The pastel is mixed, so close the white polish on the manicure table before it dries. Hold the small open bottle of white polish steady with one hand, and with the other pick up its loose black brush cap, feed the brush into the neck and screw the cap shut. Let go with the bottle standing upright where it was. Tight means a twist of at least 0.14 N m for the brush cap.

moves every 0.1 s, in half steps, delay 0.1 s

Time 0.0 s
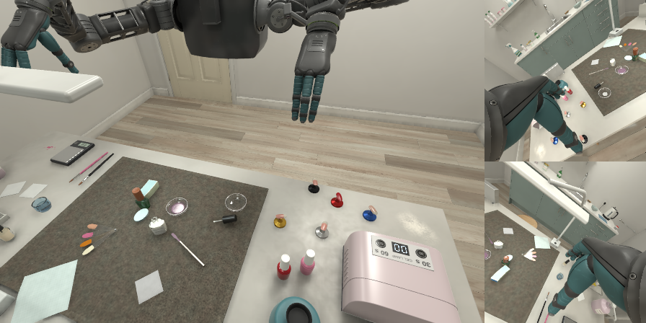C542 R389544384500600500466500406096t515488623i521606624m504606625r487607622e359540477 L533560370500600500534500594096t515512623i521394624m504394625r487393622e608519455

hold
B500502505
B500508518
B500516535
B501524550
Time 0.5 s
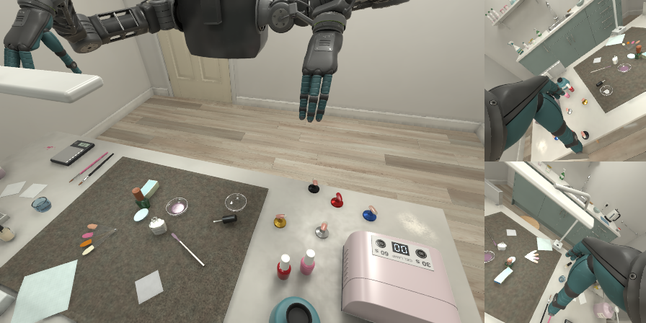C542 R399544378500600500471500404096t515488623i521606624m504606625r487607622e365540470 L543561372500600500529500596096t515512623i521394624m504394625r487393622e615519461

B502529561
B502531566
B504530565
B506526558
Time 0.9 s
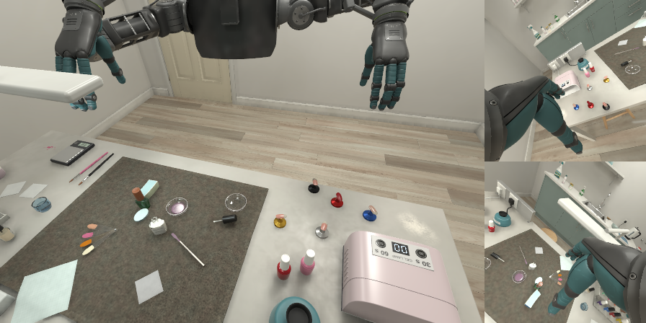C542 R441544360501600500490500400096t515488623i521606624m504606625r487607622e389540443 L584560382500600500510500599096t515512623i521394624m504394625r487393622e636519482

B505521547
B504514532
B502506515
hold
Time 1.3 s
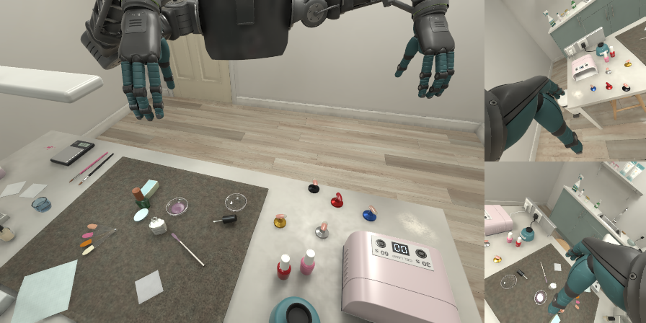C542 R465544352500600500501500400096t515488623i521606624m504606625r487607622e404540430 L604560389500600500500500600096t515512623i521394624m504394625r487393622e645519494

hold
hold
hold
hold
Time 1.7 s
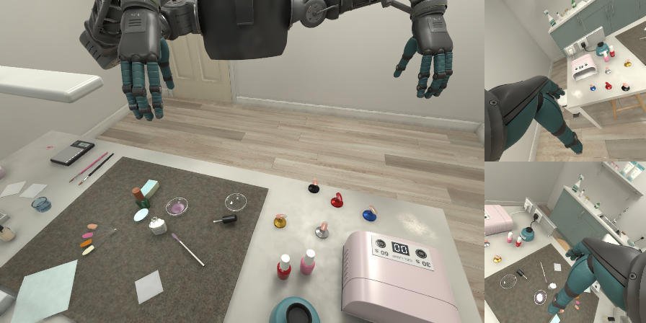C542 R463544353501600500500500400096t515488623i521606624m504606625r487607622e403540431 L603560389500600500500500600096t515512623i521394624m504394625r487393622e645519494

hold
hold
R500502500 L500502500
R500514500e500514500 L500514500e500514500
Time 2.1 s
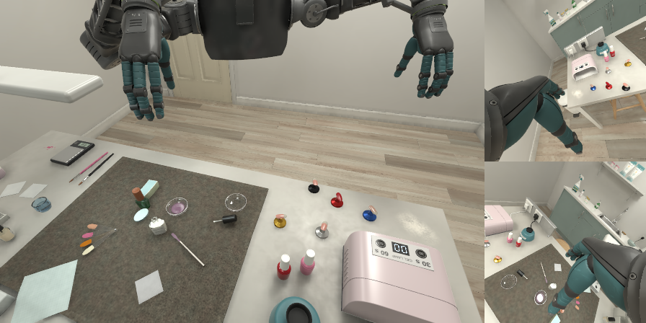C542 R463544353501600500500500400096t515488623i521606624m504606625r487607622e403540431 L603560389500600500500500600096t515512623i521394624m504394625r487393622e645519494

R500530500e500532500 L500532500e500532500
R500544500e500544500 L500544500e500544500
R500550500e498546501 L500550500e500548500
R500552500e498548501 L500552500e500548500
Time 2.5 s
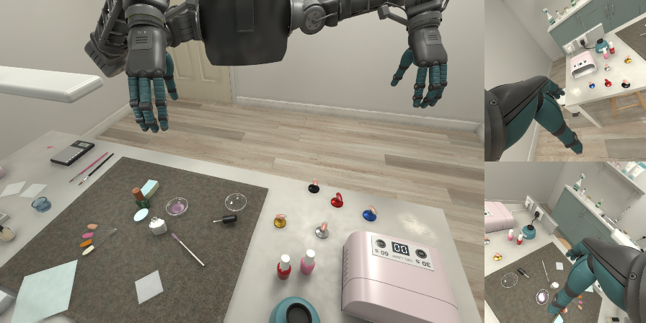C542 R463553353501600500500500400096t515488623i521606624m504606625r487607622e403549431 L603569389500600500500500600096t515512623i521394624m504394625r487393622e645528494

R500546500e500546500 L500546500e500546500
R500534500e502540499 L500534500e500540500
R500518500e502524499 L500518500e500524500
L500504500e501508502
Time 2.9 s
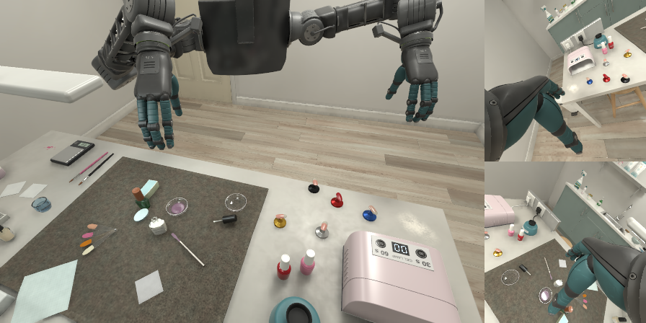C542 R463561353500600500500500400096t515488623i521606624m504606625r487607622e403557431 L603577389500600500500500600096t515512623i521394624m504394625r487393622e645536494

hold
hold
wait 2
Li501500500r500513502
Li502500500m501500500r501546492
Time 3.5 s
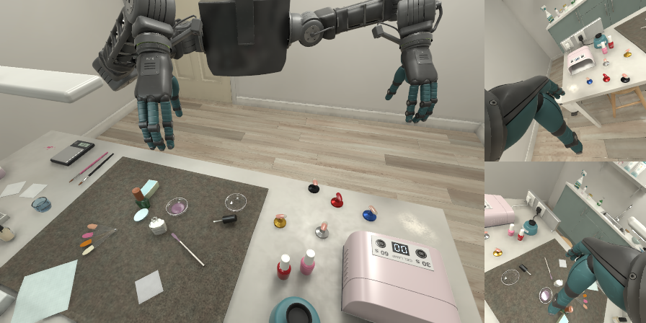C542 R463561353501600500500500400096t515488623i521606624m504606625r487607622e403557430 L603577389500600500500500600096t515512623i521394624m504394625r487393622e645536494

Li502500500m502500500r502561468
Lr502549450
Lr502522458
hold
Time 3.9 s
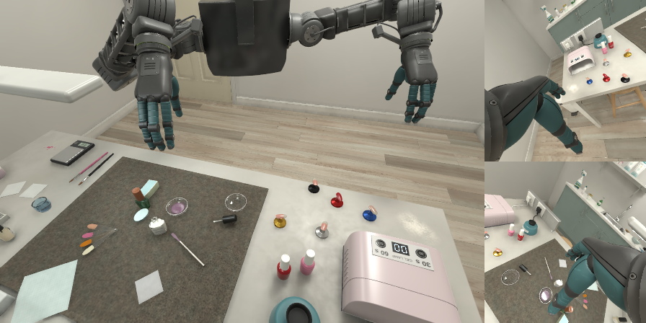C542 R463561353501600500500500400096t515488623i521606624m504606625r487607622e403557431 L603577389500600500500500600096t515512623i523394624m506394625r490459583e645536494

Lr500501493
Lr500500495
Lr500499495
Ri501500500r500487501
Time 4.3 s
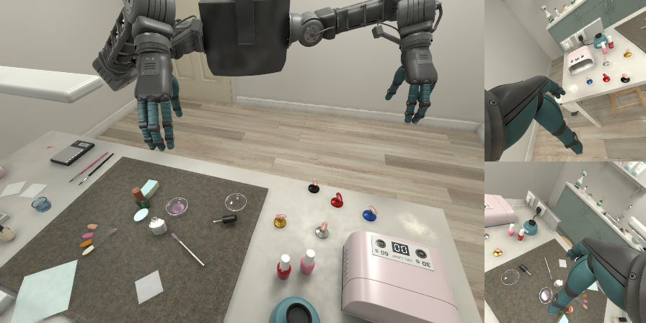C542 R463561353501600500500500400096t515488623i521606624m504606625r487607622e403557431 L603577389500600500500500600096t515512623i523394624m506394625r490461568e645536494

Ri502500500m501500500r500460494
Ri502500500m502500500r502439468
Rm502500500r503449451
Rr503476453
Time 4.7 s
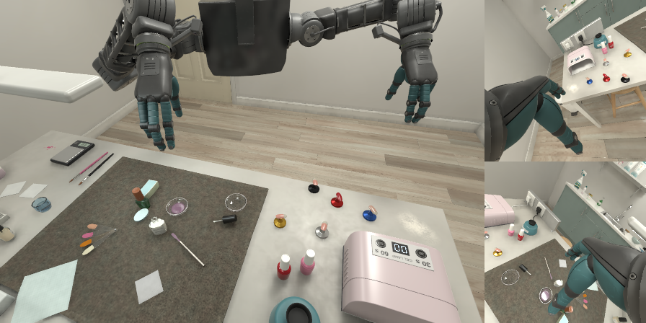C542 R463561353501600500500500400096t515488623i523605624m505606625r488552603e403557431 L603577389500600500500500600096t515512623i523394624m506394625r490460566e645536494

hold
hold
R505510496501500502500t500502501i501497501m500498500 L484504482499498511500t500498501i501503501m500502500
R510520493t500512501i501485501m500488500r500500499 L468506462496494522500t500488501i501515501m500512500
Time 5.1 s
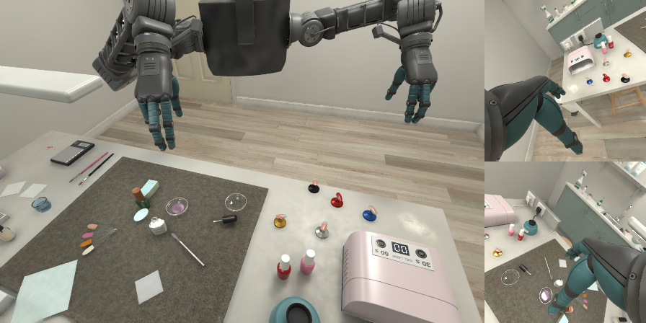C542 R463561353500600500500500400096t515488623i523605624m506606625r490540567e404557430 L602577389499600500500500600096t515512623i523395624m506394625r490460566e644534493

R516530489499502504500 L452510443495492533500t500489501
R519538488500502506500t500513501i500489500m500488500 L440514432494490542500t500487501i500511500m500512500
R521542485500502506500t500512500i500490500m500488500 L436518425492490544500t500488500i500510500m500512500
R521542485500502506500t500513500i500488500m500488500 L433518424493490546500t500488500i500512500m500512500
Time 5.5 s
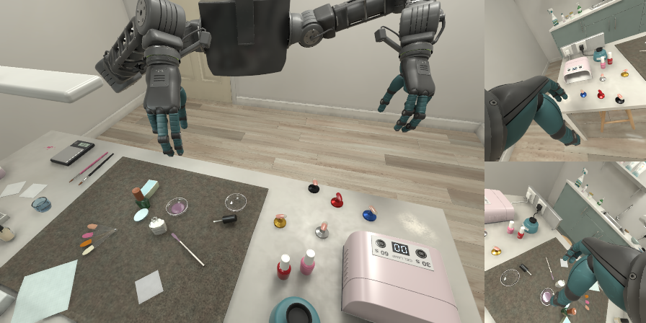C542 R467568350497600500499500400074t515502625i524590626m506593625r490540566e407559429 L590580376473596496493502600075t515498625i524410626m506408625r490460566e640525482

R521540485500502506500t500511500i500489500m500488500 L431518425493490546500t500489500i500511500m500512500
R521540485500502506500t500511500i500488500m500488500 L434518426491488547500t500499500i500499500m500504500
R521540485500502506500t500510500i500488500m500488500 L434518426491488547500t500490499i499504499m500505499r500500499
R521542485502502506500t500509500i500494500m500489500 L432520426493490546500t500498500i500504500m500505500r500500501
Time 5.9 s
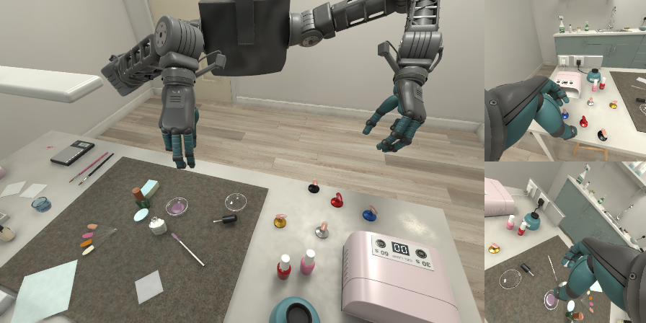C542 R471577347492600500498500400044t515516625i524574626m506577625r490540566e411561427 L574583359443581489485503599054t515488625i524419626m506419625r490460566e634525468

R521542485499502504500t500508500i500495500m500495500 L431520425492490544500t500496500i500505500
R519540486499502504500t500503500m500496500 L435520430492488542500t500494500i500503500m500503500r501500500
R514528492i500498500m500499500 L457514452495492531500t501477495i499510498m500509497r500500497
R509516495501500502500t500506499i499496499m500495499r500500499 L480508477496496516500t500495499i500503499m500503499r500500499
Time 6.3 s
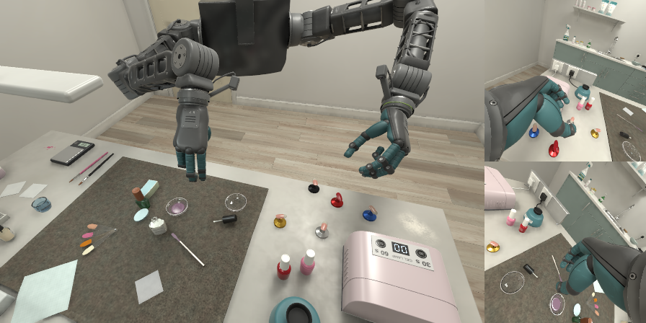C542 R475585344488599501496500400029t515524625i524568626m506569625r490540566e416563426 L558587344422559481477501597041t515481624i524425625m506425625r490460566e629535454

R507512496499500502500t500502500i500500499m500499500r499500500 L492504488498496509500t500505501i500498501m501498501r500500501
R507510496 L491502490498498507500e491498490
R505510496501502502500i500502500 L490502488498498507500i500497501e491498490
R505510496 L488502489498498507500m500499500e490500488
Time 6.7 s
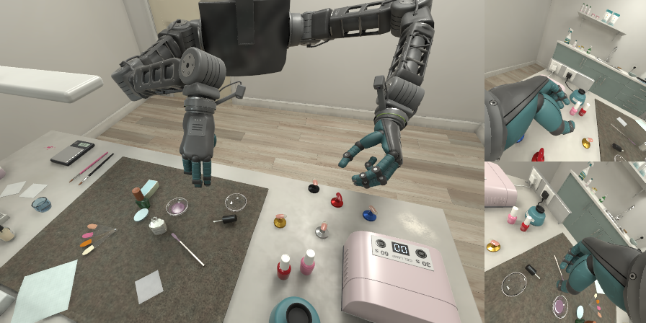C542 R477588343487599500496500400025t515527624i524567625m506567625r489540566e417564425 L556587341418553479475500597040t515480625i524425626m507425625r490460566e627536452

R505512496501500502500r501500500 L490504488500498506500t500501500e488496487
R508522493499500504500 L496504493e491496490
R516532489499502504500 L497500497e498498499
R521540487499502504500
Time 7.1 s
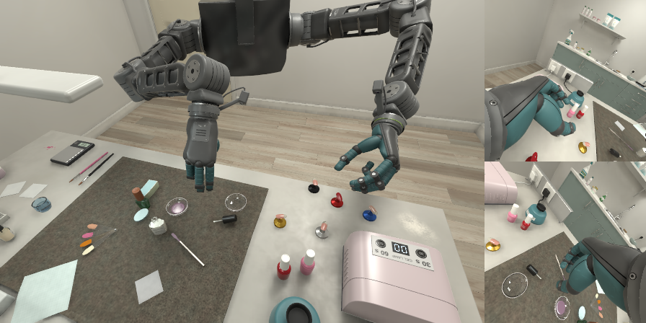C542 R478592342484599501495500400026t515526625i524568625m506567625r490540566e421565424 L554588339416550478474500597041t515481625i524425626m507425625r490460566e625536450

R523542487500502506500
R523542485500502506500
R520542484502502506500
R521540485500502506500
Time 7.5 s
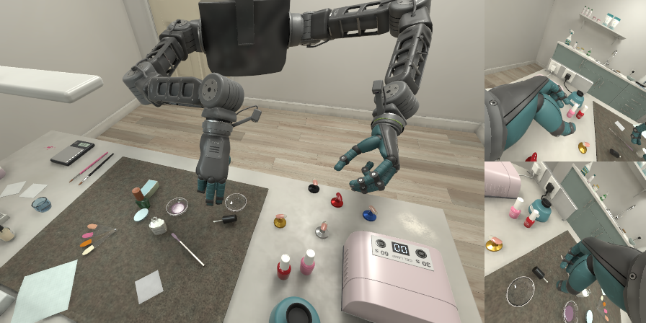C542 R483601338480598502493500400026t515526625i524568625m506567625r490540566e428567423 L554588339417550478474500597042t515481625i524425626m507425625r490460566e625536450

R521540487500502506500
R517534489499500504500
R512526490499500504500e524496495
R507514494e515492495
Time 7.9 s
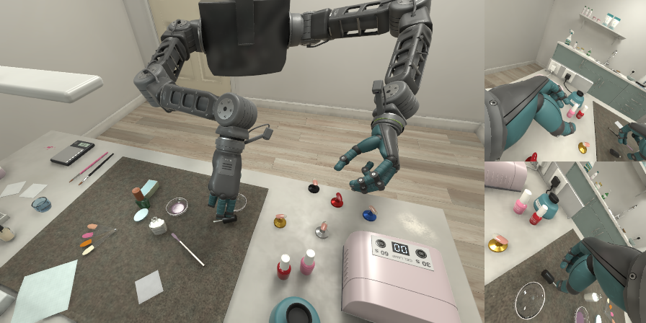C542 R487609336476597502493500400026t515526625i524568625m506567625r490540566e434568422 L554588339417550478474500597042t515481625i524425626m507425625r490460566e625536450

R503506497
hold
hold
R500500500
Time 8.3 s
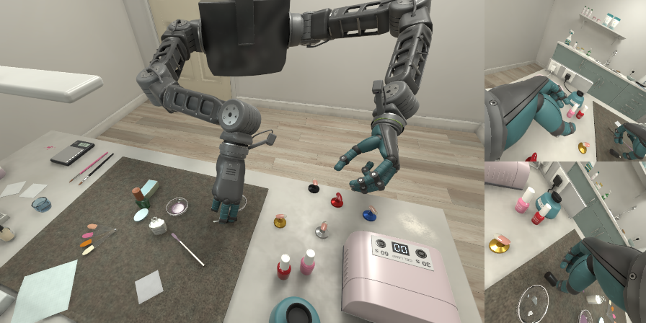C542 R487611335475597502492500400026t515526625i524568625m506567625r490540566e435567422 L554588339417550478474500597042t515481625i524425626m507425625r490460566e625536450

hold
hold
R500510500500502500500
R502520501500504500500e506498498
R502526501500506500500e508494498
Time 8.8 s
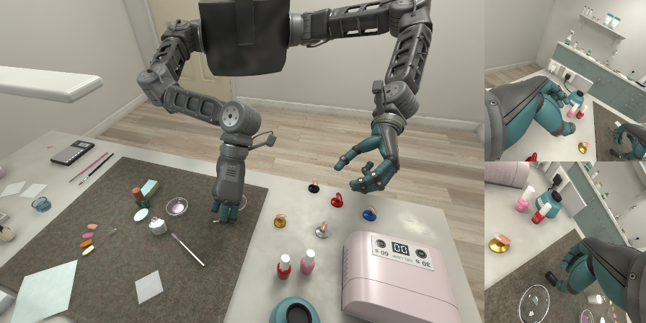C542 R487613335475597502491500400026t515526625i524568625m506567625r490540566e436567422 L554588339417550478474500597042t515481625i524425626m507425625r490460566e625536450

R502526499500506500500e508498500
R500528500
R500524500
R500516500
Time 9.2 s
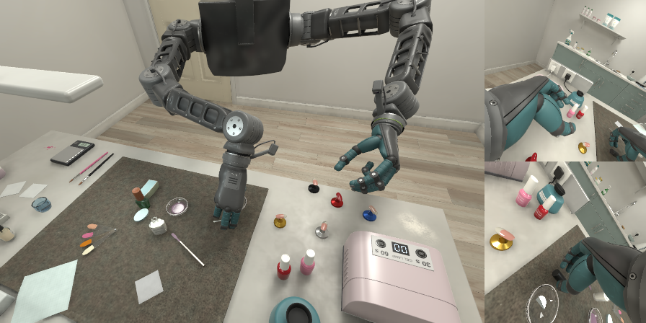C542 R488618335475597503488500401026t515526625i524568625m506567625r490540566e437568422 L554588339417550478474500597042t515481625i524425626m507425625r490460566e625536450

R500512500
hold
R500502500
hold
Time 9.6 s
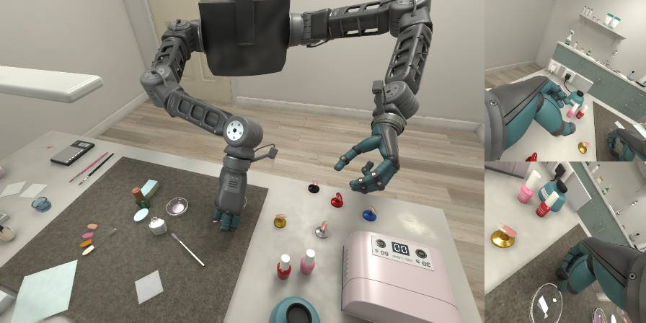C542 R488620335475597503488500401026t515526625i524568625m506567625r490540566e437569422 L554588339417550478474500597042t515481625i524425626m507425625r490460566e625536450

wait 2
Rt500506500i500496501m500495500
hold
Rt500506500i500495500m500495500
Rt500505500i500493500m500495500
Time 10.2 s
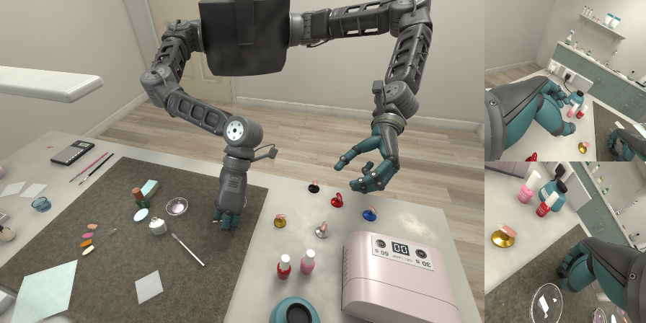C542 R488620335475597503488500401017t515531625i524564626m506563626r490540566e437569422 L554588339417550478474500597042t515481625i524425626m507425625r490460566e625536450

Rt500500499i500493500m500499500
Rt500502499i500498499m500498499
R500500500500498500500t501512496i499496498m500495497r500500499
Rt502523493i498493497m500491496r500500497
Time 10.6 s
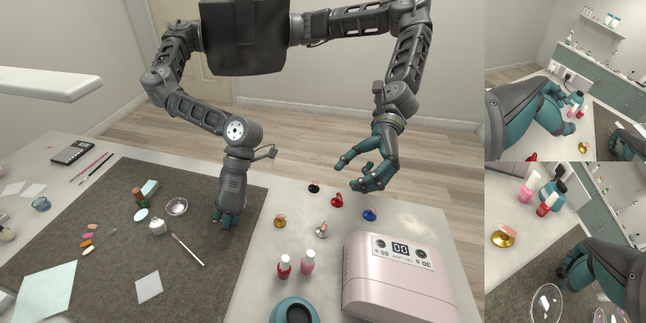C542 R488620335475597503489500401015t515531624i524560625m506561625r490540566e437569422 L554588339417550478474500597042t515481625i524425626m507425625r490460566e625536450

Rt503528490i498489496m500488495
Ri498488496r500500497
R504496499m499487494r500500497
R506494500t502525490i498488495r500500497 L496500499
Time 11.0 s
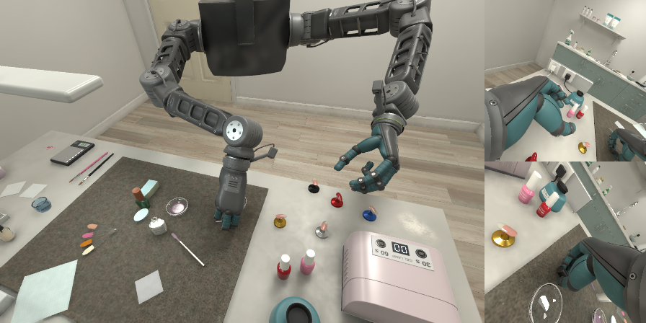C542 R488620335475597503489500401012t515534624i524561626m507562625r490540562e437568422 L554588339417550478474500597042t515481625i524425626m507425625r490460566e625536450

R510490499r500500497 L470504498
R510486499500502500500 L439510499498500501500
R510476497499502498500r500501497 L406514499
R506468498498502492500 L383516500
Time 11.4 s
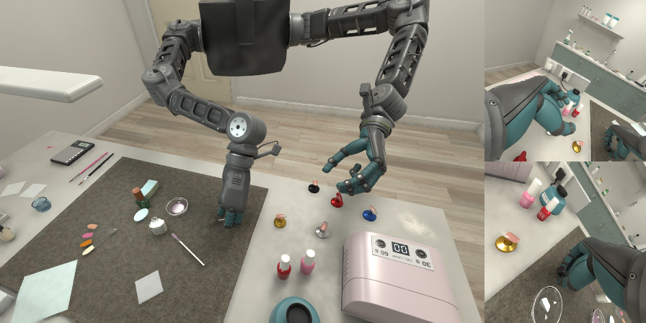C542 R490616335476597503488500401012t515534624i523560625m506561625r490541559e439567422 L542590339416550478474500597042t515481625i524425626m507425625r490460566e619533445

R499458498498502486500 L383516500
R491450497497502484500t503525490r499501499 L402514500498500501500
R493460498498500486500 L446506500e471506480
R498482501 L485502500e496510495
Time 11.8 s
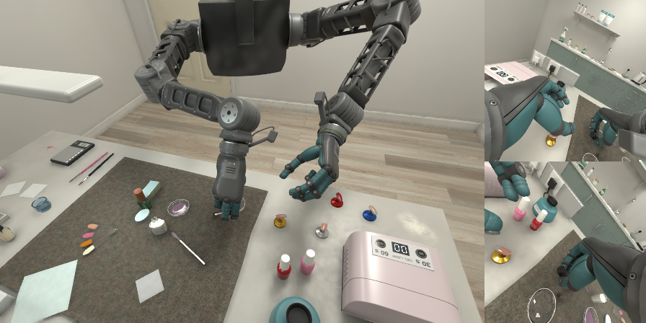C542 R489607334486599501487499401012t515534624i523560625m506561625r490542557e433564422 L521592339416549477474501597042t515481625i524425626m507425625r490460566e606529436

Rr500501499 L504500501500500500500e504506501
Le502502501
hold
hold
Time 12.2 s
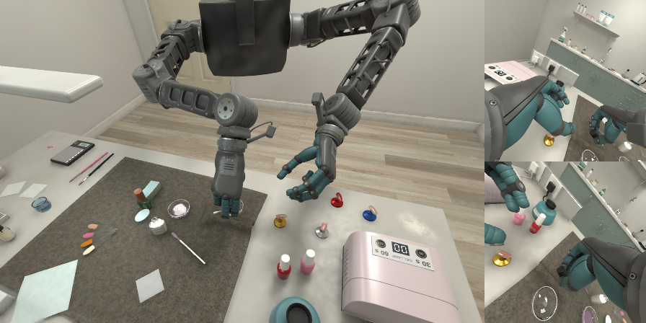C542 R490607334487599501487500401012t515534624i523560625m506561625r490543556e433564422 L522592339416549477474501597042t515481625i524425626m507425625r490460566e606530436

hold
R498500501 L498498501
L498498501
hold
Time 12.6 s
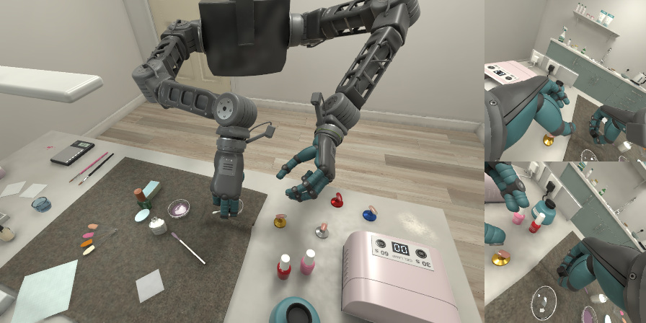C542 R489607335487599501487500401012t515534624i523560625m506561625r490543556e433564422 L521592339416549477475501597042t515481625i524425626m507425625r490460566e606529436

R500502500
hold
hold
hold
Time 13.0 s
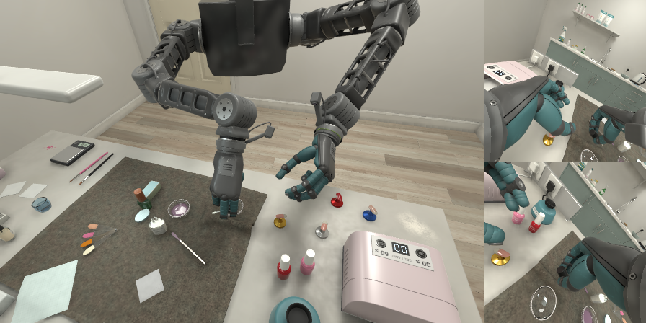C542 R489607335487599501487500401012t515534624i523560625m506561625r490543556e433564422 L521592339416549477474501597042t515481625i524425626m507425625r490460566e606529436

L504498499
L513494500
L523488501498500499500
L537484504497500497500
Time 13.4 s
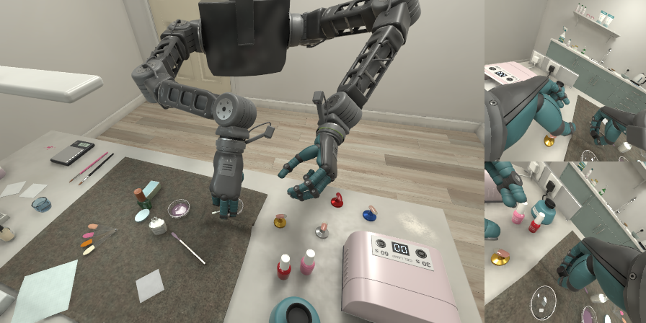C542 R489607335487599501487500401012t515534624i523560625m506561625r490543556e433564422 L524591339416549477475502597042t515481625i524425626m507425625r490460566e608529438

L551478503498500494500e524478524
L562474506498500492500e526472530
L572470510498498492500e535472540
R500500500 L582468515500498494500e541476546
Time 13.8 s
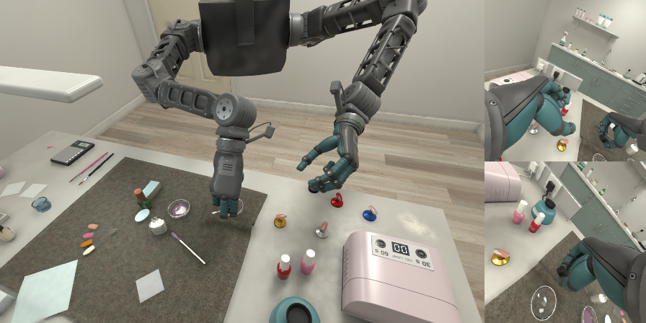C542 R489607334487599501487500401012t515534624i523560625m506561625r490543556e433564422 L537585340419553475474505596042t515481625i524425626m507425625r490460566e614524444

L588468522500498494500e543476554
L596470528500496492500
L598472535502496493500
L598476542503494495500
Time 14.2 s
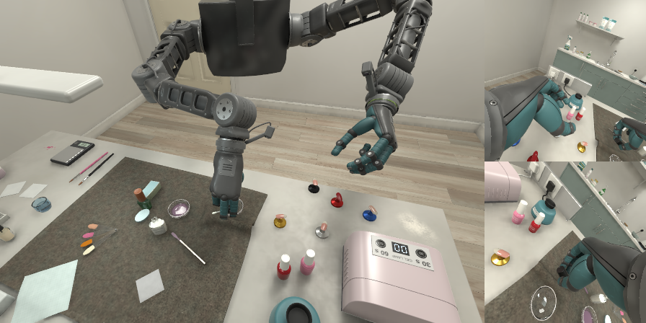C542 R489607334487599501487500401012t515534624i523560625m506561625r490543556e433564422 L558579346422557474472506596042t515481625i524425626m507425625r490460566e624520458

L595482547505494494500
L587488553505494496500e548506577
L580496557506494500500e549520579
L568504559509494502500e546532578
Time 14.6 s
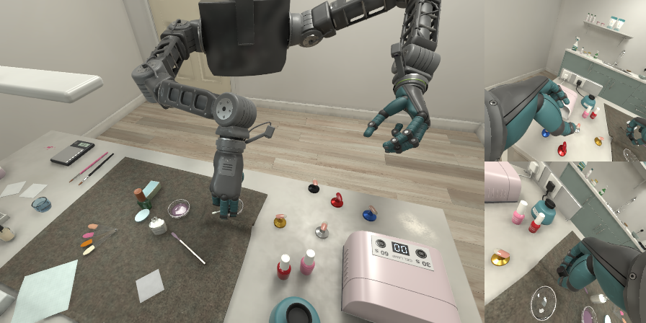C542 R489607334487599501487500401012t515534624i523560625m506561625r490543556e433564422 L577576357425560471467503594042t515481625i524425626m507425625r490460566e635521475

L553510559509494502500e543544575
L538516556507494504500e537550566
L522522552506498505500e532558557
L506524548506500505500e527566548
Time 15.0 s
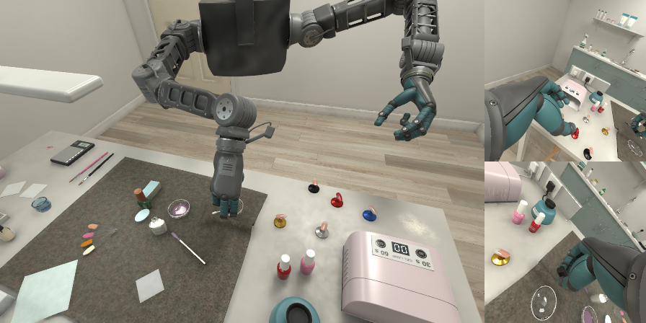C542 R489607335487599501487500401012t515534624i523560625m506561625r490543556e433564422 L586579370425559472463498593042t515481625i524425626m507425625r490460566e643531490

L489524541506500507500e522572537
L473522535504502507500e517576528
L461518529502504506500e511576517
L451512523502504506500e506572505
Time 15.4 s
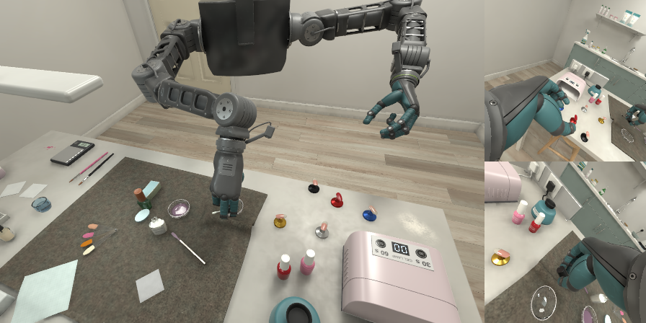C542 R489607335487599501487500401012t515534624i523560625m506561625r490543556e433564422 L581583378422557474464494593042t515481625i524425626m507425625r490460566e647547496

L444508517500504506500e503568497
L439500514497506505500e500564492
L436494511497506503500e495560483
L438492508496506501500e494550479
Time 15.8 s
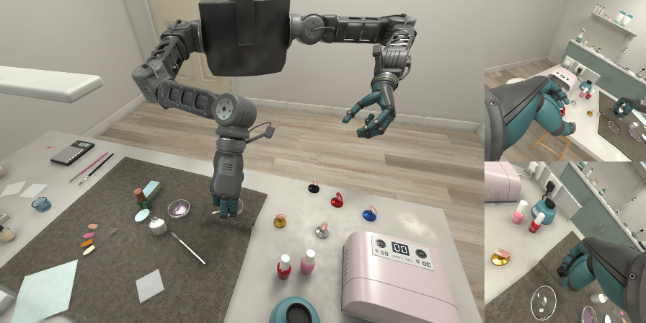C542 R489607335487599501487500401012t515534624i523560625m506561625r490543556e433564422 L568584381419553476468493594042t515481625i524425626m507425625r490460566e647562494

L442488507494506502500
L446488508494506502500
L450486507494504502500e491530478
L457486504494504502500e491520478
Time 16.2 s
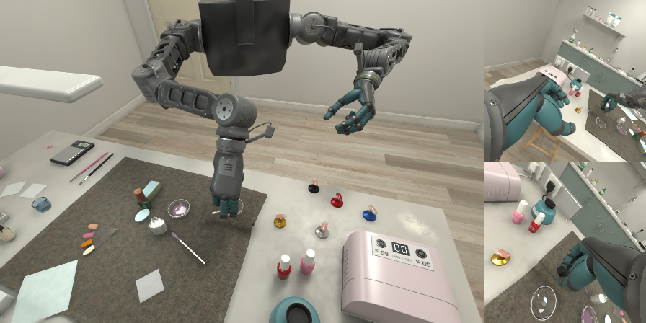C542 R489607335487599501487500401012t515534624i523560625m506561625r490543556e433564422 L556581383418551477471497596042t515481625i524425626m507425625r490460566e644570489

L466486504494504502500e493516483
L476490505e495512489
L484494503498502501500e498506492
Le499504496
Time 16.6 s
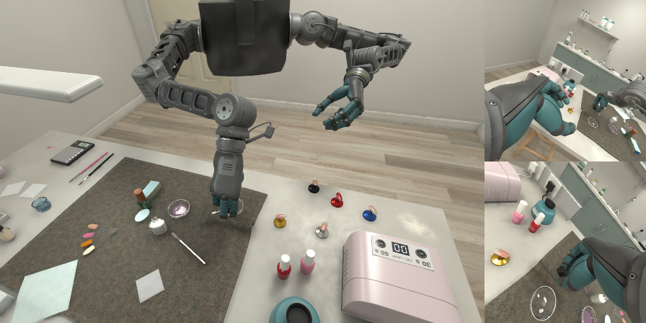C542 R489607334487599501487500401012t515534624i523560625m506561625r490543556e433564422 L550578383417550477473500596042t515481625i524425626m507425625r490460566e643573486

hold
hold
hold
hold
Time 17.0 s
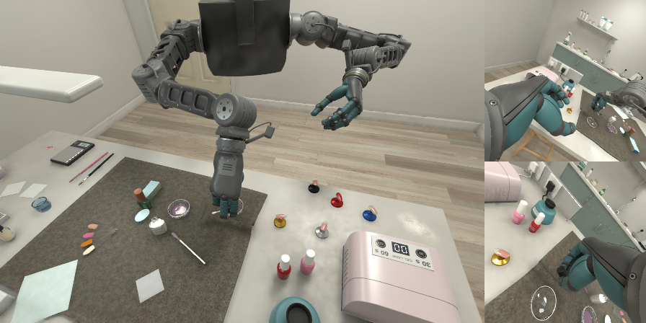C542 R489607334487599501487500401012t515534624i523560625m506561625r490543556e433564422 L550578383417550477474500596042t515481625i524425626m507425625r490460566e643573485

hold
L502500499
hold
hold
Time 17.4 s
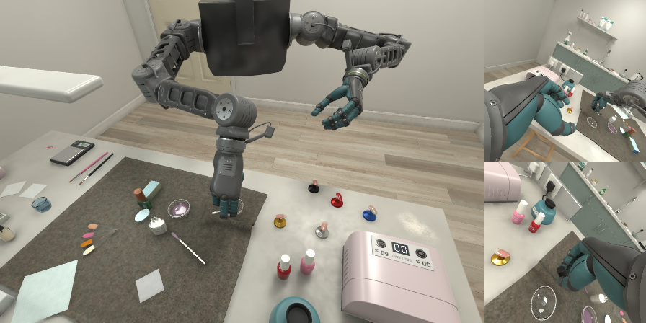C542 R489607334487599501487500401012t515534624i523560625m506561625r490543556e433564422 L550578383417550477474500596042t515481625i524425626m507425625r490460566e643573486

R500500500499500498500 L499500498
R498498501499500490500 L491504490
R494496500498502480500 L479510479
R487492500495502470500 L469516466
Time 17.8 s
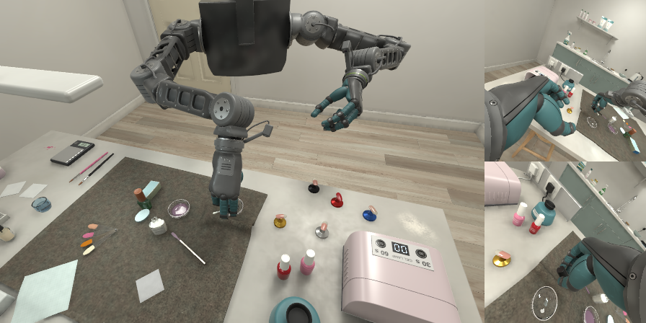C542 R489607335494600501487500401012t515534624i523560625m506561625r490543556e429565423 L549579381417550477474500596042t515481625i524425626m507425625r490460566e641577482

R485490498494502466500 L462520457
R484490501493502462500 L460522456
R482490503494502458500 L461522455
R480492504493502456500e438540531 L461522455
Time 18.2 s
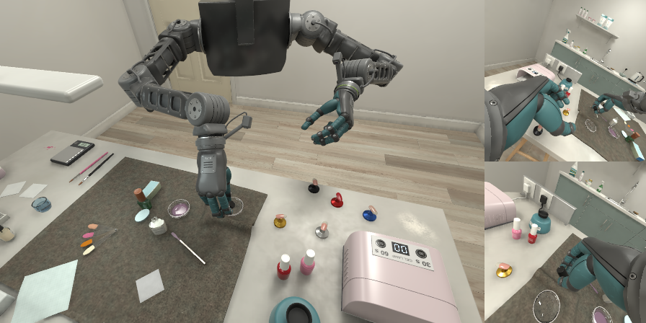C542 R487604335522597496485499401012t515534624i523560625m506561625r490543556e416570427 L540584372416550477474500596042t515481625i524425626m507425625r490460566e632588471

R478492502493502456500 L461522455
R474490504493504454500 L461520455
R474486504493504454500 L461520453
R474486504493502456500 L461522455
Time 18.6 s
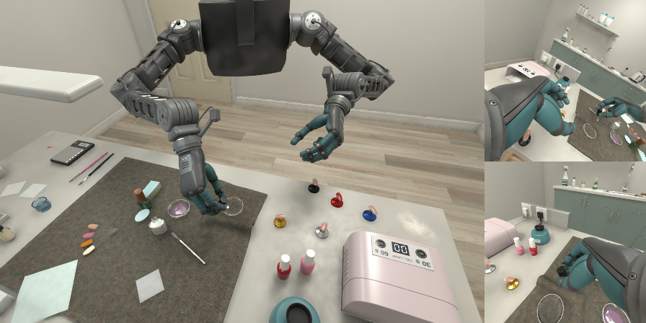C542 R483601335553584489482499402012t515534624i523560625m506561625r490543556e404578434 L532588361416550477474500596042t515481625i524425626m507425625r490460566e622595461

R474484504494502458500 L461520455
R476486505494502460500 L461520455
R478490504495502464500 L464520457e460506464
R478492504495502470500 L470518463
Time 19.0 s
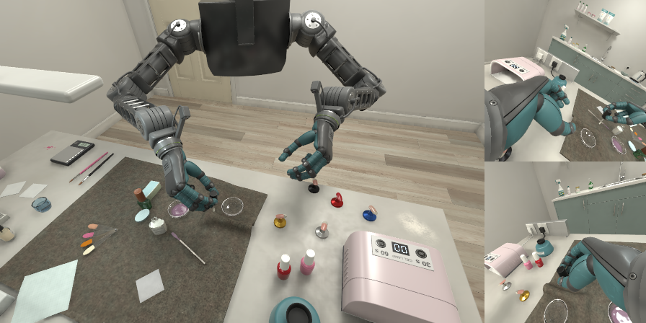C542 R478598336575564485481500402012t515534624i523560625m506561625r490543556e396584442 L523593352416550477474500596042t515481625i524425626m507425625r490460566e613598453

R484494503495502476500 L479512473
R492496502498500486500 L488506487
L496502495
R500500500499500498500
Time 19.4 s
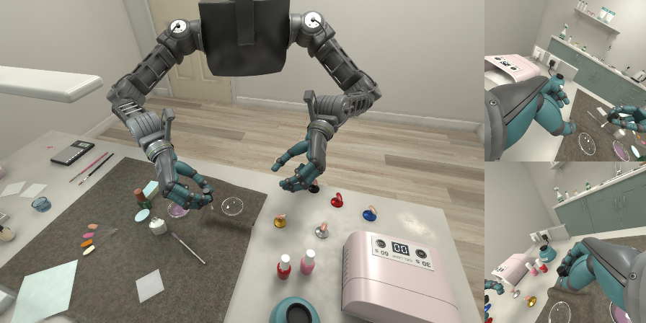C542 R476596336582555484480500402012t515534624i523560625m506561625r490543556e394586445 L520594348416550477473500596042t515481625i524425626m507425625r490460566e609598450

hold
L501500502
hold
hold
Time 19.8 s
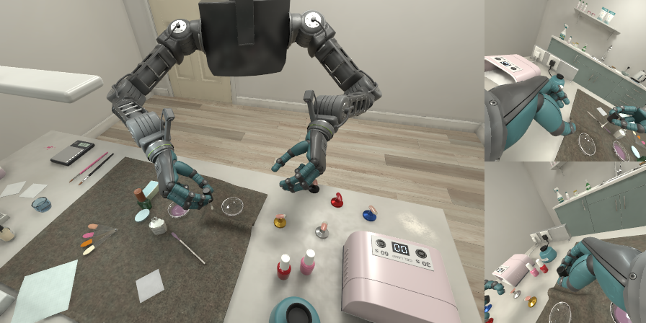C542 R476596336582554483480500402012t515534624i523560625m506561625r490543556e394586445 L520594348416550477473500596042t515481625i524425626m507425625r490460566e609598450

hold
hold
hold
R502498499
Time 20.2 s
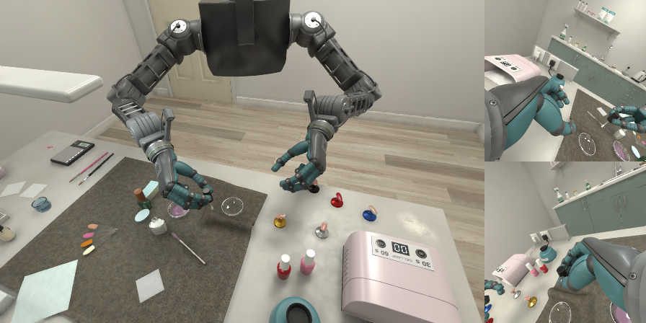C542 R476596336582554483480500402012t515534624i523560625m506561625r490543556e394586445 L521594348416550477473500596042t515481625i524425626m507425625r490460566e609598450

hold
hold
hold
R483496499t504525490i499489496m499486493 L476502497
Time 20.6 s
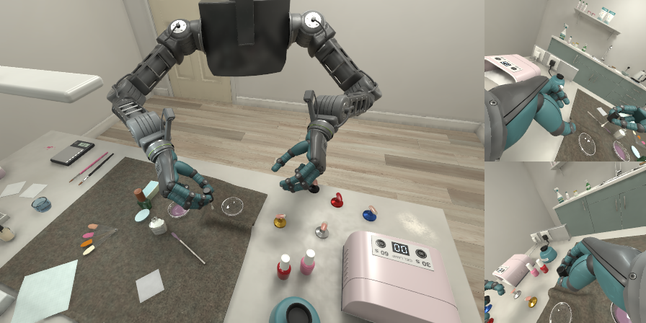C542 R476596336582554483480500402012t515534624i523560625m506561625r490543556e394586445 L521594348416550477473500596042t515481625i524425626m507425625r490460566e609598450

R463490494 L452506492
R441484491 L425508487
R428482490 L407510484
R424486489 L401510484e425506464
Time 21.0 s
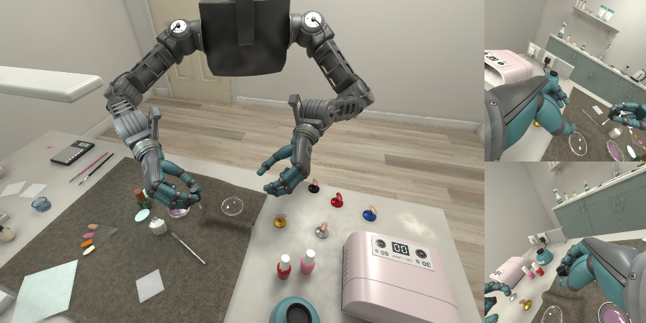C542 R465593335582554483480500402012t517534624i525560625m506561625r490543556e390584447 L506596345416550477473500596042t515481625i524425626m507425625r490460566e598601445

R424490489 L401512484e423500467
R424496491 L405512483
R426500491t502525490m499488495 L403512483
R437500492 L404516485
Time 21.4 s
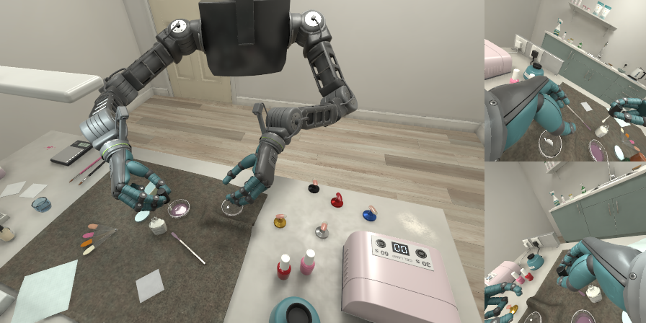C542 R449592332582554483480500402012t517534624i525560625m506561625r490543556e386582450 L484599341416550477473500596042t515481625i524425626m507425625r490460566e580601438

R454500493 L407518484
R476502497 L418526483499500498500
L428534484e433486491
L437542485e443482490
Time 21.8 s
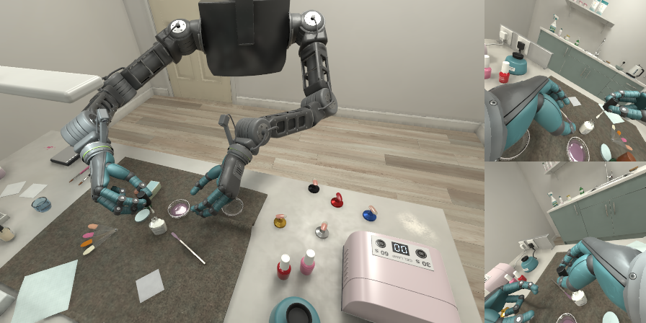C542 R442592332582554483480500402012t517534624i525560625m505561625r490543556e385582451 L466604338416550477474500596042t515481625i524425626m507425625r490460566e563599436

R502500499 L443544484e450476488
L454536487e461472487
L467526489e472474490
L483514493e485482492
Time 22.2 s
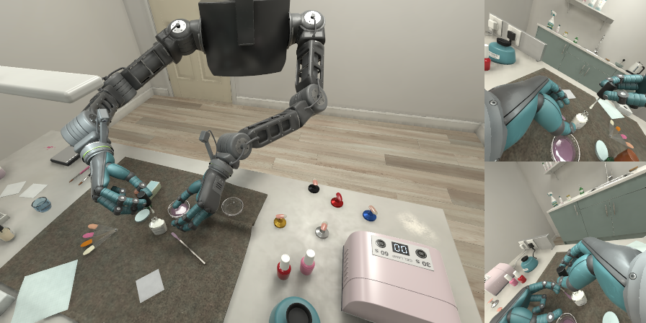C542 R442592331582554483480500402012t517534624i525560625m505561625r490543556e385582451 L455612335416550477474500596042t515481625i524425626m507425625r490460566e554593433

Le498488494
L502502499
Rt501525490i497489496m501488495 Le505492494
hold
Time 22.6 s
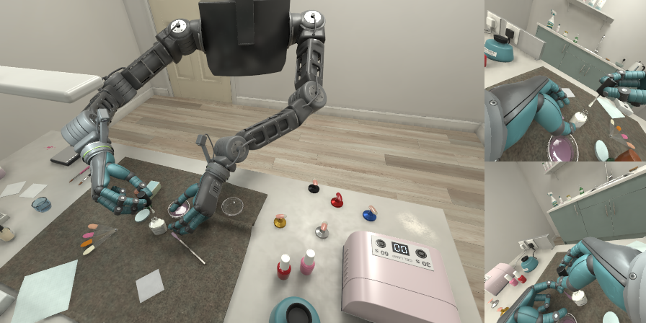C542 R442592332582554483480500402012t516534624i524560625m505561625r490543556e385582451 L454613335416550477474500596042t515481625i524425626m507425625r490460566e554591432

hold
hold
R500502500 L489504499500498500500t500499500i500502500e489494499
R500504500499498502500 L478510496t500493499i500504499m500503499r500500499e477488499
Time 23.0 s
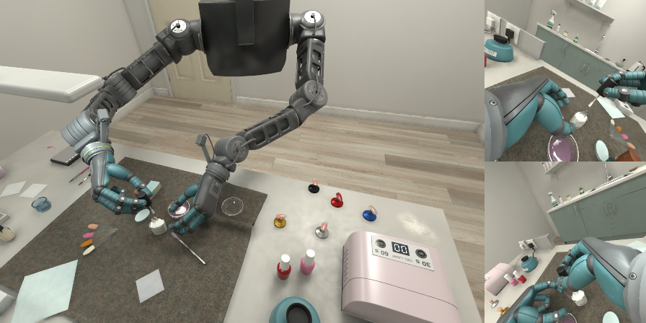C542 R442592332582554483480500402012t516534624i524561625m507561625r490543556e385582451 L454614334417550477473500596041t515481625i524425626m507425625r490460566e553591432

R498508499495496506500 L467514495500498500500t500497500i500502500m500503500r499500500e462480499
R498510499495496506500 L464516492t500492498i500504499m500504499r500500499e452476500
R498510499495496504500 L469516493500498500500t500502500i500499500m500501500r500500501e456476501
R498510501495496504500 L479512494t500502500i500499500e467482502
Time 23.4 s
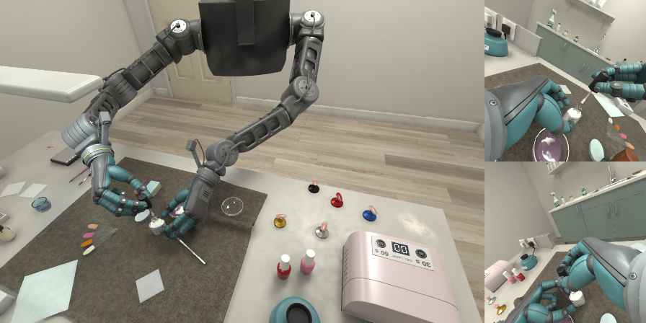C542 R442594331581557484483496402012t516534624i524561625m507561625r490543556e386583450 L446617333417550476472499596031t515475623i523429625m506428624r490460566e544586431

R500506500497498503500 L486508496m500499501e473484502
R502506499497498503500 L491506497e480488502
Lr500500499e490494501
hold
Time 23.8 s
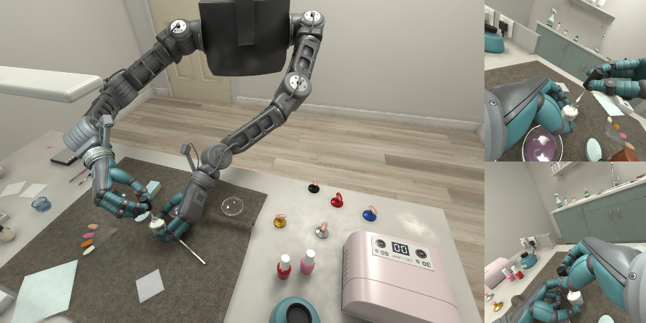C542 R442596331580558484485493401012t516534624i524561625m507561625r490543556e386583451 L444619332417550476472499596036t515478624i524428625m507427625r490460567e540583432

L500500500
R500500500
L498500501498500501500
hold
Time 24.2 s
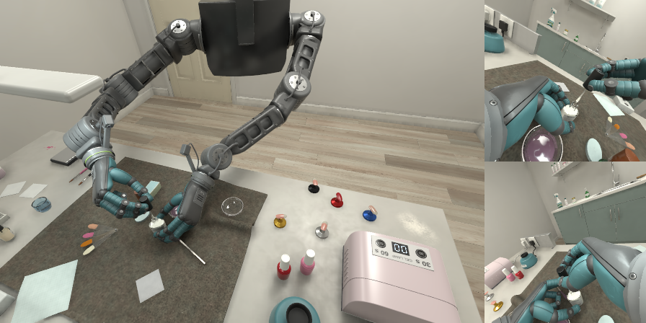C542 R442595331580558484485493401012t516534624i524561625m507561625r490543556e386583451 L444619332417550476472500596036t515478624i524428625m507427625r490460566e540584432

L500500500
Lt500496500i500505500m500505500
hold
Lt500496500i500505500m500505500e503494495
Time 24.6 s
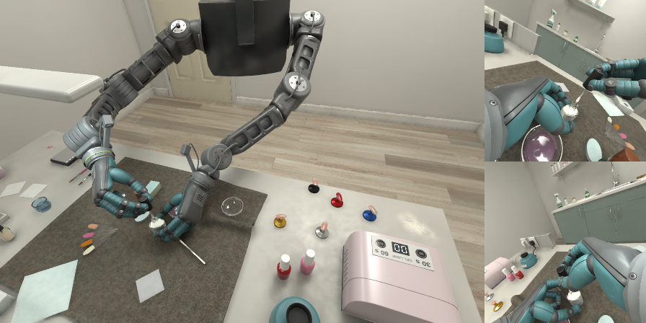C542 R442595331580558484485494401012t516534624i524561625m507561625r490543556e386583451 L444618332417550475472500596030t515476624i524431625m507431625r490460566e540584432

Lt500497500i500505500m500505500
L502500499500498500500t500497500i500505500m500505500
Lt500497500i500505500m500505500e501492498
Lt500496500i500505500m500505500
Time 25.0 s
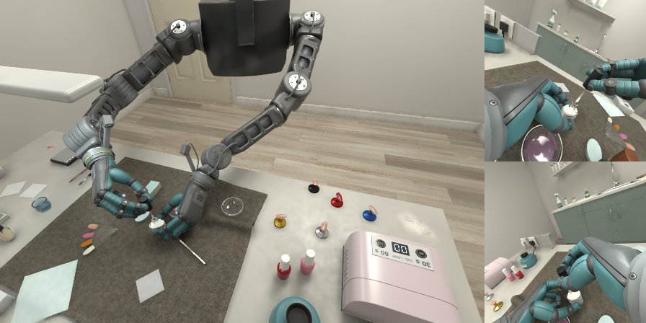C542 R442595331580558484485493401012t516534624i524561625m507561625r490543556e386583451 L444619333417550475471500596021t515473624i524436626m506437625r490460566e540582431

Lt500501500i500501500m500505500
Lt500499499i500502499m500501499e501492496
L500500500t500493499i499503499m500502499r500500499
Lt501488497i499505498m500503498r500500497
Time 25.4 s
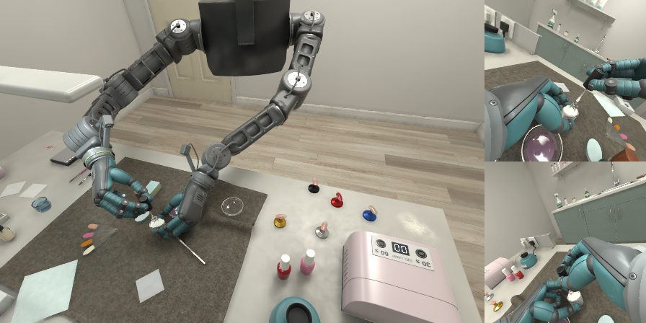C542 R442595331580558484485494401012t516534624i524561625m507561625r490543556e386583451 L444619332417550475471500596020t515473624i524438625m507439625r490460566e540581431

Lt501487497m499504498
L500500500500502500500i499507498m499506498r500500497
Lr500500497
hold
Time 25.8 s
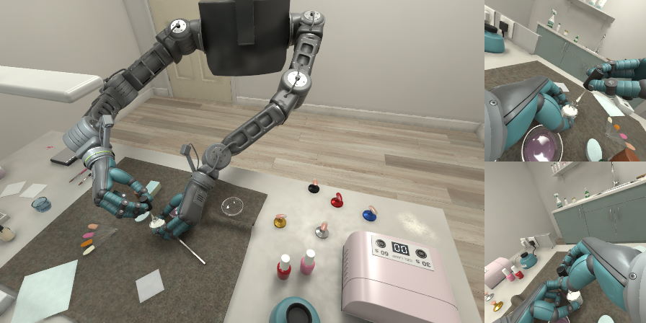C542 R442595331580558484485494401012t516534624i524561625m507561625r490543556e386583451 L444619332417550476472500596018t515472624i523438625m506439625r490460562e541581431

Lm500505498r500500497
R502502501502502501500
R503504503 Lr500499497
R502504501502500501500
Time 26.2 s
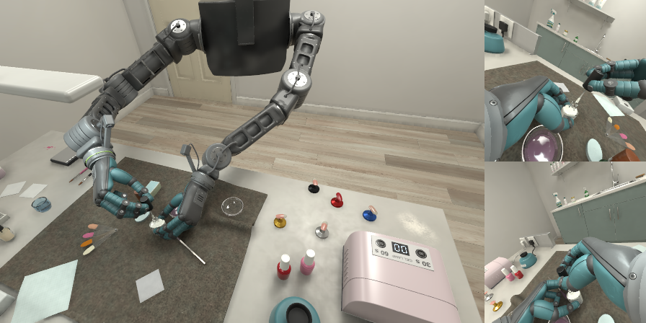C542 R442596332579559484484494401012t516534624i524561625m507561625r490543556e386583451 L444619332417550476472500596018t515472624i523438625m506439625r490460558e541581431

R500506500t500525490
R499506498 Lt500488497r500499499
R500506500
R500504500
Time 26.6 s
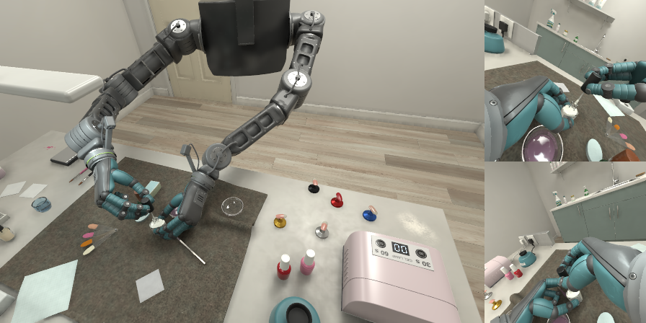C542 R442597332579559484484495401012t515534624i524560625m507562626r490543556e386583451 L444619332417550476472500596018t515472624i523438625m506439625r490458557e541581431

Lr500499499
Rt502525490m499486493
hold
hold
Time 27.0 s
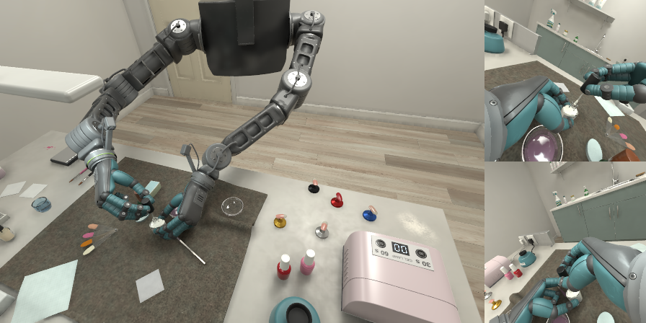C542 R442597331579559484484495401012t515534624i524560625m507561625r490543556e386583451 L444619332417550476472500596018t515472624i523439625m506439625r490457556e541581431

R500508500
R500516500
R501520502
R501520502
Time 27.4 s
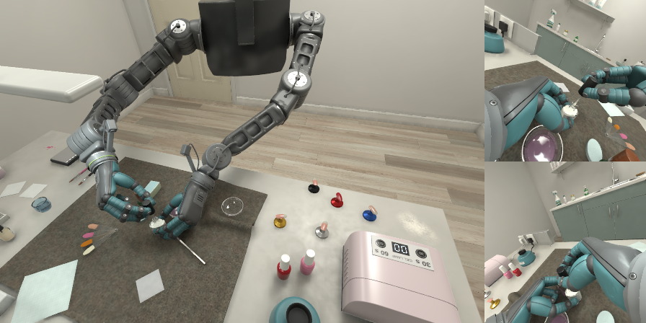C542 R442600332579559484484495401012t515534624i524560625m507562625r490543556e387584451 L444619332417550476472500596018t515472624i523439625m506439625r490457556e541581431

R500518500502500499500
R499516498503500497500
R499514496509500495500
R498514494514500492500
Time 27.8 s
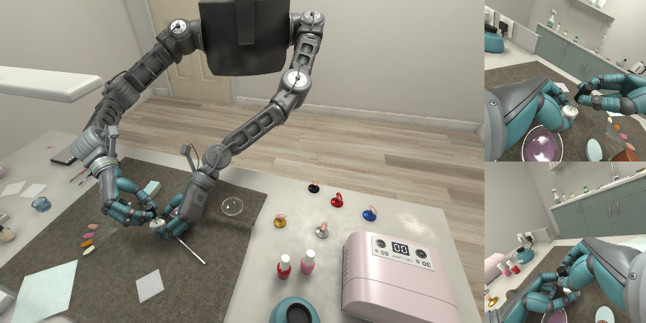C542 R442604331580558486484499401012t515534624i524560625m507562625r490543556e388585450 L444619332417550476472500596018t515472624i523439625m506439625r490457556e541581431

R496512495516500491500
R496510495516500491500
R499506496512502492500t503525490
R499506498
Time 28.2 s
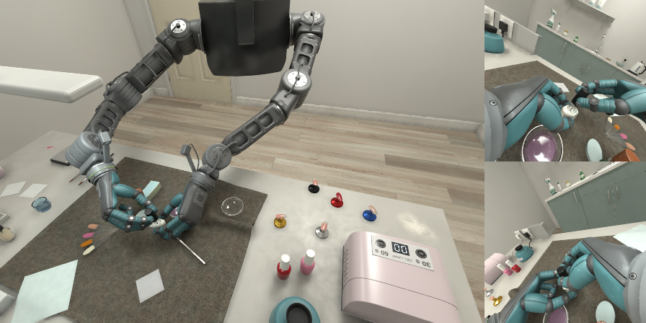C542 R442606330584553492484511402012t515534624i524560625m507561625r490543556e390585448 L444619332417550476472500596018t515472624i523439625m506439625r490457556e541581431

R501504502
R501502504
R501500504499500502500
R501500504497500503500
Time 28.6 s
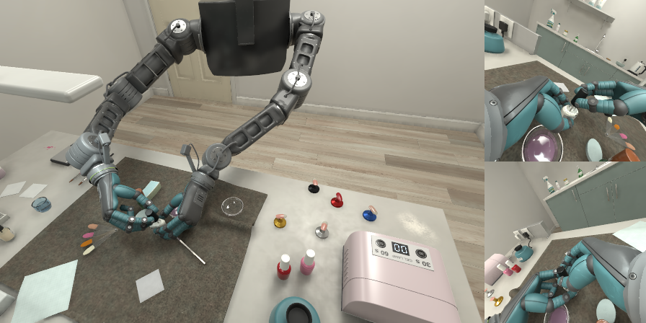C542 R442606331584554492484511402012t515534624i524560625m507561625r490543556e390585448 L444619332417550476472500596018t515472624i523439625m506439625r490457556e541581431

R503502503495500504500
R504502505493498504500 L500500500
R501502504493498504500
R501500502493500504500 Lt502488497i500505499
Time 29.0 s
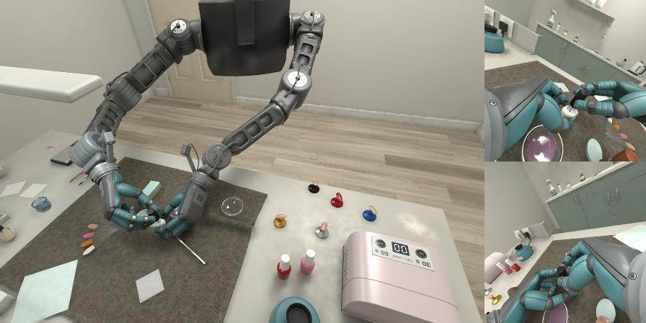C542 R442607332582556490484506401012t515534624i524560625m507561625r490543556e389586449 L444619332417550476472500596018t514472624i523439625m506439625r490457556e541581431

R502500501491500505500
R502502501491500505500
R501504502491500505500
R500504500493500504500
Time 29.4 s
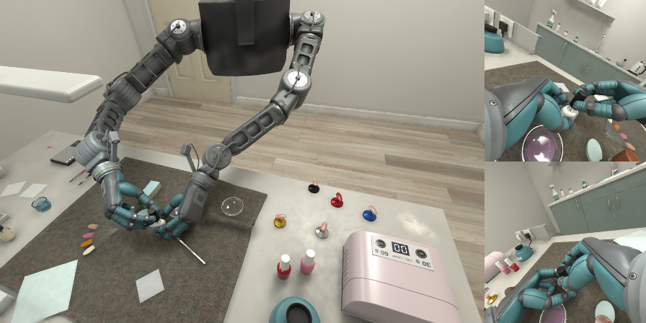C542 R443607332580558486484499401012t515534624i524561625m507561625r490543556e388587451 L444619332417550476472500596018t515472624i524439625m506439625r490457556e541581431

R499502498495500504500
R499502498496500501500
R500500500498500501500
hold
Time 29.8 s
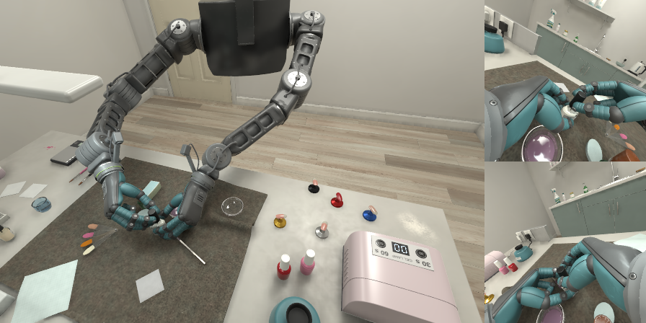C542 R442608332579559484484496401012t515534624i524560625m507561625r490543556e388587451 L444619332417550476472500596018t515472624i524439626m506439625r490457556e541581431

hold
hold
hold
R500500500
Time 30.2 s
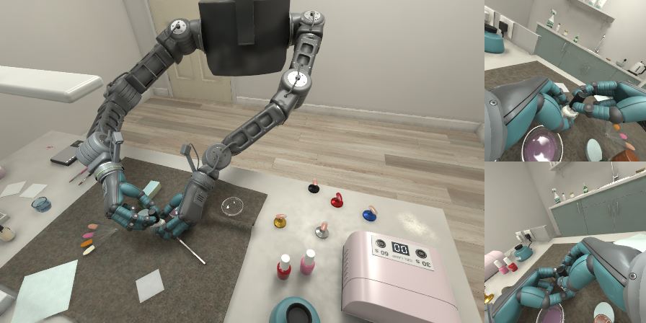C542 R442608332579559484484496401012t515534624i524560625m507561625r490543556e388587451 L444619332417550476472500596018t515472624i524439626m506439625r490457556e541581431

hold
hold
hold
hold
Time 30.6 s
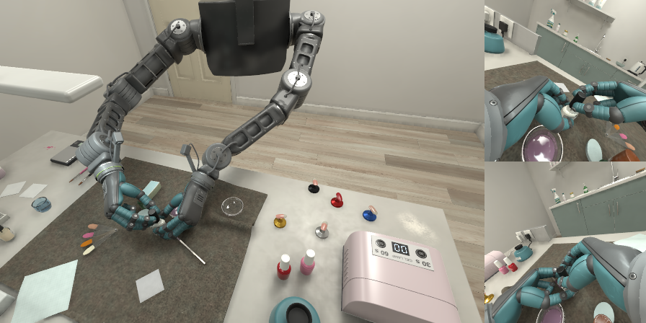C542 R442608332579559484484496401012t515534624i524560625m507561625r490543556e388587451 L444619332417550476472500596018t515472624i524439626m506439625r490457556e541581431

hold
hold
Rt504525490i499490497m498486494
hold
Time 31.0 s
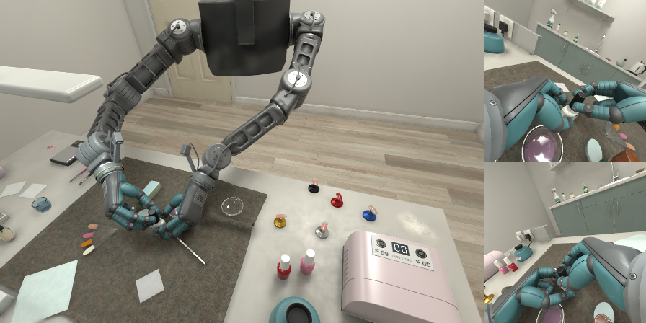C542 R442608332579559484484496401012t515534624i524561625m507561625r490543556e388587451 L444619332417550476472500596018t515472624i524439626m506439625r490457556e541581431

hold
hold
hold
hold
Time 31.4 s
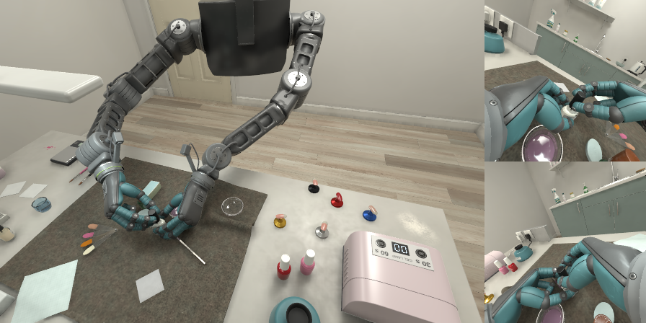C542 R442608332579559484484495401012t516534624i525561625m505561625r490543556e388587451 L444619332417550476472500596018t515472624i524439626m506439625r490457556e541581431

hold
hold
hold
hold
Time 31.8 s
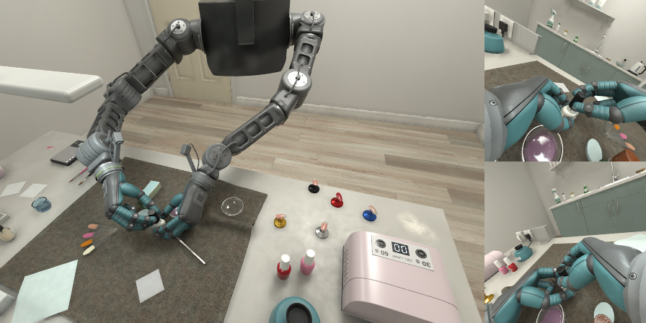C542 R442608332579559484484495401012t516534624i525561625m505561625r490543556e388587451 L444619332417550476472500596018t515472624i524439626m506439625r490457556e541581431

hold
hold
hold
Lt503488497i498506498
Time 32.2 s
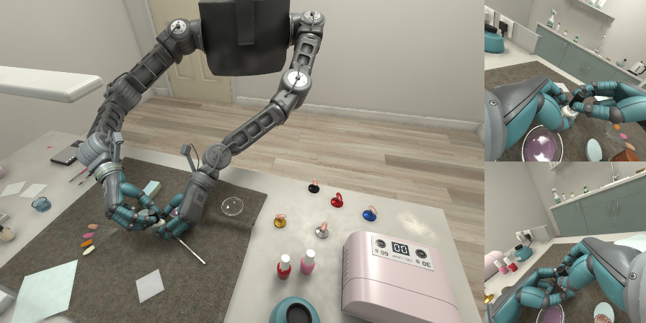C542 R442608332579559484484495401012t516534624i525561625m505561625r490543556e388587451 L444619332417550476472500596018t515472624i524439626m506439625r490457556e541581431

hold
hold
hold
Rt503524490i498489496m500487494
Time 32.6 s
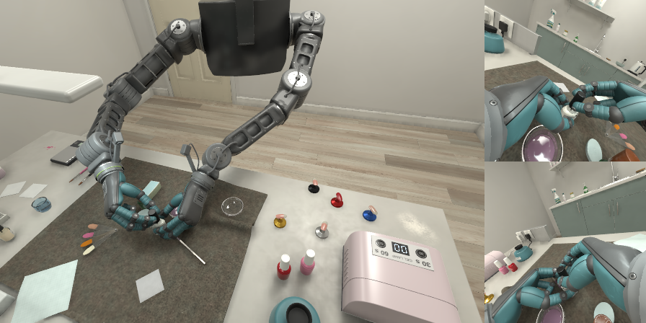C542 R442608332579559484484495401012t516534624i525561625m505561625r490543556e388587451 L444619332417550476472500596018t516472624i523439625m506439625r490457556e541581431

hold
hold
hold
hold
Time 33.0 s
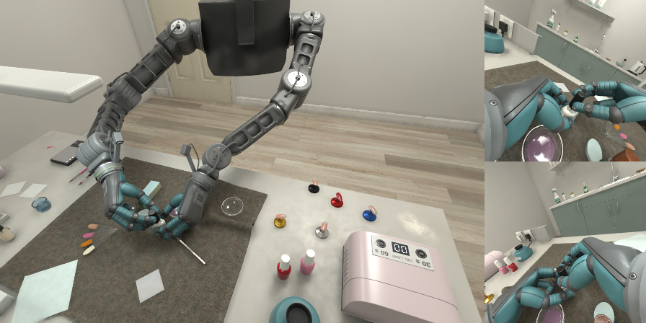C542 R442608332579559484484496401012t516534624i525561625m506562625r490543556e388587451 L444619332417550476472500596018t516472624i523439625m506439625r490457556e541581431

hold
Lt501487497
hold
R500500500498502501500
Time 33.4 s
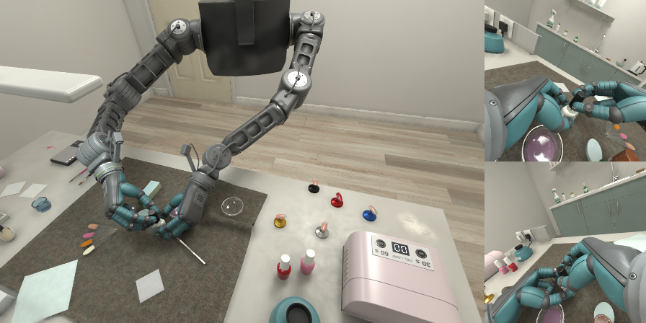C542 R442608332579559484484496401012t516534624i525561625m506562625r490543556e388587451 L444619332417550476472500596018t515472624i523439625m506439625r490457556e541581431

R500500500498506501500
R499502502500514500500
R499504504502522499500
R501504504502528499500
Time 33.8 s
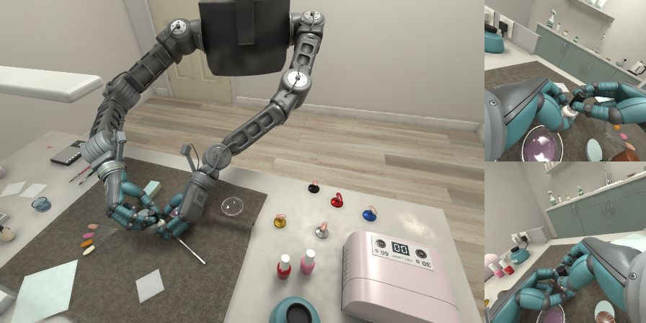C542 R442608332577559476474495404012t516534624i525561625m506561625r490543556e385586454 L444619332417550476472500596018t515472624i523439626m506439625r490457556e540581431

R501504504500530500500
R504502505500532500500
R504502505500534500500t502524490i497488495
R503502503500534500500
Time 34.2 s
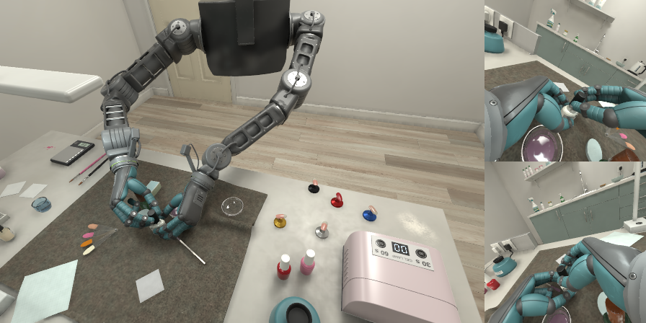C542 R443608332569559459452495412012t516534624i525561625m506562625r490543556e384588456 L444619332417550476472500596018t515472624i523439626m506439625r490457556e541581431

R503502503500534500500
R503500503500534500500
R503500503500534500500
R502500501500524500500
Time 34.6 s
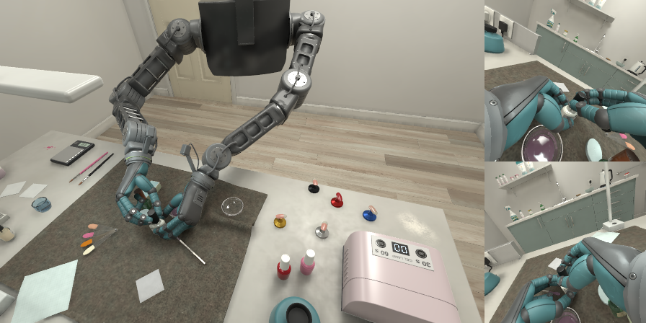C542 R443608332557559443432495427012t516534624i524561625m506561625r490543556e389595457 L444619332417550476472500596018t515472624i523439626m506439625r490457556e540581431

hold
R498500499
hold
hold
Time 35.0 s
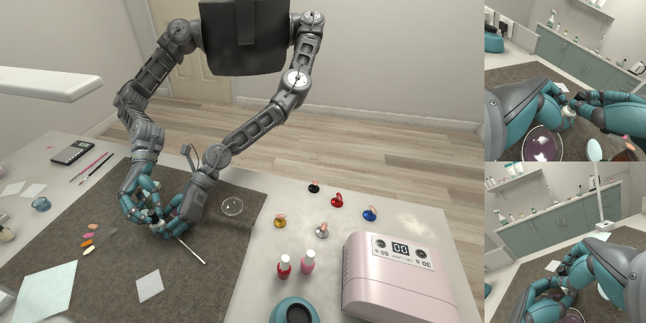C542 R443608332555559441429495430012t516534624i524561625m506561625r490543556e390596457 L444619332417550476472500596018t515472624i523439626m506439625r490457556e540581431

hold
hold
hold
Rt501516495i498492498m500491497
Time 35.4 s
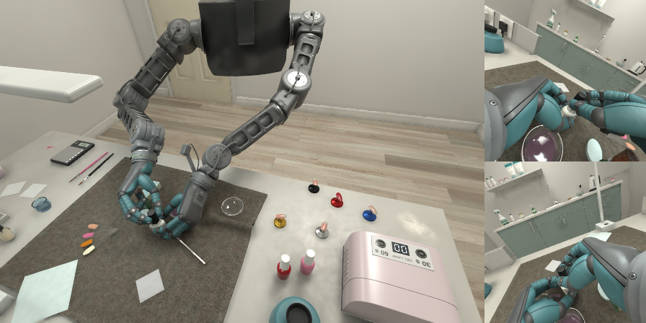C542 R443608332555559441429495430012t516534624i524561625m506561625r490543556e390596457 L444619332417550476472500596018t515472624i523439626m506439625r490457556e540581431

Rt500504499i500498499m500498499
Rt500498500i500501500m500501500
R500500500500498500500t500497500i500503500m500504500
Rt500493500i500507500m500506500r500500501
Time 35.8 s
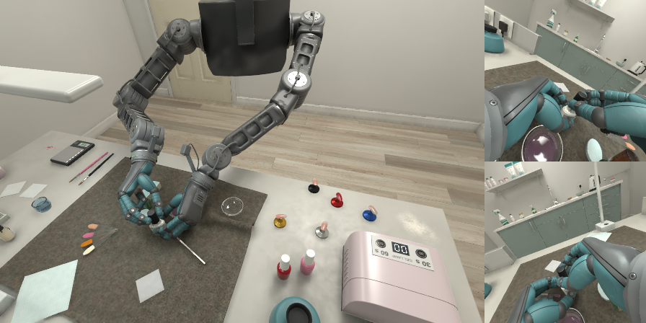C542 R443608332555559441430495429017t516531624i524563625m506563626r490543556e390596457 L444619332417550476472500596018t515472624i523439626m506439625r490457556e540581431

R500500500501496502500t499489500i500510500m500510500r500499505
R499498498509488510500t499492500i500507500m500506500r500497506
R501494496521480521500r500498507
R500488494526470530500r500499505
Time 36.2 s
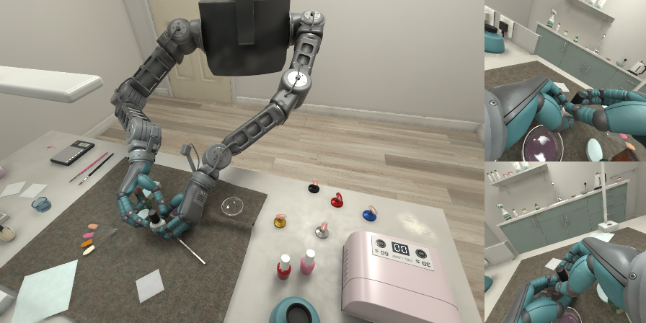C542 R443608332555567450436495423034t515522624i524571625m506572626r490540562e388592454 L444619332417550476472500596018t515472624i523439626m506439625r490457556e541581431

R502488491527464536500r500500504
R504490493530460543500
R508492493527456548500e529456450
R508492493524452551500e537460449
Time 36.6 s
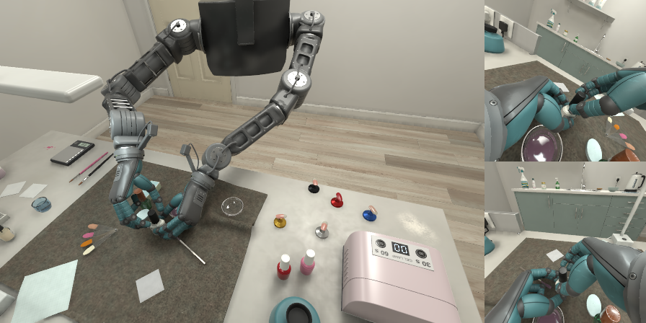C542 R443607331540590481462497407035t515522624i524572625m506572626r490540566e392581444 L444619332417550475472500596018t515472624i523439626m506439625r490457556e541581431

R509494495521452554500
R509494495512452555500
R508496498506454548500
R504500499503458530500
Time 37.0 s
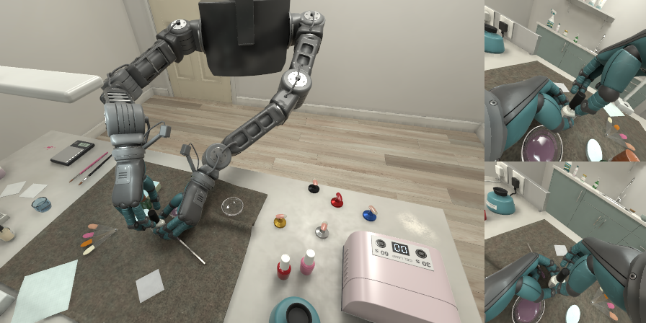C542 R443606331505600499498499400035t515522624i524572625m506572626r490540566e399573436 L444619332417550475472500596018t515472624i523439626m506439625r490457556e541581431

R500502500501460510500
R498504501501464502500
R498502501500472500500
R500502500500484500500
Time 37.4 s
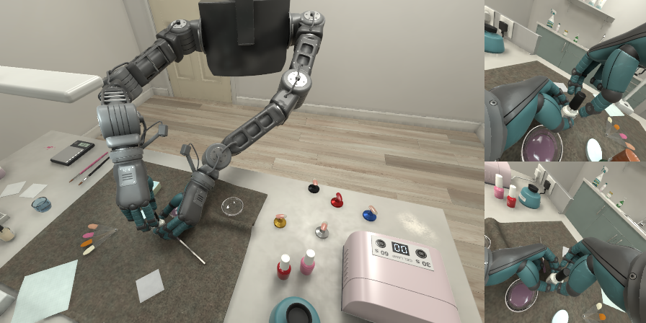C542 R443607331500600501524501403035t515522624i524572625m506572626r490540566e399572435 L444619332417550476472500596018t515472624i523439626m506439625r490457556e541581430

hold
R500500500499498498500
R500500500
hold
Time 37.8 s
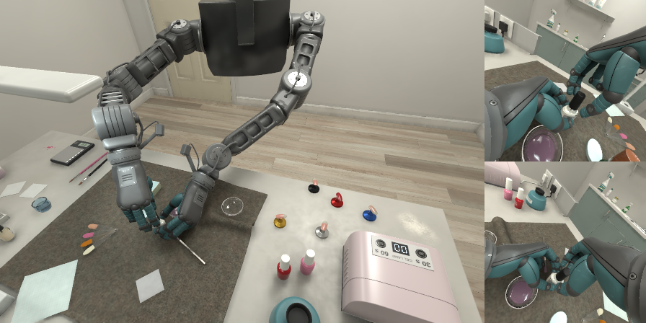C542 R443607331500600500527500404035t515522624i524572625m506572626r490540566e399572436 L444619332417550476472500596018t515472624i523439626m506439625r490457556e541581430

hold
hold
hold
Lt500488497i500506498m500504499
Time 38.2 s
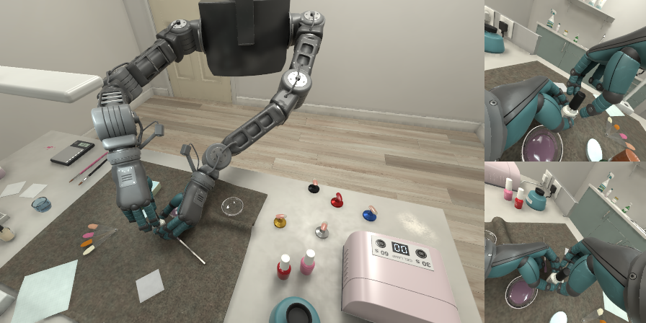C542 R443607331500600500527500404035t515522624i524572625m506572626r490540566e399572436 L444619332417550476472500596018t515472624i523439626m506439625r490457556e541581430

hold
hold
hold
hold
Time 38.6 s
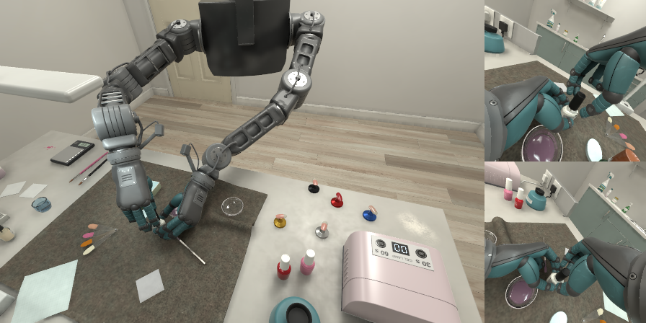C542 R443607331500600500527500404035t515522624i524572625m506572626r490540566e399572436 L444619332417550476472500596018t514472624i524439625m506438626r490457556e541581430

hold
hold
hold
hold
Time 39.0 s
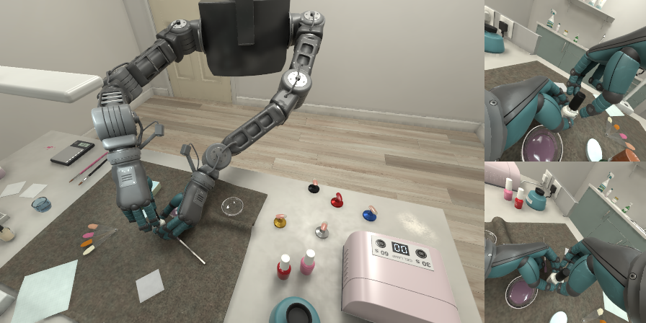C542 R443607331500600500527500404035t515522624i524572625m506572626r490540566e399572436 L444619332417550476472500596018t514472624i524439625m506438626r490457556e541581430

hold
Rt500512500i499489500m500488500
R502500499500502500500t500506499i499498500m500497499
R502500501500504500500t501518495i499491498m500491496r500500498 Lt502488497
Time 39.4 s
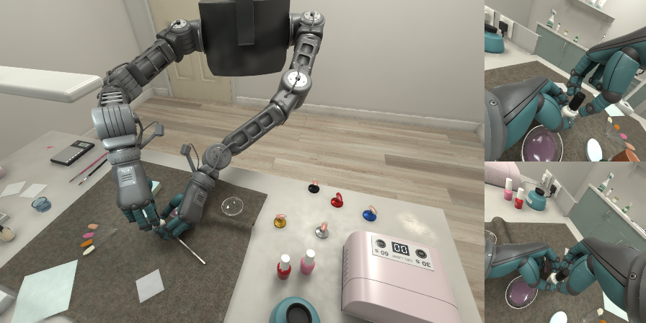C542 R443607331500600500527500404021t515529624i524565625m506565626r490540566e399572436 L444619332417550476472500596018t514472624i524439625m506438626r490457556e541581430

Rt500504500i500495500m500495500r501500500
R502500499500502500500t500500501i500497500m500497501r500500501
R502500499500508500500t500496501i500501500m500502501r500500501
R500500500501536502500t502514495i499495498m500497497r500500499
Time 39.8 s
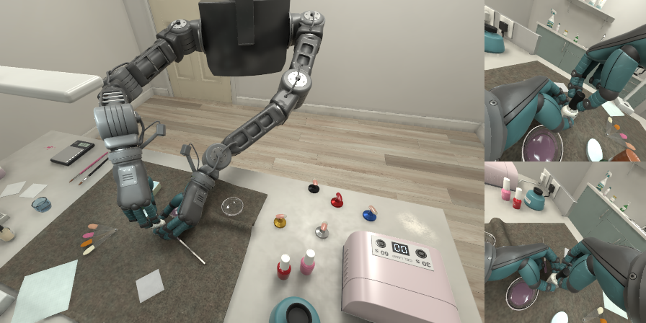C542 R444607331500600500523500403016t515532624i523563625m506562625r490540566e399572435 L444619332417550476472500596018t515471624i524438625m506438626r490457556e541581431

R500500500501568502500t503530487i498485495m499486493r500500497
R502500499500588500500t504535483i497481493m499482492e532502482
R502500499498598501500i497481493m499482492r500500497
R501500498500604500500r500500497
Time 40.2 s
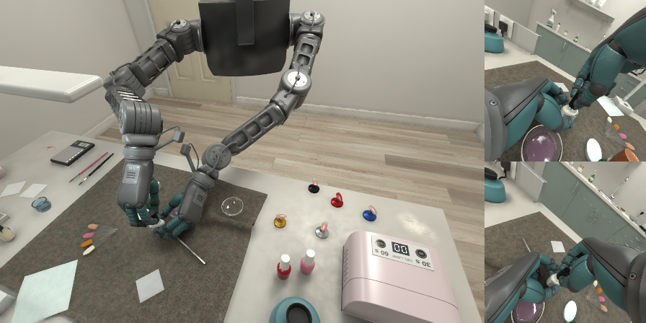C542 R444607331500600500463500407010t515536623i523561625m505561624r490540563e405572432 L444619332417550476472500596018t515471624i524438626m506438626r490457556e541581430

R502500499500604500500t505530485i498483493m500483492e581470457
R502502499501602502500t505527488i498485494m500485493r500500497e591446456
R500500500501598502500t504523490i498487495m500487494e604438458
R500498500501578502500t504520492i498489496m500488495r500501497
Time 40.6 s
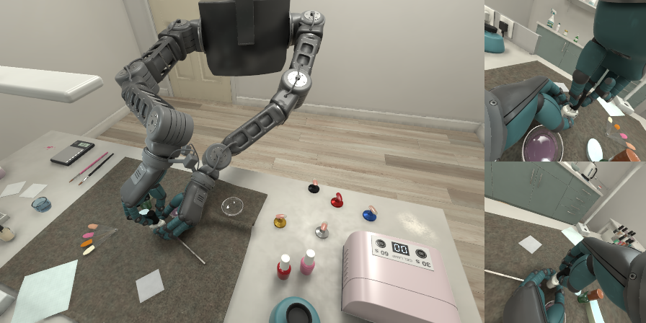C542 R444607331501600500409500458010t515536623i523561625m505561625r490540559e424563423 L444619332417550476472500596018t515471624i524438626m506438626r490457556e541581431

R500498500500552500500t503518493m500490495
R500500500500540500500t503517494i499490497m500491496r500501498
R500500500501538502500t502515494i499491497m500492496r500501498
R500500500501526502500t503515495 Lm499506498
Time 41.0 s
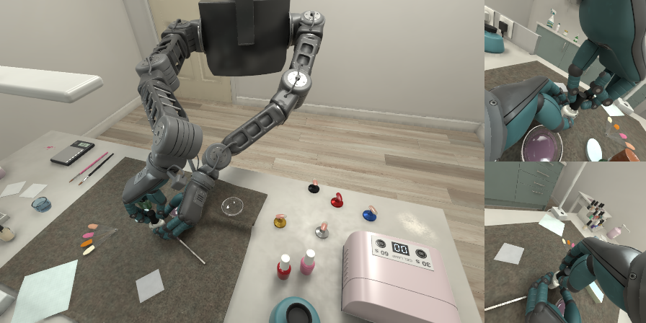C542 R444607331500600500400500492010t515535623i524561625m506561624r490542557e444559421 L444619332417550476472500596018t515471624i524438626m507438626r490457556e541581431

R502500501500510500500i498492498r500501499
Rt503517494i498491497m500491496
Rr500501500
hold
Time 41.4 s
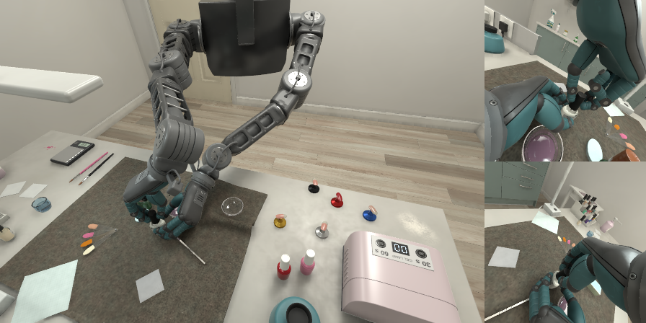C542 R444607331500600500400500497011t515535623i523561625m506561624r490543556e447558421 L444619332417550476472500596018t515471624i524438625m506438626r490457556e541581430

hold
hold
hold
R500498500
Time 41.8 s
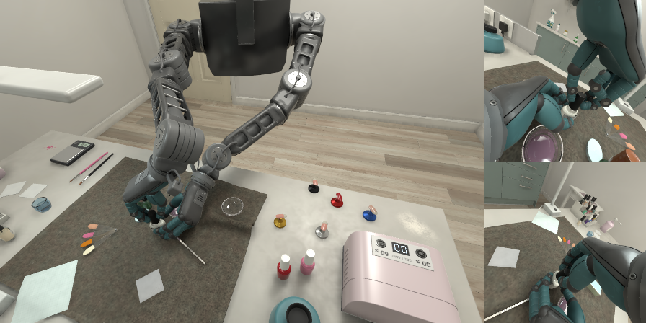C542 R444607331500600500400500497011t515535623i523561625m506561624r490543556e447558421 L444619332417550476472500596018t515471624i524438625m506438626r490457556e541581431

hold
hold
hold
hold
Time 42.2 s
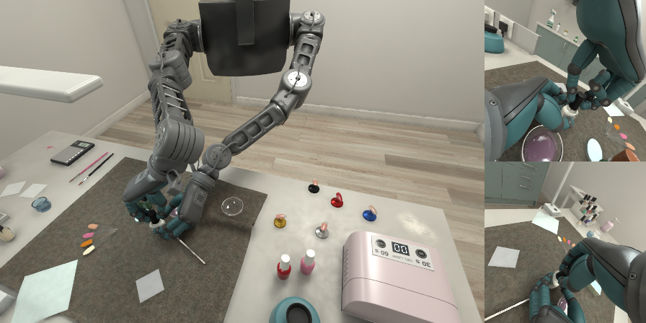C542 R444607331500600500400500497011t515535623i523561625m506561624r490543556e448558421 L444619332417550476472500596018t515471624i524438625m506438626r490457556e541581430

hold
Rt502513496i499493498m500494498
R500500500500498500500t501504499i500498499m500498499
R500500500500496500500t500499500i500501500m500501500
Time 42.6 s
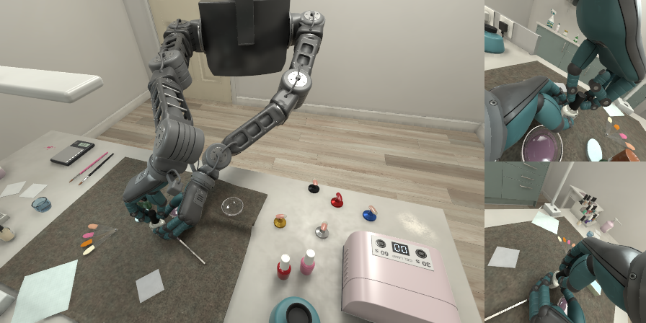C542 R444607331500600500400500496012t515534624i524561625m506561625r490543556e447558421 L444619332417550476472500596018t515471624i524438625m506438626r490457556e541581430

R500500500500492500500t500497500i500503500m500503500
R499500498500478500500t500495500i500505500m500505500
R498500499500464500500t500492500i500508500m500508500r500498504
R496502501500456500500i500506500m500505500r500499505
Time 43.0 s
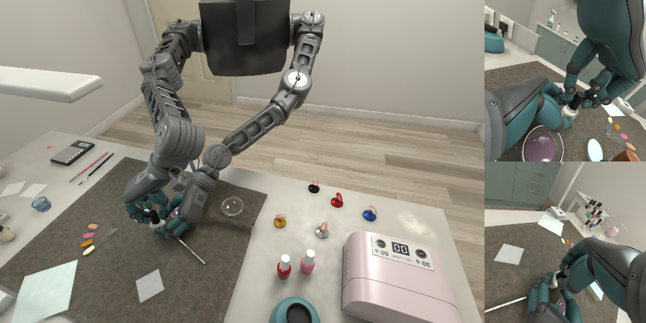C542 R444607331500600500402500480022t515529624i524566625m506566625r490543557e435560421 L444619332417550476472500596018t515471624i524438625m506439626r490457556e541581431

R499502502502444499500i500503500r500499505
R501500502501422498500r500499506
R500500500501404498500t500499501
R499502502501398498500r500499504
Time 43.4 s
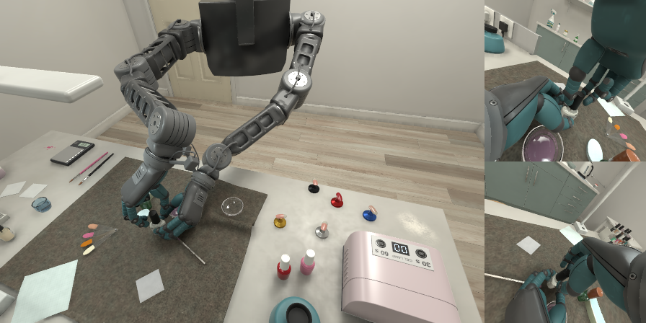C542 R444607331500600500428500431030t515524624i524569625m506569625r490541564e414562426 L444619332417550476472500596018t515471624i524438625m506439626r490457556e541581431

R501500502499396498500
R502498499499396498500
R502500499499402498500m500501501
R499500498499410498500
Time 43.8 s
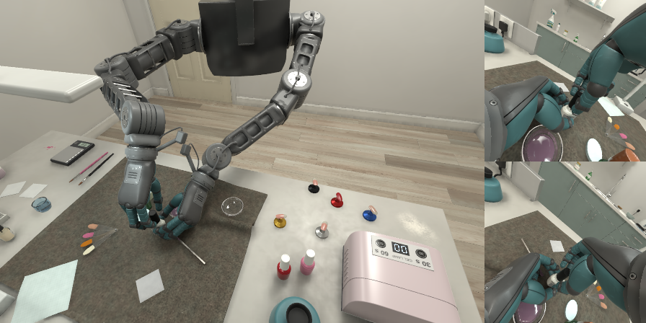C542 R444607331500600500496500400030t515524625i524569625m506569625r490540566e398563434 L444619332417550476472500596018t515471624i524438625m506439626r490457556e541581431

R499498498499430498500
R499498498499466498500
hold
hold
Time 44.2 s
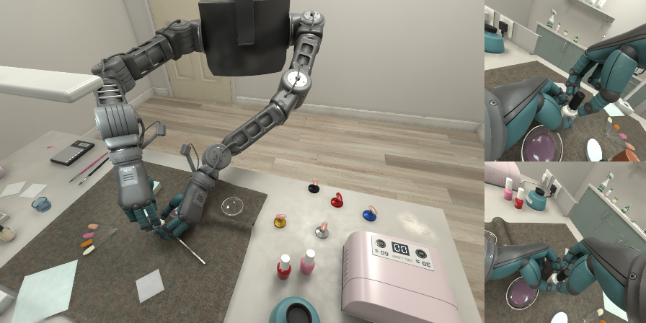C542 R444607331500600500527500404031t515524625i524569625m506570626r490540566e396564435 L444619332417550476472500596018t515471624i524438625m506439626r490457556e541581431

hold
hold
hold
R498502501
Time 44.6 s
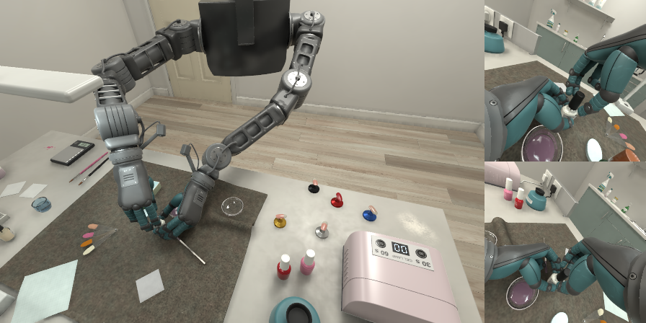C542 R444607331500600500527500404031t515524625i524569625m506570626r490540566e397564435 L444619332417550476472500596018t515471624i524438625m506439626r490457556e541581431

hold
hold
hold
hold
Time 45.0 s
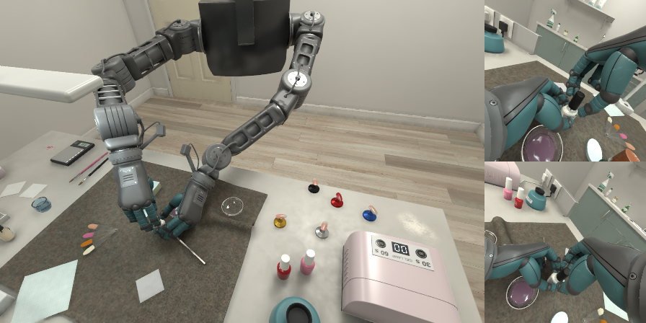C542 R444607331500600500527500404031t515524625i524569625m506570626r490540566e396564435 L444619332417550476472500596018t515471624i524438625m506439626r490457556e541581431

hold
Rt500506500i500490501m500494500
R500500500500502500500
Rt500506500i500494500m500494500
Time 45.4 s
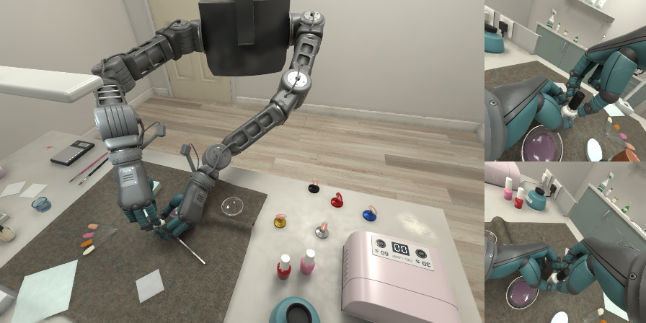C542 R444607331500600500526500403021t515528625i524563626m506566626r490540566e396564435 L444619332417550476472500596018t515471624i524438625m506439626r490457556e541581431

R500500500500502500500t500505499i500497499m500494499
R500500500500502500500i499495499m500498499
R500500500500508500500t501510497i498491498m500495498r500500498
R500500500500536500500t502517494i498489496m499493496r500500497
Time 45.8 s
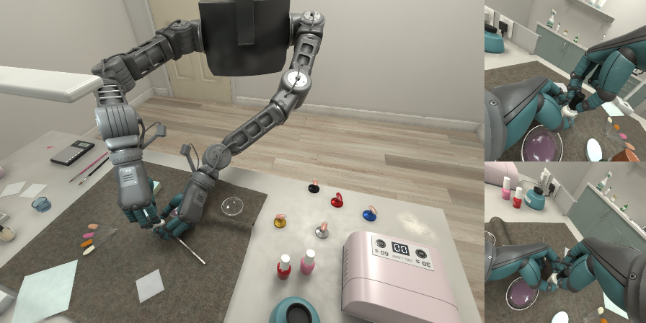C542 R444607331500600500523500403013t515532624i524559626m506562625r490540566e396564435 L444619332417550476472500596018t515471624i524438625m506439626r490457556e541581431

R500500500500568500500t502517494
R502498499500588500500t503517494i498489496m500492497r500500497 Lt502488497i498507498m500506497
R502498499500600500500r500500497
R501498498501604502500t504518494i498488496m500491497
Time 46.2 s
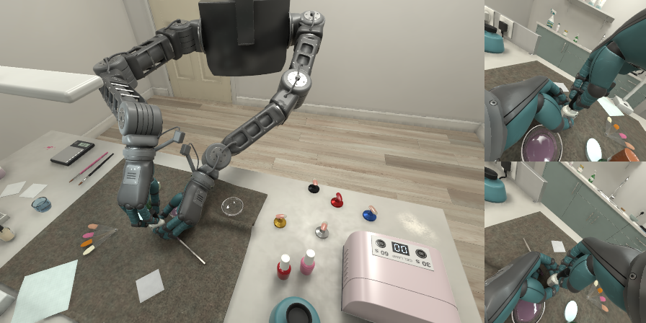C542 R444607331501600500463501407011t514534623i524559625m506561625r490540562e403562431 L444619332417550476472500596018t515472624i523439625m506439625r490457556e541581431

R499498498501604502500t504517494m499492497r500500497
R500498500499602502500t503516495i498490497m499493497
R502498499501598502500t503513496i498492498m500494498r500501497
R502498499500576500500t503511497m500496498
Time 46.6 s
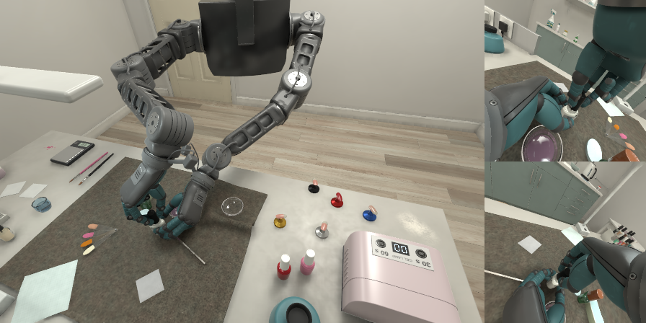C542 R444607331500600500409500458011t514534624i525558626m506560625r490541558e424560423 L444619332417550476472500596018t515472624i523439625m506439625r490457556e541581430

R502498501500552500500t503509498i498493498m500497499r500501498
R498500501501540502500t502506498i498494498m500498499r500501499
R500500500501538502500t502504499i498496498m500499499r500501499
R502500501500526500500t502503500i499497499m500500499r500501501
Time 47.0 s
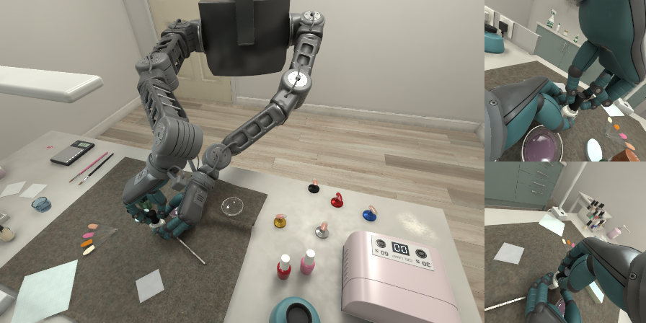C542 R444607331500600500400500492012t514532624i524558626m506561625r490542556e443558421 L444619332417550476472500596018t515472624i523439625m506439625r490457556e541581431

R502498501500510500500t502504499r500500502
Rt503507498i499495499m500498500
Rt502506498m500498500
Rt502504499i499496498m500499500
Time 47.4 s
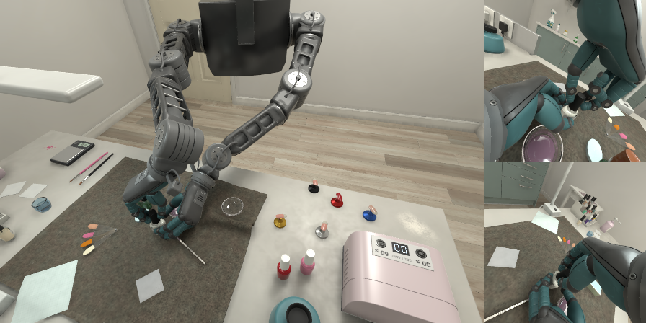C542 R444607331500600500400500497012t515532624i524559626m506561625r490542558e447557421 L444619332417550476472500596018t515472624i523439625m506439625r490457556e541581430

Rt502503499
Rr500499501
Rt502505499i499496499
Rt502508498i499494499m500498500
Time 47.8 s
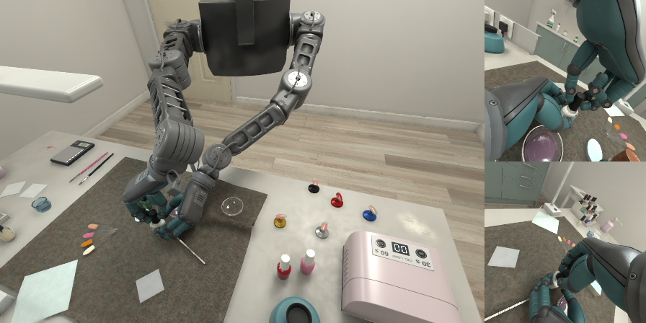C542 R444607331500600500400500497013t515532624i524559625m506561625r490541559e447557421 L444619332417550476472500596018t515472624i523439625m506439625r490457556e541581430

R500500500i499495498m500498499r500501499
Rt500503499i499498499m500499499r500500499
R500500500500498500500t500499500i500501500m500501500r500499500
R500500500500496500500t500496500i500503500m500503500r500500501
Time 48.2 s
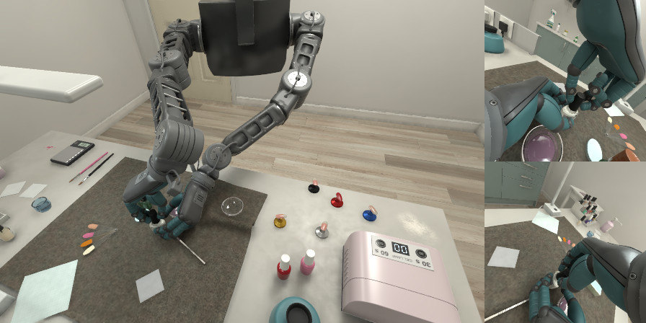C542 R444607331500600500400500496013t515532624i524559626m506561625r490541558e447558421 L444619332417550476472500596018t515472624i523439625m506439625r490457556e541581431

R498500501500494500500t500495500i500505500m500505500
R499500498500482500500t500492500i500511499m500507500r500500503
R499500498500466500500t500495500i499509499r500499504
R498500501500456500500i499505500r500499505 Lt500488496i500506498m500505498
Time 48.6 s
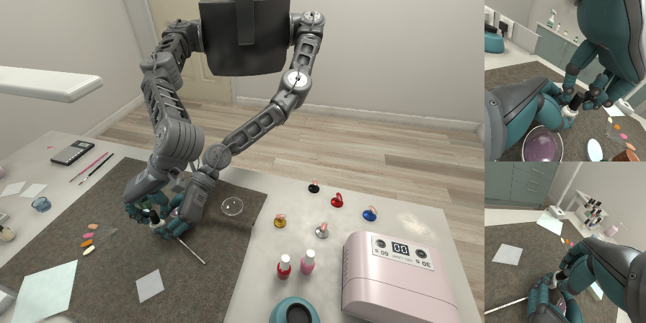C542 R444607331500600500402500482029t515525624i524569625m506568625r490541562e436559421 L444619332417550476472500596018t515472624i523439625m506439625r490457556e541581431

R499500502499444498500r500499504e406518514
R501500502501422498500
R501500502502406499500
R498500501500398500500r500500501
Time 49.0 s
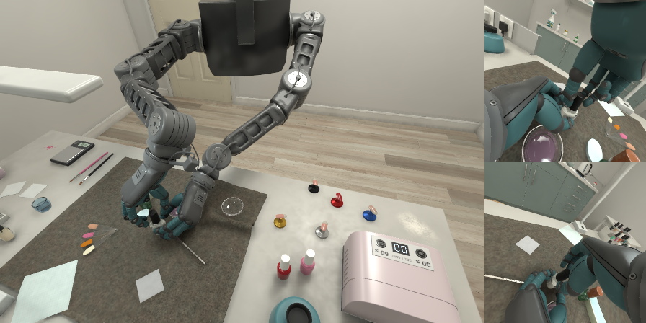C542 R444607331500600500426500433030t515524624i523570625m506569625r490540565e414561426 L444619332417550476472500596018t515472624i524439625m506439625r490457556e541581431

R500502500501396498500
R501502502501396498500
R502500499499400498500
R502498499499408498500
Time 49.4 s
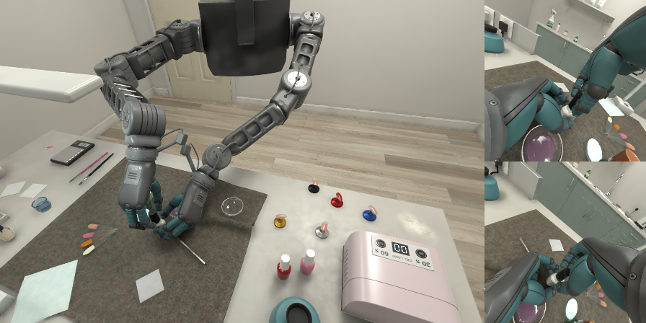C542 R444607332499600500494500400030t515524624i523570625m506569625r490540566e398563434 L444619332417550476472500596018t515472624i524439625m506439625r490457556e541581431

R499500498499428498500
R499498496499462496500
hold
R502500499
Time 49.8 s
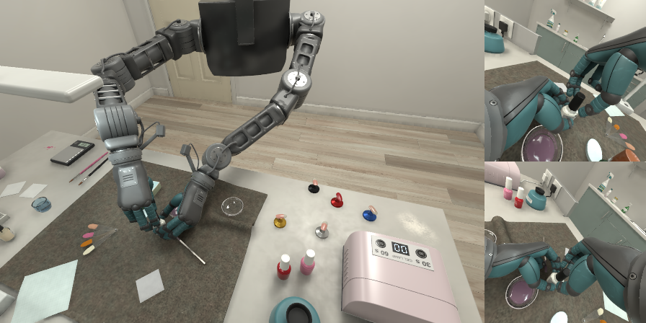C542 R444607331500600500528500404030t515524624i523570625m506569625r490540566e396564435 L444619332417550476472500596018t515472624i524439625m506439625r490457556e541581431

hold
Lt502488497
hold
Rt500507500i500495500m500496500
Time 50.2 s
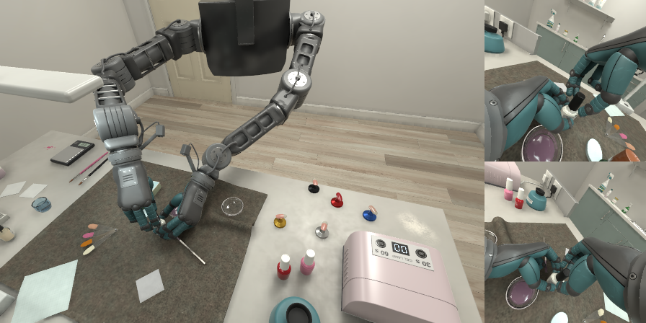C542 R444607331501600500527500404030t515524624i523570625m506569625r490540566e396564435 L444619332417550476472500596018t515472624i524439625m506439625r490457556e541581431

R500500500501502502500t500510500
Rt500506501i500495500m500496501
R502500499500502500500t500503500i500494500m500496500
R500500500500504500500t500502500m500495500
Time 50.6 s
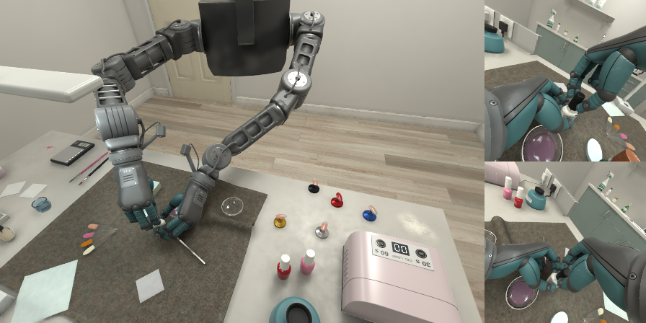C542 R444607331500600500526500403017t515531625i523563626m506564625r490540566e396563435 L444619332417550476472500596018t515472624i524439625m506439625r490457556e541581431

Rt500506498i500497499m500497499
R500500500500512500500t501515495i499494497m500495497r500500497
R500500500500542500500t502517494i499493497m500494497
R502500499500572500500r500500497
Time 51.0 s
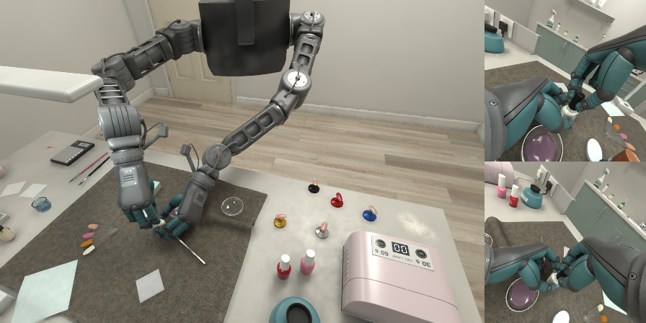C542 R444607331500600500511500401012t514535623i524561625m506561624r490540564e397563435 L444619332417550476472500596018t515472624i524439625m506439625r490457556e541581431

R502500499500592500500t504519493i498491497m499491496r500500497
R500500500500600500500t504521492i498489496m499490495r500500497
R499498498498604501500t504523491i498488496m499489495r500500497
R499498498499604502500m500488495r500501497
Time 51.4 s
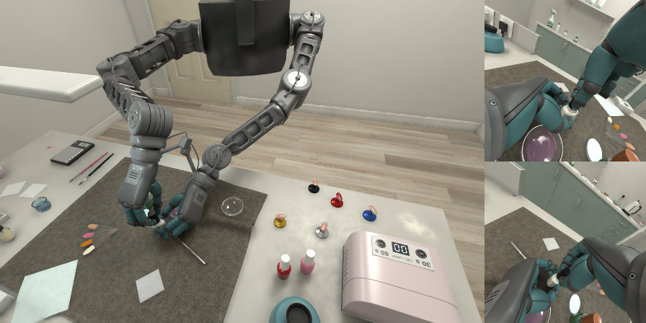C542 R444608331501600500443501418011t514536623i524561625m506561624r490540560e407561429 L444619332417550476472500596018t516472624i524438625m506439625r490457556e541581431

R501498498501604502500i498488496
R502498499501596502500t505522491i498489496m500489495r500501497
R502498501501570502500t505520493i498490497m499490496r500501498
R500500500501548502500t505518494i498491497m499491496r500501498
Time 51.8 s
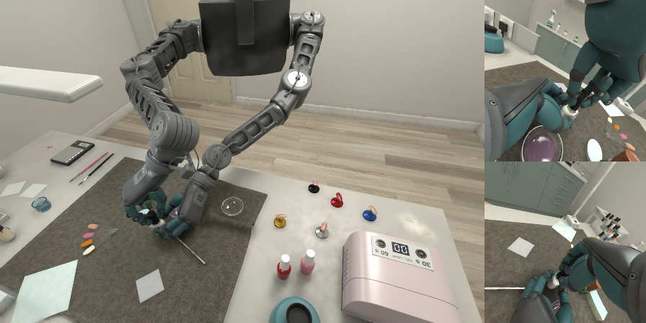C542 R444607331500600499404500471011t514535624i524560625m507561625r490541557e430560422 L444619332417550476472500596018t516472624i524439625m506439625r490457556e541581430

R498500501500540500500t504513496i498493498m499493497r500501499
R498500501500536500500t503509497i498495498m500495498r500501499
R500498500500524500500t503508497m500496498
Rt503508498i499495499
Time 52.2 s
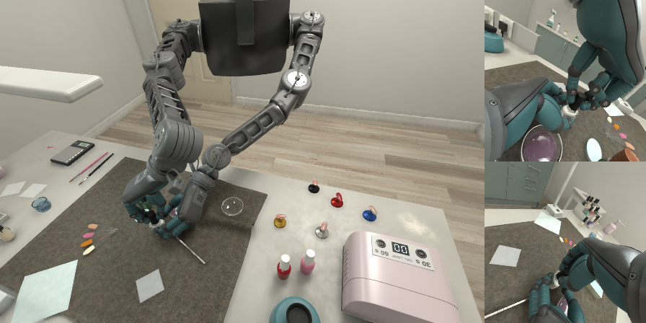C542 R444608331501600499400501496012t515534624i523561625m506561625r490543556e446557421 L444619332417550476472500596018t516472624i524439625m506439625r490457556e541581431

Rt503509497
Rt503512496i499494498m500495498
hold
Ri499493498
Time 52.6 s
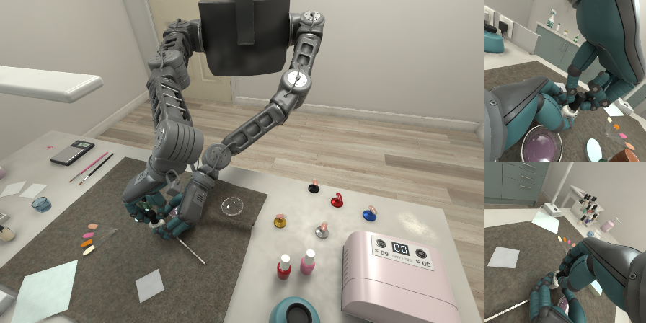C542 R444608331500600499400500497012t515534624i524561625m506561624r490543556e447557421 L444619332417550476472500596018t516472624i524439625m506439625r490457556e541581430

Rt503512496
R500498500
hold
hold
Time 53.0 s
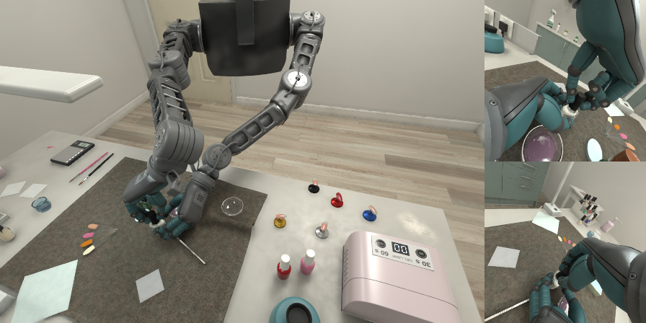C542 R444608331500600499400500497012t515534624i524561625m507561624r490543556e447557421 L444619332417550476472500596018t516472624i524439625m506439625r490457556e541581430

hold
hold
hold
Rt502509498i499495499m500496499
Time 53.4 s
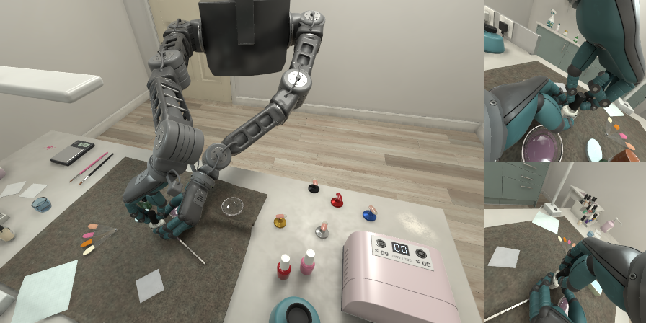C542 R444608331500600499400500497012t515534624i524561625m507561624r490543556e447557421 L444619332417550476472500596018t516472624i524439625m506439625r490457556e541581430

R500498500500498500500t500502500i500499500m500499500
R500498500500496500500t500499500i500501500m500501500
R500500500500492500500t500497500i500503500m500503500
R500500500500478500500t500495500i500506500m500506500r500500501
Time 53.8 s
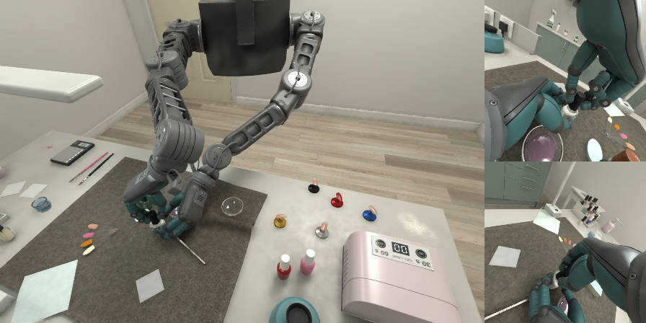C542 R444607331500600499400500493015t515532624i524562626m507562625r490543556e443558421 L444619332417550476472500596018t516472624i524439625m506439625r490457556e541581431

R498500501502464499500t500492500i500508500m500508500r500498505
R496500501502456499500i500505500m500505500r500499505e417514510
R500500500500444500500t500496500r500499505
R502502499499422498500r500499505
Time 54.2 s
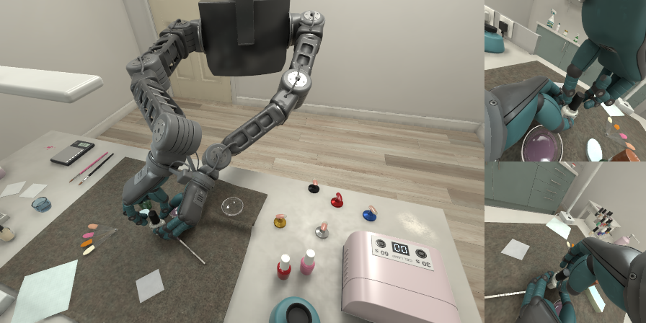C542 R444607331500600500408500461030t515525624i524569626m507569625r490541561e425560423 L444619332417550476472500596018t516472624i524439625m506439625r490457556e541581431

R501502502501404498500r500499505
R499500502502398499500
R498500501499396498500
R500500500499396498500
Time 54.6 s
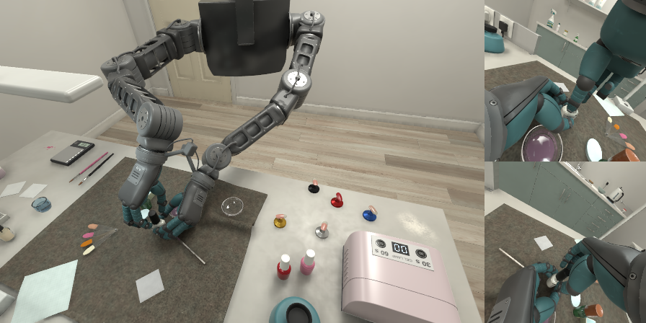C542 R444608331500600501459500409030t515524624i524569626m507569625r490540566e404561431 L444619332417550476472500596018t516472624i524439625m506439625r490457556e541581430

R500500500499402498500
R502500499501410498500
R501498498499430498500
R499498496499466498500
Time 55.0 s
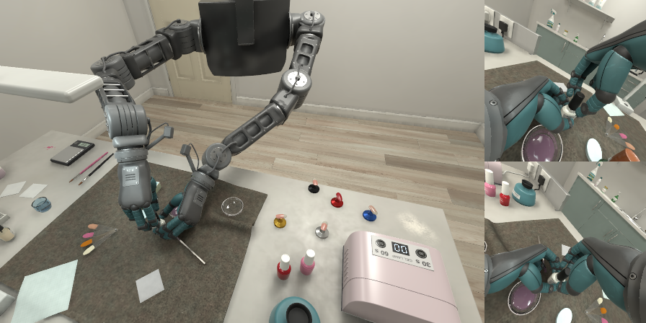C542 R444607331499600500523500403030t515524624i524569626m507569625r490541566e396563435 L444619332417550476472500596018t516472624i524439625m506439625r490457556e541581431

R499500498499492498500
hold
R500500500500500500500
hold
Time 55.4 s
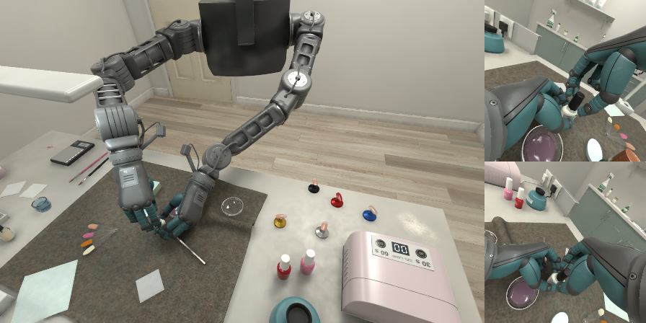C542 R444607331500600500527500404030t515524624i524569626m507569625r490541566e396563435 L444619332417550476472500596018t516472624i524439625m506439625r490457556e541581431

hold
hold
hold
hold
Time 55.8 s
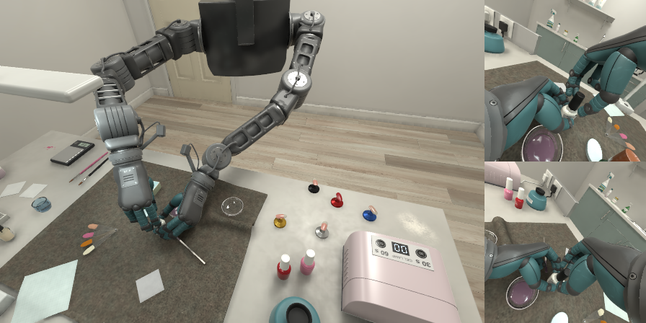C542 R444607331500600500527500404030t515524624i524569626m507569625r490541566e396563435 L444619332417550476472500596018t516472624i524439625m506439625r490457556e541581431

Rt500505500i500493499m500494500
R500500500500502500500m500491500
R500500500500504500500t500505500i500494500m500496500
Rt500505500i500496500m500495500
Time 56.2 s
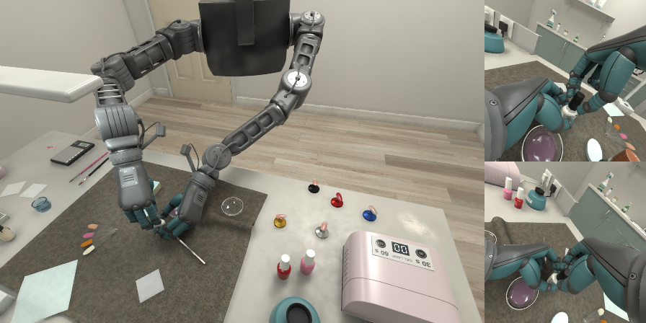C542 R444607331500600500526500403019t515529624i524563625m507563625r490541566e396563435 L444619332417550476472500596018t516472624i524439625m506439625r490457556e541581431

R500500500500502500500t500504500
R500500500500508500500t500500499i499499500m499500500
R500502500500536500500t501506498i499497499m499497499r500500499
R500502500500568500500t501512496i499494498m499495497r500500497e516500489
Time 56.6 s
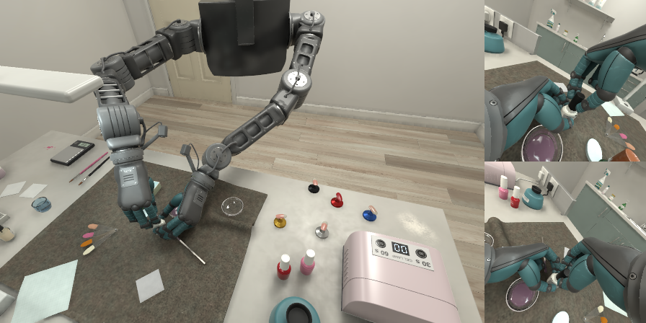C542 R444607331500600500514500401014t515532624i524560625m506562625r490541566e397562435 L444619332417550476472500596018t515472624i524439625m506439625r490457556e541581431

R502500499500588500500t501514496i499493498m500493497
R502500499500598500500t502517494i499492497m500492496r500500497
R499500498501604502500t503519493i498491497m500490496r500500497
R499498498501604502500t503520492i498490496m499489495
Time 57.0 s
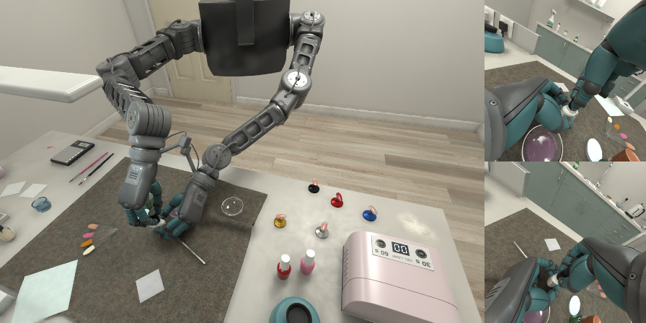C542 R444608331501600500446501416011t515534623i524559625m506561625r490541562e407562429 L444619332417550476472500596018t515472624i524439625m506439625r490457556e541581430

R502498499501604502500t503522491i498489496r500500497
R502500499501600502500
R501498502501576502500t503520492m500489495r500501497
R501498502501550502500t503519493i498490496
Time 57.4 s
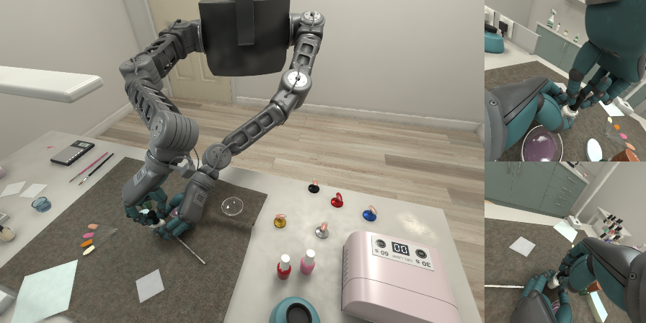C542 R444608331501600500405501470010t515535623i524559625m505561625r490541558e429560422 L444619332417550476472500596018t515472624i524439625m506439625r490457556e541581430

R498500501501540502500t503517494i498491497m500490496r500501498
R500500500500538500500t503516494i498492497m500491496r500501499
R502498499500526500500t503515495m500492496r500501499
R502498499500512500500t502514496i498493498m500493497r500501499
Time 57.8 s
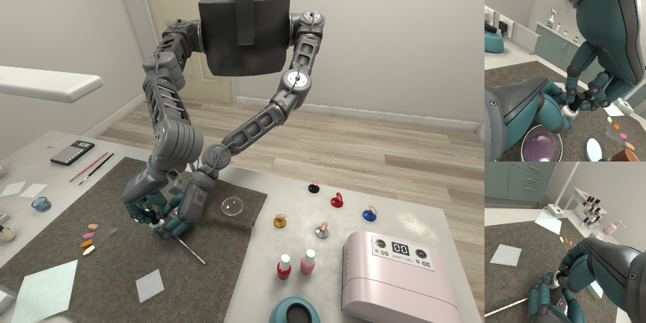C542 R444608331501600500400501496010t515534623i524559625m506561625r490542556e447558421 L444619332417550476472500596018t515472624i524439625m506439625r490457556e541581430

Rt502513496
hold
R498500501t502512496i499494498
Rm500494498
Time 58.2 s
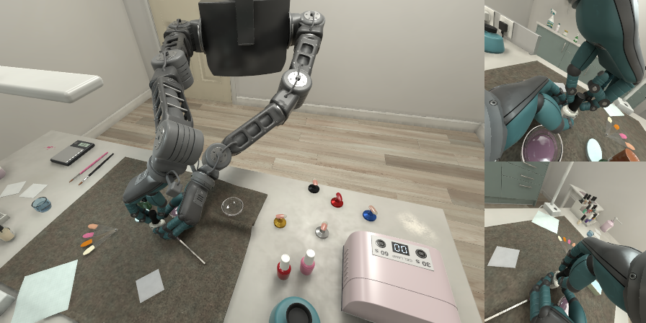C542 R444608331500600500400500497011t515534624i524559625m506561625r490543556e449557421 L444619332417550476472500596018t515472624i524439625m506439625r490457556e541581430

Rt502511497
hold
Rt501510497
Ri499495498m500495497
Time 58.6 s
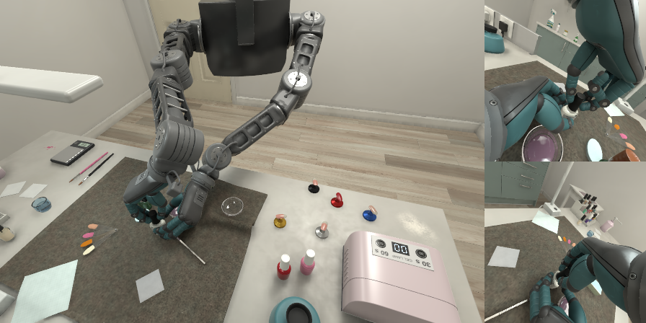C542 R444608331500600500400500497011t515534624i524559625m506560625r490543556e449557421 L444619332417550476472500596018t515472624i524439625m506439625r490457556e541581430

Rt501509497m500496498
Rt501507498i499497499m500497499
R500500500500498500500t500502500i500499500m500499500
R500500500500496500500t500499500i500501500m500501500
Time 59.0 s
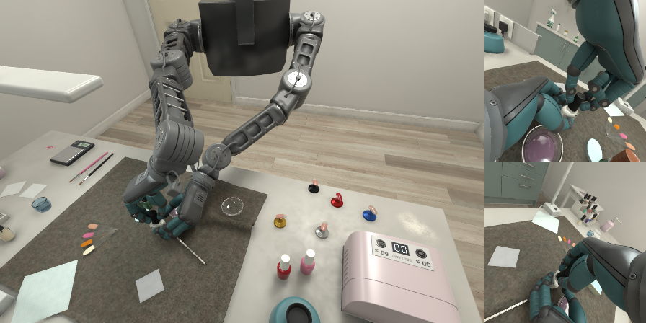C542 R444608331500600500400500497012t515533624i524559625m506561625r490543556e448557421 L444619332417550476472500596018t515472624i524439625m506439625r490457556e541581430

R500500500500496500500t500497500i500503500m500503500
R500500500500494500500t500495500i500505500m500505500
R500500500500480500500t500492500i500510500m500508500r500498504
R500500500500462500500t500494500i500507500m500506500r500497506
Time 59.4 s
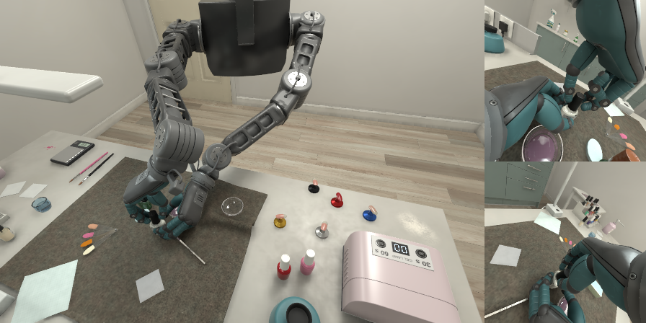C542 R444608331500600500401500488023t515528624i524565625m506566625r490542556e440558421 L444619332417550476472500596018t515472624i524439625m506439625r490457556e541581431

R496500501500456500500m500503500r500497507
R498500501500444500500r500499506
R500500500502420499500e397516525
R501500502501404498500r500501503
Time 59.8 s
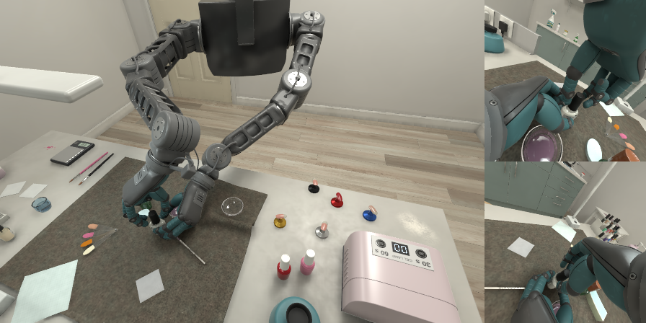C542 R444608331500600500416500446030t515524624i524569625m506569625r490540565e419561424 L444619332417550476472500596018t515472624i524439625m506439625r490457556e541581430

R499500502499398498500
R501500502499398498500
R502500499501398498500
R502500499501400498500
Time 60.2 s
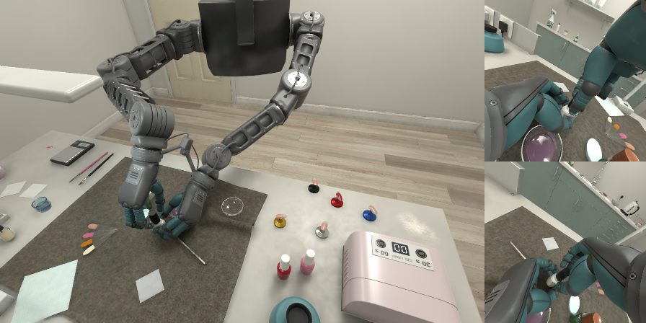C542 R444608332500600501477501403030t515524624i524569625m506569625r490540566e401562433 L444619332417550476472500596018t515472624i524439625m506439625r490457556e541581430

R499500498499408498500
R499500498499430498500
R501498498499466498500
R501498498
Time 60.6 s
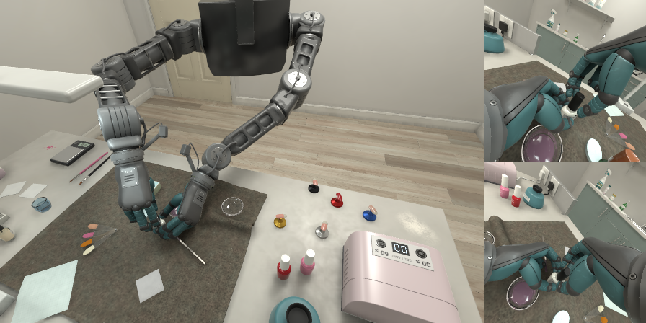C542 R444608331500600500527500404030t515524624i524569625m506569625r490540566e396564435 L444619332417550476472500596018t515472624i524439625m506439625r490457556e541581431

hold
Li498507498
hold
hold
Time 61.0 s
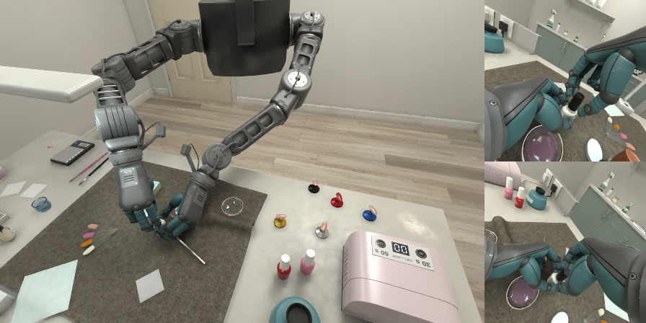C542 R444607331500600500527500404030t515524624i524569625m506569625r490540566e397564435 L444619332417550476472500596018t515472624i523439625m506439625r490457556e541581430

hold
hold
hold
Rt500504500i500496500m500495500 Lt502485496i499509497m500507497
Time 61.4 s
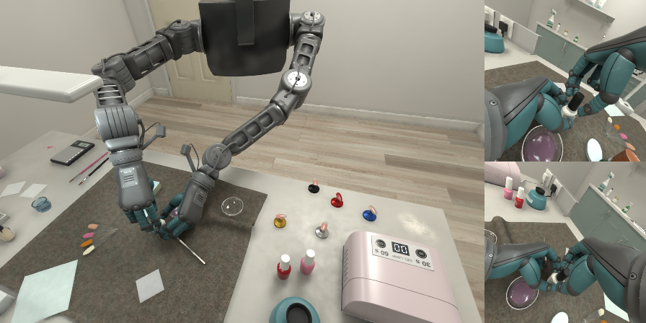C542 R444607331500600500527500404030t515524624i524569625m506569625r490540566e397564435 L444619332417550476472500596018t515472624i523439625m506439625r490457556e541581430

R500500500500502500500 Lt504473491i498515495m499513494r500500501
Rt500504500i500496500m500495500 Lt505462483i497521492m499518491
R500500500500502500500t500503500i500496500m500495500 Lt505462482i497521491m499518490
R500500500500504500500t500503500i500496500m500495500 Lt505461482m498519491
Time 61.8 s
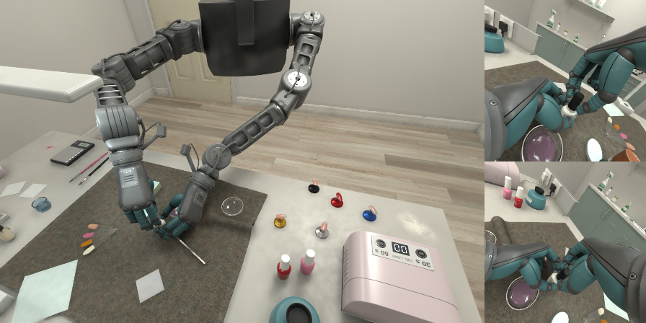C542 R444608331500600500526500403020t515529624i524564625m506563625r490540566e397564435 L444619332417550476472500596016t516470624i523439625m508439625r490457557e541581430

R500500500500508500500t500503500i500496500m500495500 Li497521491r500500499
R500500500500526500500t500503500i500496500m500495500 Lm498520490
R500500500500548500500t500504500i500496500m500500499 Lt505459481
R502502499500564500500t500499500i500496500m500500499
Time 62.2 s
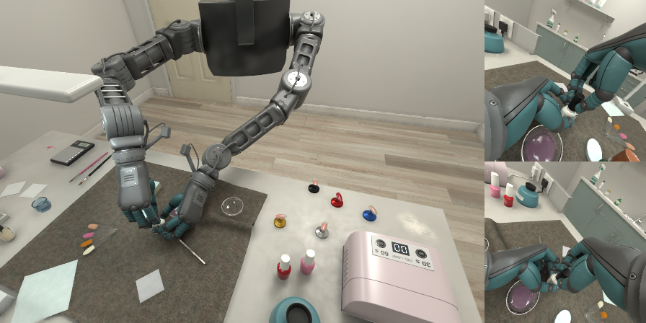C542 R444608331500600500506500400014t514531624i524560625m506560626r490540566e397563435 L444619332417550476472500596015t516472624i526441625m500442624r490457556e541581431

R502500499500572500500t501506498i499498499m500495498
R501500498500576500500t503521492i498491496m500487495r500500498
R499500496499578502500t505533486i497487494m499482492r500500497
R499500498499574502500
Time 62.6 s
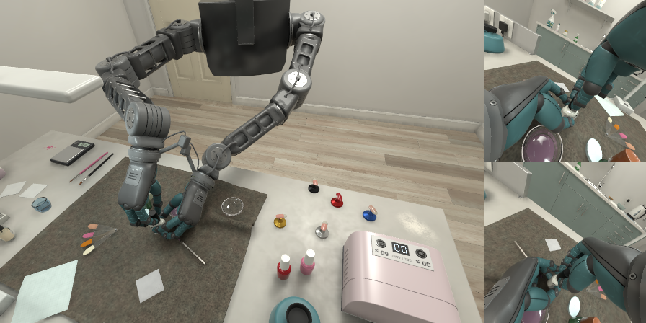C542 R444608331500600500452500412010t514533623i524557624m507559625r490541564e406561430 L444619332417550476472500596015t516472624i526441625m500442624r490457556e541581430

R502500499500568500500t506534484i497487494m498481490r500500497
R499500498500562500500t507532485i497488495m499481490r500500497
R499500498500556500500t509533484i497488495m498480489
R502500499500554500500t511536482i497487495m495477488r500500497
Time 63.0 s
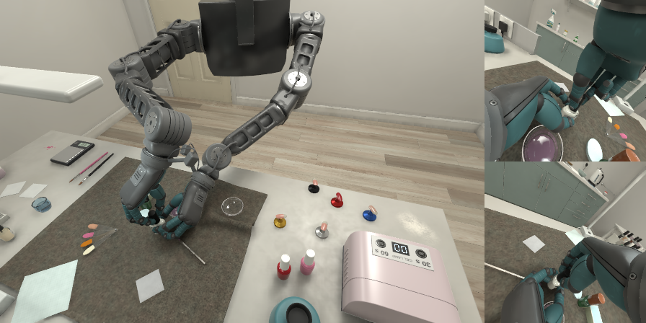C542 R444608331501600500417500444009t509534623i523555624m509560626r490541561e419560424 L444619332417550476472500596015t516472624i526441625m500442624r490457556e541581430

R502500499500552500500t513536482
R502500499500548500500i498487494r500501497
R502500499500544500500t516535482
R502500499502534499500
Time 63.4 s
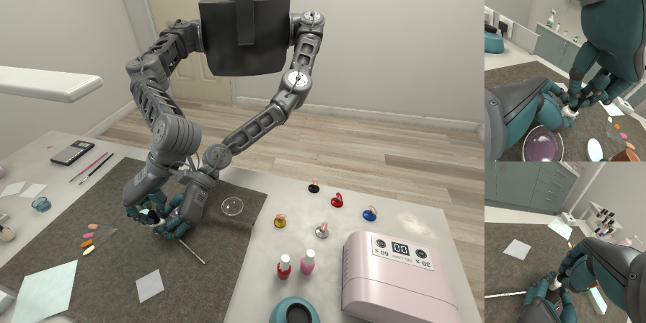C542 R444608330500600499403500477007t507535623i524553623m508560626r490541558e434559421 L444619332417550476472500596015t516472624i526441625m500442624r490457556e541581430

R502500499502524499500t517536482i497490495m497476487r500501498
R501500498500520500500
R501500498500520500500t518536481m497475486r500501499
R502500501499514498500e584488508
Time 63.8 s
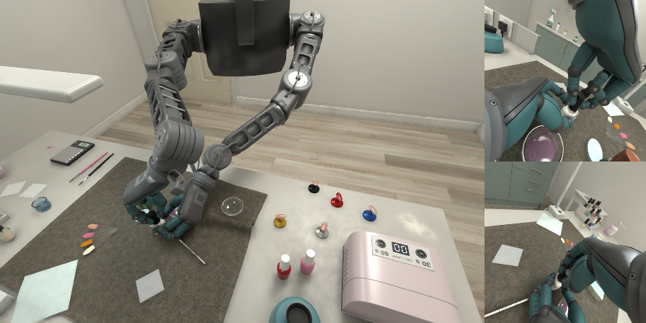C542 R444608330500600500400500494007t507535623i524553623m507561626r490542556e451557421 L444619332417550476472500596015t516471624i527441625m500441625r490457556e541581430

R503500503t520536480
R499500502500502500500e507500502
hold
R500498500t521536480
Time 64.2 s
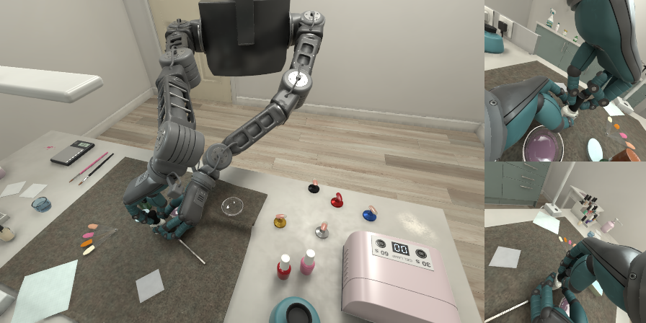C542 R444608330500600500400500497007t508535622i524553623m507561626r490543556e455557422 L444619333417550476473500596015t515471624i527441625m500441625r490457556e541581430

hold
hold
hold
hold
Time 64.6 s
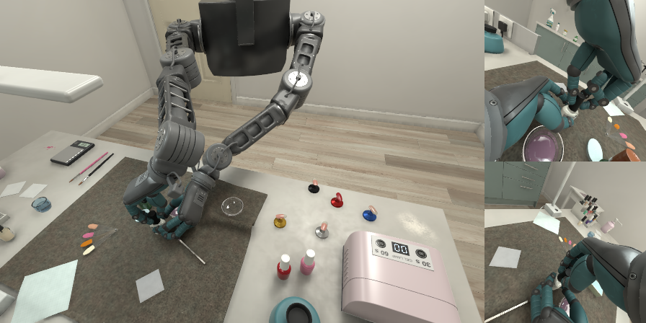C542 R444608330500600500400500496007t508535623i524553623m507561626r490543556e455557422 L444619332417550476473500596015t515471624i527441625m500441625r490457556e541581430

Rt521536480i496489495m498474485
hold
hold
hold
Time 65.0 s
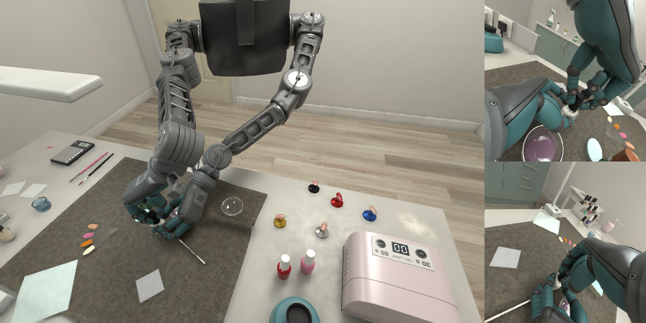C542 R444608330500600500400500496008t509535623i523554624m505561626r490543556e455557422 L444619333417550476473500596015t515471624i527441625m500441625r490457556e541581430

R501500502
hold
hold
hold
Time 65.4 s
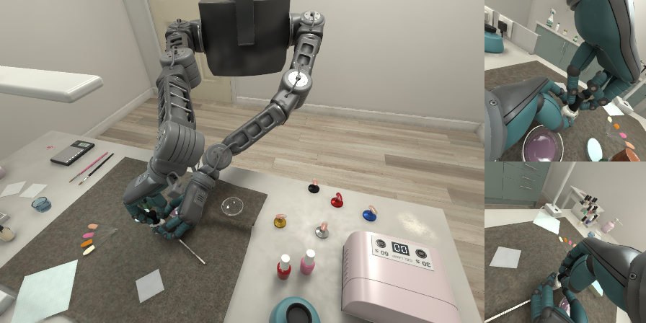C542 R444608330500600500400500496008t509535623i523554624m505561626r490543556e455557422 L444619333417550476473500596015t515471624i527441625m500441625r490457556e541581430

hold
hold
hold
hold
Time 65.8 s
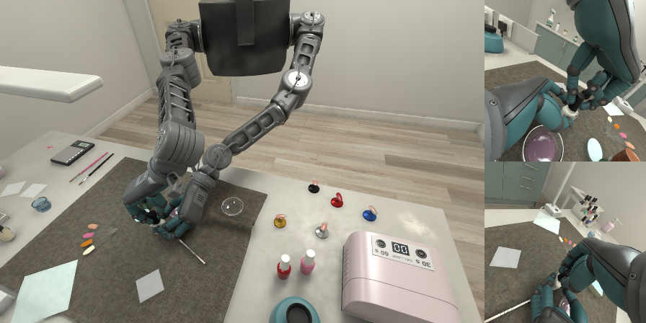C542 R444608330500600500400500496008t509535623i523554624m505561626r490543556e455557422 L444619333417550476473500596015t515471624i527441625m500441625r490457556e541581430

hold
hold
hold
hold
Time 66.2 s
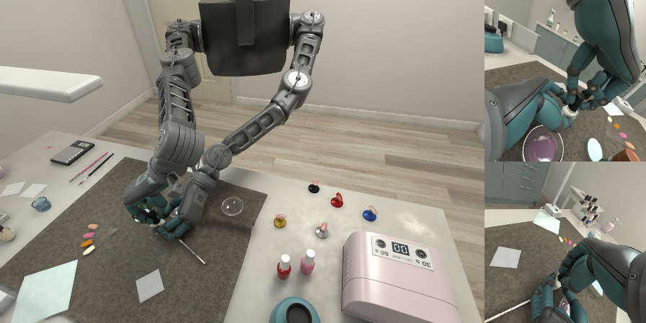C542 R444608330500600500400500496008t509535623i523554624m505561626r490543556e455557422 L444619333417550476473500596015t515471624i527441625m500441625r490457556e541581430

hold
hold
hold
hold
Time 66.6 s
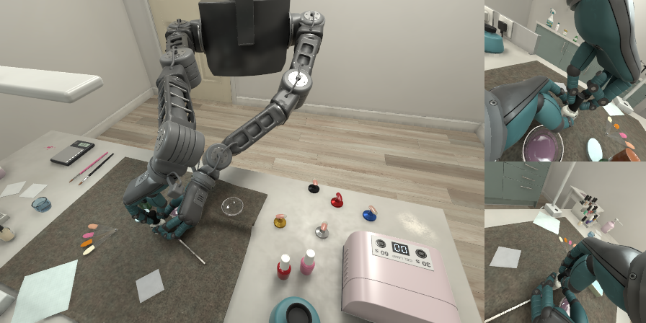C542 R444608330500600500400500496008t509535623i523554624m505561626r490543556e455557422 L444619333417550476473500596015t515471624i527441625m500441625r490457556e541581430

hold
hold
hold
hold
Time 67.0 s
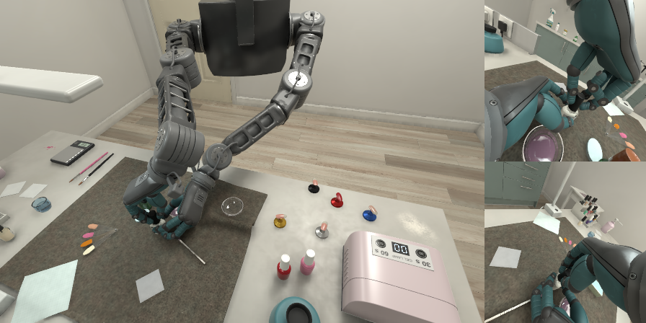C542 R444608330500600500400500496008t509535623i523554624m505561626r490543556e455557422 L444619333417550476473500596015t515471624i527441625m500441625r490457556e541581430

hold
hold
hold
hold
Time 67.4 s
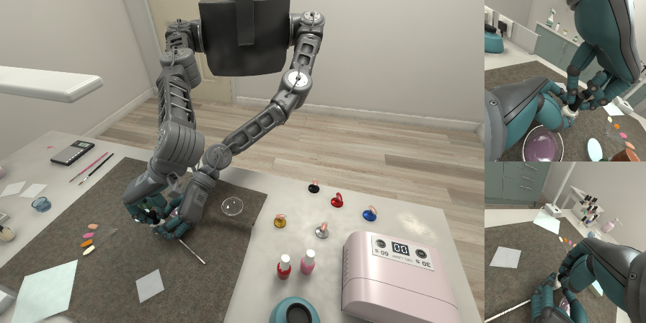C542 R444608330500600500400500496008t509535623i523554624m505561626r490543556e455557422 L444619333417550476473500596015t515471624i527441625m500441625r490457556e541581430

hold
hold
hold
hold
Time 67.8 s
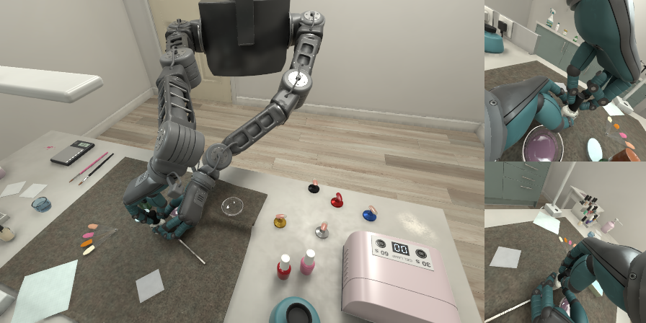C542 R444608330500600500400500496008t509535623i523554624m505561626r490543556e455557422 L444619333417550476473500596015t515471624i527441625m500441625r490457556e541581430

hold
hold
hold
hold
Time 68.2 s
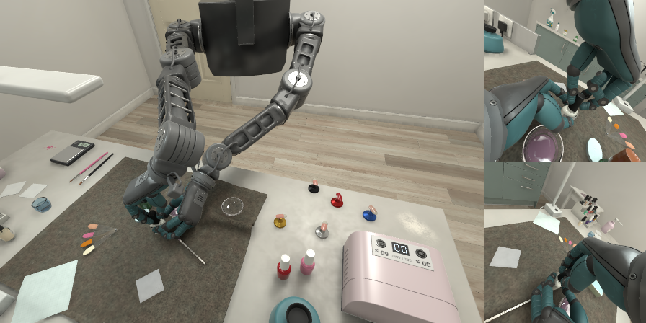C542 R444608330500600500400500496008t509535623i523554624m505561626r490543556e455557422 L444619333417550476473500596015t515471624i527441625m500441625r490457556e541581430

hold
hold
hold
hold
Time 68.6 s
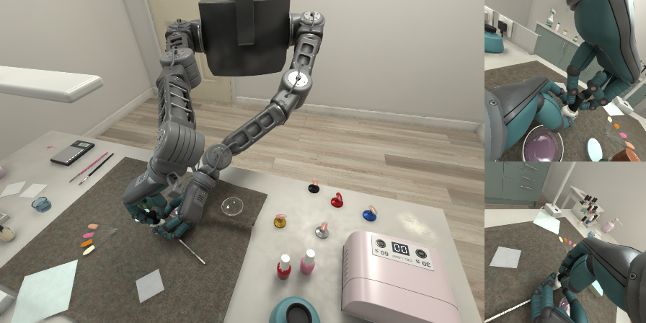C542 R444608330500600500400500496008t509535623i523554624m505561626r490543556e455557422 L444619333417550476473500596015t515471624i527441625m500441625r490457556e541581430

hold
hold
hold
hold
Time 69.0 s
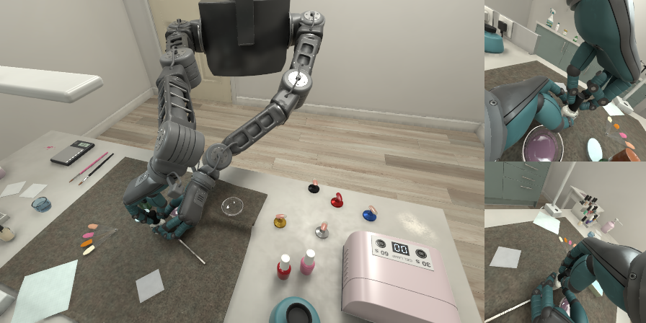C542 R444608330500600500400500496008t509535623i523554624m505561626r490543556e455557422 L444619333417550476473500596015t515471624i527441625m500441625r490457556e541581430

hold
hold
hold
hold
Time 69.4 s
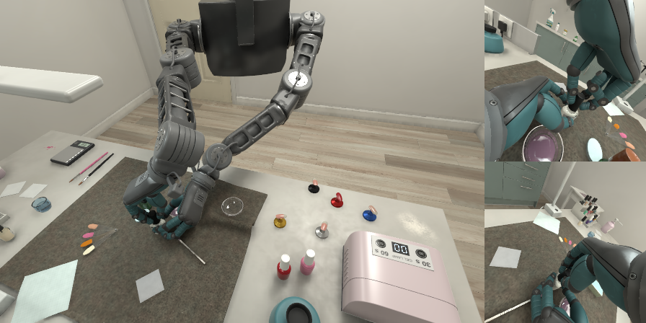C542 R444608330500600500400500496008t509535623i523554624m505561626r490543556e455557422 L444619333417550476473500596015t515471624i527441625m500441625r490457556e541581430

hold
hold
hold
Ri497487494
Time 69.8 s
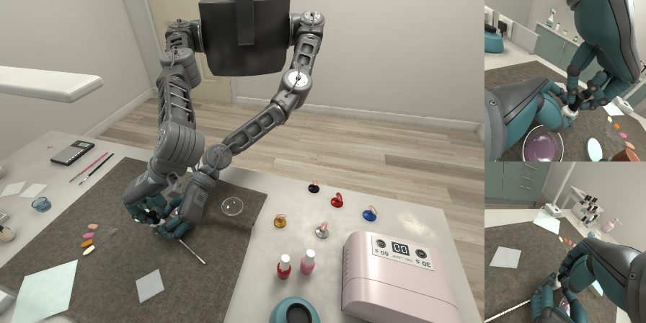C542 R444608330500600500400500496008t509535623i523554624m505561626r490543556e455557422 L444619333417550476473500596015t515471624i527441625m500441625r490457556e541581430

hold
hold
hold
hold
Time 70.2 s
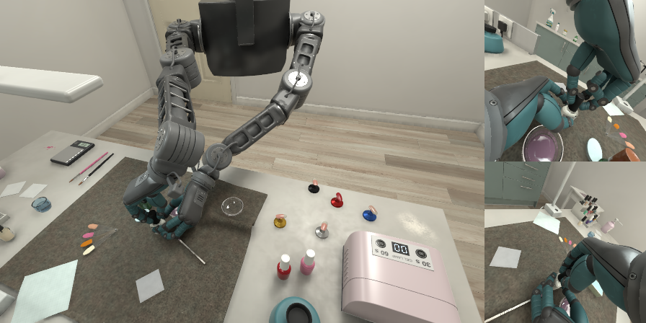C542 R444608330500600500400500496008t509535623i522555624m505561626r490543556e455557422 L444619333417550476473500596015t515471624i527441625m500441625r490457556e541581430

R501500498499492498500t515529488i499490496m500481490e445510491 Lt505461482i494519492m505518491
R500500500499484498500t506510497i500497498m500493497e399514491 Lt504468487i494515494m505515493
R495498504500480500500t500499500i500501500m501501500 Lt503473490i495514495m504513494
R495500504502476499500t499497500i499503500m503505501 Lt502477493i496513496m502513495
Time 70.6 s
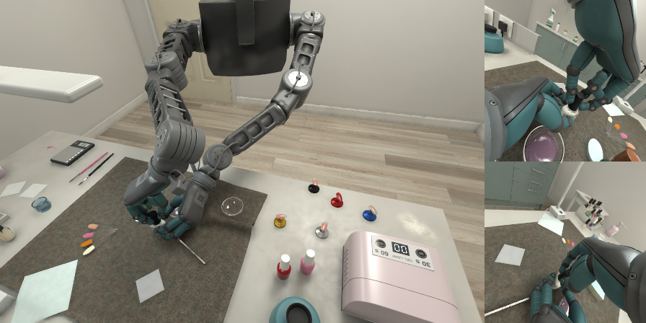C542 R444608330499600499401499485010t510533623i522556624m503560625r490543556e440559421 L443619333417550476472500596016t515470624i524439626m504439626r490457556e541581430

R501500502501470498500t499496499i500505500m501506500 Lt501479494i498512496m502512495
R502502499499468498500t503490500i500513501m501510500r500498504 Lt501481495i497511497m501511496
R498500501500470500500t505491501i501513501m502507500r500499505 Lt501482495i498510497m500510496
R498500501500462500500t505495501i501508501m502503500r500499505 Lt501482495
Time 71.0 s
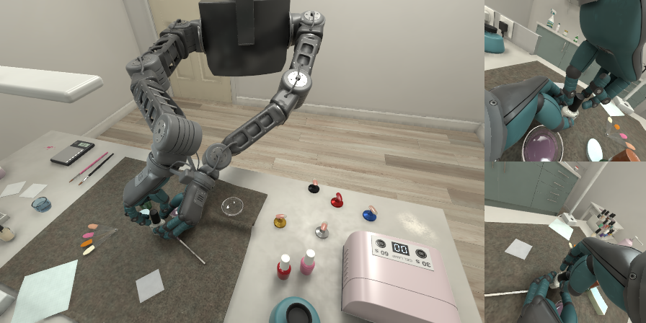C542 R444608330500600500407500463029t512524623i522567625m504570626r490541559e427560422 L444619332417550476472500596017t515472625i524440626m506440626r490457556e541581430

R501502502502446499500t503500501r500499506 Lt501483495i498509497m500509496
R499502504502430499500i501499500r500499505
R497500503499422498500m501499500 Lt501484496
R499500502499422498500e424510533
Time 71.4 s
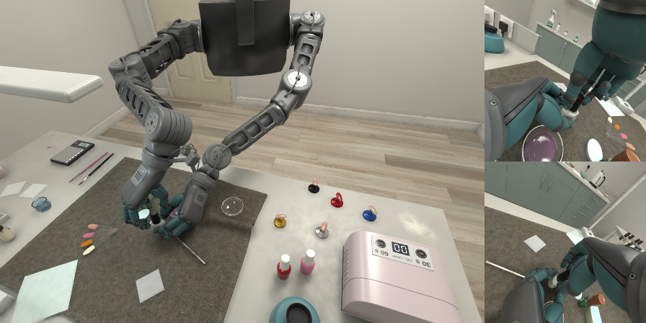C542 R444608331500600500436500424030t514524624i523569625m506570625r490540565e410560427 L444619332417550476472500596017t515472625i525440626m506440626r490457556e541581430

R501500502499426498500
R501500502500448500500 Li498508497m500508497
R500498500500478500500 Lt501484496
R502498499
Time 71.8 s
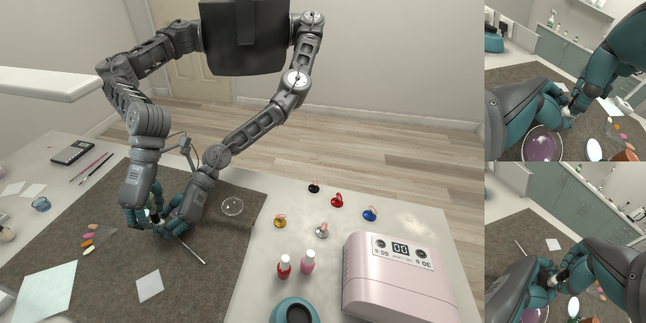C542 R444608331500600500469500405030t514524624i524569625m507569626r490540566e402562432 L444619332417550476472500596017t515472625i524440626m507440626r490457556e541581431

hold
hold
hold
hold
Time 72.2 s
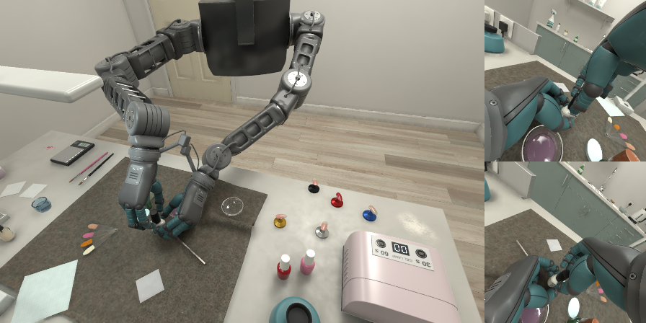C542 R444608331500600500469500405030t514524624i524569625m507569626r490540566e402562432 L444619332417550476472500596017t515472625i524440626m507440626r490457556e541581431

R498502501
hold
hold
hold
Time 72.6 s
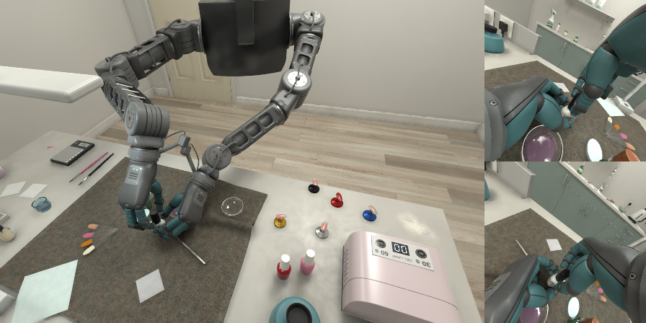C542 R444608331500600500469500405030t514524624i524569625m507569626r490540566e402562432 L444619332417550476472500596017t515472625i524440626m507440626r490457556e541581431

hold
hold
Rt501505500i500496500m500494500 Lt503474491i498512496m499513494r500500501
R500500500500502500500 Lt505462484i496518493m498519491
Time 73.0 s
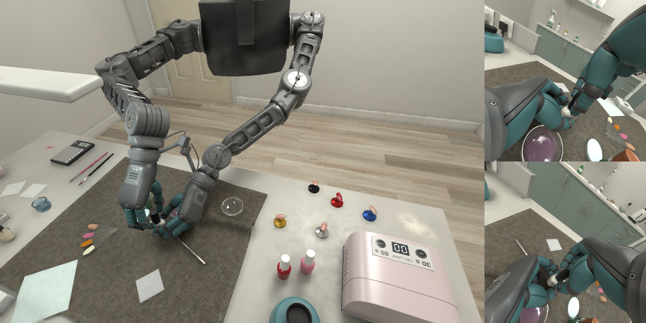C542 R444608331500600500469500405028t515525624i524568625m507568626r490540566e402562432 L444619332417550476472500596017t515472625i524440626m507440626r490457556e541581431

Rt500505500i500496500m500494500 Lt506457479i496521491m498521488
R500500500500504500500t500504500i500496500m500494500
Rt500504500i500496500m500494500 Lt504458480i495522491r500500499
R500500500500502500500t500501500i500496500m500494500 Lm498522489
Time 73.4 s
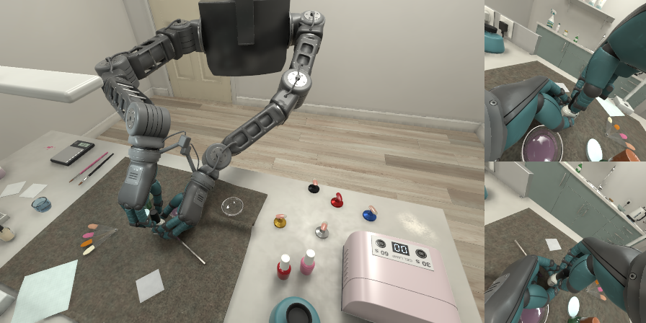C542 R444608331500600500466500406016t515530625i524563625m507560626r490540566e402562432 L444619332417550476472500596016t516471625i526440626m507440626r490457557e541581431

R499500498500502500500t500499500i500496500 Lt504457479i494523490
R500500500500506500500t500501500i500501500m500498499
R500500500500524500500t502517495i499495498m499493496r500500499
R500500500500544500500t504532487i498487495m499487493r500500497
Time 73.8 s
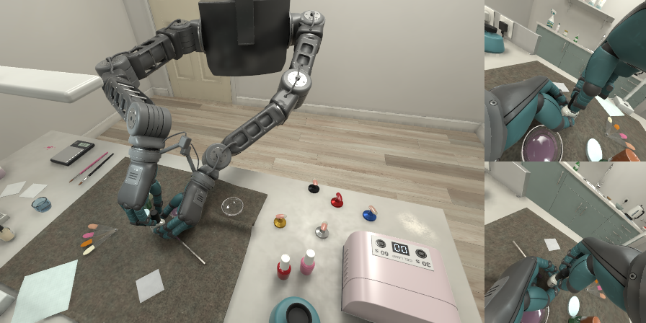C542 R443608331500600500458500409013t515531625i524561625m506557625r490540565e404562431 L444619332417550476472500596016t517471625i523440626m507441626r490457556e541581431

R501500498500558500500t505540480i497482492m499482490
R503500497500562500500t506537481i497482492r500500497
R501500498500560500500i496481492m500482490r500500497
R499500498500558500500t510531484i495477491m502491495
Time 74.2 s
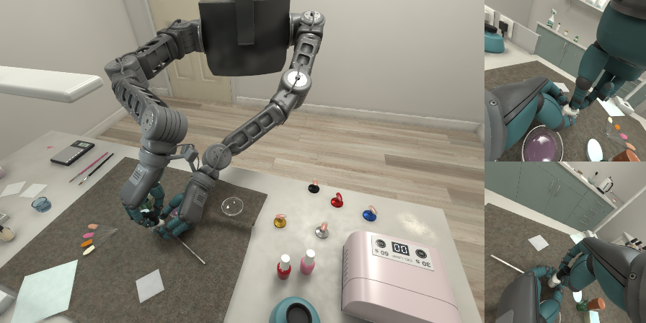C542 R444608331501600500424501435000t510539622i525562625m503547620r490540561e415561426 L444619332417550476472500596015t519471625i523439627m507441626r490457556e540580431

R498500499501556502500i495476490r500500497
R499500496501552502500
R499500498500550500500t512532484i496475489m501490494r500501497 Lt503458479i496525489m497523487
R499500498500548500500
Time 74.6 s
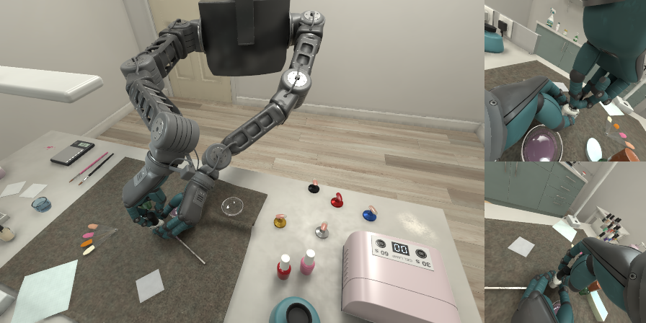C542 R444608331501600500405501469000t509539622i525560625m504548621r490541558e429560422 L444619332417550476472500596016t518470625i524439627m507440627r490457556e540580430

R499500498501538502500t514532483r500501498
R501500498501530502500
R499502498500526500500
R499500498498518501500t513532483i499477490r500502499
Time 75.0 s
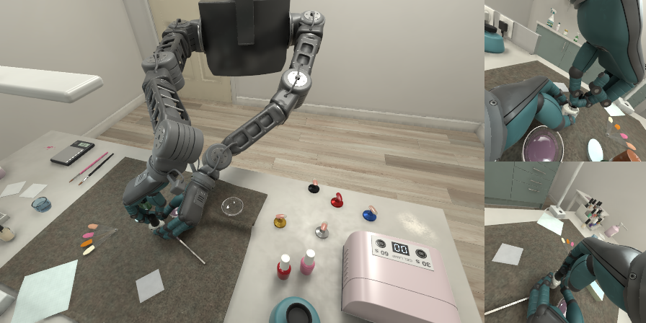C542 R444608330500600500400500494000t510538622i521560625m506547621r490542556e447558421 L444619332417550476472500596015t520469624i523438627m507440626r490457556e540580430

R500500500
R500502500500502500500
Rt513534483i497475489m498489494
hold
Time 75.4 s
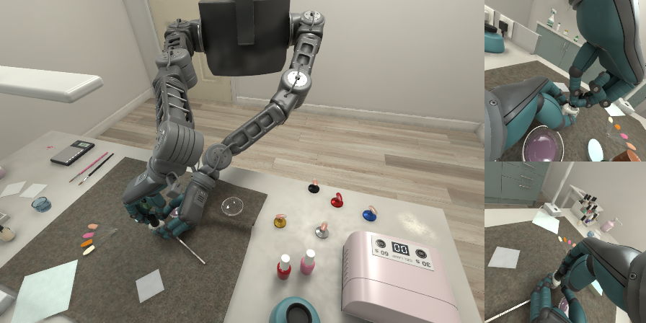C542 R444608331500600500400500497000t511538622i523560625m506547621r490543555e453557422 L444619332417550476472500596015t520469624i523438627m507441626r490457556e540580430

hold
hold
hold
Rt514535482
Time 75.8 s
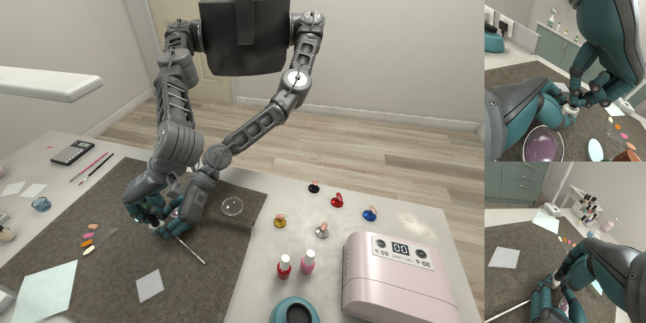C542 R444608331500600500400500497000t511538623i522560625m506547622r490543555e453557422 L444619332417550476472500596015t520469624i523438627m507441626r490457556e541580430

hold
hold
hold
hold
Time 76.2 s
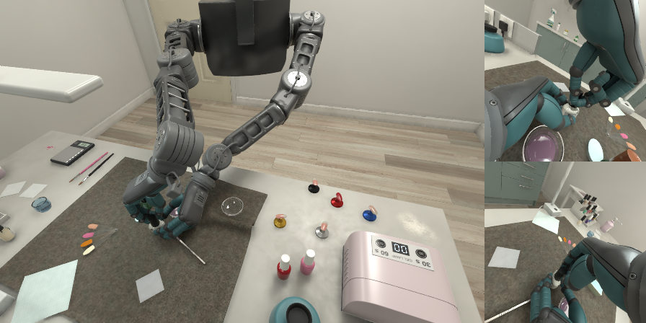C542 R444608331500600500400500497000t511538623i522560626m506547622r490543555e453557422 L444619332417550476472500596015t520469624i523438627m507441626r490457556e541580430

Rt515534482i497475488
hold
hold
Ri493474487
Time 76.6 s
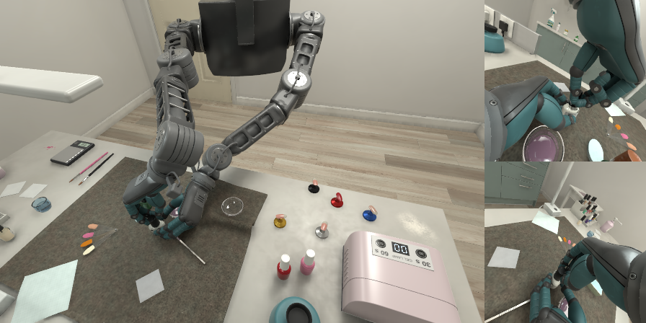C542 R444608331500600500400500497000t512539623i526559625m506547622r490543555e453557422 L444619332417550476472500596015t521469624i523438627m507441626r490457556e540580431

R499502498t514535482i492472487m498488493
Re491504498
Rt515536481i493472486
hold
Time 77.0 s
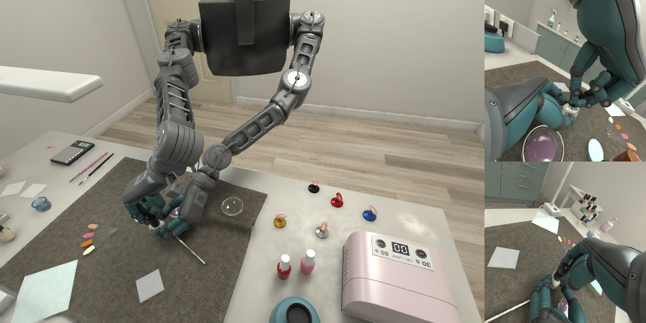C542 R444608331500600500400500497000t512538623i525559626m506546622r490543555e453557422 L444619332417550476472500596015t521469624i523438627m507441626r490457556e540580431

hold
hold
hold
hold
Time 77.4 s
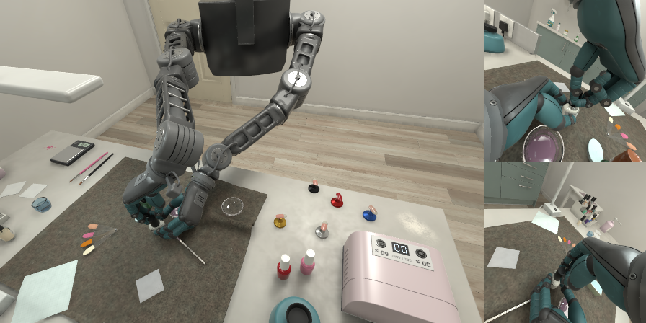C542 R444608331500600500400500497000t512538623i524559626m506546622r490543555e453557422 L444619332417550476472500596015t521469624i523438627m507441626r490457556e540580431

Rt517536480
hold
hold
hold
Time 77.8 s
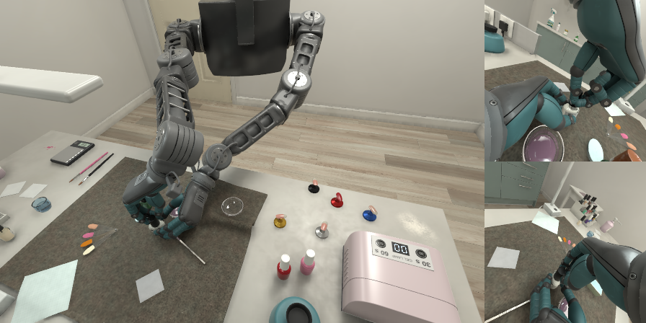C542 R444608331500600500400500497000t512538623i524559626m506546622r490543555e453557422 L444619332417550476472500596015t521469624i523438627m507441626r490457556e540580431

hold
hold
hold
hold
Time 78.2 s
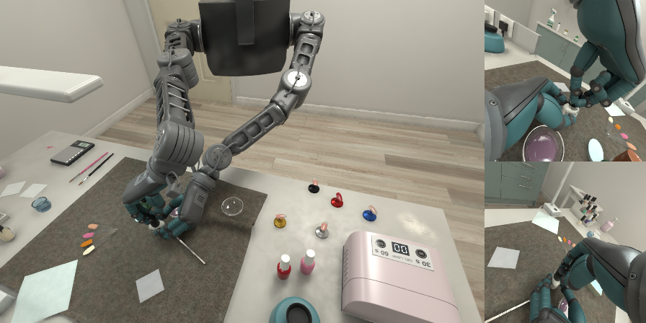C542 R444608331500600500400500497000t512538623i524559626m506546622r490543555e453557422 L444619332417550476472500596015t521469624i523438627m507441626r490457556e540580431

hold
Ri495471484
hold
hold
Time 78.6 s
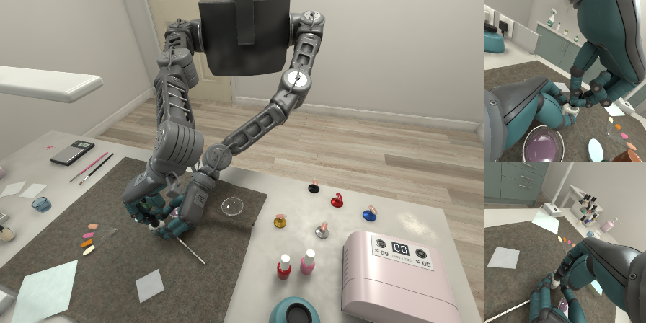C542 R444608331500600500400500497000t512538623i523559626m506546622r490543555e453557422 L444619332417550476472500596015t521469624i523438627m507441626r490457556e540580431

hold
hold
hold
hold
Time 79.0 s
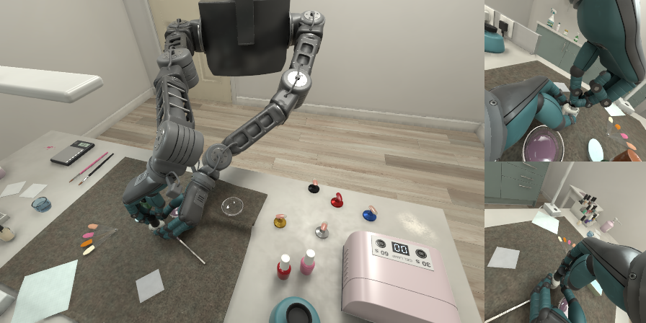C542 R444608331500600500400500497000t512538623i523559626m506546622r490543555e453557422 L444619332417550476472500596015t521469624i523438627m507441626r490457556e541580430

hold
hold
hold
Rt511521492i497483493m499493496 Lt499461482i497525490m497521489
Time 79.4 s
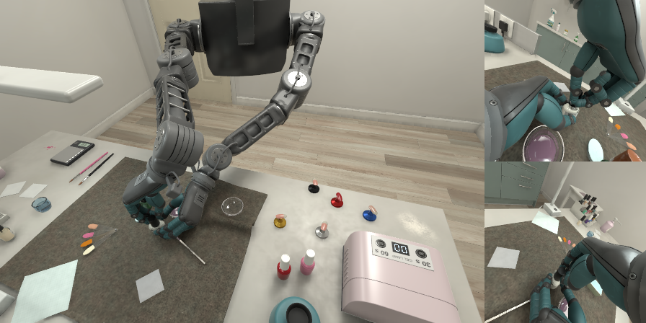C542 R444608331500600500400500497000t512538623i523559626m506546622r490543555e453557422 L444619332417550476472500596015t521469624i523438627m507441626r490457556e541580430

R499502498500498500500t501502500i500498500m500499500 Lt498468487i498521492m498517492
Rt500498500i500502500m500502500 Lt497472490i496519493m497515493
R500504500499496498500t501497500i500504500m500504500 Lt496475492i493516495m496514494
Rt503492499i500509499m501514501r500499502 Lt496477493i495516495m498513494
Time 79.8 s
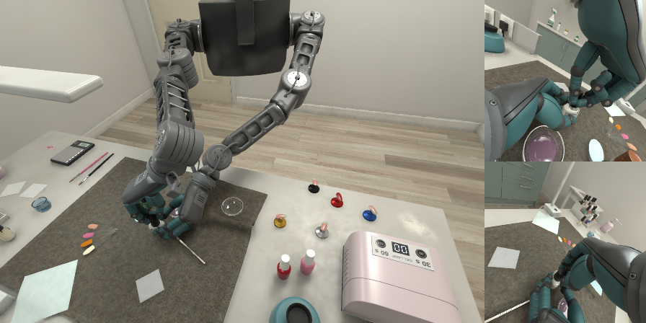C542 R444608331500600500400500496005t510535624i524561626m506548622r490543555e450557421 L444619332417550476472499596016t520470625i526438627m506441627r490457556e540580430

R498502501500496500500t505484500i500516499m501516502r500498506 Lt497479494i496515495m500512495
R502502501500496500500t506484500i500509499m501520502r500497506 Lt497480494
R501502502500496500500t502493501i500503500m500522503r500498507 Lt497481494i498514495m499511495
R499502502500496500500m499511501r500499505 Li498512496
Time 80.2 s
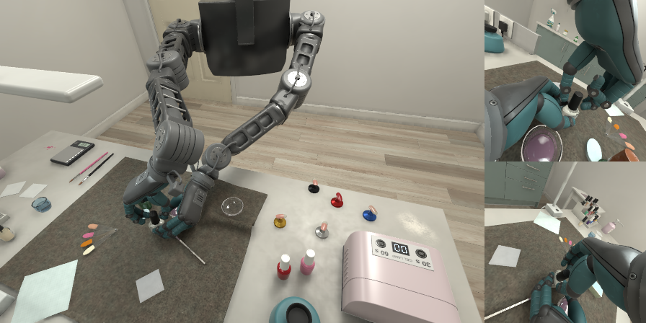C542 R444608331500600500400500494037t515519624i524573625m507570624r490540562e444558421 L444619332417550476472500596017t518472626i524440627m507441627r490457556e541581431

R499500502500496500500t499503501m499502501 Lt499481494
Rt500502500i500499500 Li498510497m499510496
Rr500500501 Lt500481495
Rm500499500 Lm500509496
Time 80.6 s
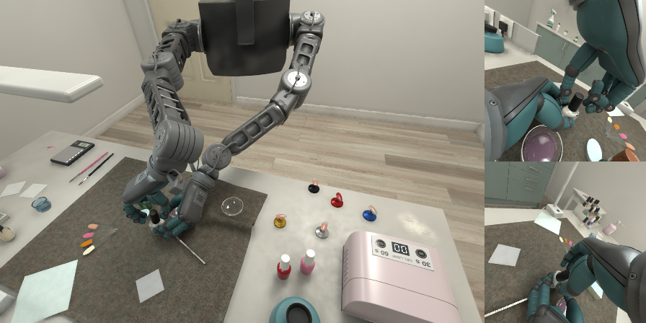C542 R443608331500600500400500492035t515522624i524572625m506572625r490540566e442558421 L444619332417550476472500596017t517473625i524441627m506441627r490457556e541581431

Lm500509496
hold
hold
hold
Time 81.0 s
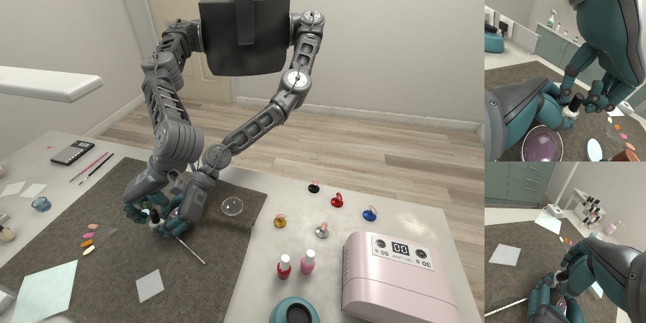C542 R443608331500600500400500492034t515522624i524571625m506572625r490540566e442558421 L444619332417550476472500596017t517473626i525441626m507441626r490457556e541581431

hold
hold
hold
hold
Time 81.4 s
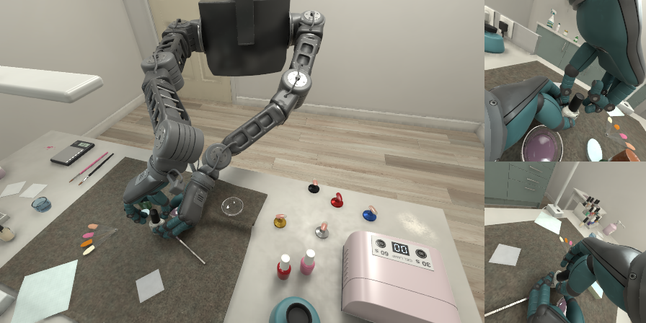C542 R444608331500600500400500492034t515522624i524571625m506572625r490540566e442558421 L444619332417550476472500596017t517473626i525441626m507441626r490457556e541581431

hold
hold
hold
hold
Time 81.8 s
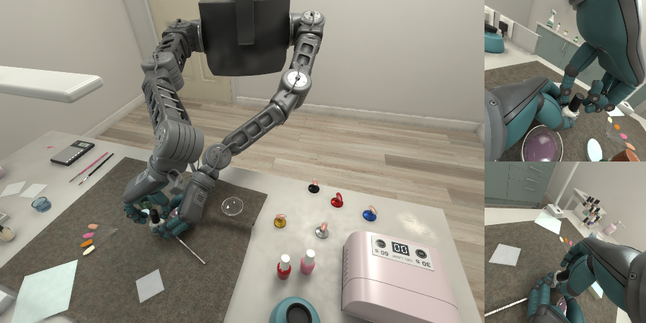C542 R444608331500600500400500492034t515522624i524571625m506572625r490540566e442558421 L444619332417550476472500596017t517473626i525441626m507441626r490457556e541581431

hold
Lt502481495
R500500500500494500500
R499500498500474500500t501509498i500496499m500496498r500500499
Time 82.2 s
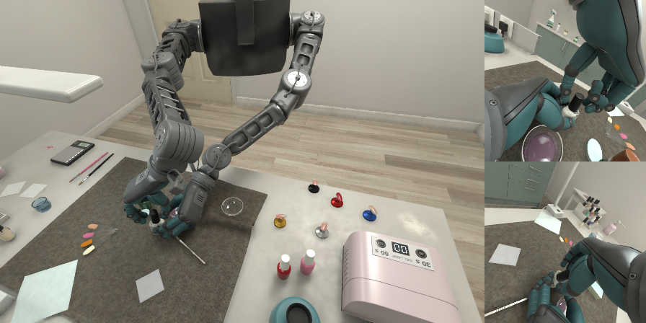C542 R444608331500600500400500490034t515522624i524571625m506572625r490540566e440559421 L444619332417550476472500596017t517473626i525441627m507441626r490457556e541581431

R500500500500454500500t500501500i500499500m500499500r499500500
R498500501499440498500t501511498i499495499m500495499r500500499
R500502500501420498500t500498501i500501501m500501501r500500501e394512523
R502502499502408499500t500509498i500495499m500496499r500500499
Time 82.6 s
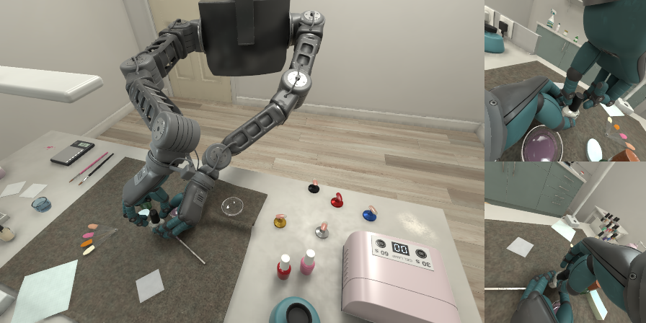C542 R444608331500600500415500447023t516530623i523568625m506568625r490540565e420561424 L444619332417550476472500596017t518473626i525441627m507441626r490457556e541581431

R504500499500410500500t499495501i501501501m500501501r500500501
R504498499499426498500
R502500499499458498500t499493502
Rt500497501i500501500
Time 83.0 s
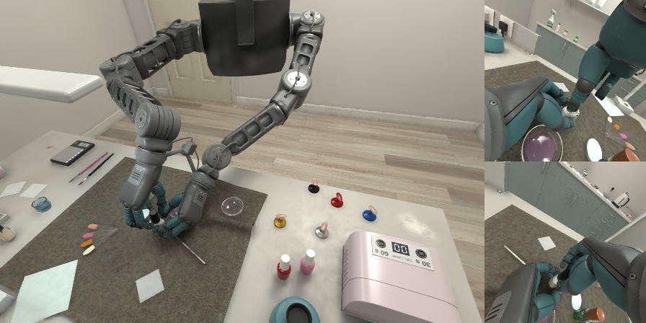C542 R444608331500600500453500412028t515525624i524568626m506569625r490540566e405561430 L444619332417550476472500596017t518473626i525441627m507441626r490457556e541581430

R502500499
hold
hold
hold
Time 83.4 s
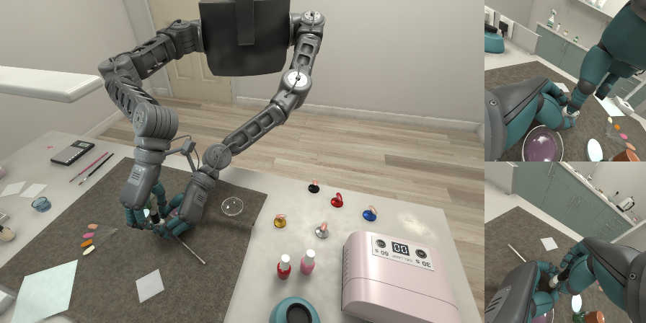C542 R444608331500600500454500411030t515524625i524569626m506569625r490540566e405561430 L444619332417550476472500596017t518473626i525441627m507441626r490457556e541581431

Rt500507500i500494500m500495500 Lt501476493i497512496m499510496r500500501
R502500499500502500500 Lt503465486i496518493m498516492
R500500500500504500500t500507500i500494500m500494500 Lt505454477i495524489m498521488
R500500500t500506500i500494500m500494500
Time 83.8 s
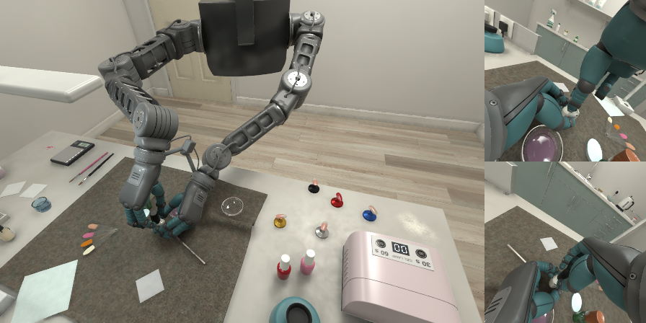C542 R444608331500600500452500412018t515531625i524563626m506564626r490540566e406561430 L444619332417550476472500596016t518472625i524441627m505442626r490457557e541581431

R500500500500502500500t500506500i500494500m500494500 Lt504455478
R500500500500504500500t500506500i500499500m500494500 Lt502455478m499521488r500500499
Rt501509497i499495498m500496498r500500499
R500502500500506500500t503524490i497487495m499490494r500500497
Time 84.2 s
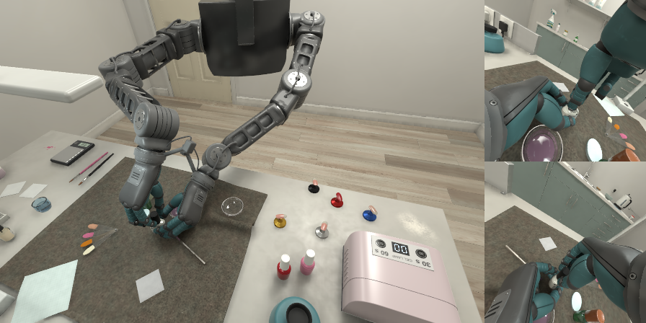C542 R444608331500600500450500413013t515533626i524561626m506560626r490540566e406561429 L444619332417550476472500596015t519472625i522440627m507442626r490457556e541581431

R500502500500516500500t504530486i497484494m499487492
R502500499500528500500t504528487r500500497
R501500498500536500500t505529487i497484494m499484492r500500497
R501500498500540500500m499482492
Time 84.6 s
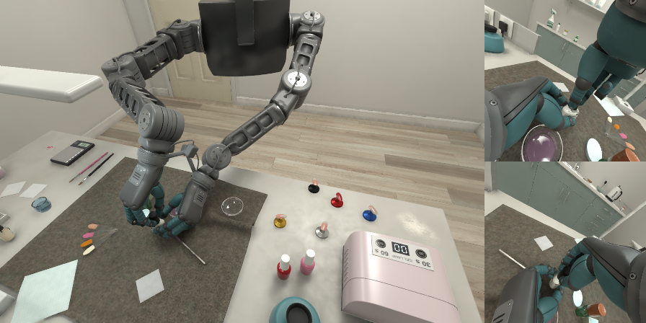C542 R444608331500600500435500424010t512536624i524559625m506562626r490540562e411561427 L444619332417550476472500596015t519472625i522440627m507442626r490457556e541581430

R502498499500540500500t508532485i496482493m499481491r500500497
R500498500500538500500t510536482i496481492m500480490r500501497
R500500500500534500500t512538480i496481492m501479489
R500500500501528502500i495480491r500501497
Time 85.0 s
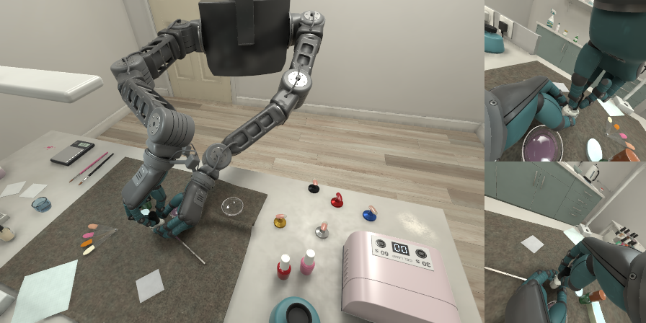C542 R445608331501600499416500445005t510538623i526558625m501557624r490541559e419560424 L444619332417550476472500596015t519472625i522440627m507442626r490457556e541581430

R499500498501524502500t513533483i494481491m504484491
R499500498500520500500i495478490m504489494r500501498
R499498498499516498500t512531482i496474489
R499498498499514498500t509531482r500501499
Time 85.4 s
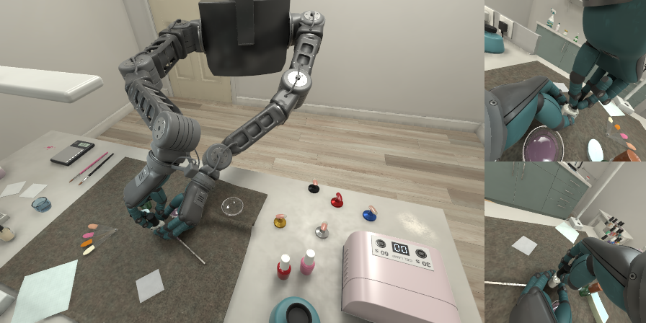C542 R445608331500600500409500458001t513541623i530561626m504553622r490542556e425560423 L444619332417550476472500596016t518470625i522438627m507440627r490457556e541580430

R499500498500510500500t510533482i489471487m501489495
Rt508531483i488479492m500492496
Rt508530483m500491495
Ri490475490
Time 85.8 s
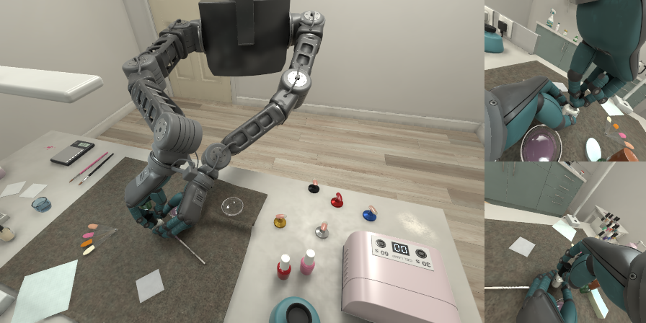C542 R445608330500600500407500462000t509546621i528562627m503548621r490543556e427560422 L443619333417550476472500596015t521470625i522439627m507442626r490457556e540581431

Rt511530483m502491495
Rm499490494
hold
hold
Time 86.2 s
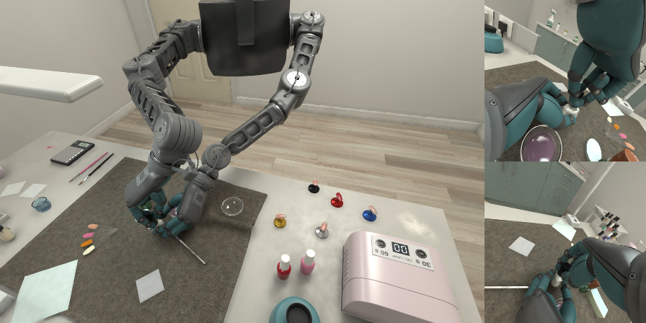C542 R445608331500600500407500462000t514546622i533559626m506548621r490543556e427560422 L444619332417550476472500596015t522470625i522438627m507442626r490457556e540580431

hold
hold
hold
hold
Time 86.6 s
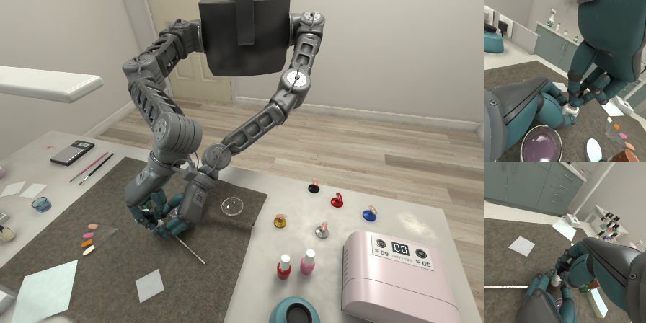C542 R445608331500600500407500462000t515545622i533559626m507548621r490543556e427560422 L444619332417550476472500596015t522470625i522438627m507442626r490457556e540580431

hold
hold
hold
hold
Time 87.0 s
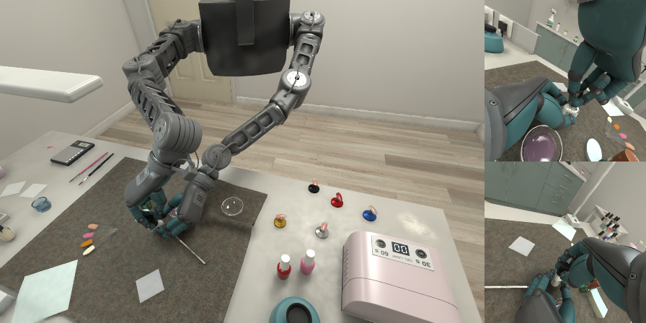C542 R445608331500600500407500462000t515545622i533559626m507547621r490543556e427560422 L444619332417550476472500596015t522470625i522438627m507442626r490457556e540580431

hold
R497500497
hold
hold
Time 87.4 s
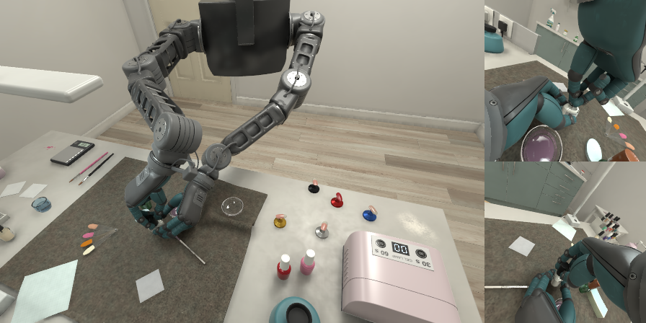C542 R445608331500600500407500462000t515545622i533560626m507547621r490543556e427560422 L444619332417550476472500596015t522470625i522438627m507442626r490457556e540580431

hold
hold
hold
hold
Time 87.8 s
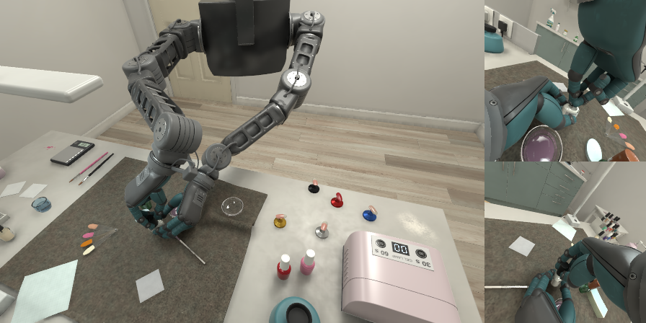C542 R445608331500600500407500462000t515545622i533560626m507547621r490543556e427560422 L444619332417550476472500596015t522470625i522438627m507442626r490457556e540580431

hold
hold
hold
hold
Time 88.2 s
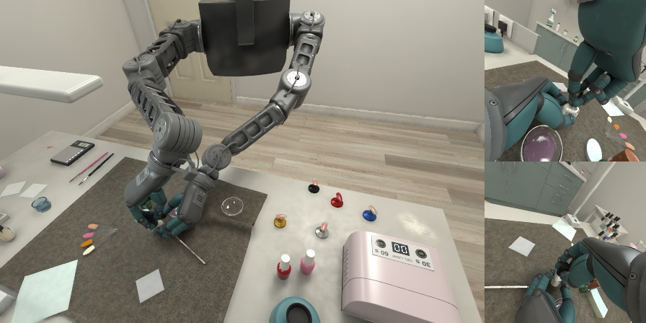C542 R445608331500600500407500462000t516545622i533560626m507547621r490543556e427560422 L444619332417550476472500596015t522469625i522438627m507442626r490457556e540580431

hold
hold
hold
hold
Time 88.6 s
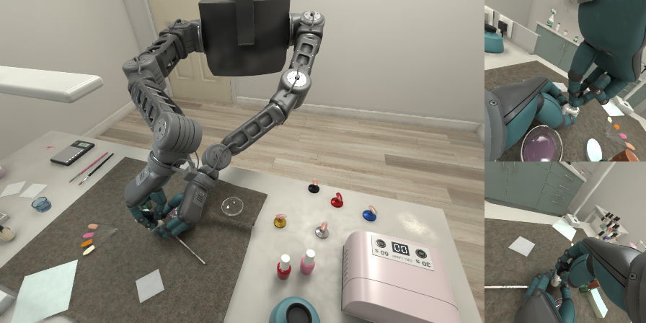C542 R445608331500600500407500462000t516545622i533559626m507547621r490543556e427560422 L444619332417550476472500596015t522469625i522438627m507442626r490457556e540580431

hold
hold
hold
hold
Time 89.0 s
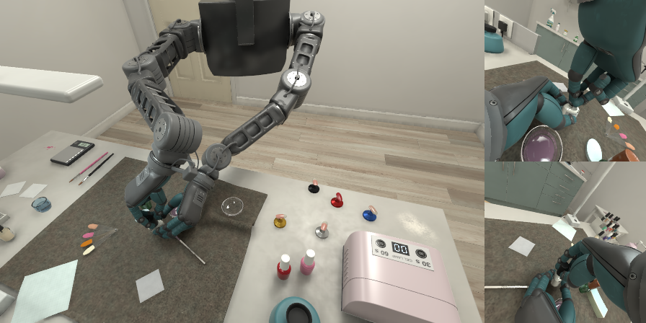C542 R445608331500600500407500462000t516545622i533560626m507546620r490543556e427560422 L444619332417550476472500596015t522469625i522438627m507442626r490457556e540580431

hold
hold
hold
hold
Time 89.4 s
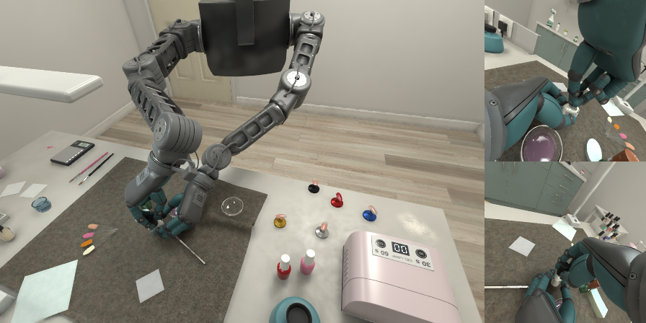C542 R445608331500600500407500462000t516545622i533559626m507546620r490543556e427560422 L444619332417550476472500596015t522469625i522438627m507442626r490457556e540580431

hold
hold
Rt504526486i488481493m498493496
R497500497500498500500t501511496i494493498m499498499 Lt498464484i498524491m498519491
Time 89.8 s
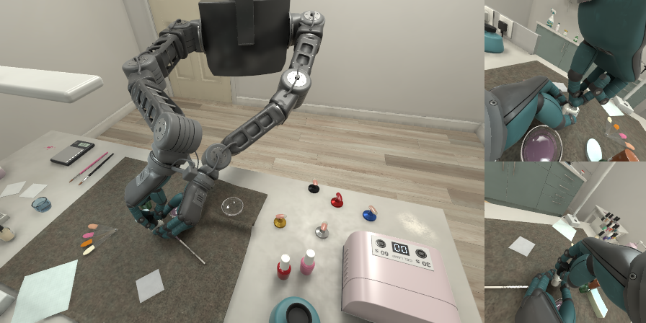C542 R445608331500600500407500462000t516545622i533561627m507546620r490543556e427560422 L444619332417550476472500596015t522469625i522438627m507441626r490457556e540580431

Rt500499500i499500500m500501500 Lt497469488i499521492m498516492
R495500497498498501500t499497500i500501499m500504500 Lt497474490i499519493m500514493
R498500499498496501500t500496500i501503499m501506500 Lt496476492i498518494m503512495
Rt499485501i497513499m502517502r500499504 Lt495478493i497516495m500511495
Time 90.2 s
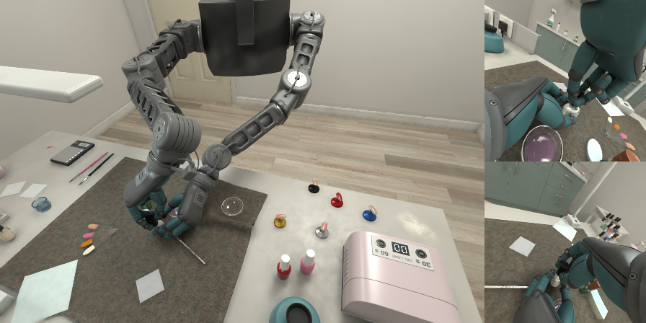C542 R445608331500600500408500460000t517542622i534564626m506547619r490543556e426560423 L444619332417550476472500596015t523470625i525438627m505442626r490457556e540580430

R498500499500496500500t498481502i493514498m502528505r500499505 Lt494480494
R498500499500496500500t498484501i491509498m502531505r500499505 Lt494480494i498515495m501510496
R498502499500496500500t499491501i495500500m500528505r500499506 Lt494481494m501509496
R498504501500496500500i496496500m498511502r500499505 Li498512496
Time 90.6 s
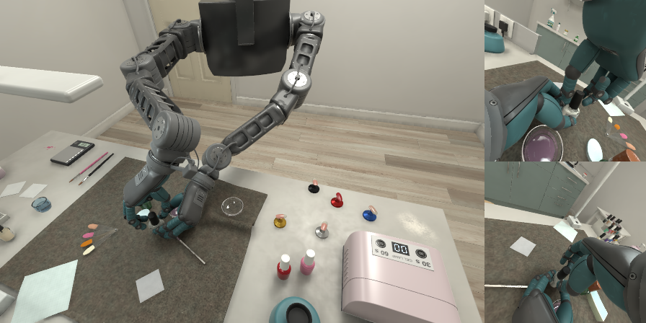C542 R444608331500600500409500459039t515524624i526576625m508579624r490541562e425560423 L444619332417550476472500596017t519472626i525440627m507441627r490457556e541581430

Ri498496501m498496501r500499504 Lt498480494
Rm499490500
Rm500492500 Lt499481495
hold
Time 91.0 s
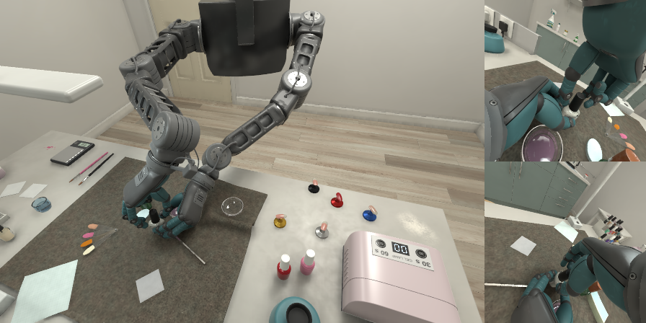C542 R444608331500600500409500458036t515522625i524572626m506574625r490540566e425560423 L444619332417550476472500596017t518473626i524441627m507441627r490457556e541581430

hold
Li498510497m499509496
hold
hold
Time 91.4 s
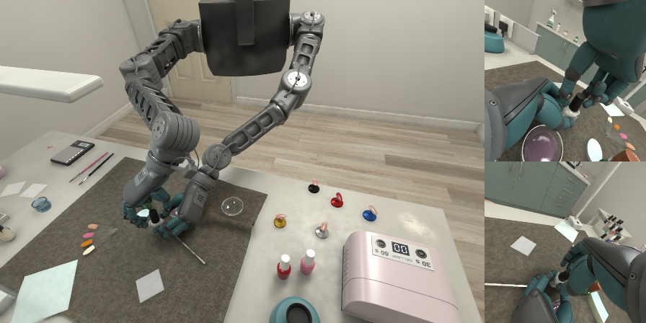C542 R444608331500600500409500458036t515522625i524572626m506572625r490540566e425560423 L444619332417550476472500596017t518473626i524441627m507441627r490457556e541581431

hold
hold
hold
hold
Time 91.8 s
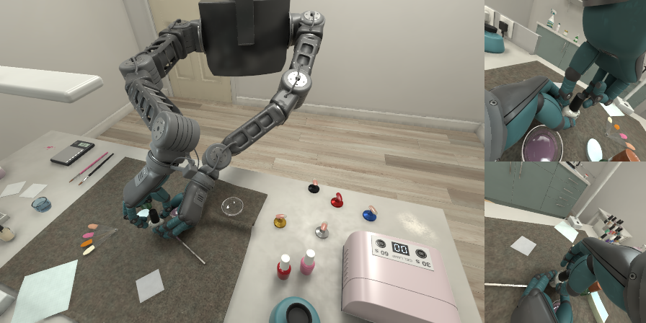C542 R444608331500600500409500458036t515522625i524572626m506572625r490540566e425560423 L444619332417550476472500596017t518473626i524441627m507441627r490457556e541581431

hold
hold
hold
hold
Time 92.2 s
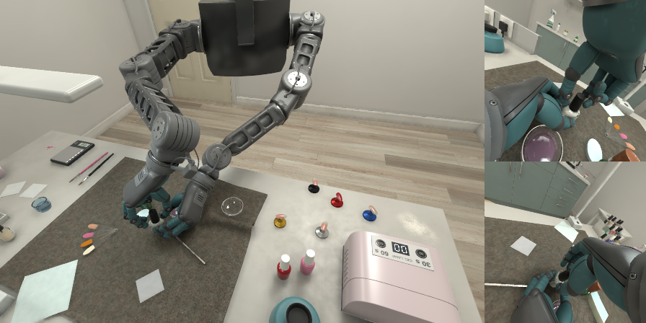C542 R444608331500600500409500458036t515522625i524572626m506572625r490540566e425560423 L444619332417550476472500596017t518473626i524441627m507441627r490457556e541581430

hold
hold
hold
hold
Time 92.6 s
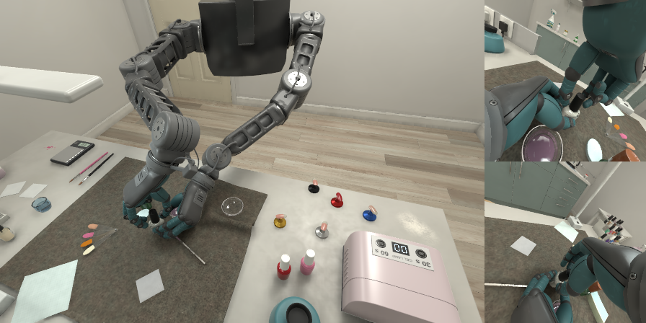C542 R444608331500600500409500458036t515522625i524572626m506572625r490540566e425560423 L444619332417550476472500596017t518473626i524441627m507441627r490457556e541581430

hold
hold
hold
hold
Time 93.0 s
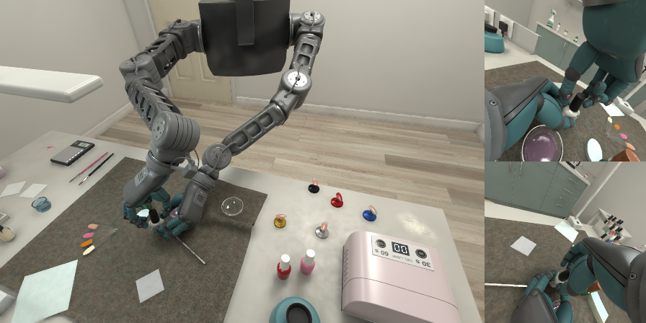C542 R444608331500600500409500458036t515522625i524572626m506572625r490540566e425560423 L444619332417550476472500596017t518473626i524441627m507441627r490457556e541581430

hold
hold
hold
hold
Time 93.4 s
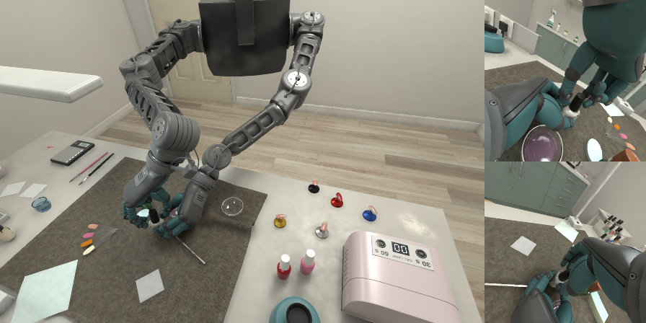C542 R444608331500600500409500458036t515522625i524572626m506572625r490540566e425560423 L444619332417550476472500596017t518473626i524441627m507441627r490457556e541581430

hold
hold
hold
hold
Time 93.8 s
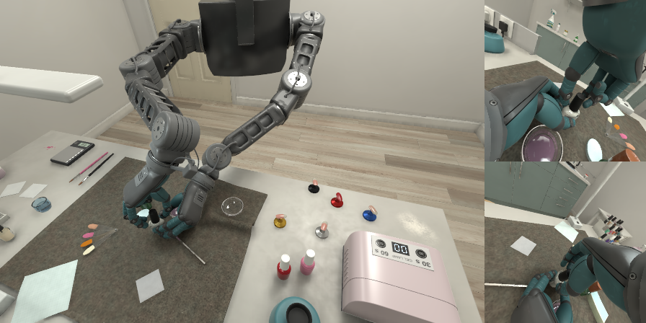C542 R444608331500600500409500458036t515522625i524572626m506572625r490540566e425560423 L444619332417550476472500596017t518473626i524441627m507441627r490457556e541581431

hold
hold
hold
hold
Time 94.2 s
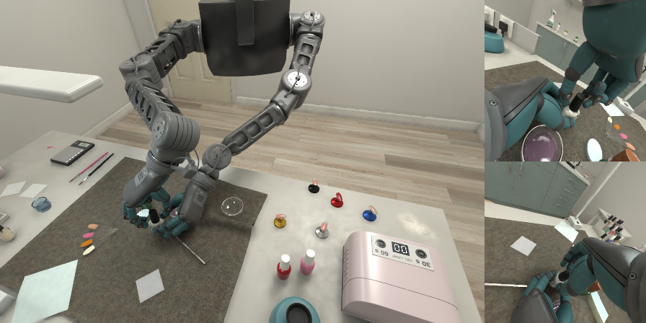C542 R444608331500600500409500458036t515522625i524572626m506572625r490540566e425560423 L444619332417550476472500596017t518473626i524441627m507441627r490457556e541581430

hold
hold
hold
hold
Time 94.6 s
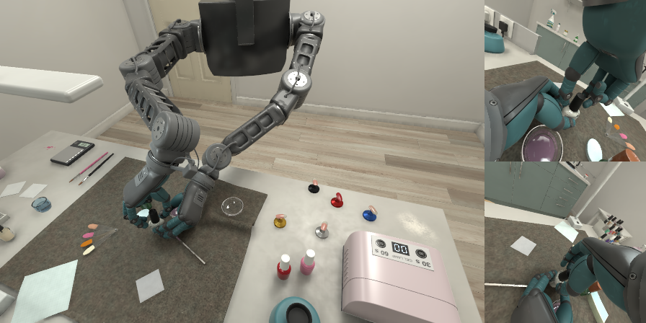C542 R444608331500600500409500458036t515522625i524572626m506572625r490540566e425560423 L444619332417550476472500596017t518473626i524441627m507441627r490457556e541581430

hold
hold
hold
hold
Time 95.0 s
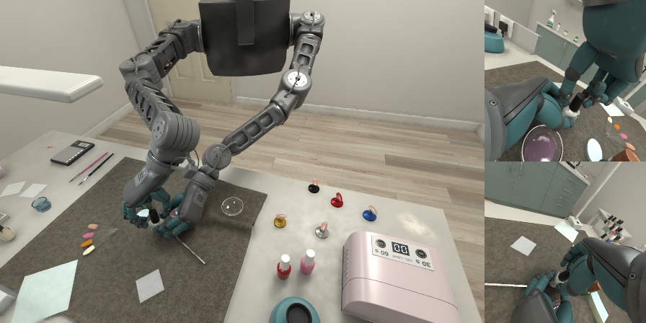C542 R444608331500600500409500458036t515522625i524572626m506572625r490540566e425560423 L444619332417550476472500596017t518473626i524441627m507441627r490457556e541581430

R500498500500490500500i500499500 Lt499484496i498508497m499507497
R500496500500478500500t501505499i500496499m500498499 Lt499494499i499503499m500503499
R498496501498472499500t500501500i500499500m499500500 Lt500501500i500499500m500499500
R496498501492468494500t501507499i499496500m500497500r500500499e441512520 L498500501t500503500i500497500m500497500
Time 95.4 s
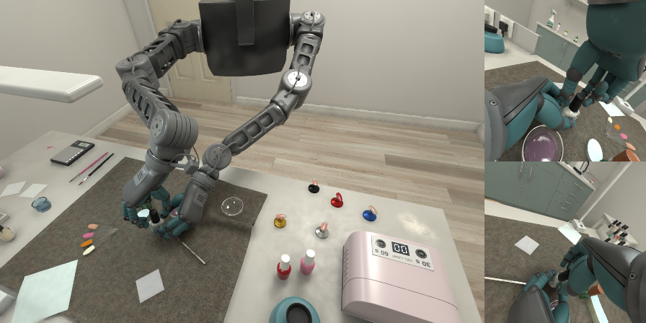C542 R444608331501600499416500446031t515524624i524570625m506571625r490540566e419560424 L444619332417550476472500596019t517475626i524440627m507441627r490457556e541581431

R495500504484464488500t500499500i500501500m500501500r500500501 L498500501t500504500i500495500m500495500
R493500504478462482500m500499500 L496500501t499508499i499487499m500487499r500501504
R491500505474460475500r500500501 L494500502t498503499i500491499m500491499r500501505
R491500505474458470500 L494500502t498499499i500495499m500495499r500501505
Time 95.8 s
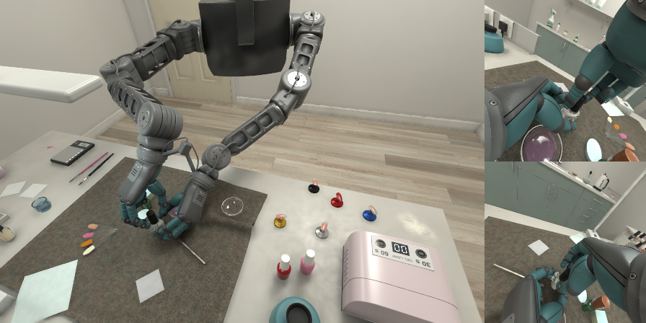C542 R444607331515598486435499424032t515524624i524570625m506571625r490540567e401564433 L443619333417550476472500596036t516481625i524430626m506430626r490458559e540581431

R490502503476456468500 L496500501t499496499r500501506
R492502500479456465500 L498500501i500501500r500501505
R492504500481456464500 L498500499r500501504
R492504500485458463500
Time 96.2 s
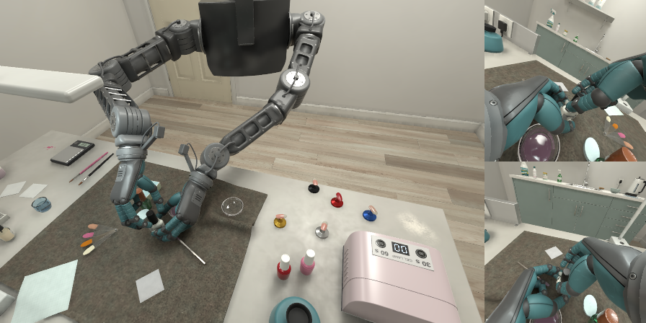C542 R443607331544588481463498407032t515523624i524571625m506571625r490540566e387569444 L443619333417550476472500596032t516477624i524430626m506429626r490460565e539580431

R491504498487460464500 L498500501
R490504495490460466500
R490506495492464467500 Lt499499500
R494504493495468468500 L500500500
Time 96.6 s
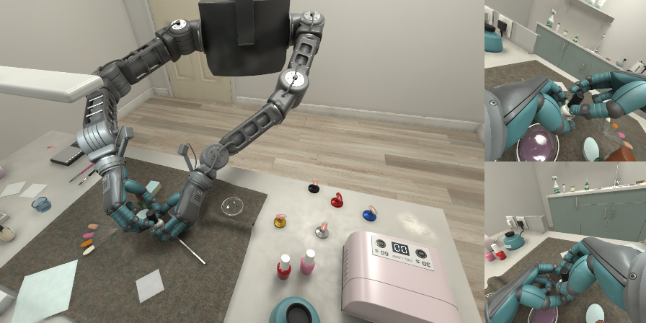C542 R442608331569572491491496401032t515523624i524571625m506571625r490540566e386575447 L442619333417550476472500596032t515477624i524430626m506429626r490460566e539580431

R499502496496472474500e545562484
R501502498497480484500e559578488
R501506502500492492500e553570495
R498502501e543550498
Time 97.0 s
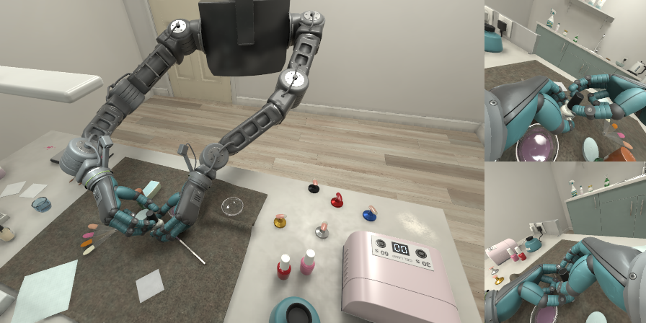C542 R442608331579562501505495400032t515523624i524571625m506571625r490540566e397589445 L442619333417550476472500596031t515476624i524430626m506429626r490460566e539580431

R496500499e529530498
R498500499500500500500
hold
R500498500
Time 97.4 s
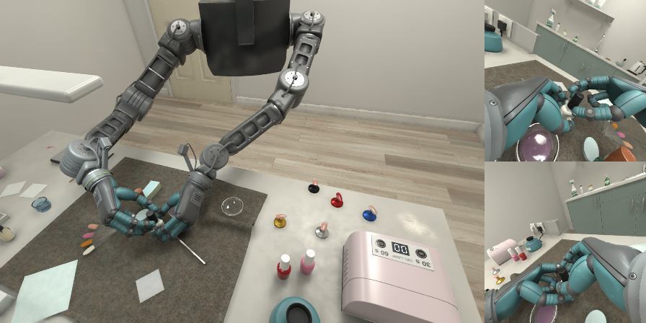C542 R442608331579561501505495400032t515523624i524571625m506571625r490540566e400593444 L442619333417550476472500596031t515476624i524430626m506429626r490460566e538580431

hold
hold
hold
hold
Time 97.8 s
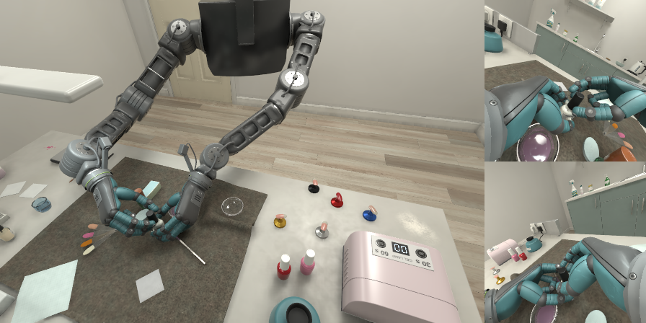C542 R442608331579561501505495400032t515523624i524571625m506571625r490540566e400593444 L442619333417550476472500596031t515476624i524430626m506429626r490460566e539580431

hold
R500498500
hold
hold
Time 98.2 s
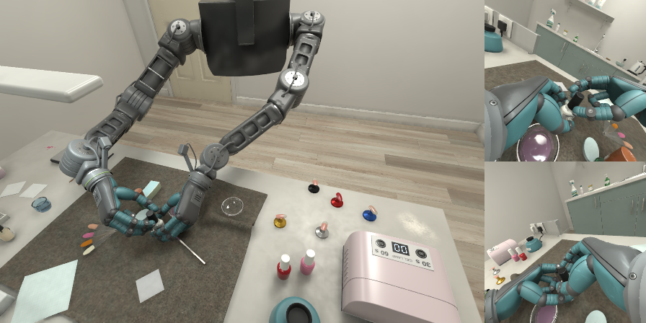C542 R442608331579561501505495400032t515523624i524571625m506571625r490540566e400593444 L442619333417550476472500596031t515476624i524430626m506429626r490460566e539580431

hold
hold
hold
hold
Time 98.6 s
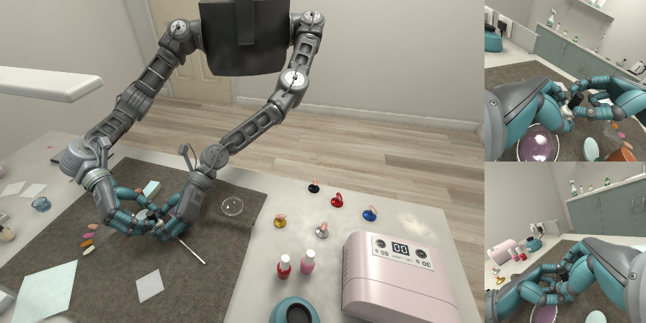C542 R442608331579561501505495400032t515523624i524571625m506571625r490540566e400593444 L442619333417550476472500596031t515476624i524430626m506429626r490460566e539580431

hold
hold
hold
hold
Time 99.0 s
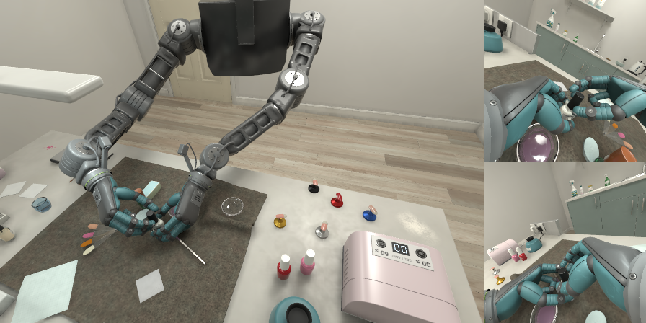C542 R442608331579561501505495400032t515523624i524571625m506571625r490540566e400593444 L442619333417550476472500596031t515476624i524430626m506429626r490460566e539580431

hold
hold
hold
hold
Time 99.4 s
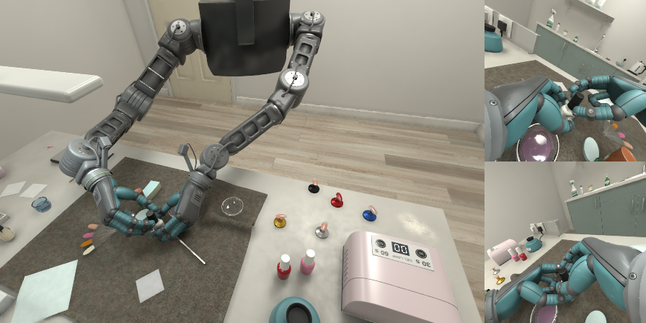C542 R442608331579561501505495400032t515523624i524571625m506571625r490540566e400593444 L442619333417550476472500596031t515476624i524430626m506429626r490460566e539580431

Rt500504500i500496500m500496500 Lt500495500i500506500m500506500
R498500501 L498500501
R496500501t500504500i500496500m500496500 Lt500495500i500506500m500506500
Rt500503500i500496500m500496500 L498500501t500496500i500506500m500506500
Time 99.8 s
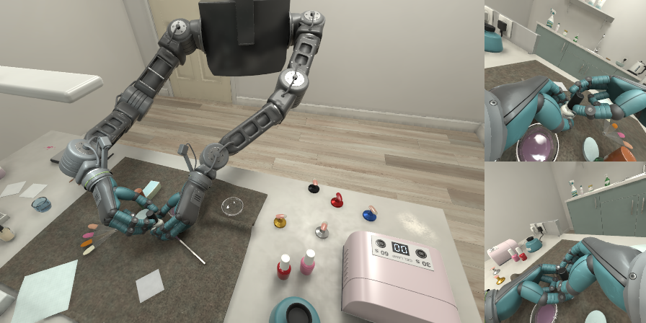C542 R441608331579561501505495400025t515527624i524567625m506567625r490540566e400593444 L442619333417550476472500596021t515472624i524436626m506435626r490460566e538580431

Rt500503500i500496500m500496500 Lt500496500i500506500m500506500
R501500502t500503500i500496500m500496500 Lt500499499i500502499m500502499
R501500502500502500500t500503500i500496500m500496500 Lt501487496i499505498m499505497r500500499
Rt500503500i500496500m500496500 Lt503475491i498510496m499510494r500500497
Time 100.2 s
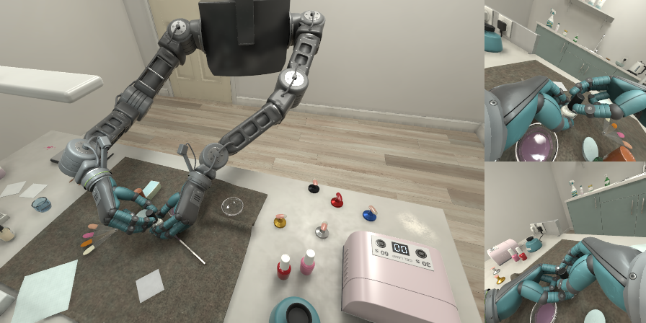C542 R441608331579561500504495400017t515530624i524562625m506562625r490540566e400593445 L442619333417550476472500596018t515471624i524439625m506437626r490460566e538580431

R500500500500502500500t500501500i500496500m501500500 Lt504468487i497515494m499514493
R500500500500506500500t500499500i500495500 Lt504470488r500500497
R501502502500514500500t500501500i499500500m500499500 Lm499515494r500500497
R499502504500522500500t501513496i499495498m499493497r500500498 Li497515494
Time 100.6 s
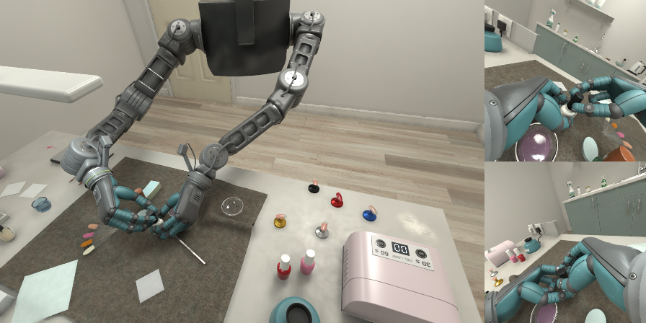C542 R441608331579562496498495400016t515530624i524559626m507562625r490540566e398594447 L442619333417550476472500596016t515470624i524439625m506438625r490460562e538580431

R499502504500528500500t502524492i498491496m499488495r500500497 Lt504470488r500500497
R499500504500530500500t502521492i498490496r500500497
R501500504500530500500t502520493i498490496r500500497 Li498516494m500515493r500499497
R501500504500528500500r500500497
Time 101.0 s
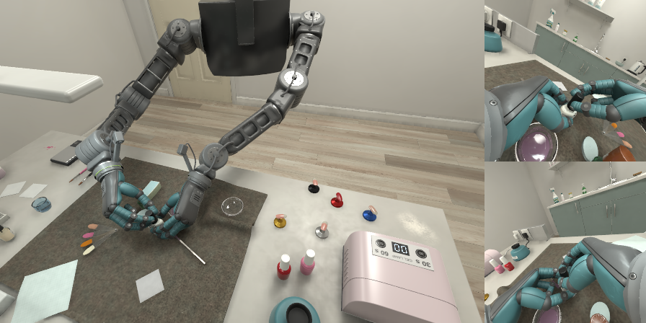C542 R441608332576562479477495403011t514534623i524559625m506562625r490540563e393596453 L442619333417550476472500596016t514470624i523439625m505438625r490459558e538580431

R501500504500526500500t503520493i498489496m499487494r500500497
R501500504500524500500t504523491i498488495m499485493r500500497 Lt504469488r500499499
R501502502502522499500t505526490i498487495m499484493r500501497
R501500502501520498500t506527489i497486494m499483492r500501497
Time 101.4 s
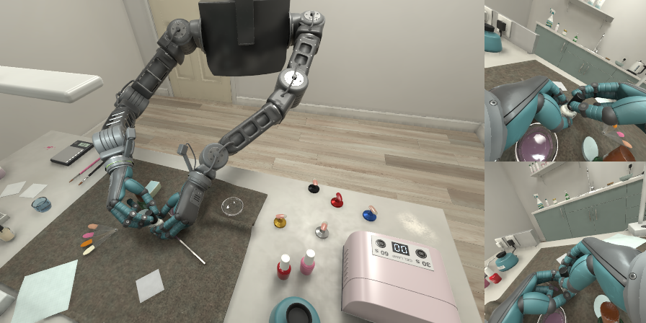C542 R441608332571562466460495408011t513534623i524558625m507562626r490540559e391598457 L442619333417550476472500596016t513469624i523439625m505437626r490458557e538580431

R501500502499516498500 Lm501517493r500499499
R500500500498512501500m498482491r500501498
hold
hold
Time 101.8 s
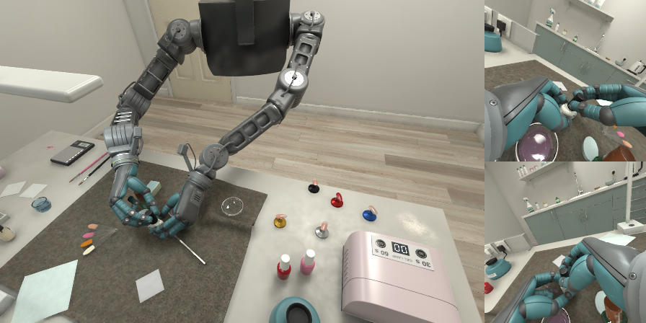C542 R441608332568562460453495412011t513534623i523559625m505562626r490542556e392600458 L442619333417550476472500596016t513468624i524438626m508436626r490457556e538580431

Rt508526489r500501499
hold
hold
hold
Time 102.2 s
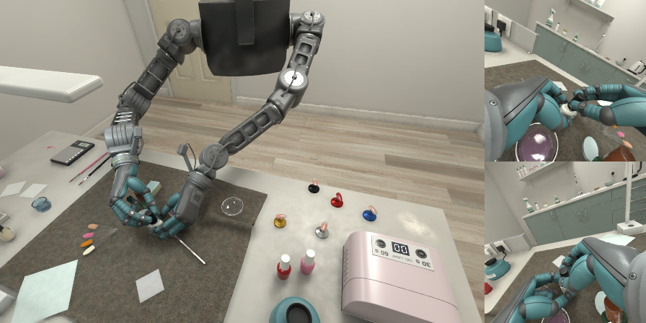C542 R441608332568562460453495412011t513534623i523559625m505562625r490543556e392599458 L442619333417550476472500596016t513468624i524438626m508436626r490457556e538580431

hold
hold
hold
hold
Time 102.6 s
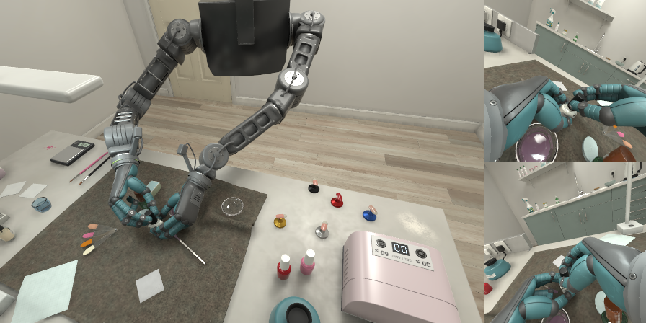C542 R441608332568562460453495412011t513534623i523559625m505561625r490543556e392599458 L442619333417550476472500596016t513468624i524438626m508436626r490457556e538580431

hold
hold
hold
hold
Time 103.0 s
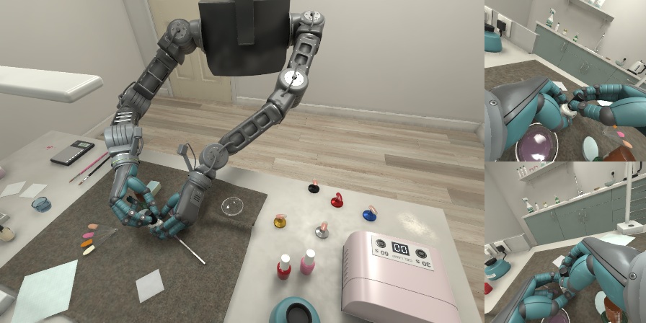C542 R441608332568562460453495412011t513534623i523559625m505561625r490543556e392599458 L442619333417550476472500596016t513468624i524438626m508436626r490457556e538580431

hold
R500502500502504499500
R502502499502506499500t509532484i497482492m500480489 Lt507464483i497521491m497522489
R502502501500508500500t510534483i497481491m500479489 Lt507462482i497522491m497523489
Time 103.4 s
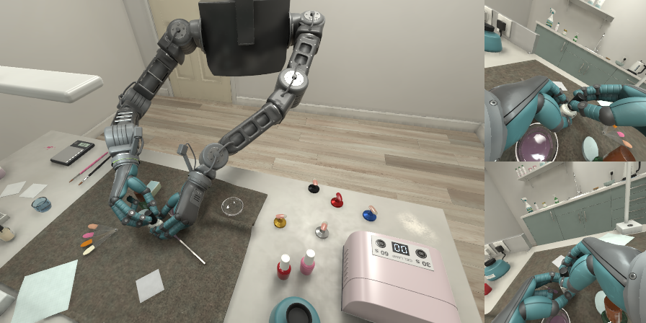C542 R441608332567562459451495413010t513535623i523559625m504561625r490543556e392600457 L442619333417550476472500596015t513468624i524439626m507436626r490457556e538580431

R502502501499512498500 Li496522491m498523488
R502502501499516498500 Lt508462481
R502500501500516500500
R502500501500514500500
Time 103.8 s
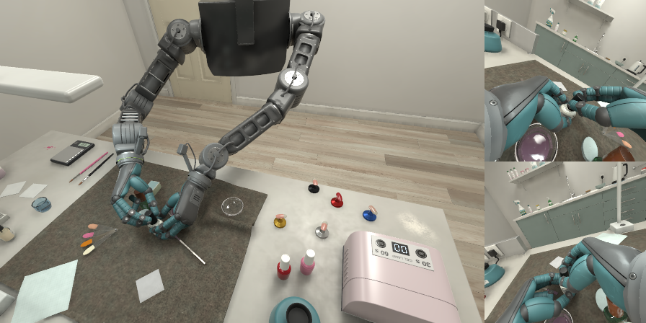C542 R441608332563562453443495418010t514535623i523559625m507562625r490543556e394602458 L442619333417550476472500596015t511468623i523439626m504436626r490457556e538580431

R502500501499512498500
R501500502499510498500
R500500500500510500500
Ri497480491m498478488
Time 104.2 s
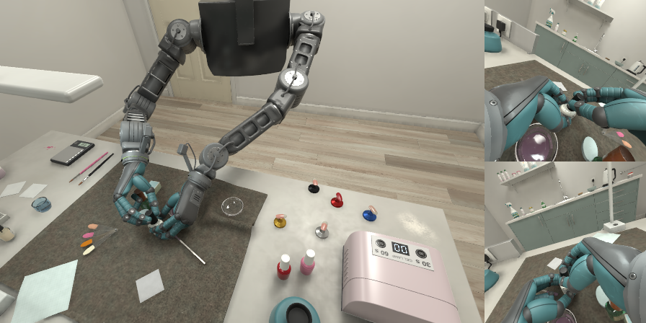C542 R442608332560562449437495422010t513535623i523559625m507562625r490543556e396604458 L442619333417550476472500596015t511467623i523439626m504436627r490457556e538580431

hold
R500500500
hold
hold
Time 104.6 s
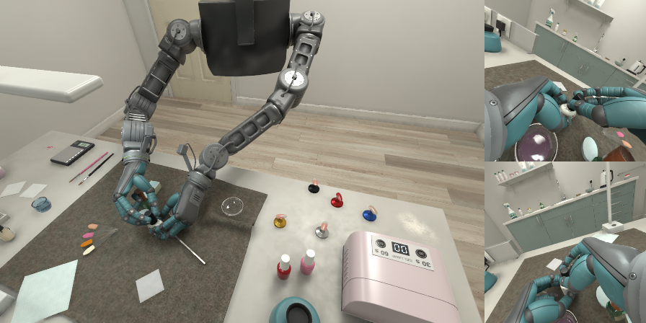C542 R442608332559562448437495422010t512535623i522559625m500561625r490543556e396604458 L442619333417550476473500596015t511467623i523439626m504436627r490457556e538580431

hold
hold
hold
hold
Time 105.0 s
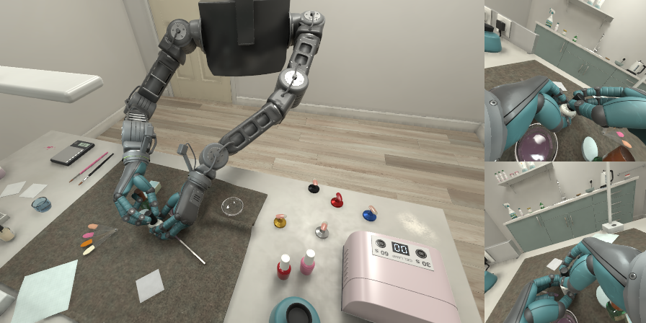C542 R442608332559562448437495422010t512535623i522559625m500561625r490543556e396604458 L442619333417550476473500596015t511467623i523439626m504436627r490457556e538580431

hold
hold
hold
hold
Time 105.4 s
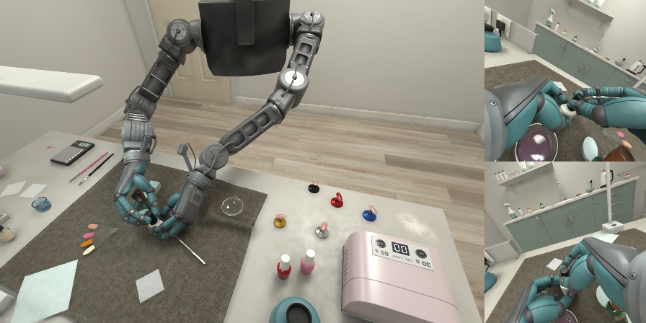C542 R442608332559562448437495422010t512535623i522559625m500561625r490543556e396604458 L442619333417550476473500596015t511467623i523439626m504436627r490457556e538580431

Rt511532484i497479490m505478488
hold
hold
hold
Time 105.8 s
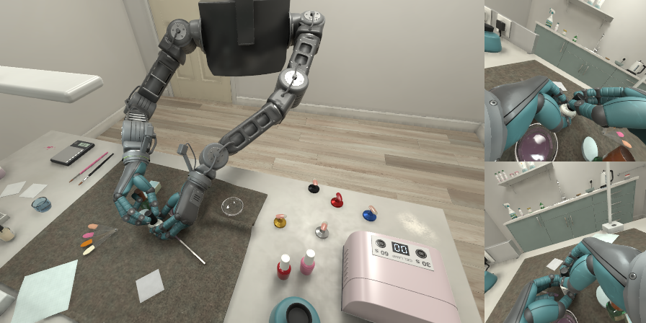C542 R442608332559562448437495422010t512535623i521559625m502561625r490543556e396604458 L442619333417550476473500596015t511467623i523439626m504436627r490457556e538580431

hold
hold
hold
hold
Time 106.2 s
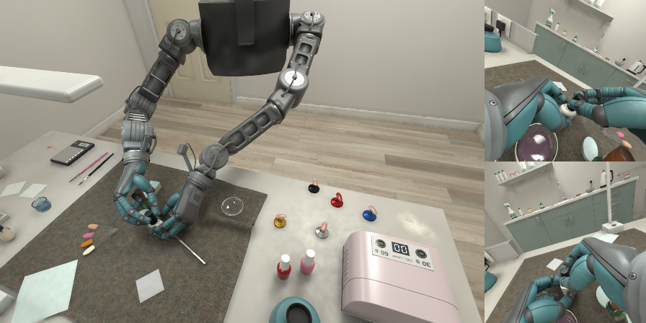C542 R442608332559562448437495422010t512535623i520559625m502561625r490543556e396604458 L442619333417550476473500596015t511467623i523439626m504436627r490457556e538580431

hold
hold
hold
hold
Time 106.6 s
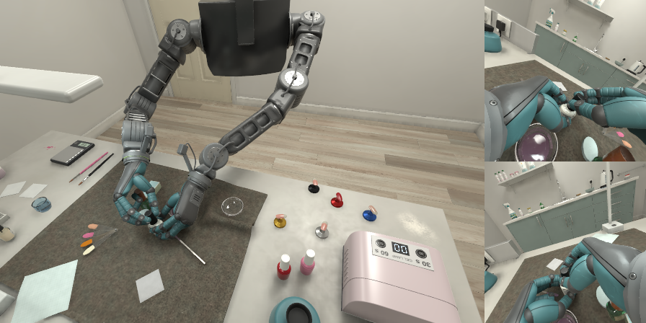C542 R442608332559562448437495422010t512535623i520559625m502561625r490543556e396604458 L442619333417550476473500596015t511467623i523439626m504436627r490457556e538580431

hold
hold
hold
hold
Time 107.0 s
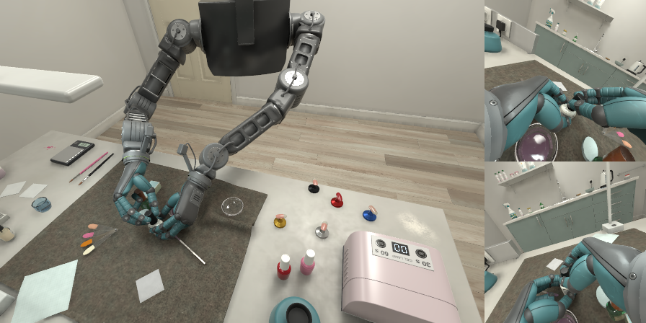C542 R442608332559562448437495422010t512535623i520559625m502561625r490543556e396604458 L442619333417550476473500596015t511467623i523439626m504436627r490457556e538580431

hold
hold
hold
hold
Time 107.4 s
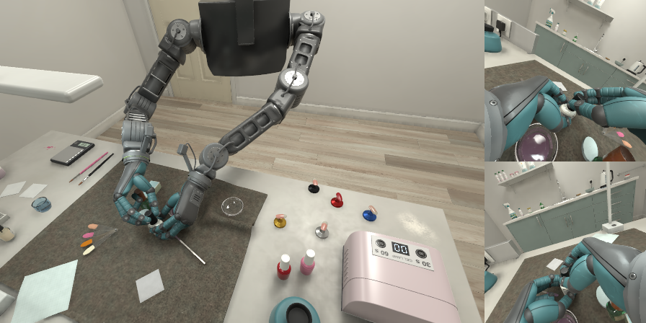C542 R442608332559562448437495422010t512535623i520559625m502561625r490543556e396604458 L442619333417550476473500596015t511467623i523439626m504436627r490457556e538580431

hold
hold
Rt511532485m502477487
hold
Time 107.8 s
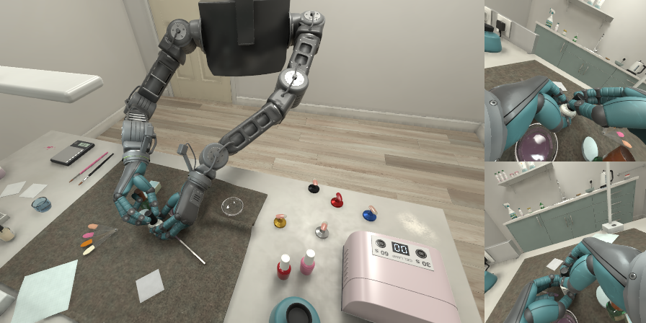C542 R442608332559562448437495422010t512535623i520559625m504561625r490543556e396604458 L442619333417550476473500596015t511467623i523439626m504436627r490457556e538580431

hold
Rm499478488
hold
hold
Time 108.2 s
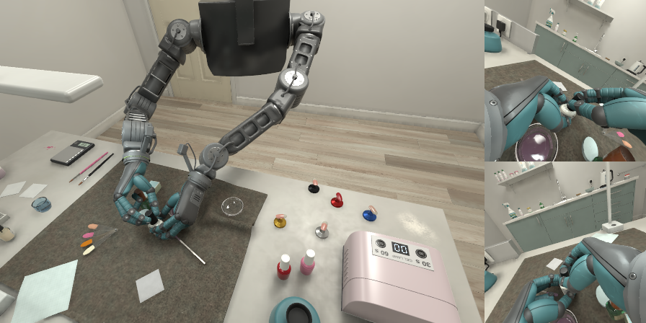C542 R442608332559562448437495422010t512535623i521559625m504561625r490543556e396604458 L442619333417550476472500596015t511468623i523439626m504436626r490457556e538580431

hold
hold
hold
Rm502477487
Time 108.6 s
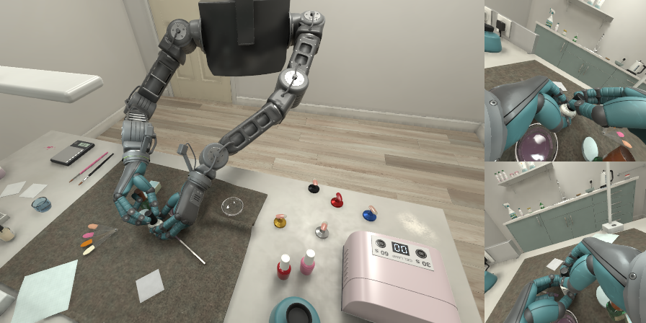C542 R442608332559562448437495422010t512535623i520559625m503561625r490543556e396604458 L442619333417550476473500596015t511467623i523439626m504436627r490457556e538580431

R500502500499496498500t506517494i500489496m502487494 Lt508466485i497519492m501521490r500500501
R500502500499488498500t499500500i500499500m499500500 Lt505486495i499505497m501507495r500501504
R498502499500482500500t500498500i499502500m498502500 Lt504509500i500488499m501491498r500500507
R498502499500480500500t500496500i499504500m499504500 L500500500t503518501i501483500m501485499r500502508
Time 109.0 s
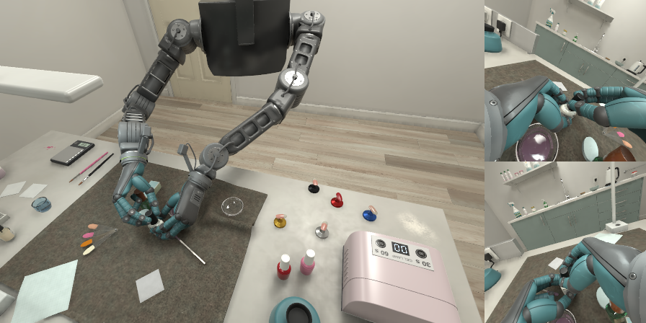C542 R442608332563561453444495417014t512533623i521560626m503563625r490543556e394602458 L442619333417550476472500596019t513469623i523436625m505435625r490458560e538580431

R499502498502482499500t501490500i499511500m500510500r500499503e491488497 L500498500500498500500t503520501i500482500m502483500r500502506
R502500499500484500500t502484500i502516499m502515500r500498506 Lt501513501i500490500m501491501
R499496498500486500500t502488501i502512500m502509500r500498508 Lt500504500i500497500
R498498499500490500500t502494501i503505500m503503500 Li500501500m500501500r500500501
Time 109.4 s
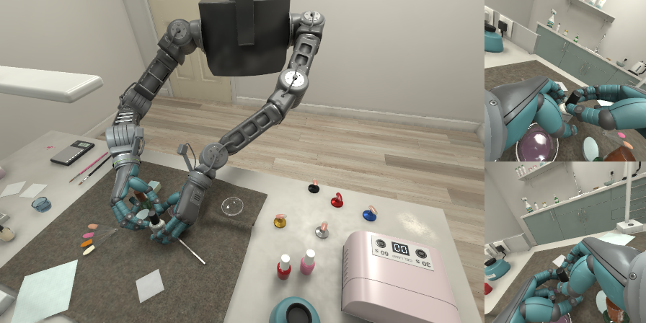C542 R442608332569562462454495411042t514519624i522575625m504576625r490541561e392599457 L442619333417550475471500596053t515487624i524419625m506420626r490460566e538580431

R498492499500494500500r500499504 L504494501t500499500e514492492
R498478501 L518488505t500499500e539492484
R497462503r500500502 L536482508e565498480
R494450508 L546476513e580500480
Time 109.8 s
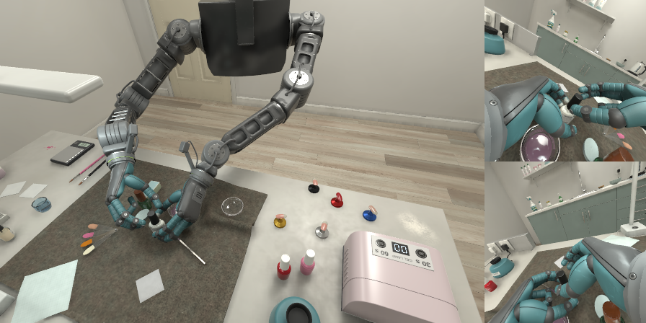C542 R441603332570562463457495410042t515518624i523575625m506575625r490540565e390597456 L446616334417550475471500596051t515486624i524421625m506420625r490460566e546580428

R486446523 L554470519e589504484
R479446548 L559462524e593504489
R475456570 L565456529
R475464583 L570448533
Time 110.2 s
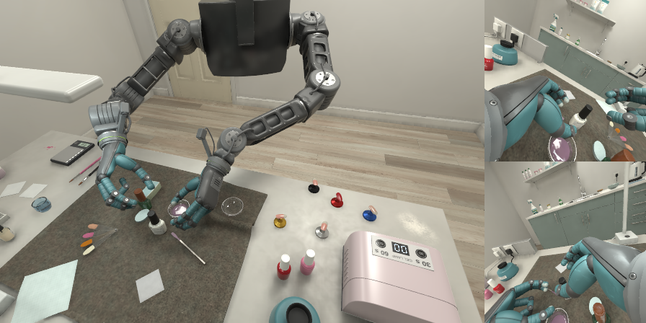C542 R437592341569562463457495410042t515518624i523575625m506575625r490540566e383593463 L459608339417550475471500596051t515486624i524421625m506420625r490460566e566580426

R472466588 L575446534502502501500
R472466588 L574444532e593472505
R475470578 L565450529
R481478562 L551460524
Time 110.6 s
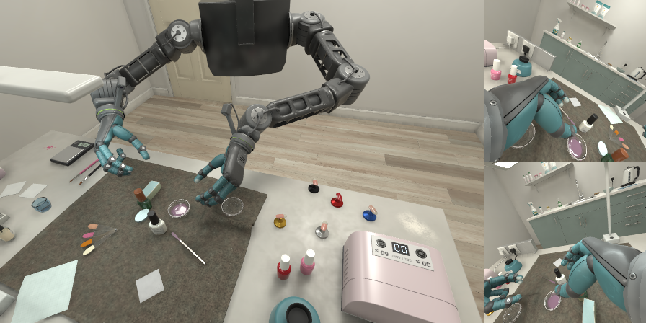C542 R431585360569562463456495410042t515518624i523575625m506575625r490540566e370584479 L475596346417550475471500596051t515486624i524421625m506420625r490460566e586576427

R489486541 L534474515
R495494518 L514488504
hold
hold
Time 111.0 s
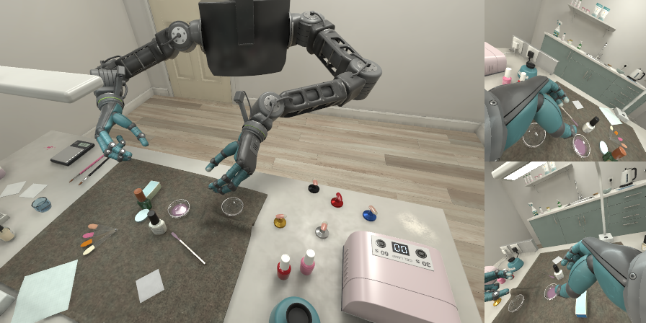C542 R430583365570562463457495410042t515518624i523575625m506575625r490540566e367579484 L479593348417550476472500596051t515486624i524421625m506420625r490460566e591574428

hold
R500500500 L501500502
hold
hold
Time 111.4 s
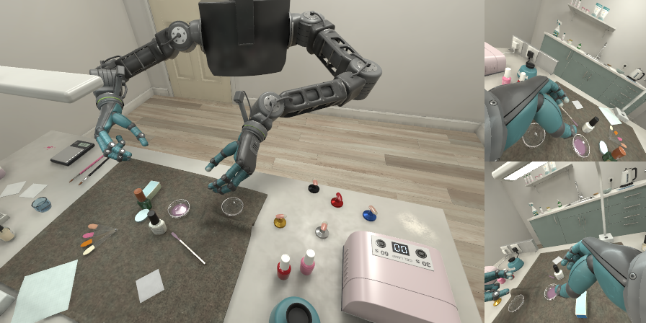C542 R430583365570562464457495410042t515518624i523575625m506575625r490540566e367579484 L479592348417550476472500596051t515486624i524421625m506420625r490460566e591574428

hold
hold
hold
hold
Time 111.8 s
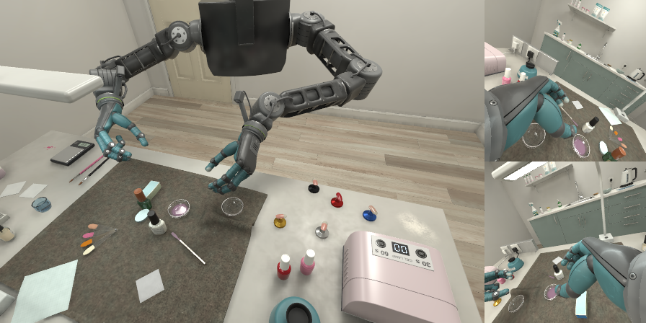C542 R430583365570562464457495410042t515518624i523575625m506575625r490540566e367579484 L479592348417550476472500596051t515486624i524421625m506420625r490460566e591574428

hold
hold
hold
hold
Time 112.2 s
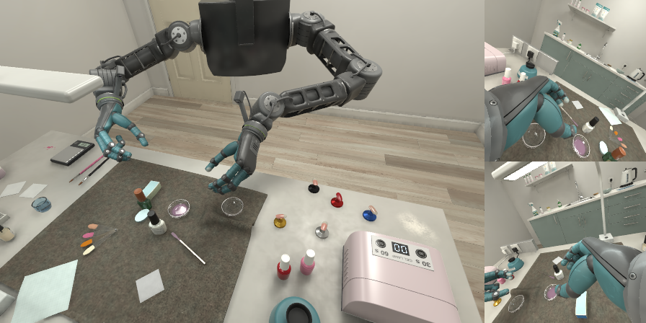C542 R430583365570562464457495410042t515518624i523575625m506575625r490540566e367579484 L479593348417550476472500596051t515486624i524421625m506420625r490460566e591574428

hold
hold
hold
hold
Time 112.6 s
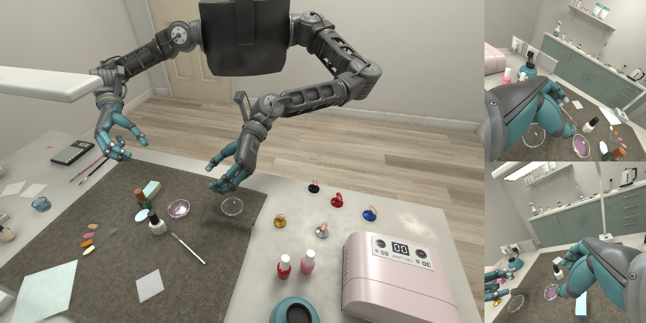C542 R430583365570562464457495410042t515518624i523575625m506575625r490540566e367579484 L479592348417550476472500596051t515486624i524421625m506420625r490460566e591574428

hold
hold
hold
hold
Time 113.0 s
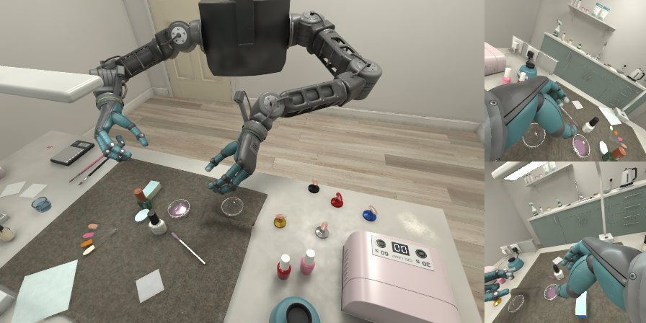C542 R430583365570562464457495410042t515518624i523575625m506575625r490540566e367579484 L479592348417550476472500596051t515486624i524421625m506420625r490460566e591574428

hold
hold
hold
hold
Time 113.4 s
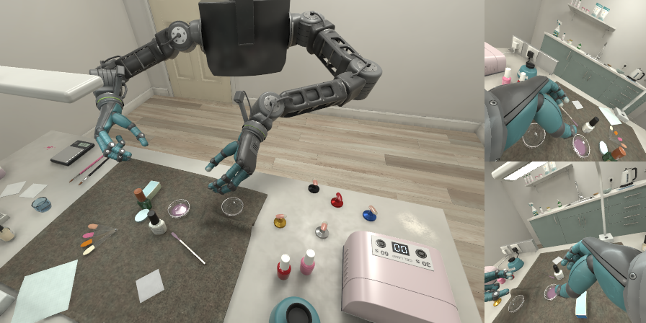C542 R430583365570562464457495410042t515518624i523575625m506575625r490540566e367579484 L479592348417550476472500596051t515486624i524421625m506420625r490460566e591574428

hold
hold
hold
hold
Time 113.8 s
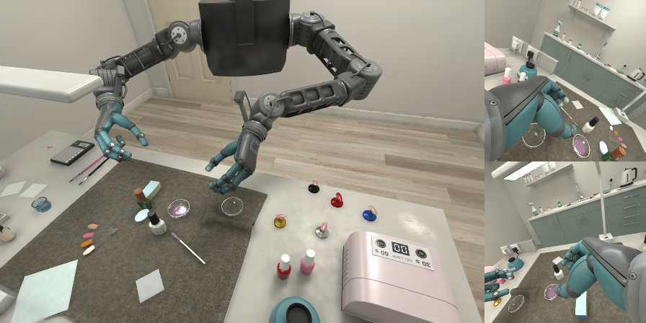C542 R430583365570562464457495410042t515518624i523575625m506575625r490540566e367579484 L479592348417550476472500596051t515486624i524421625m506420625r490460566e591574428

done
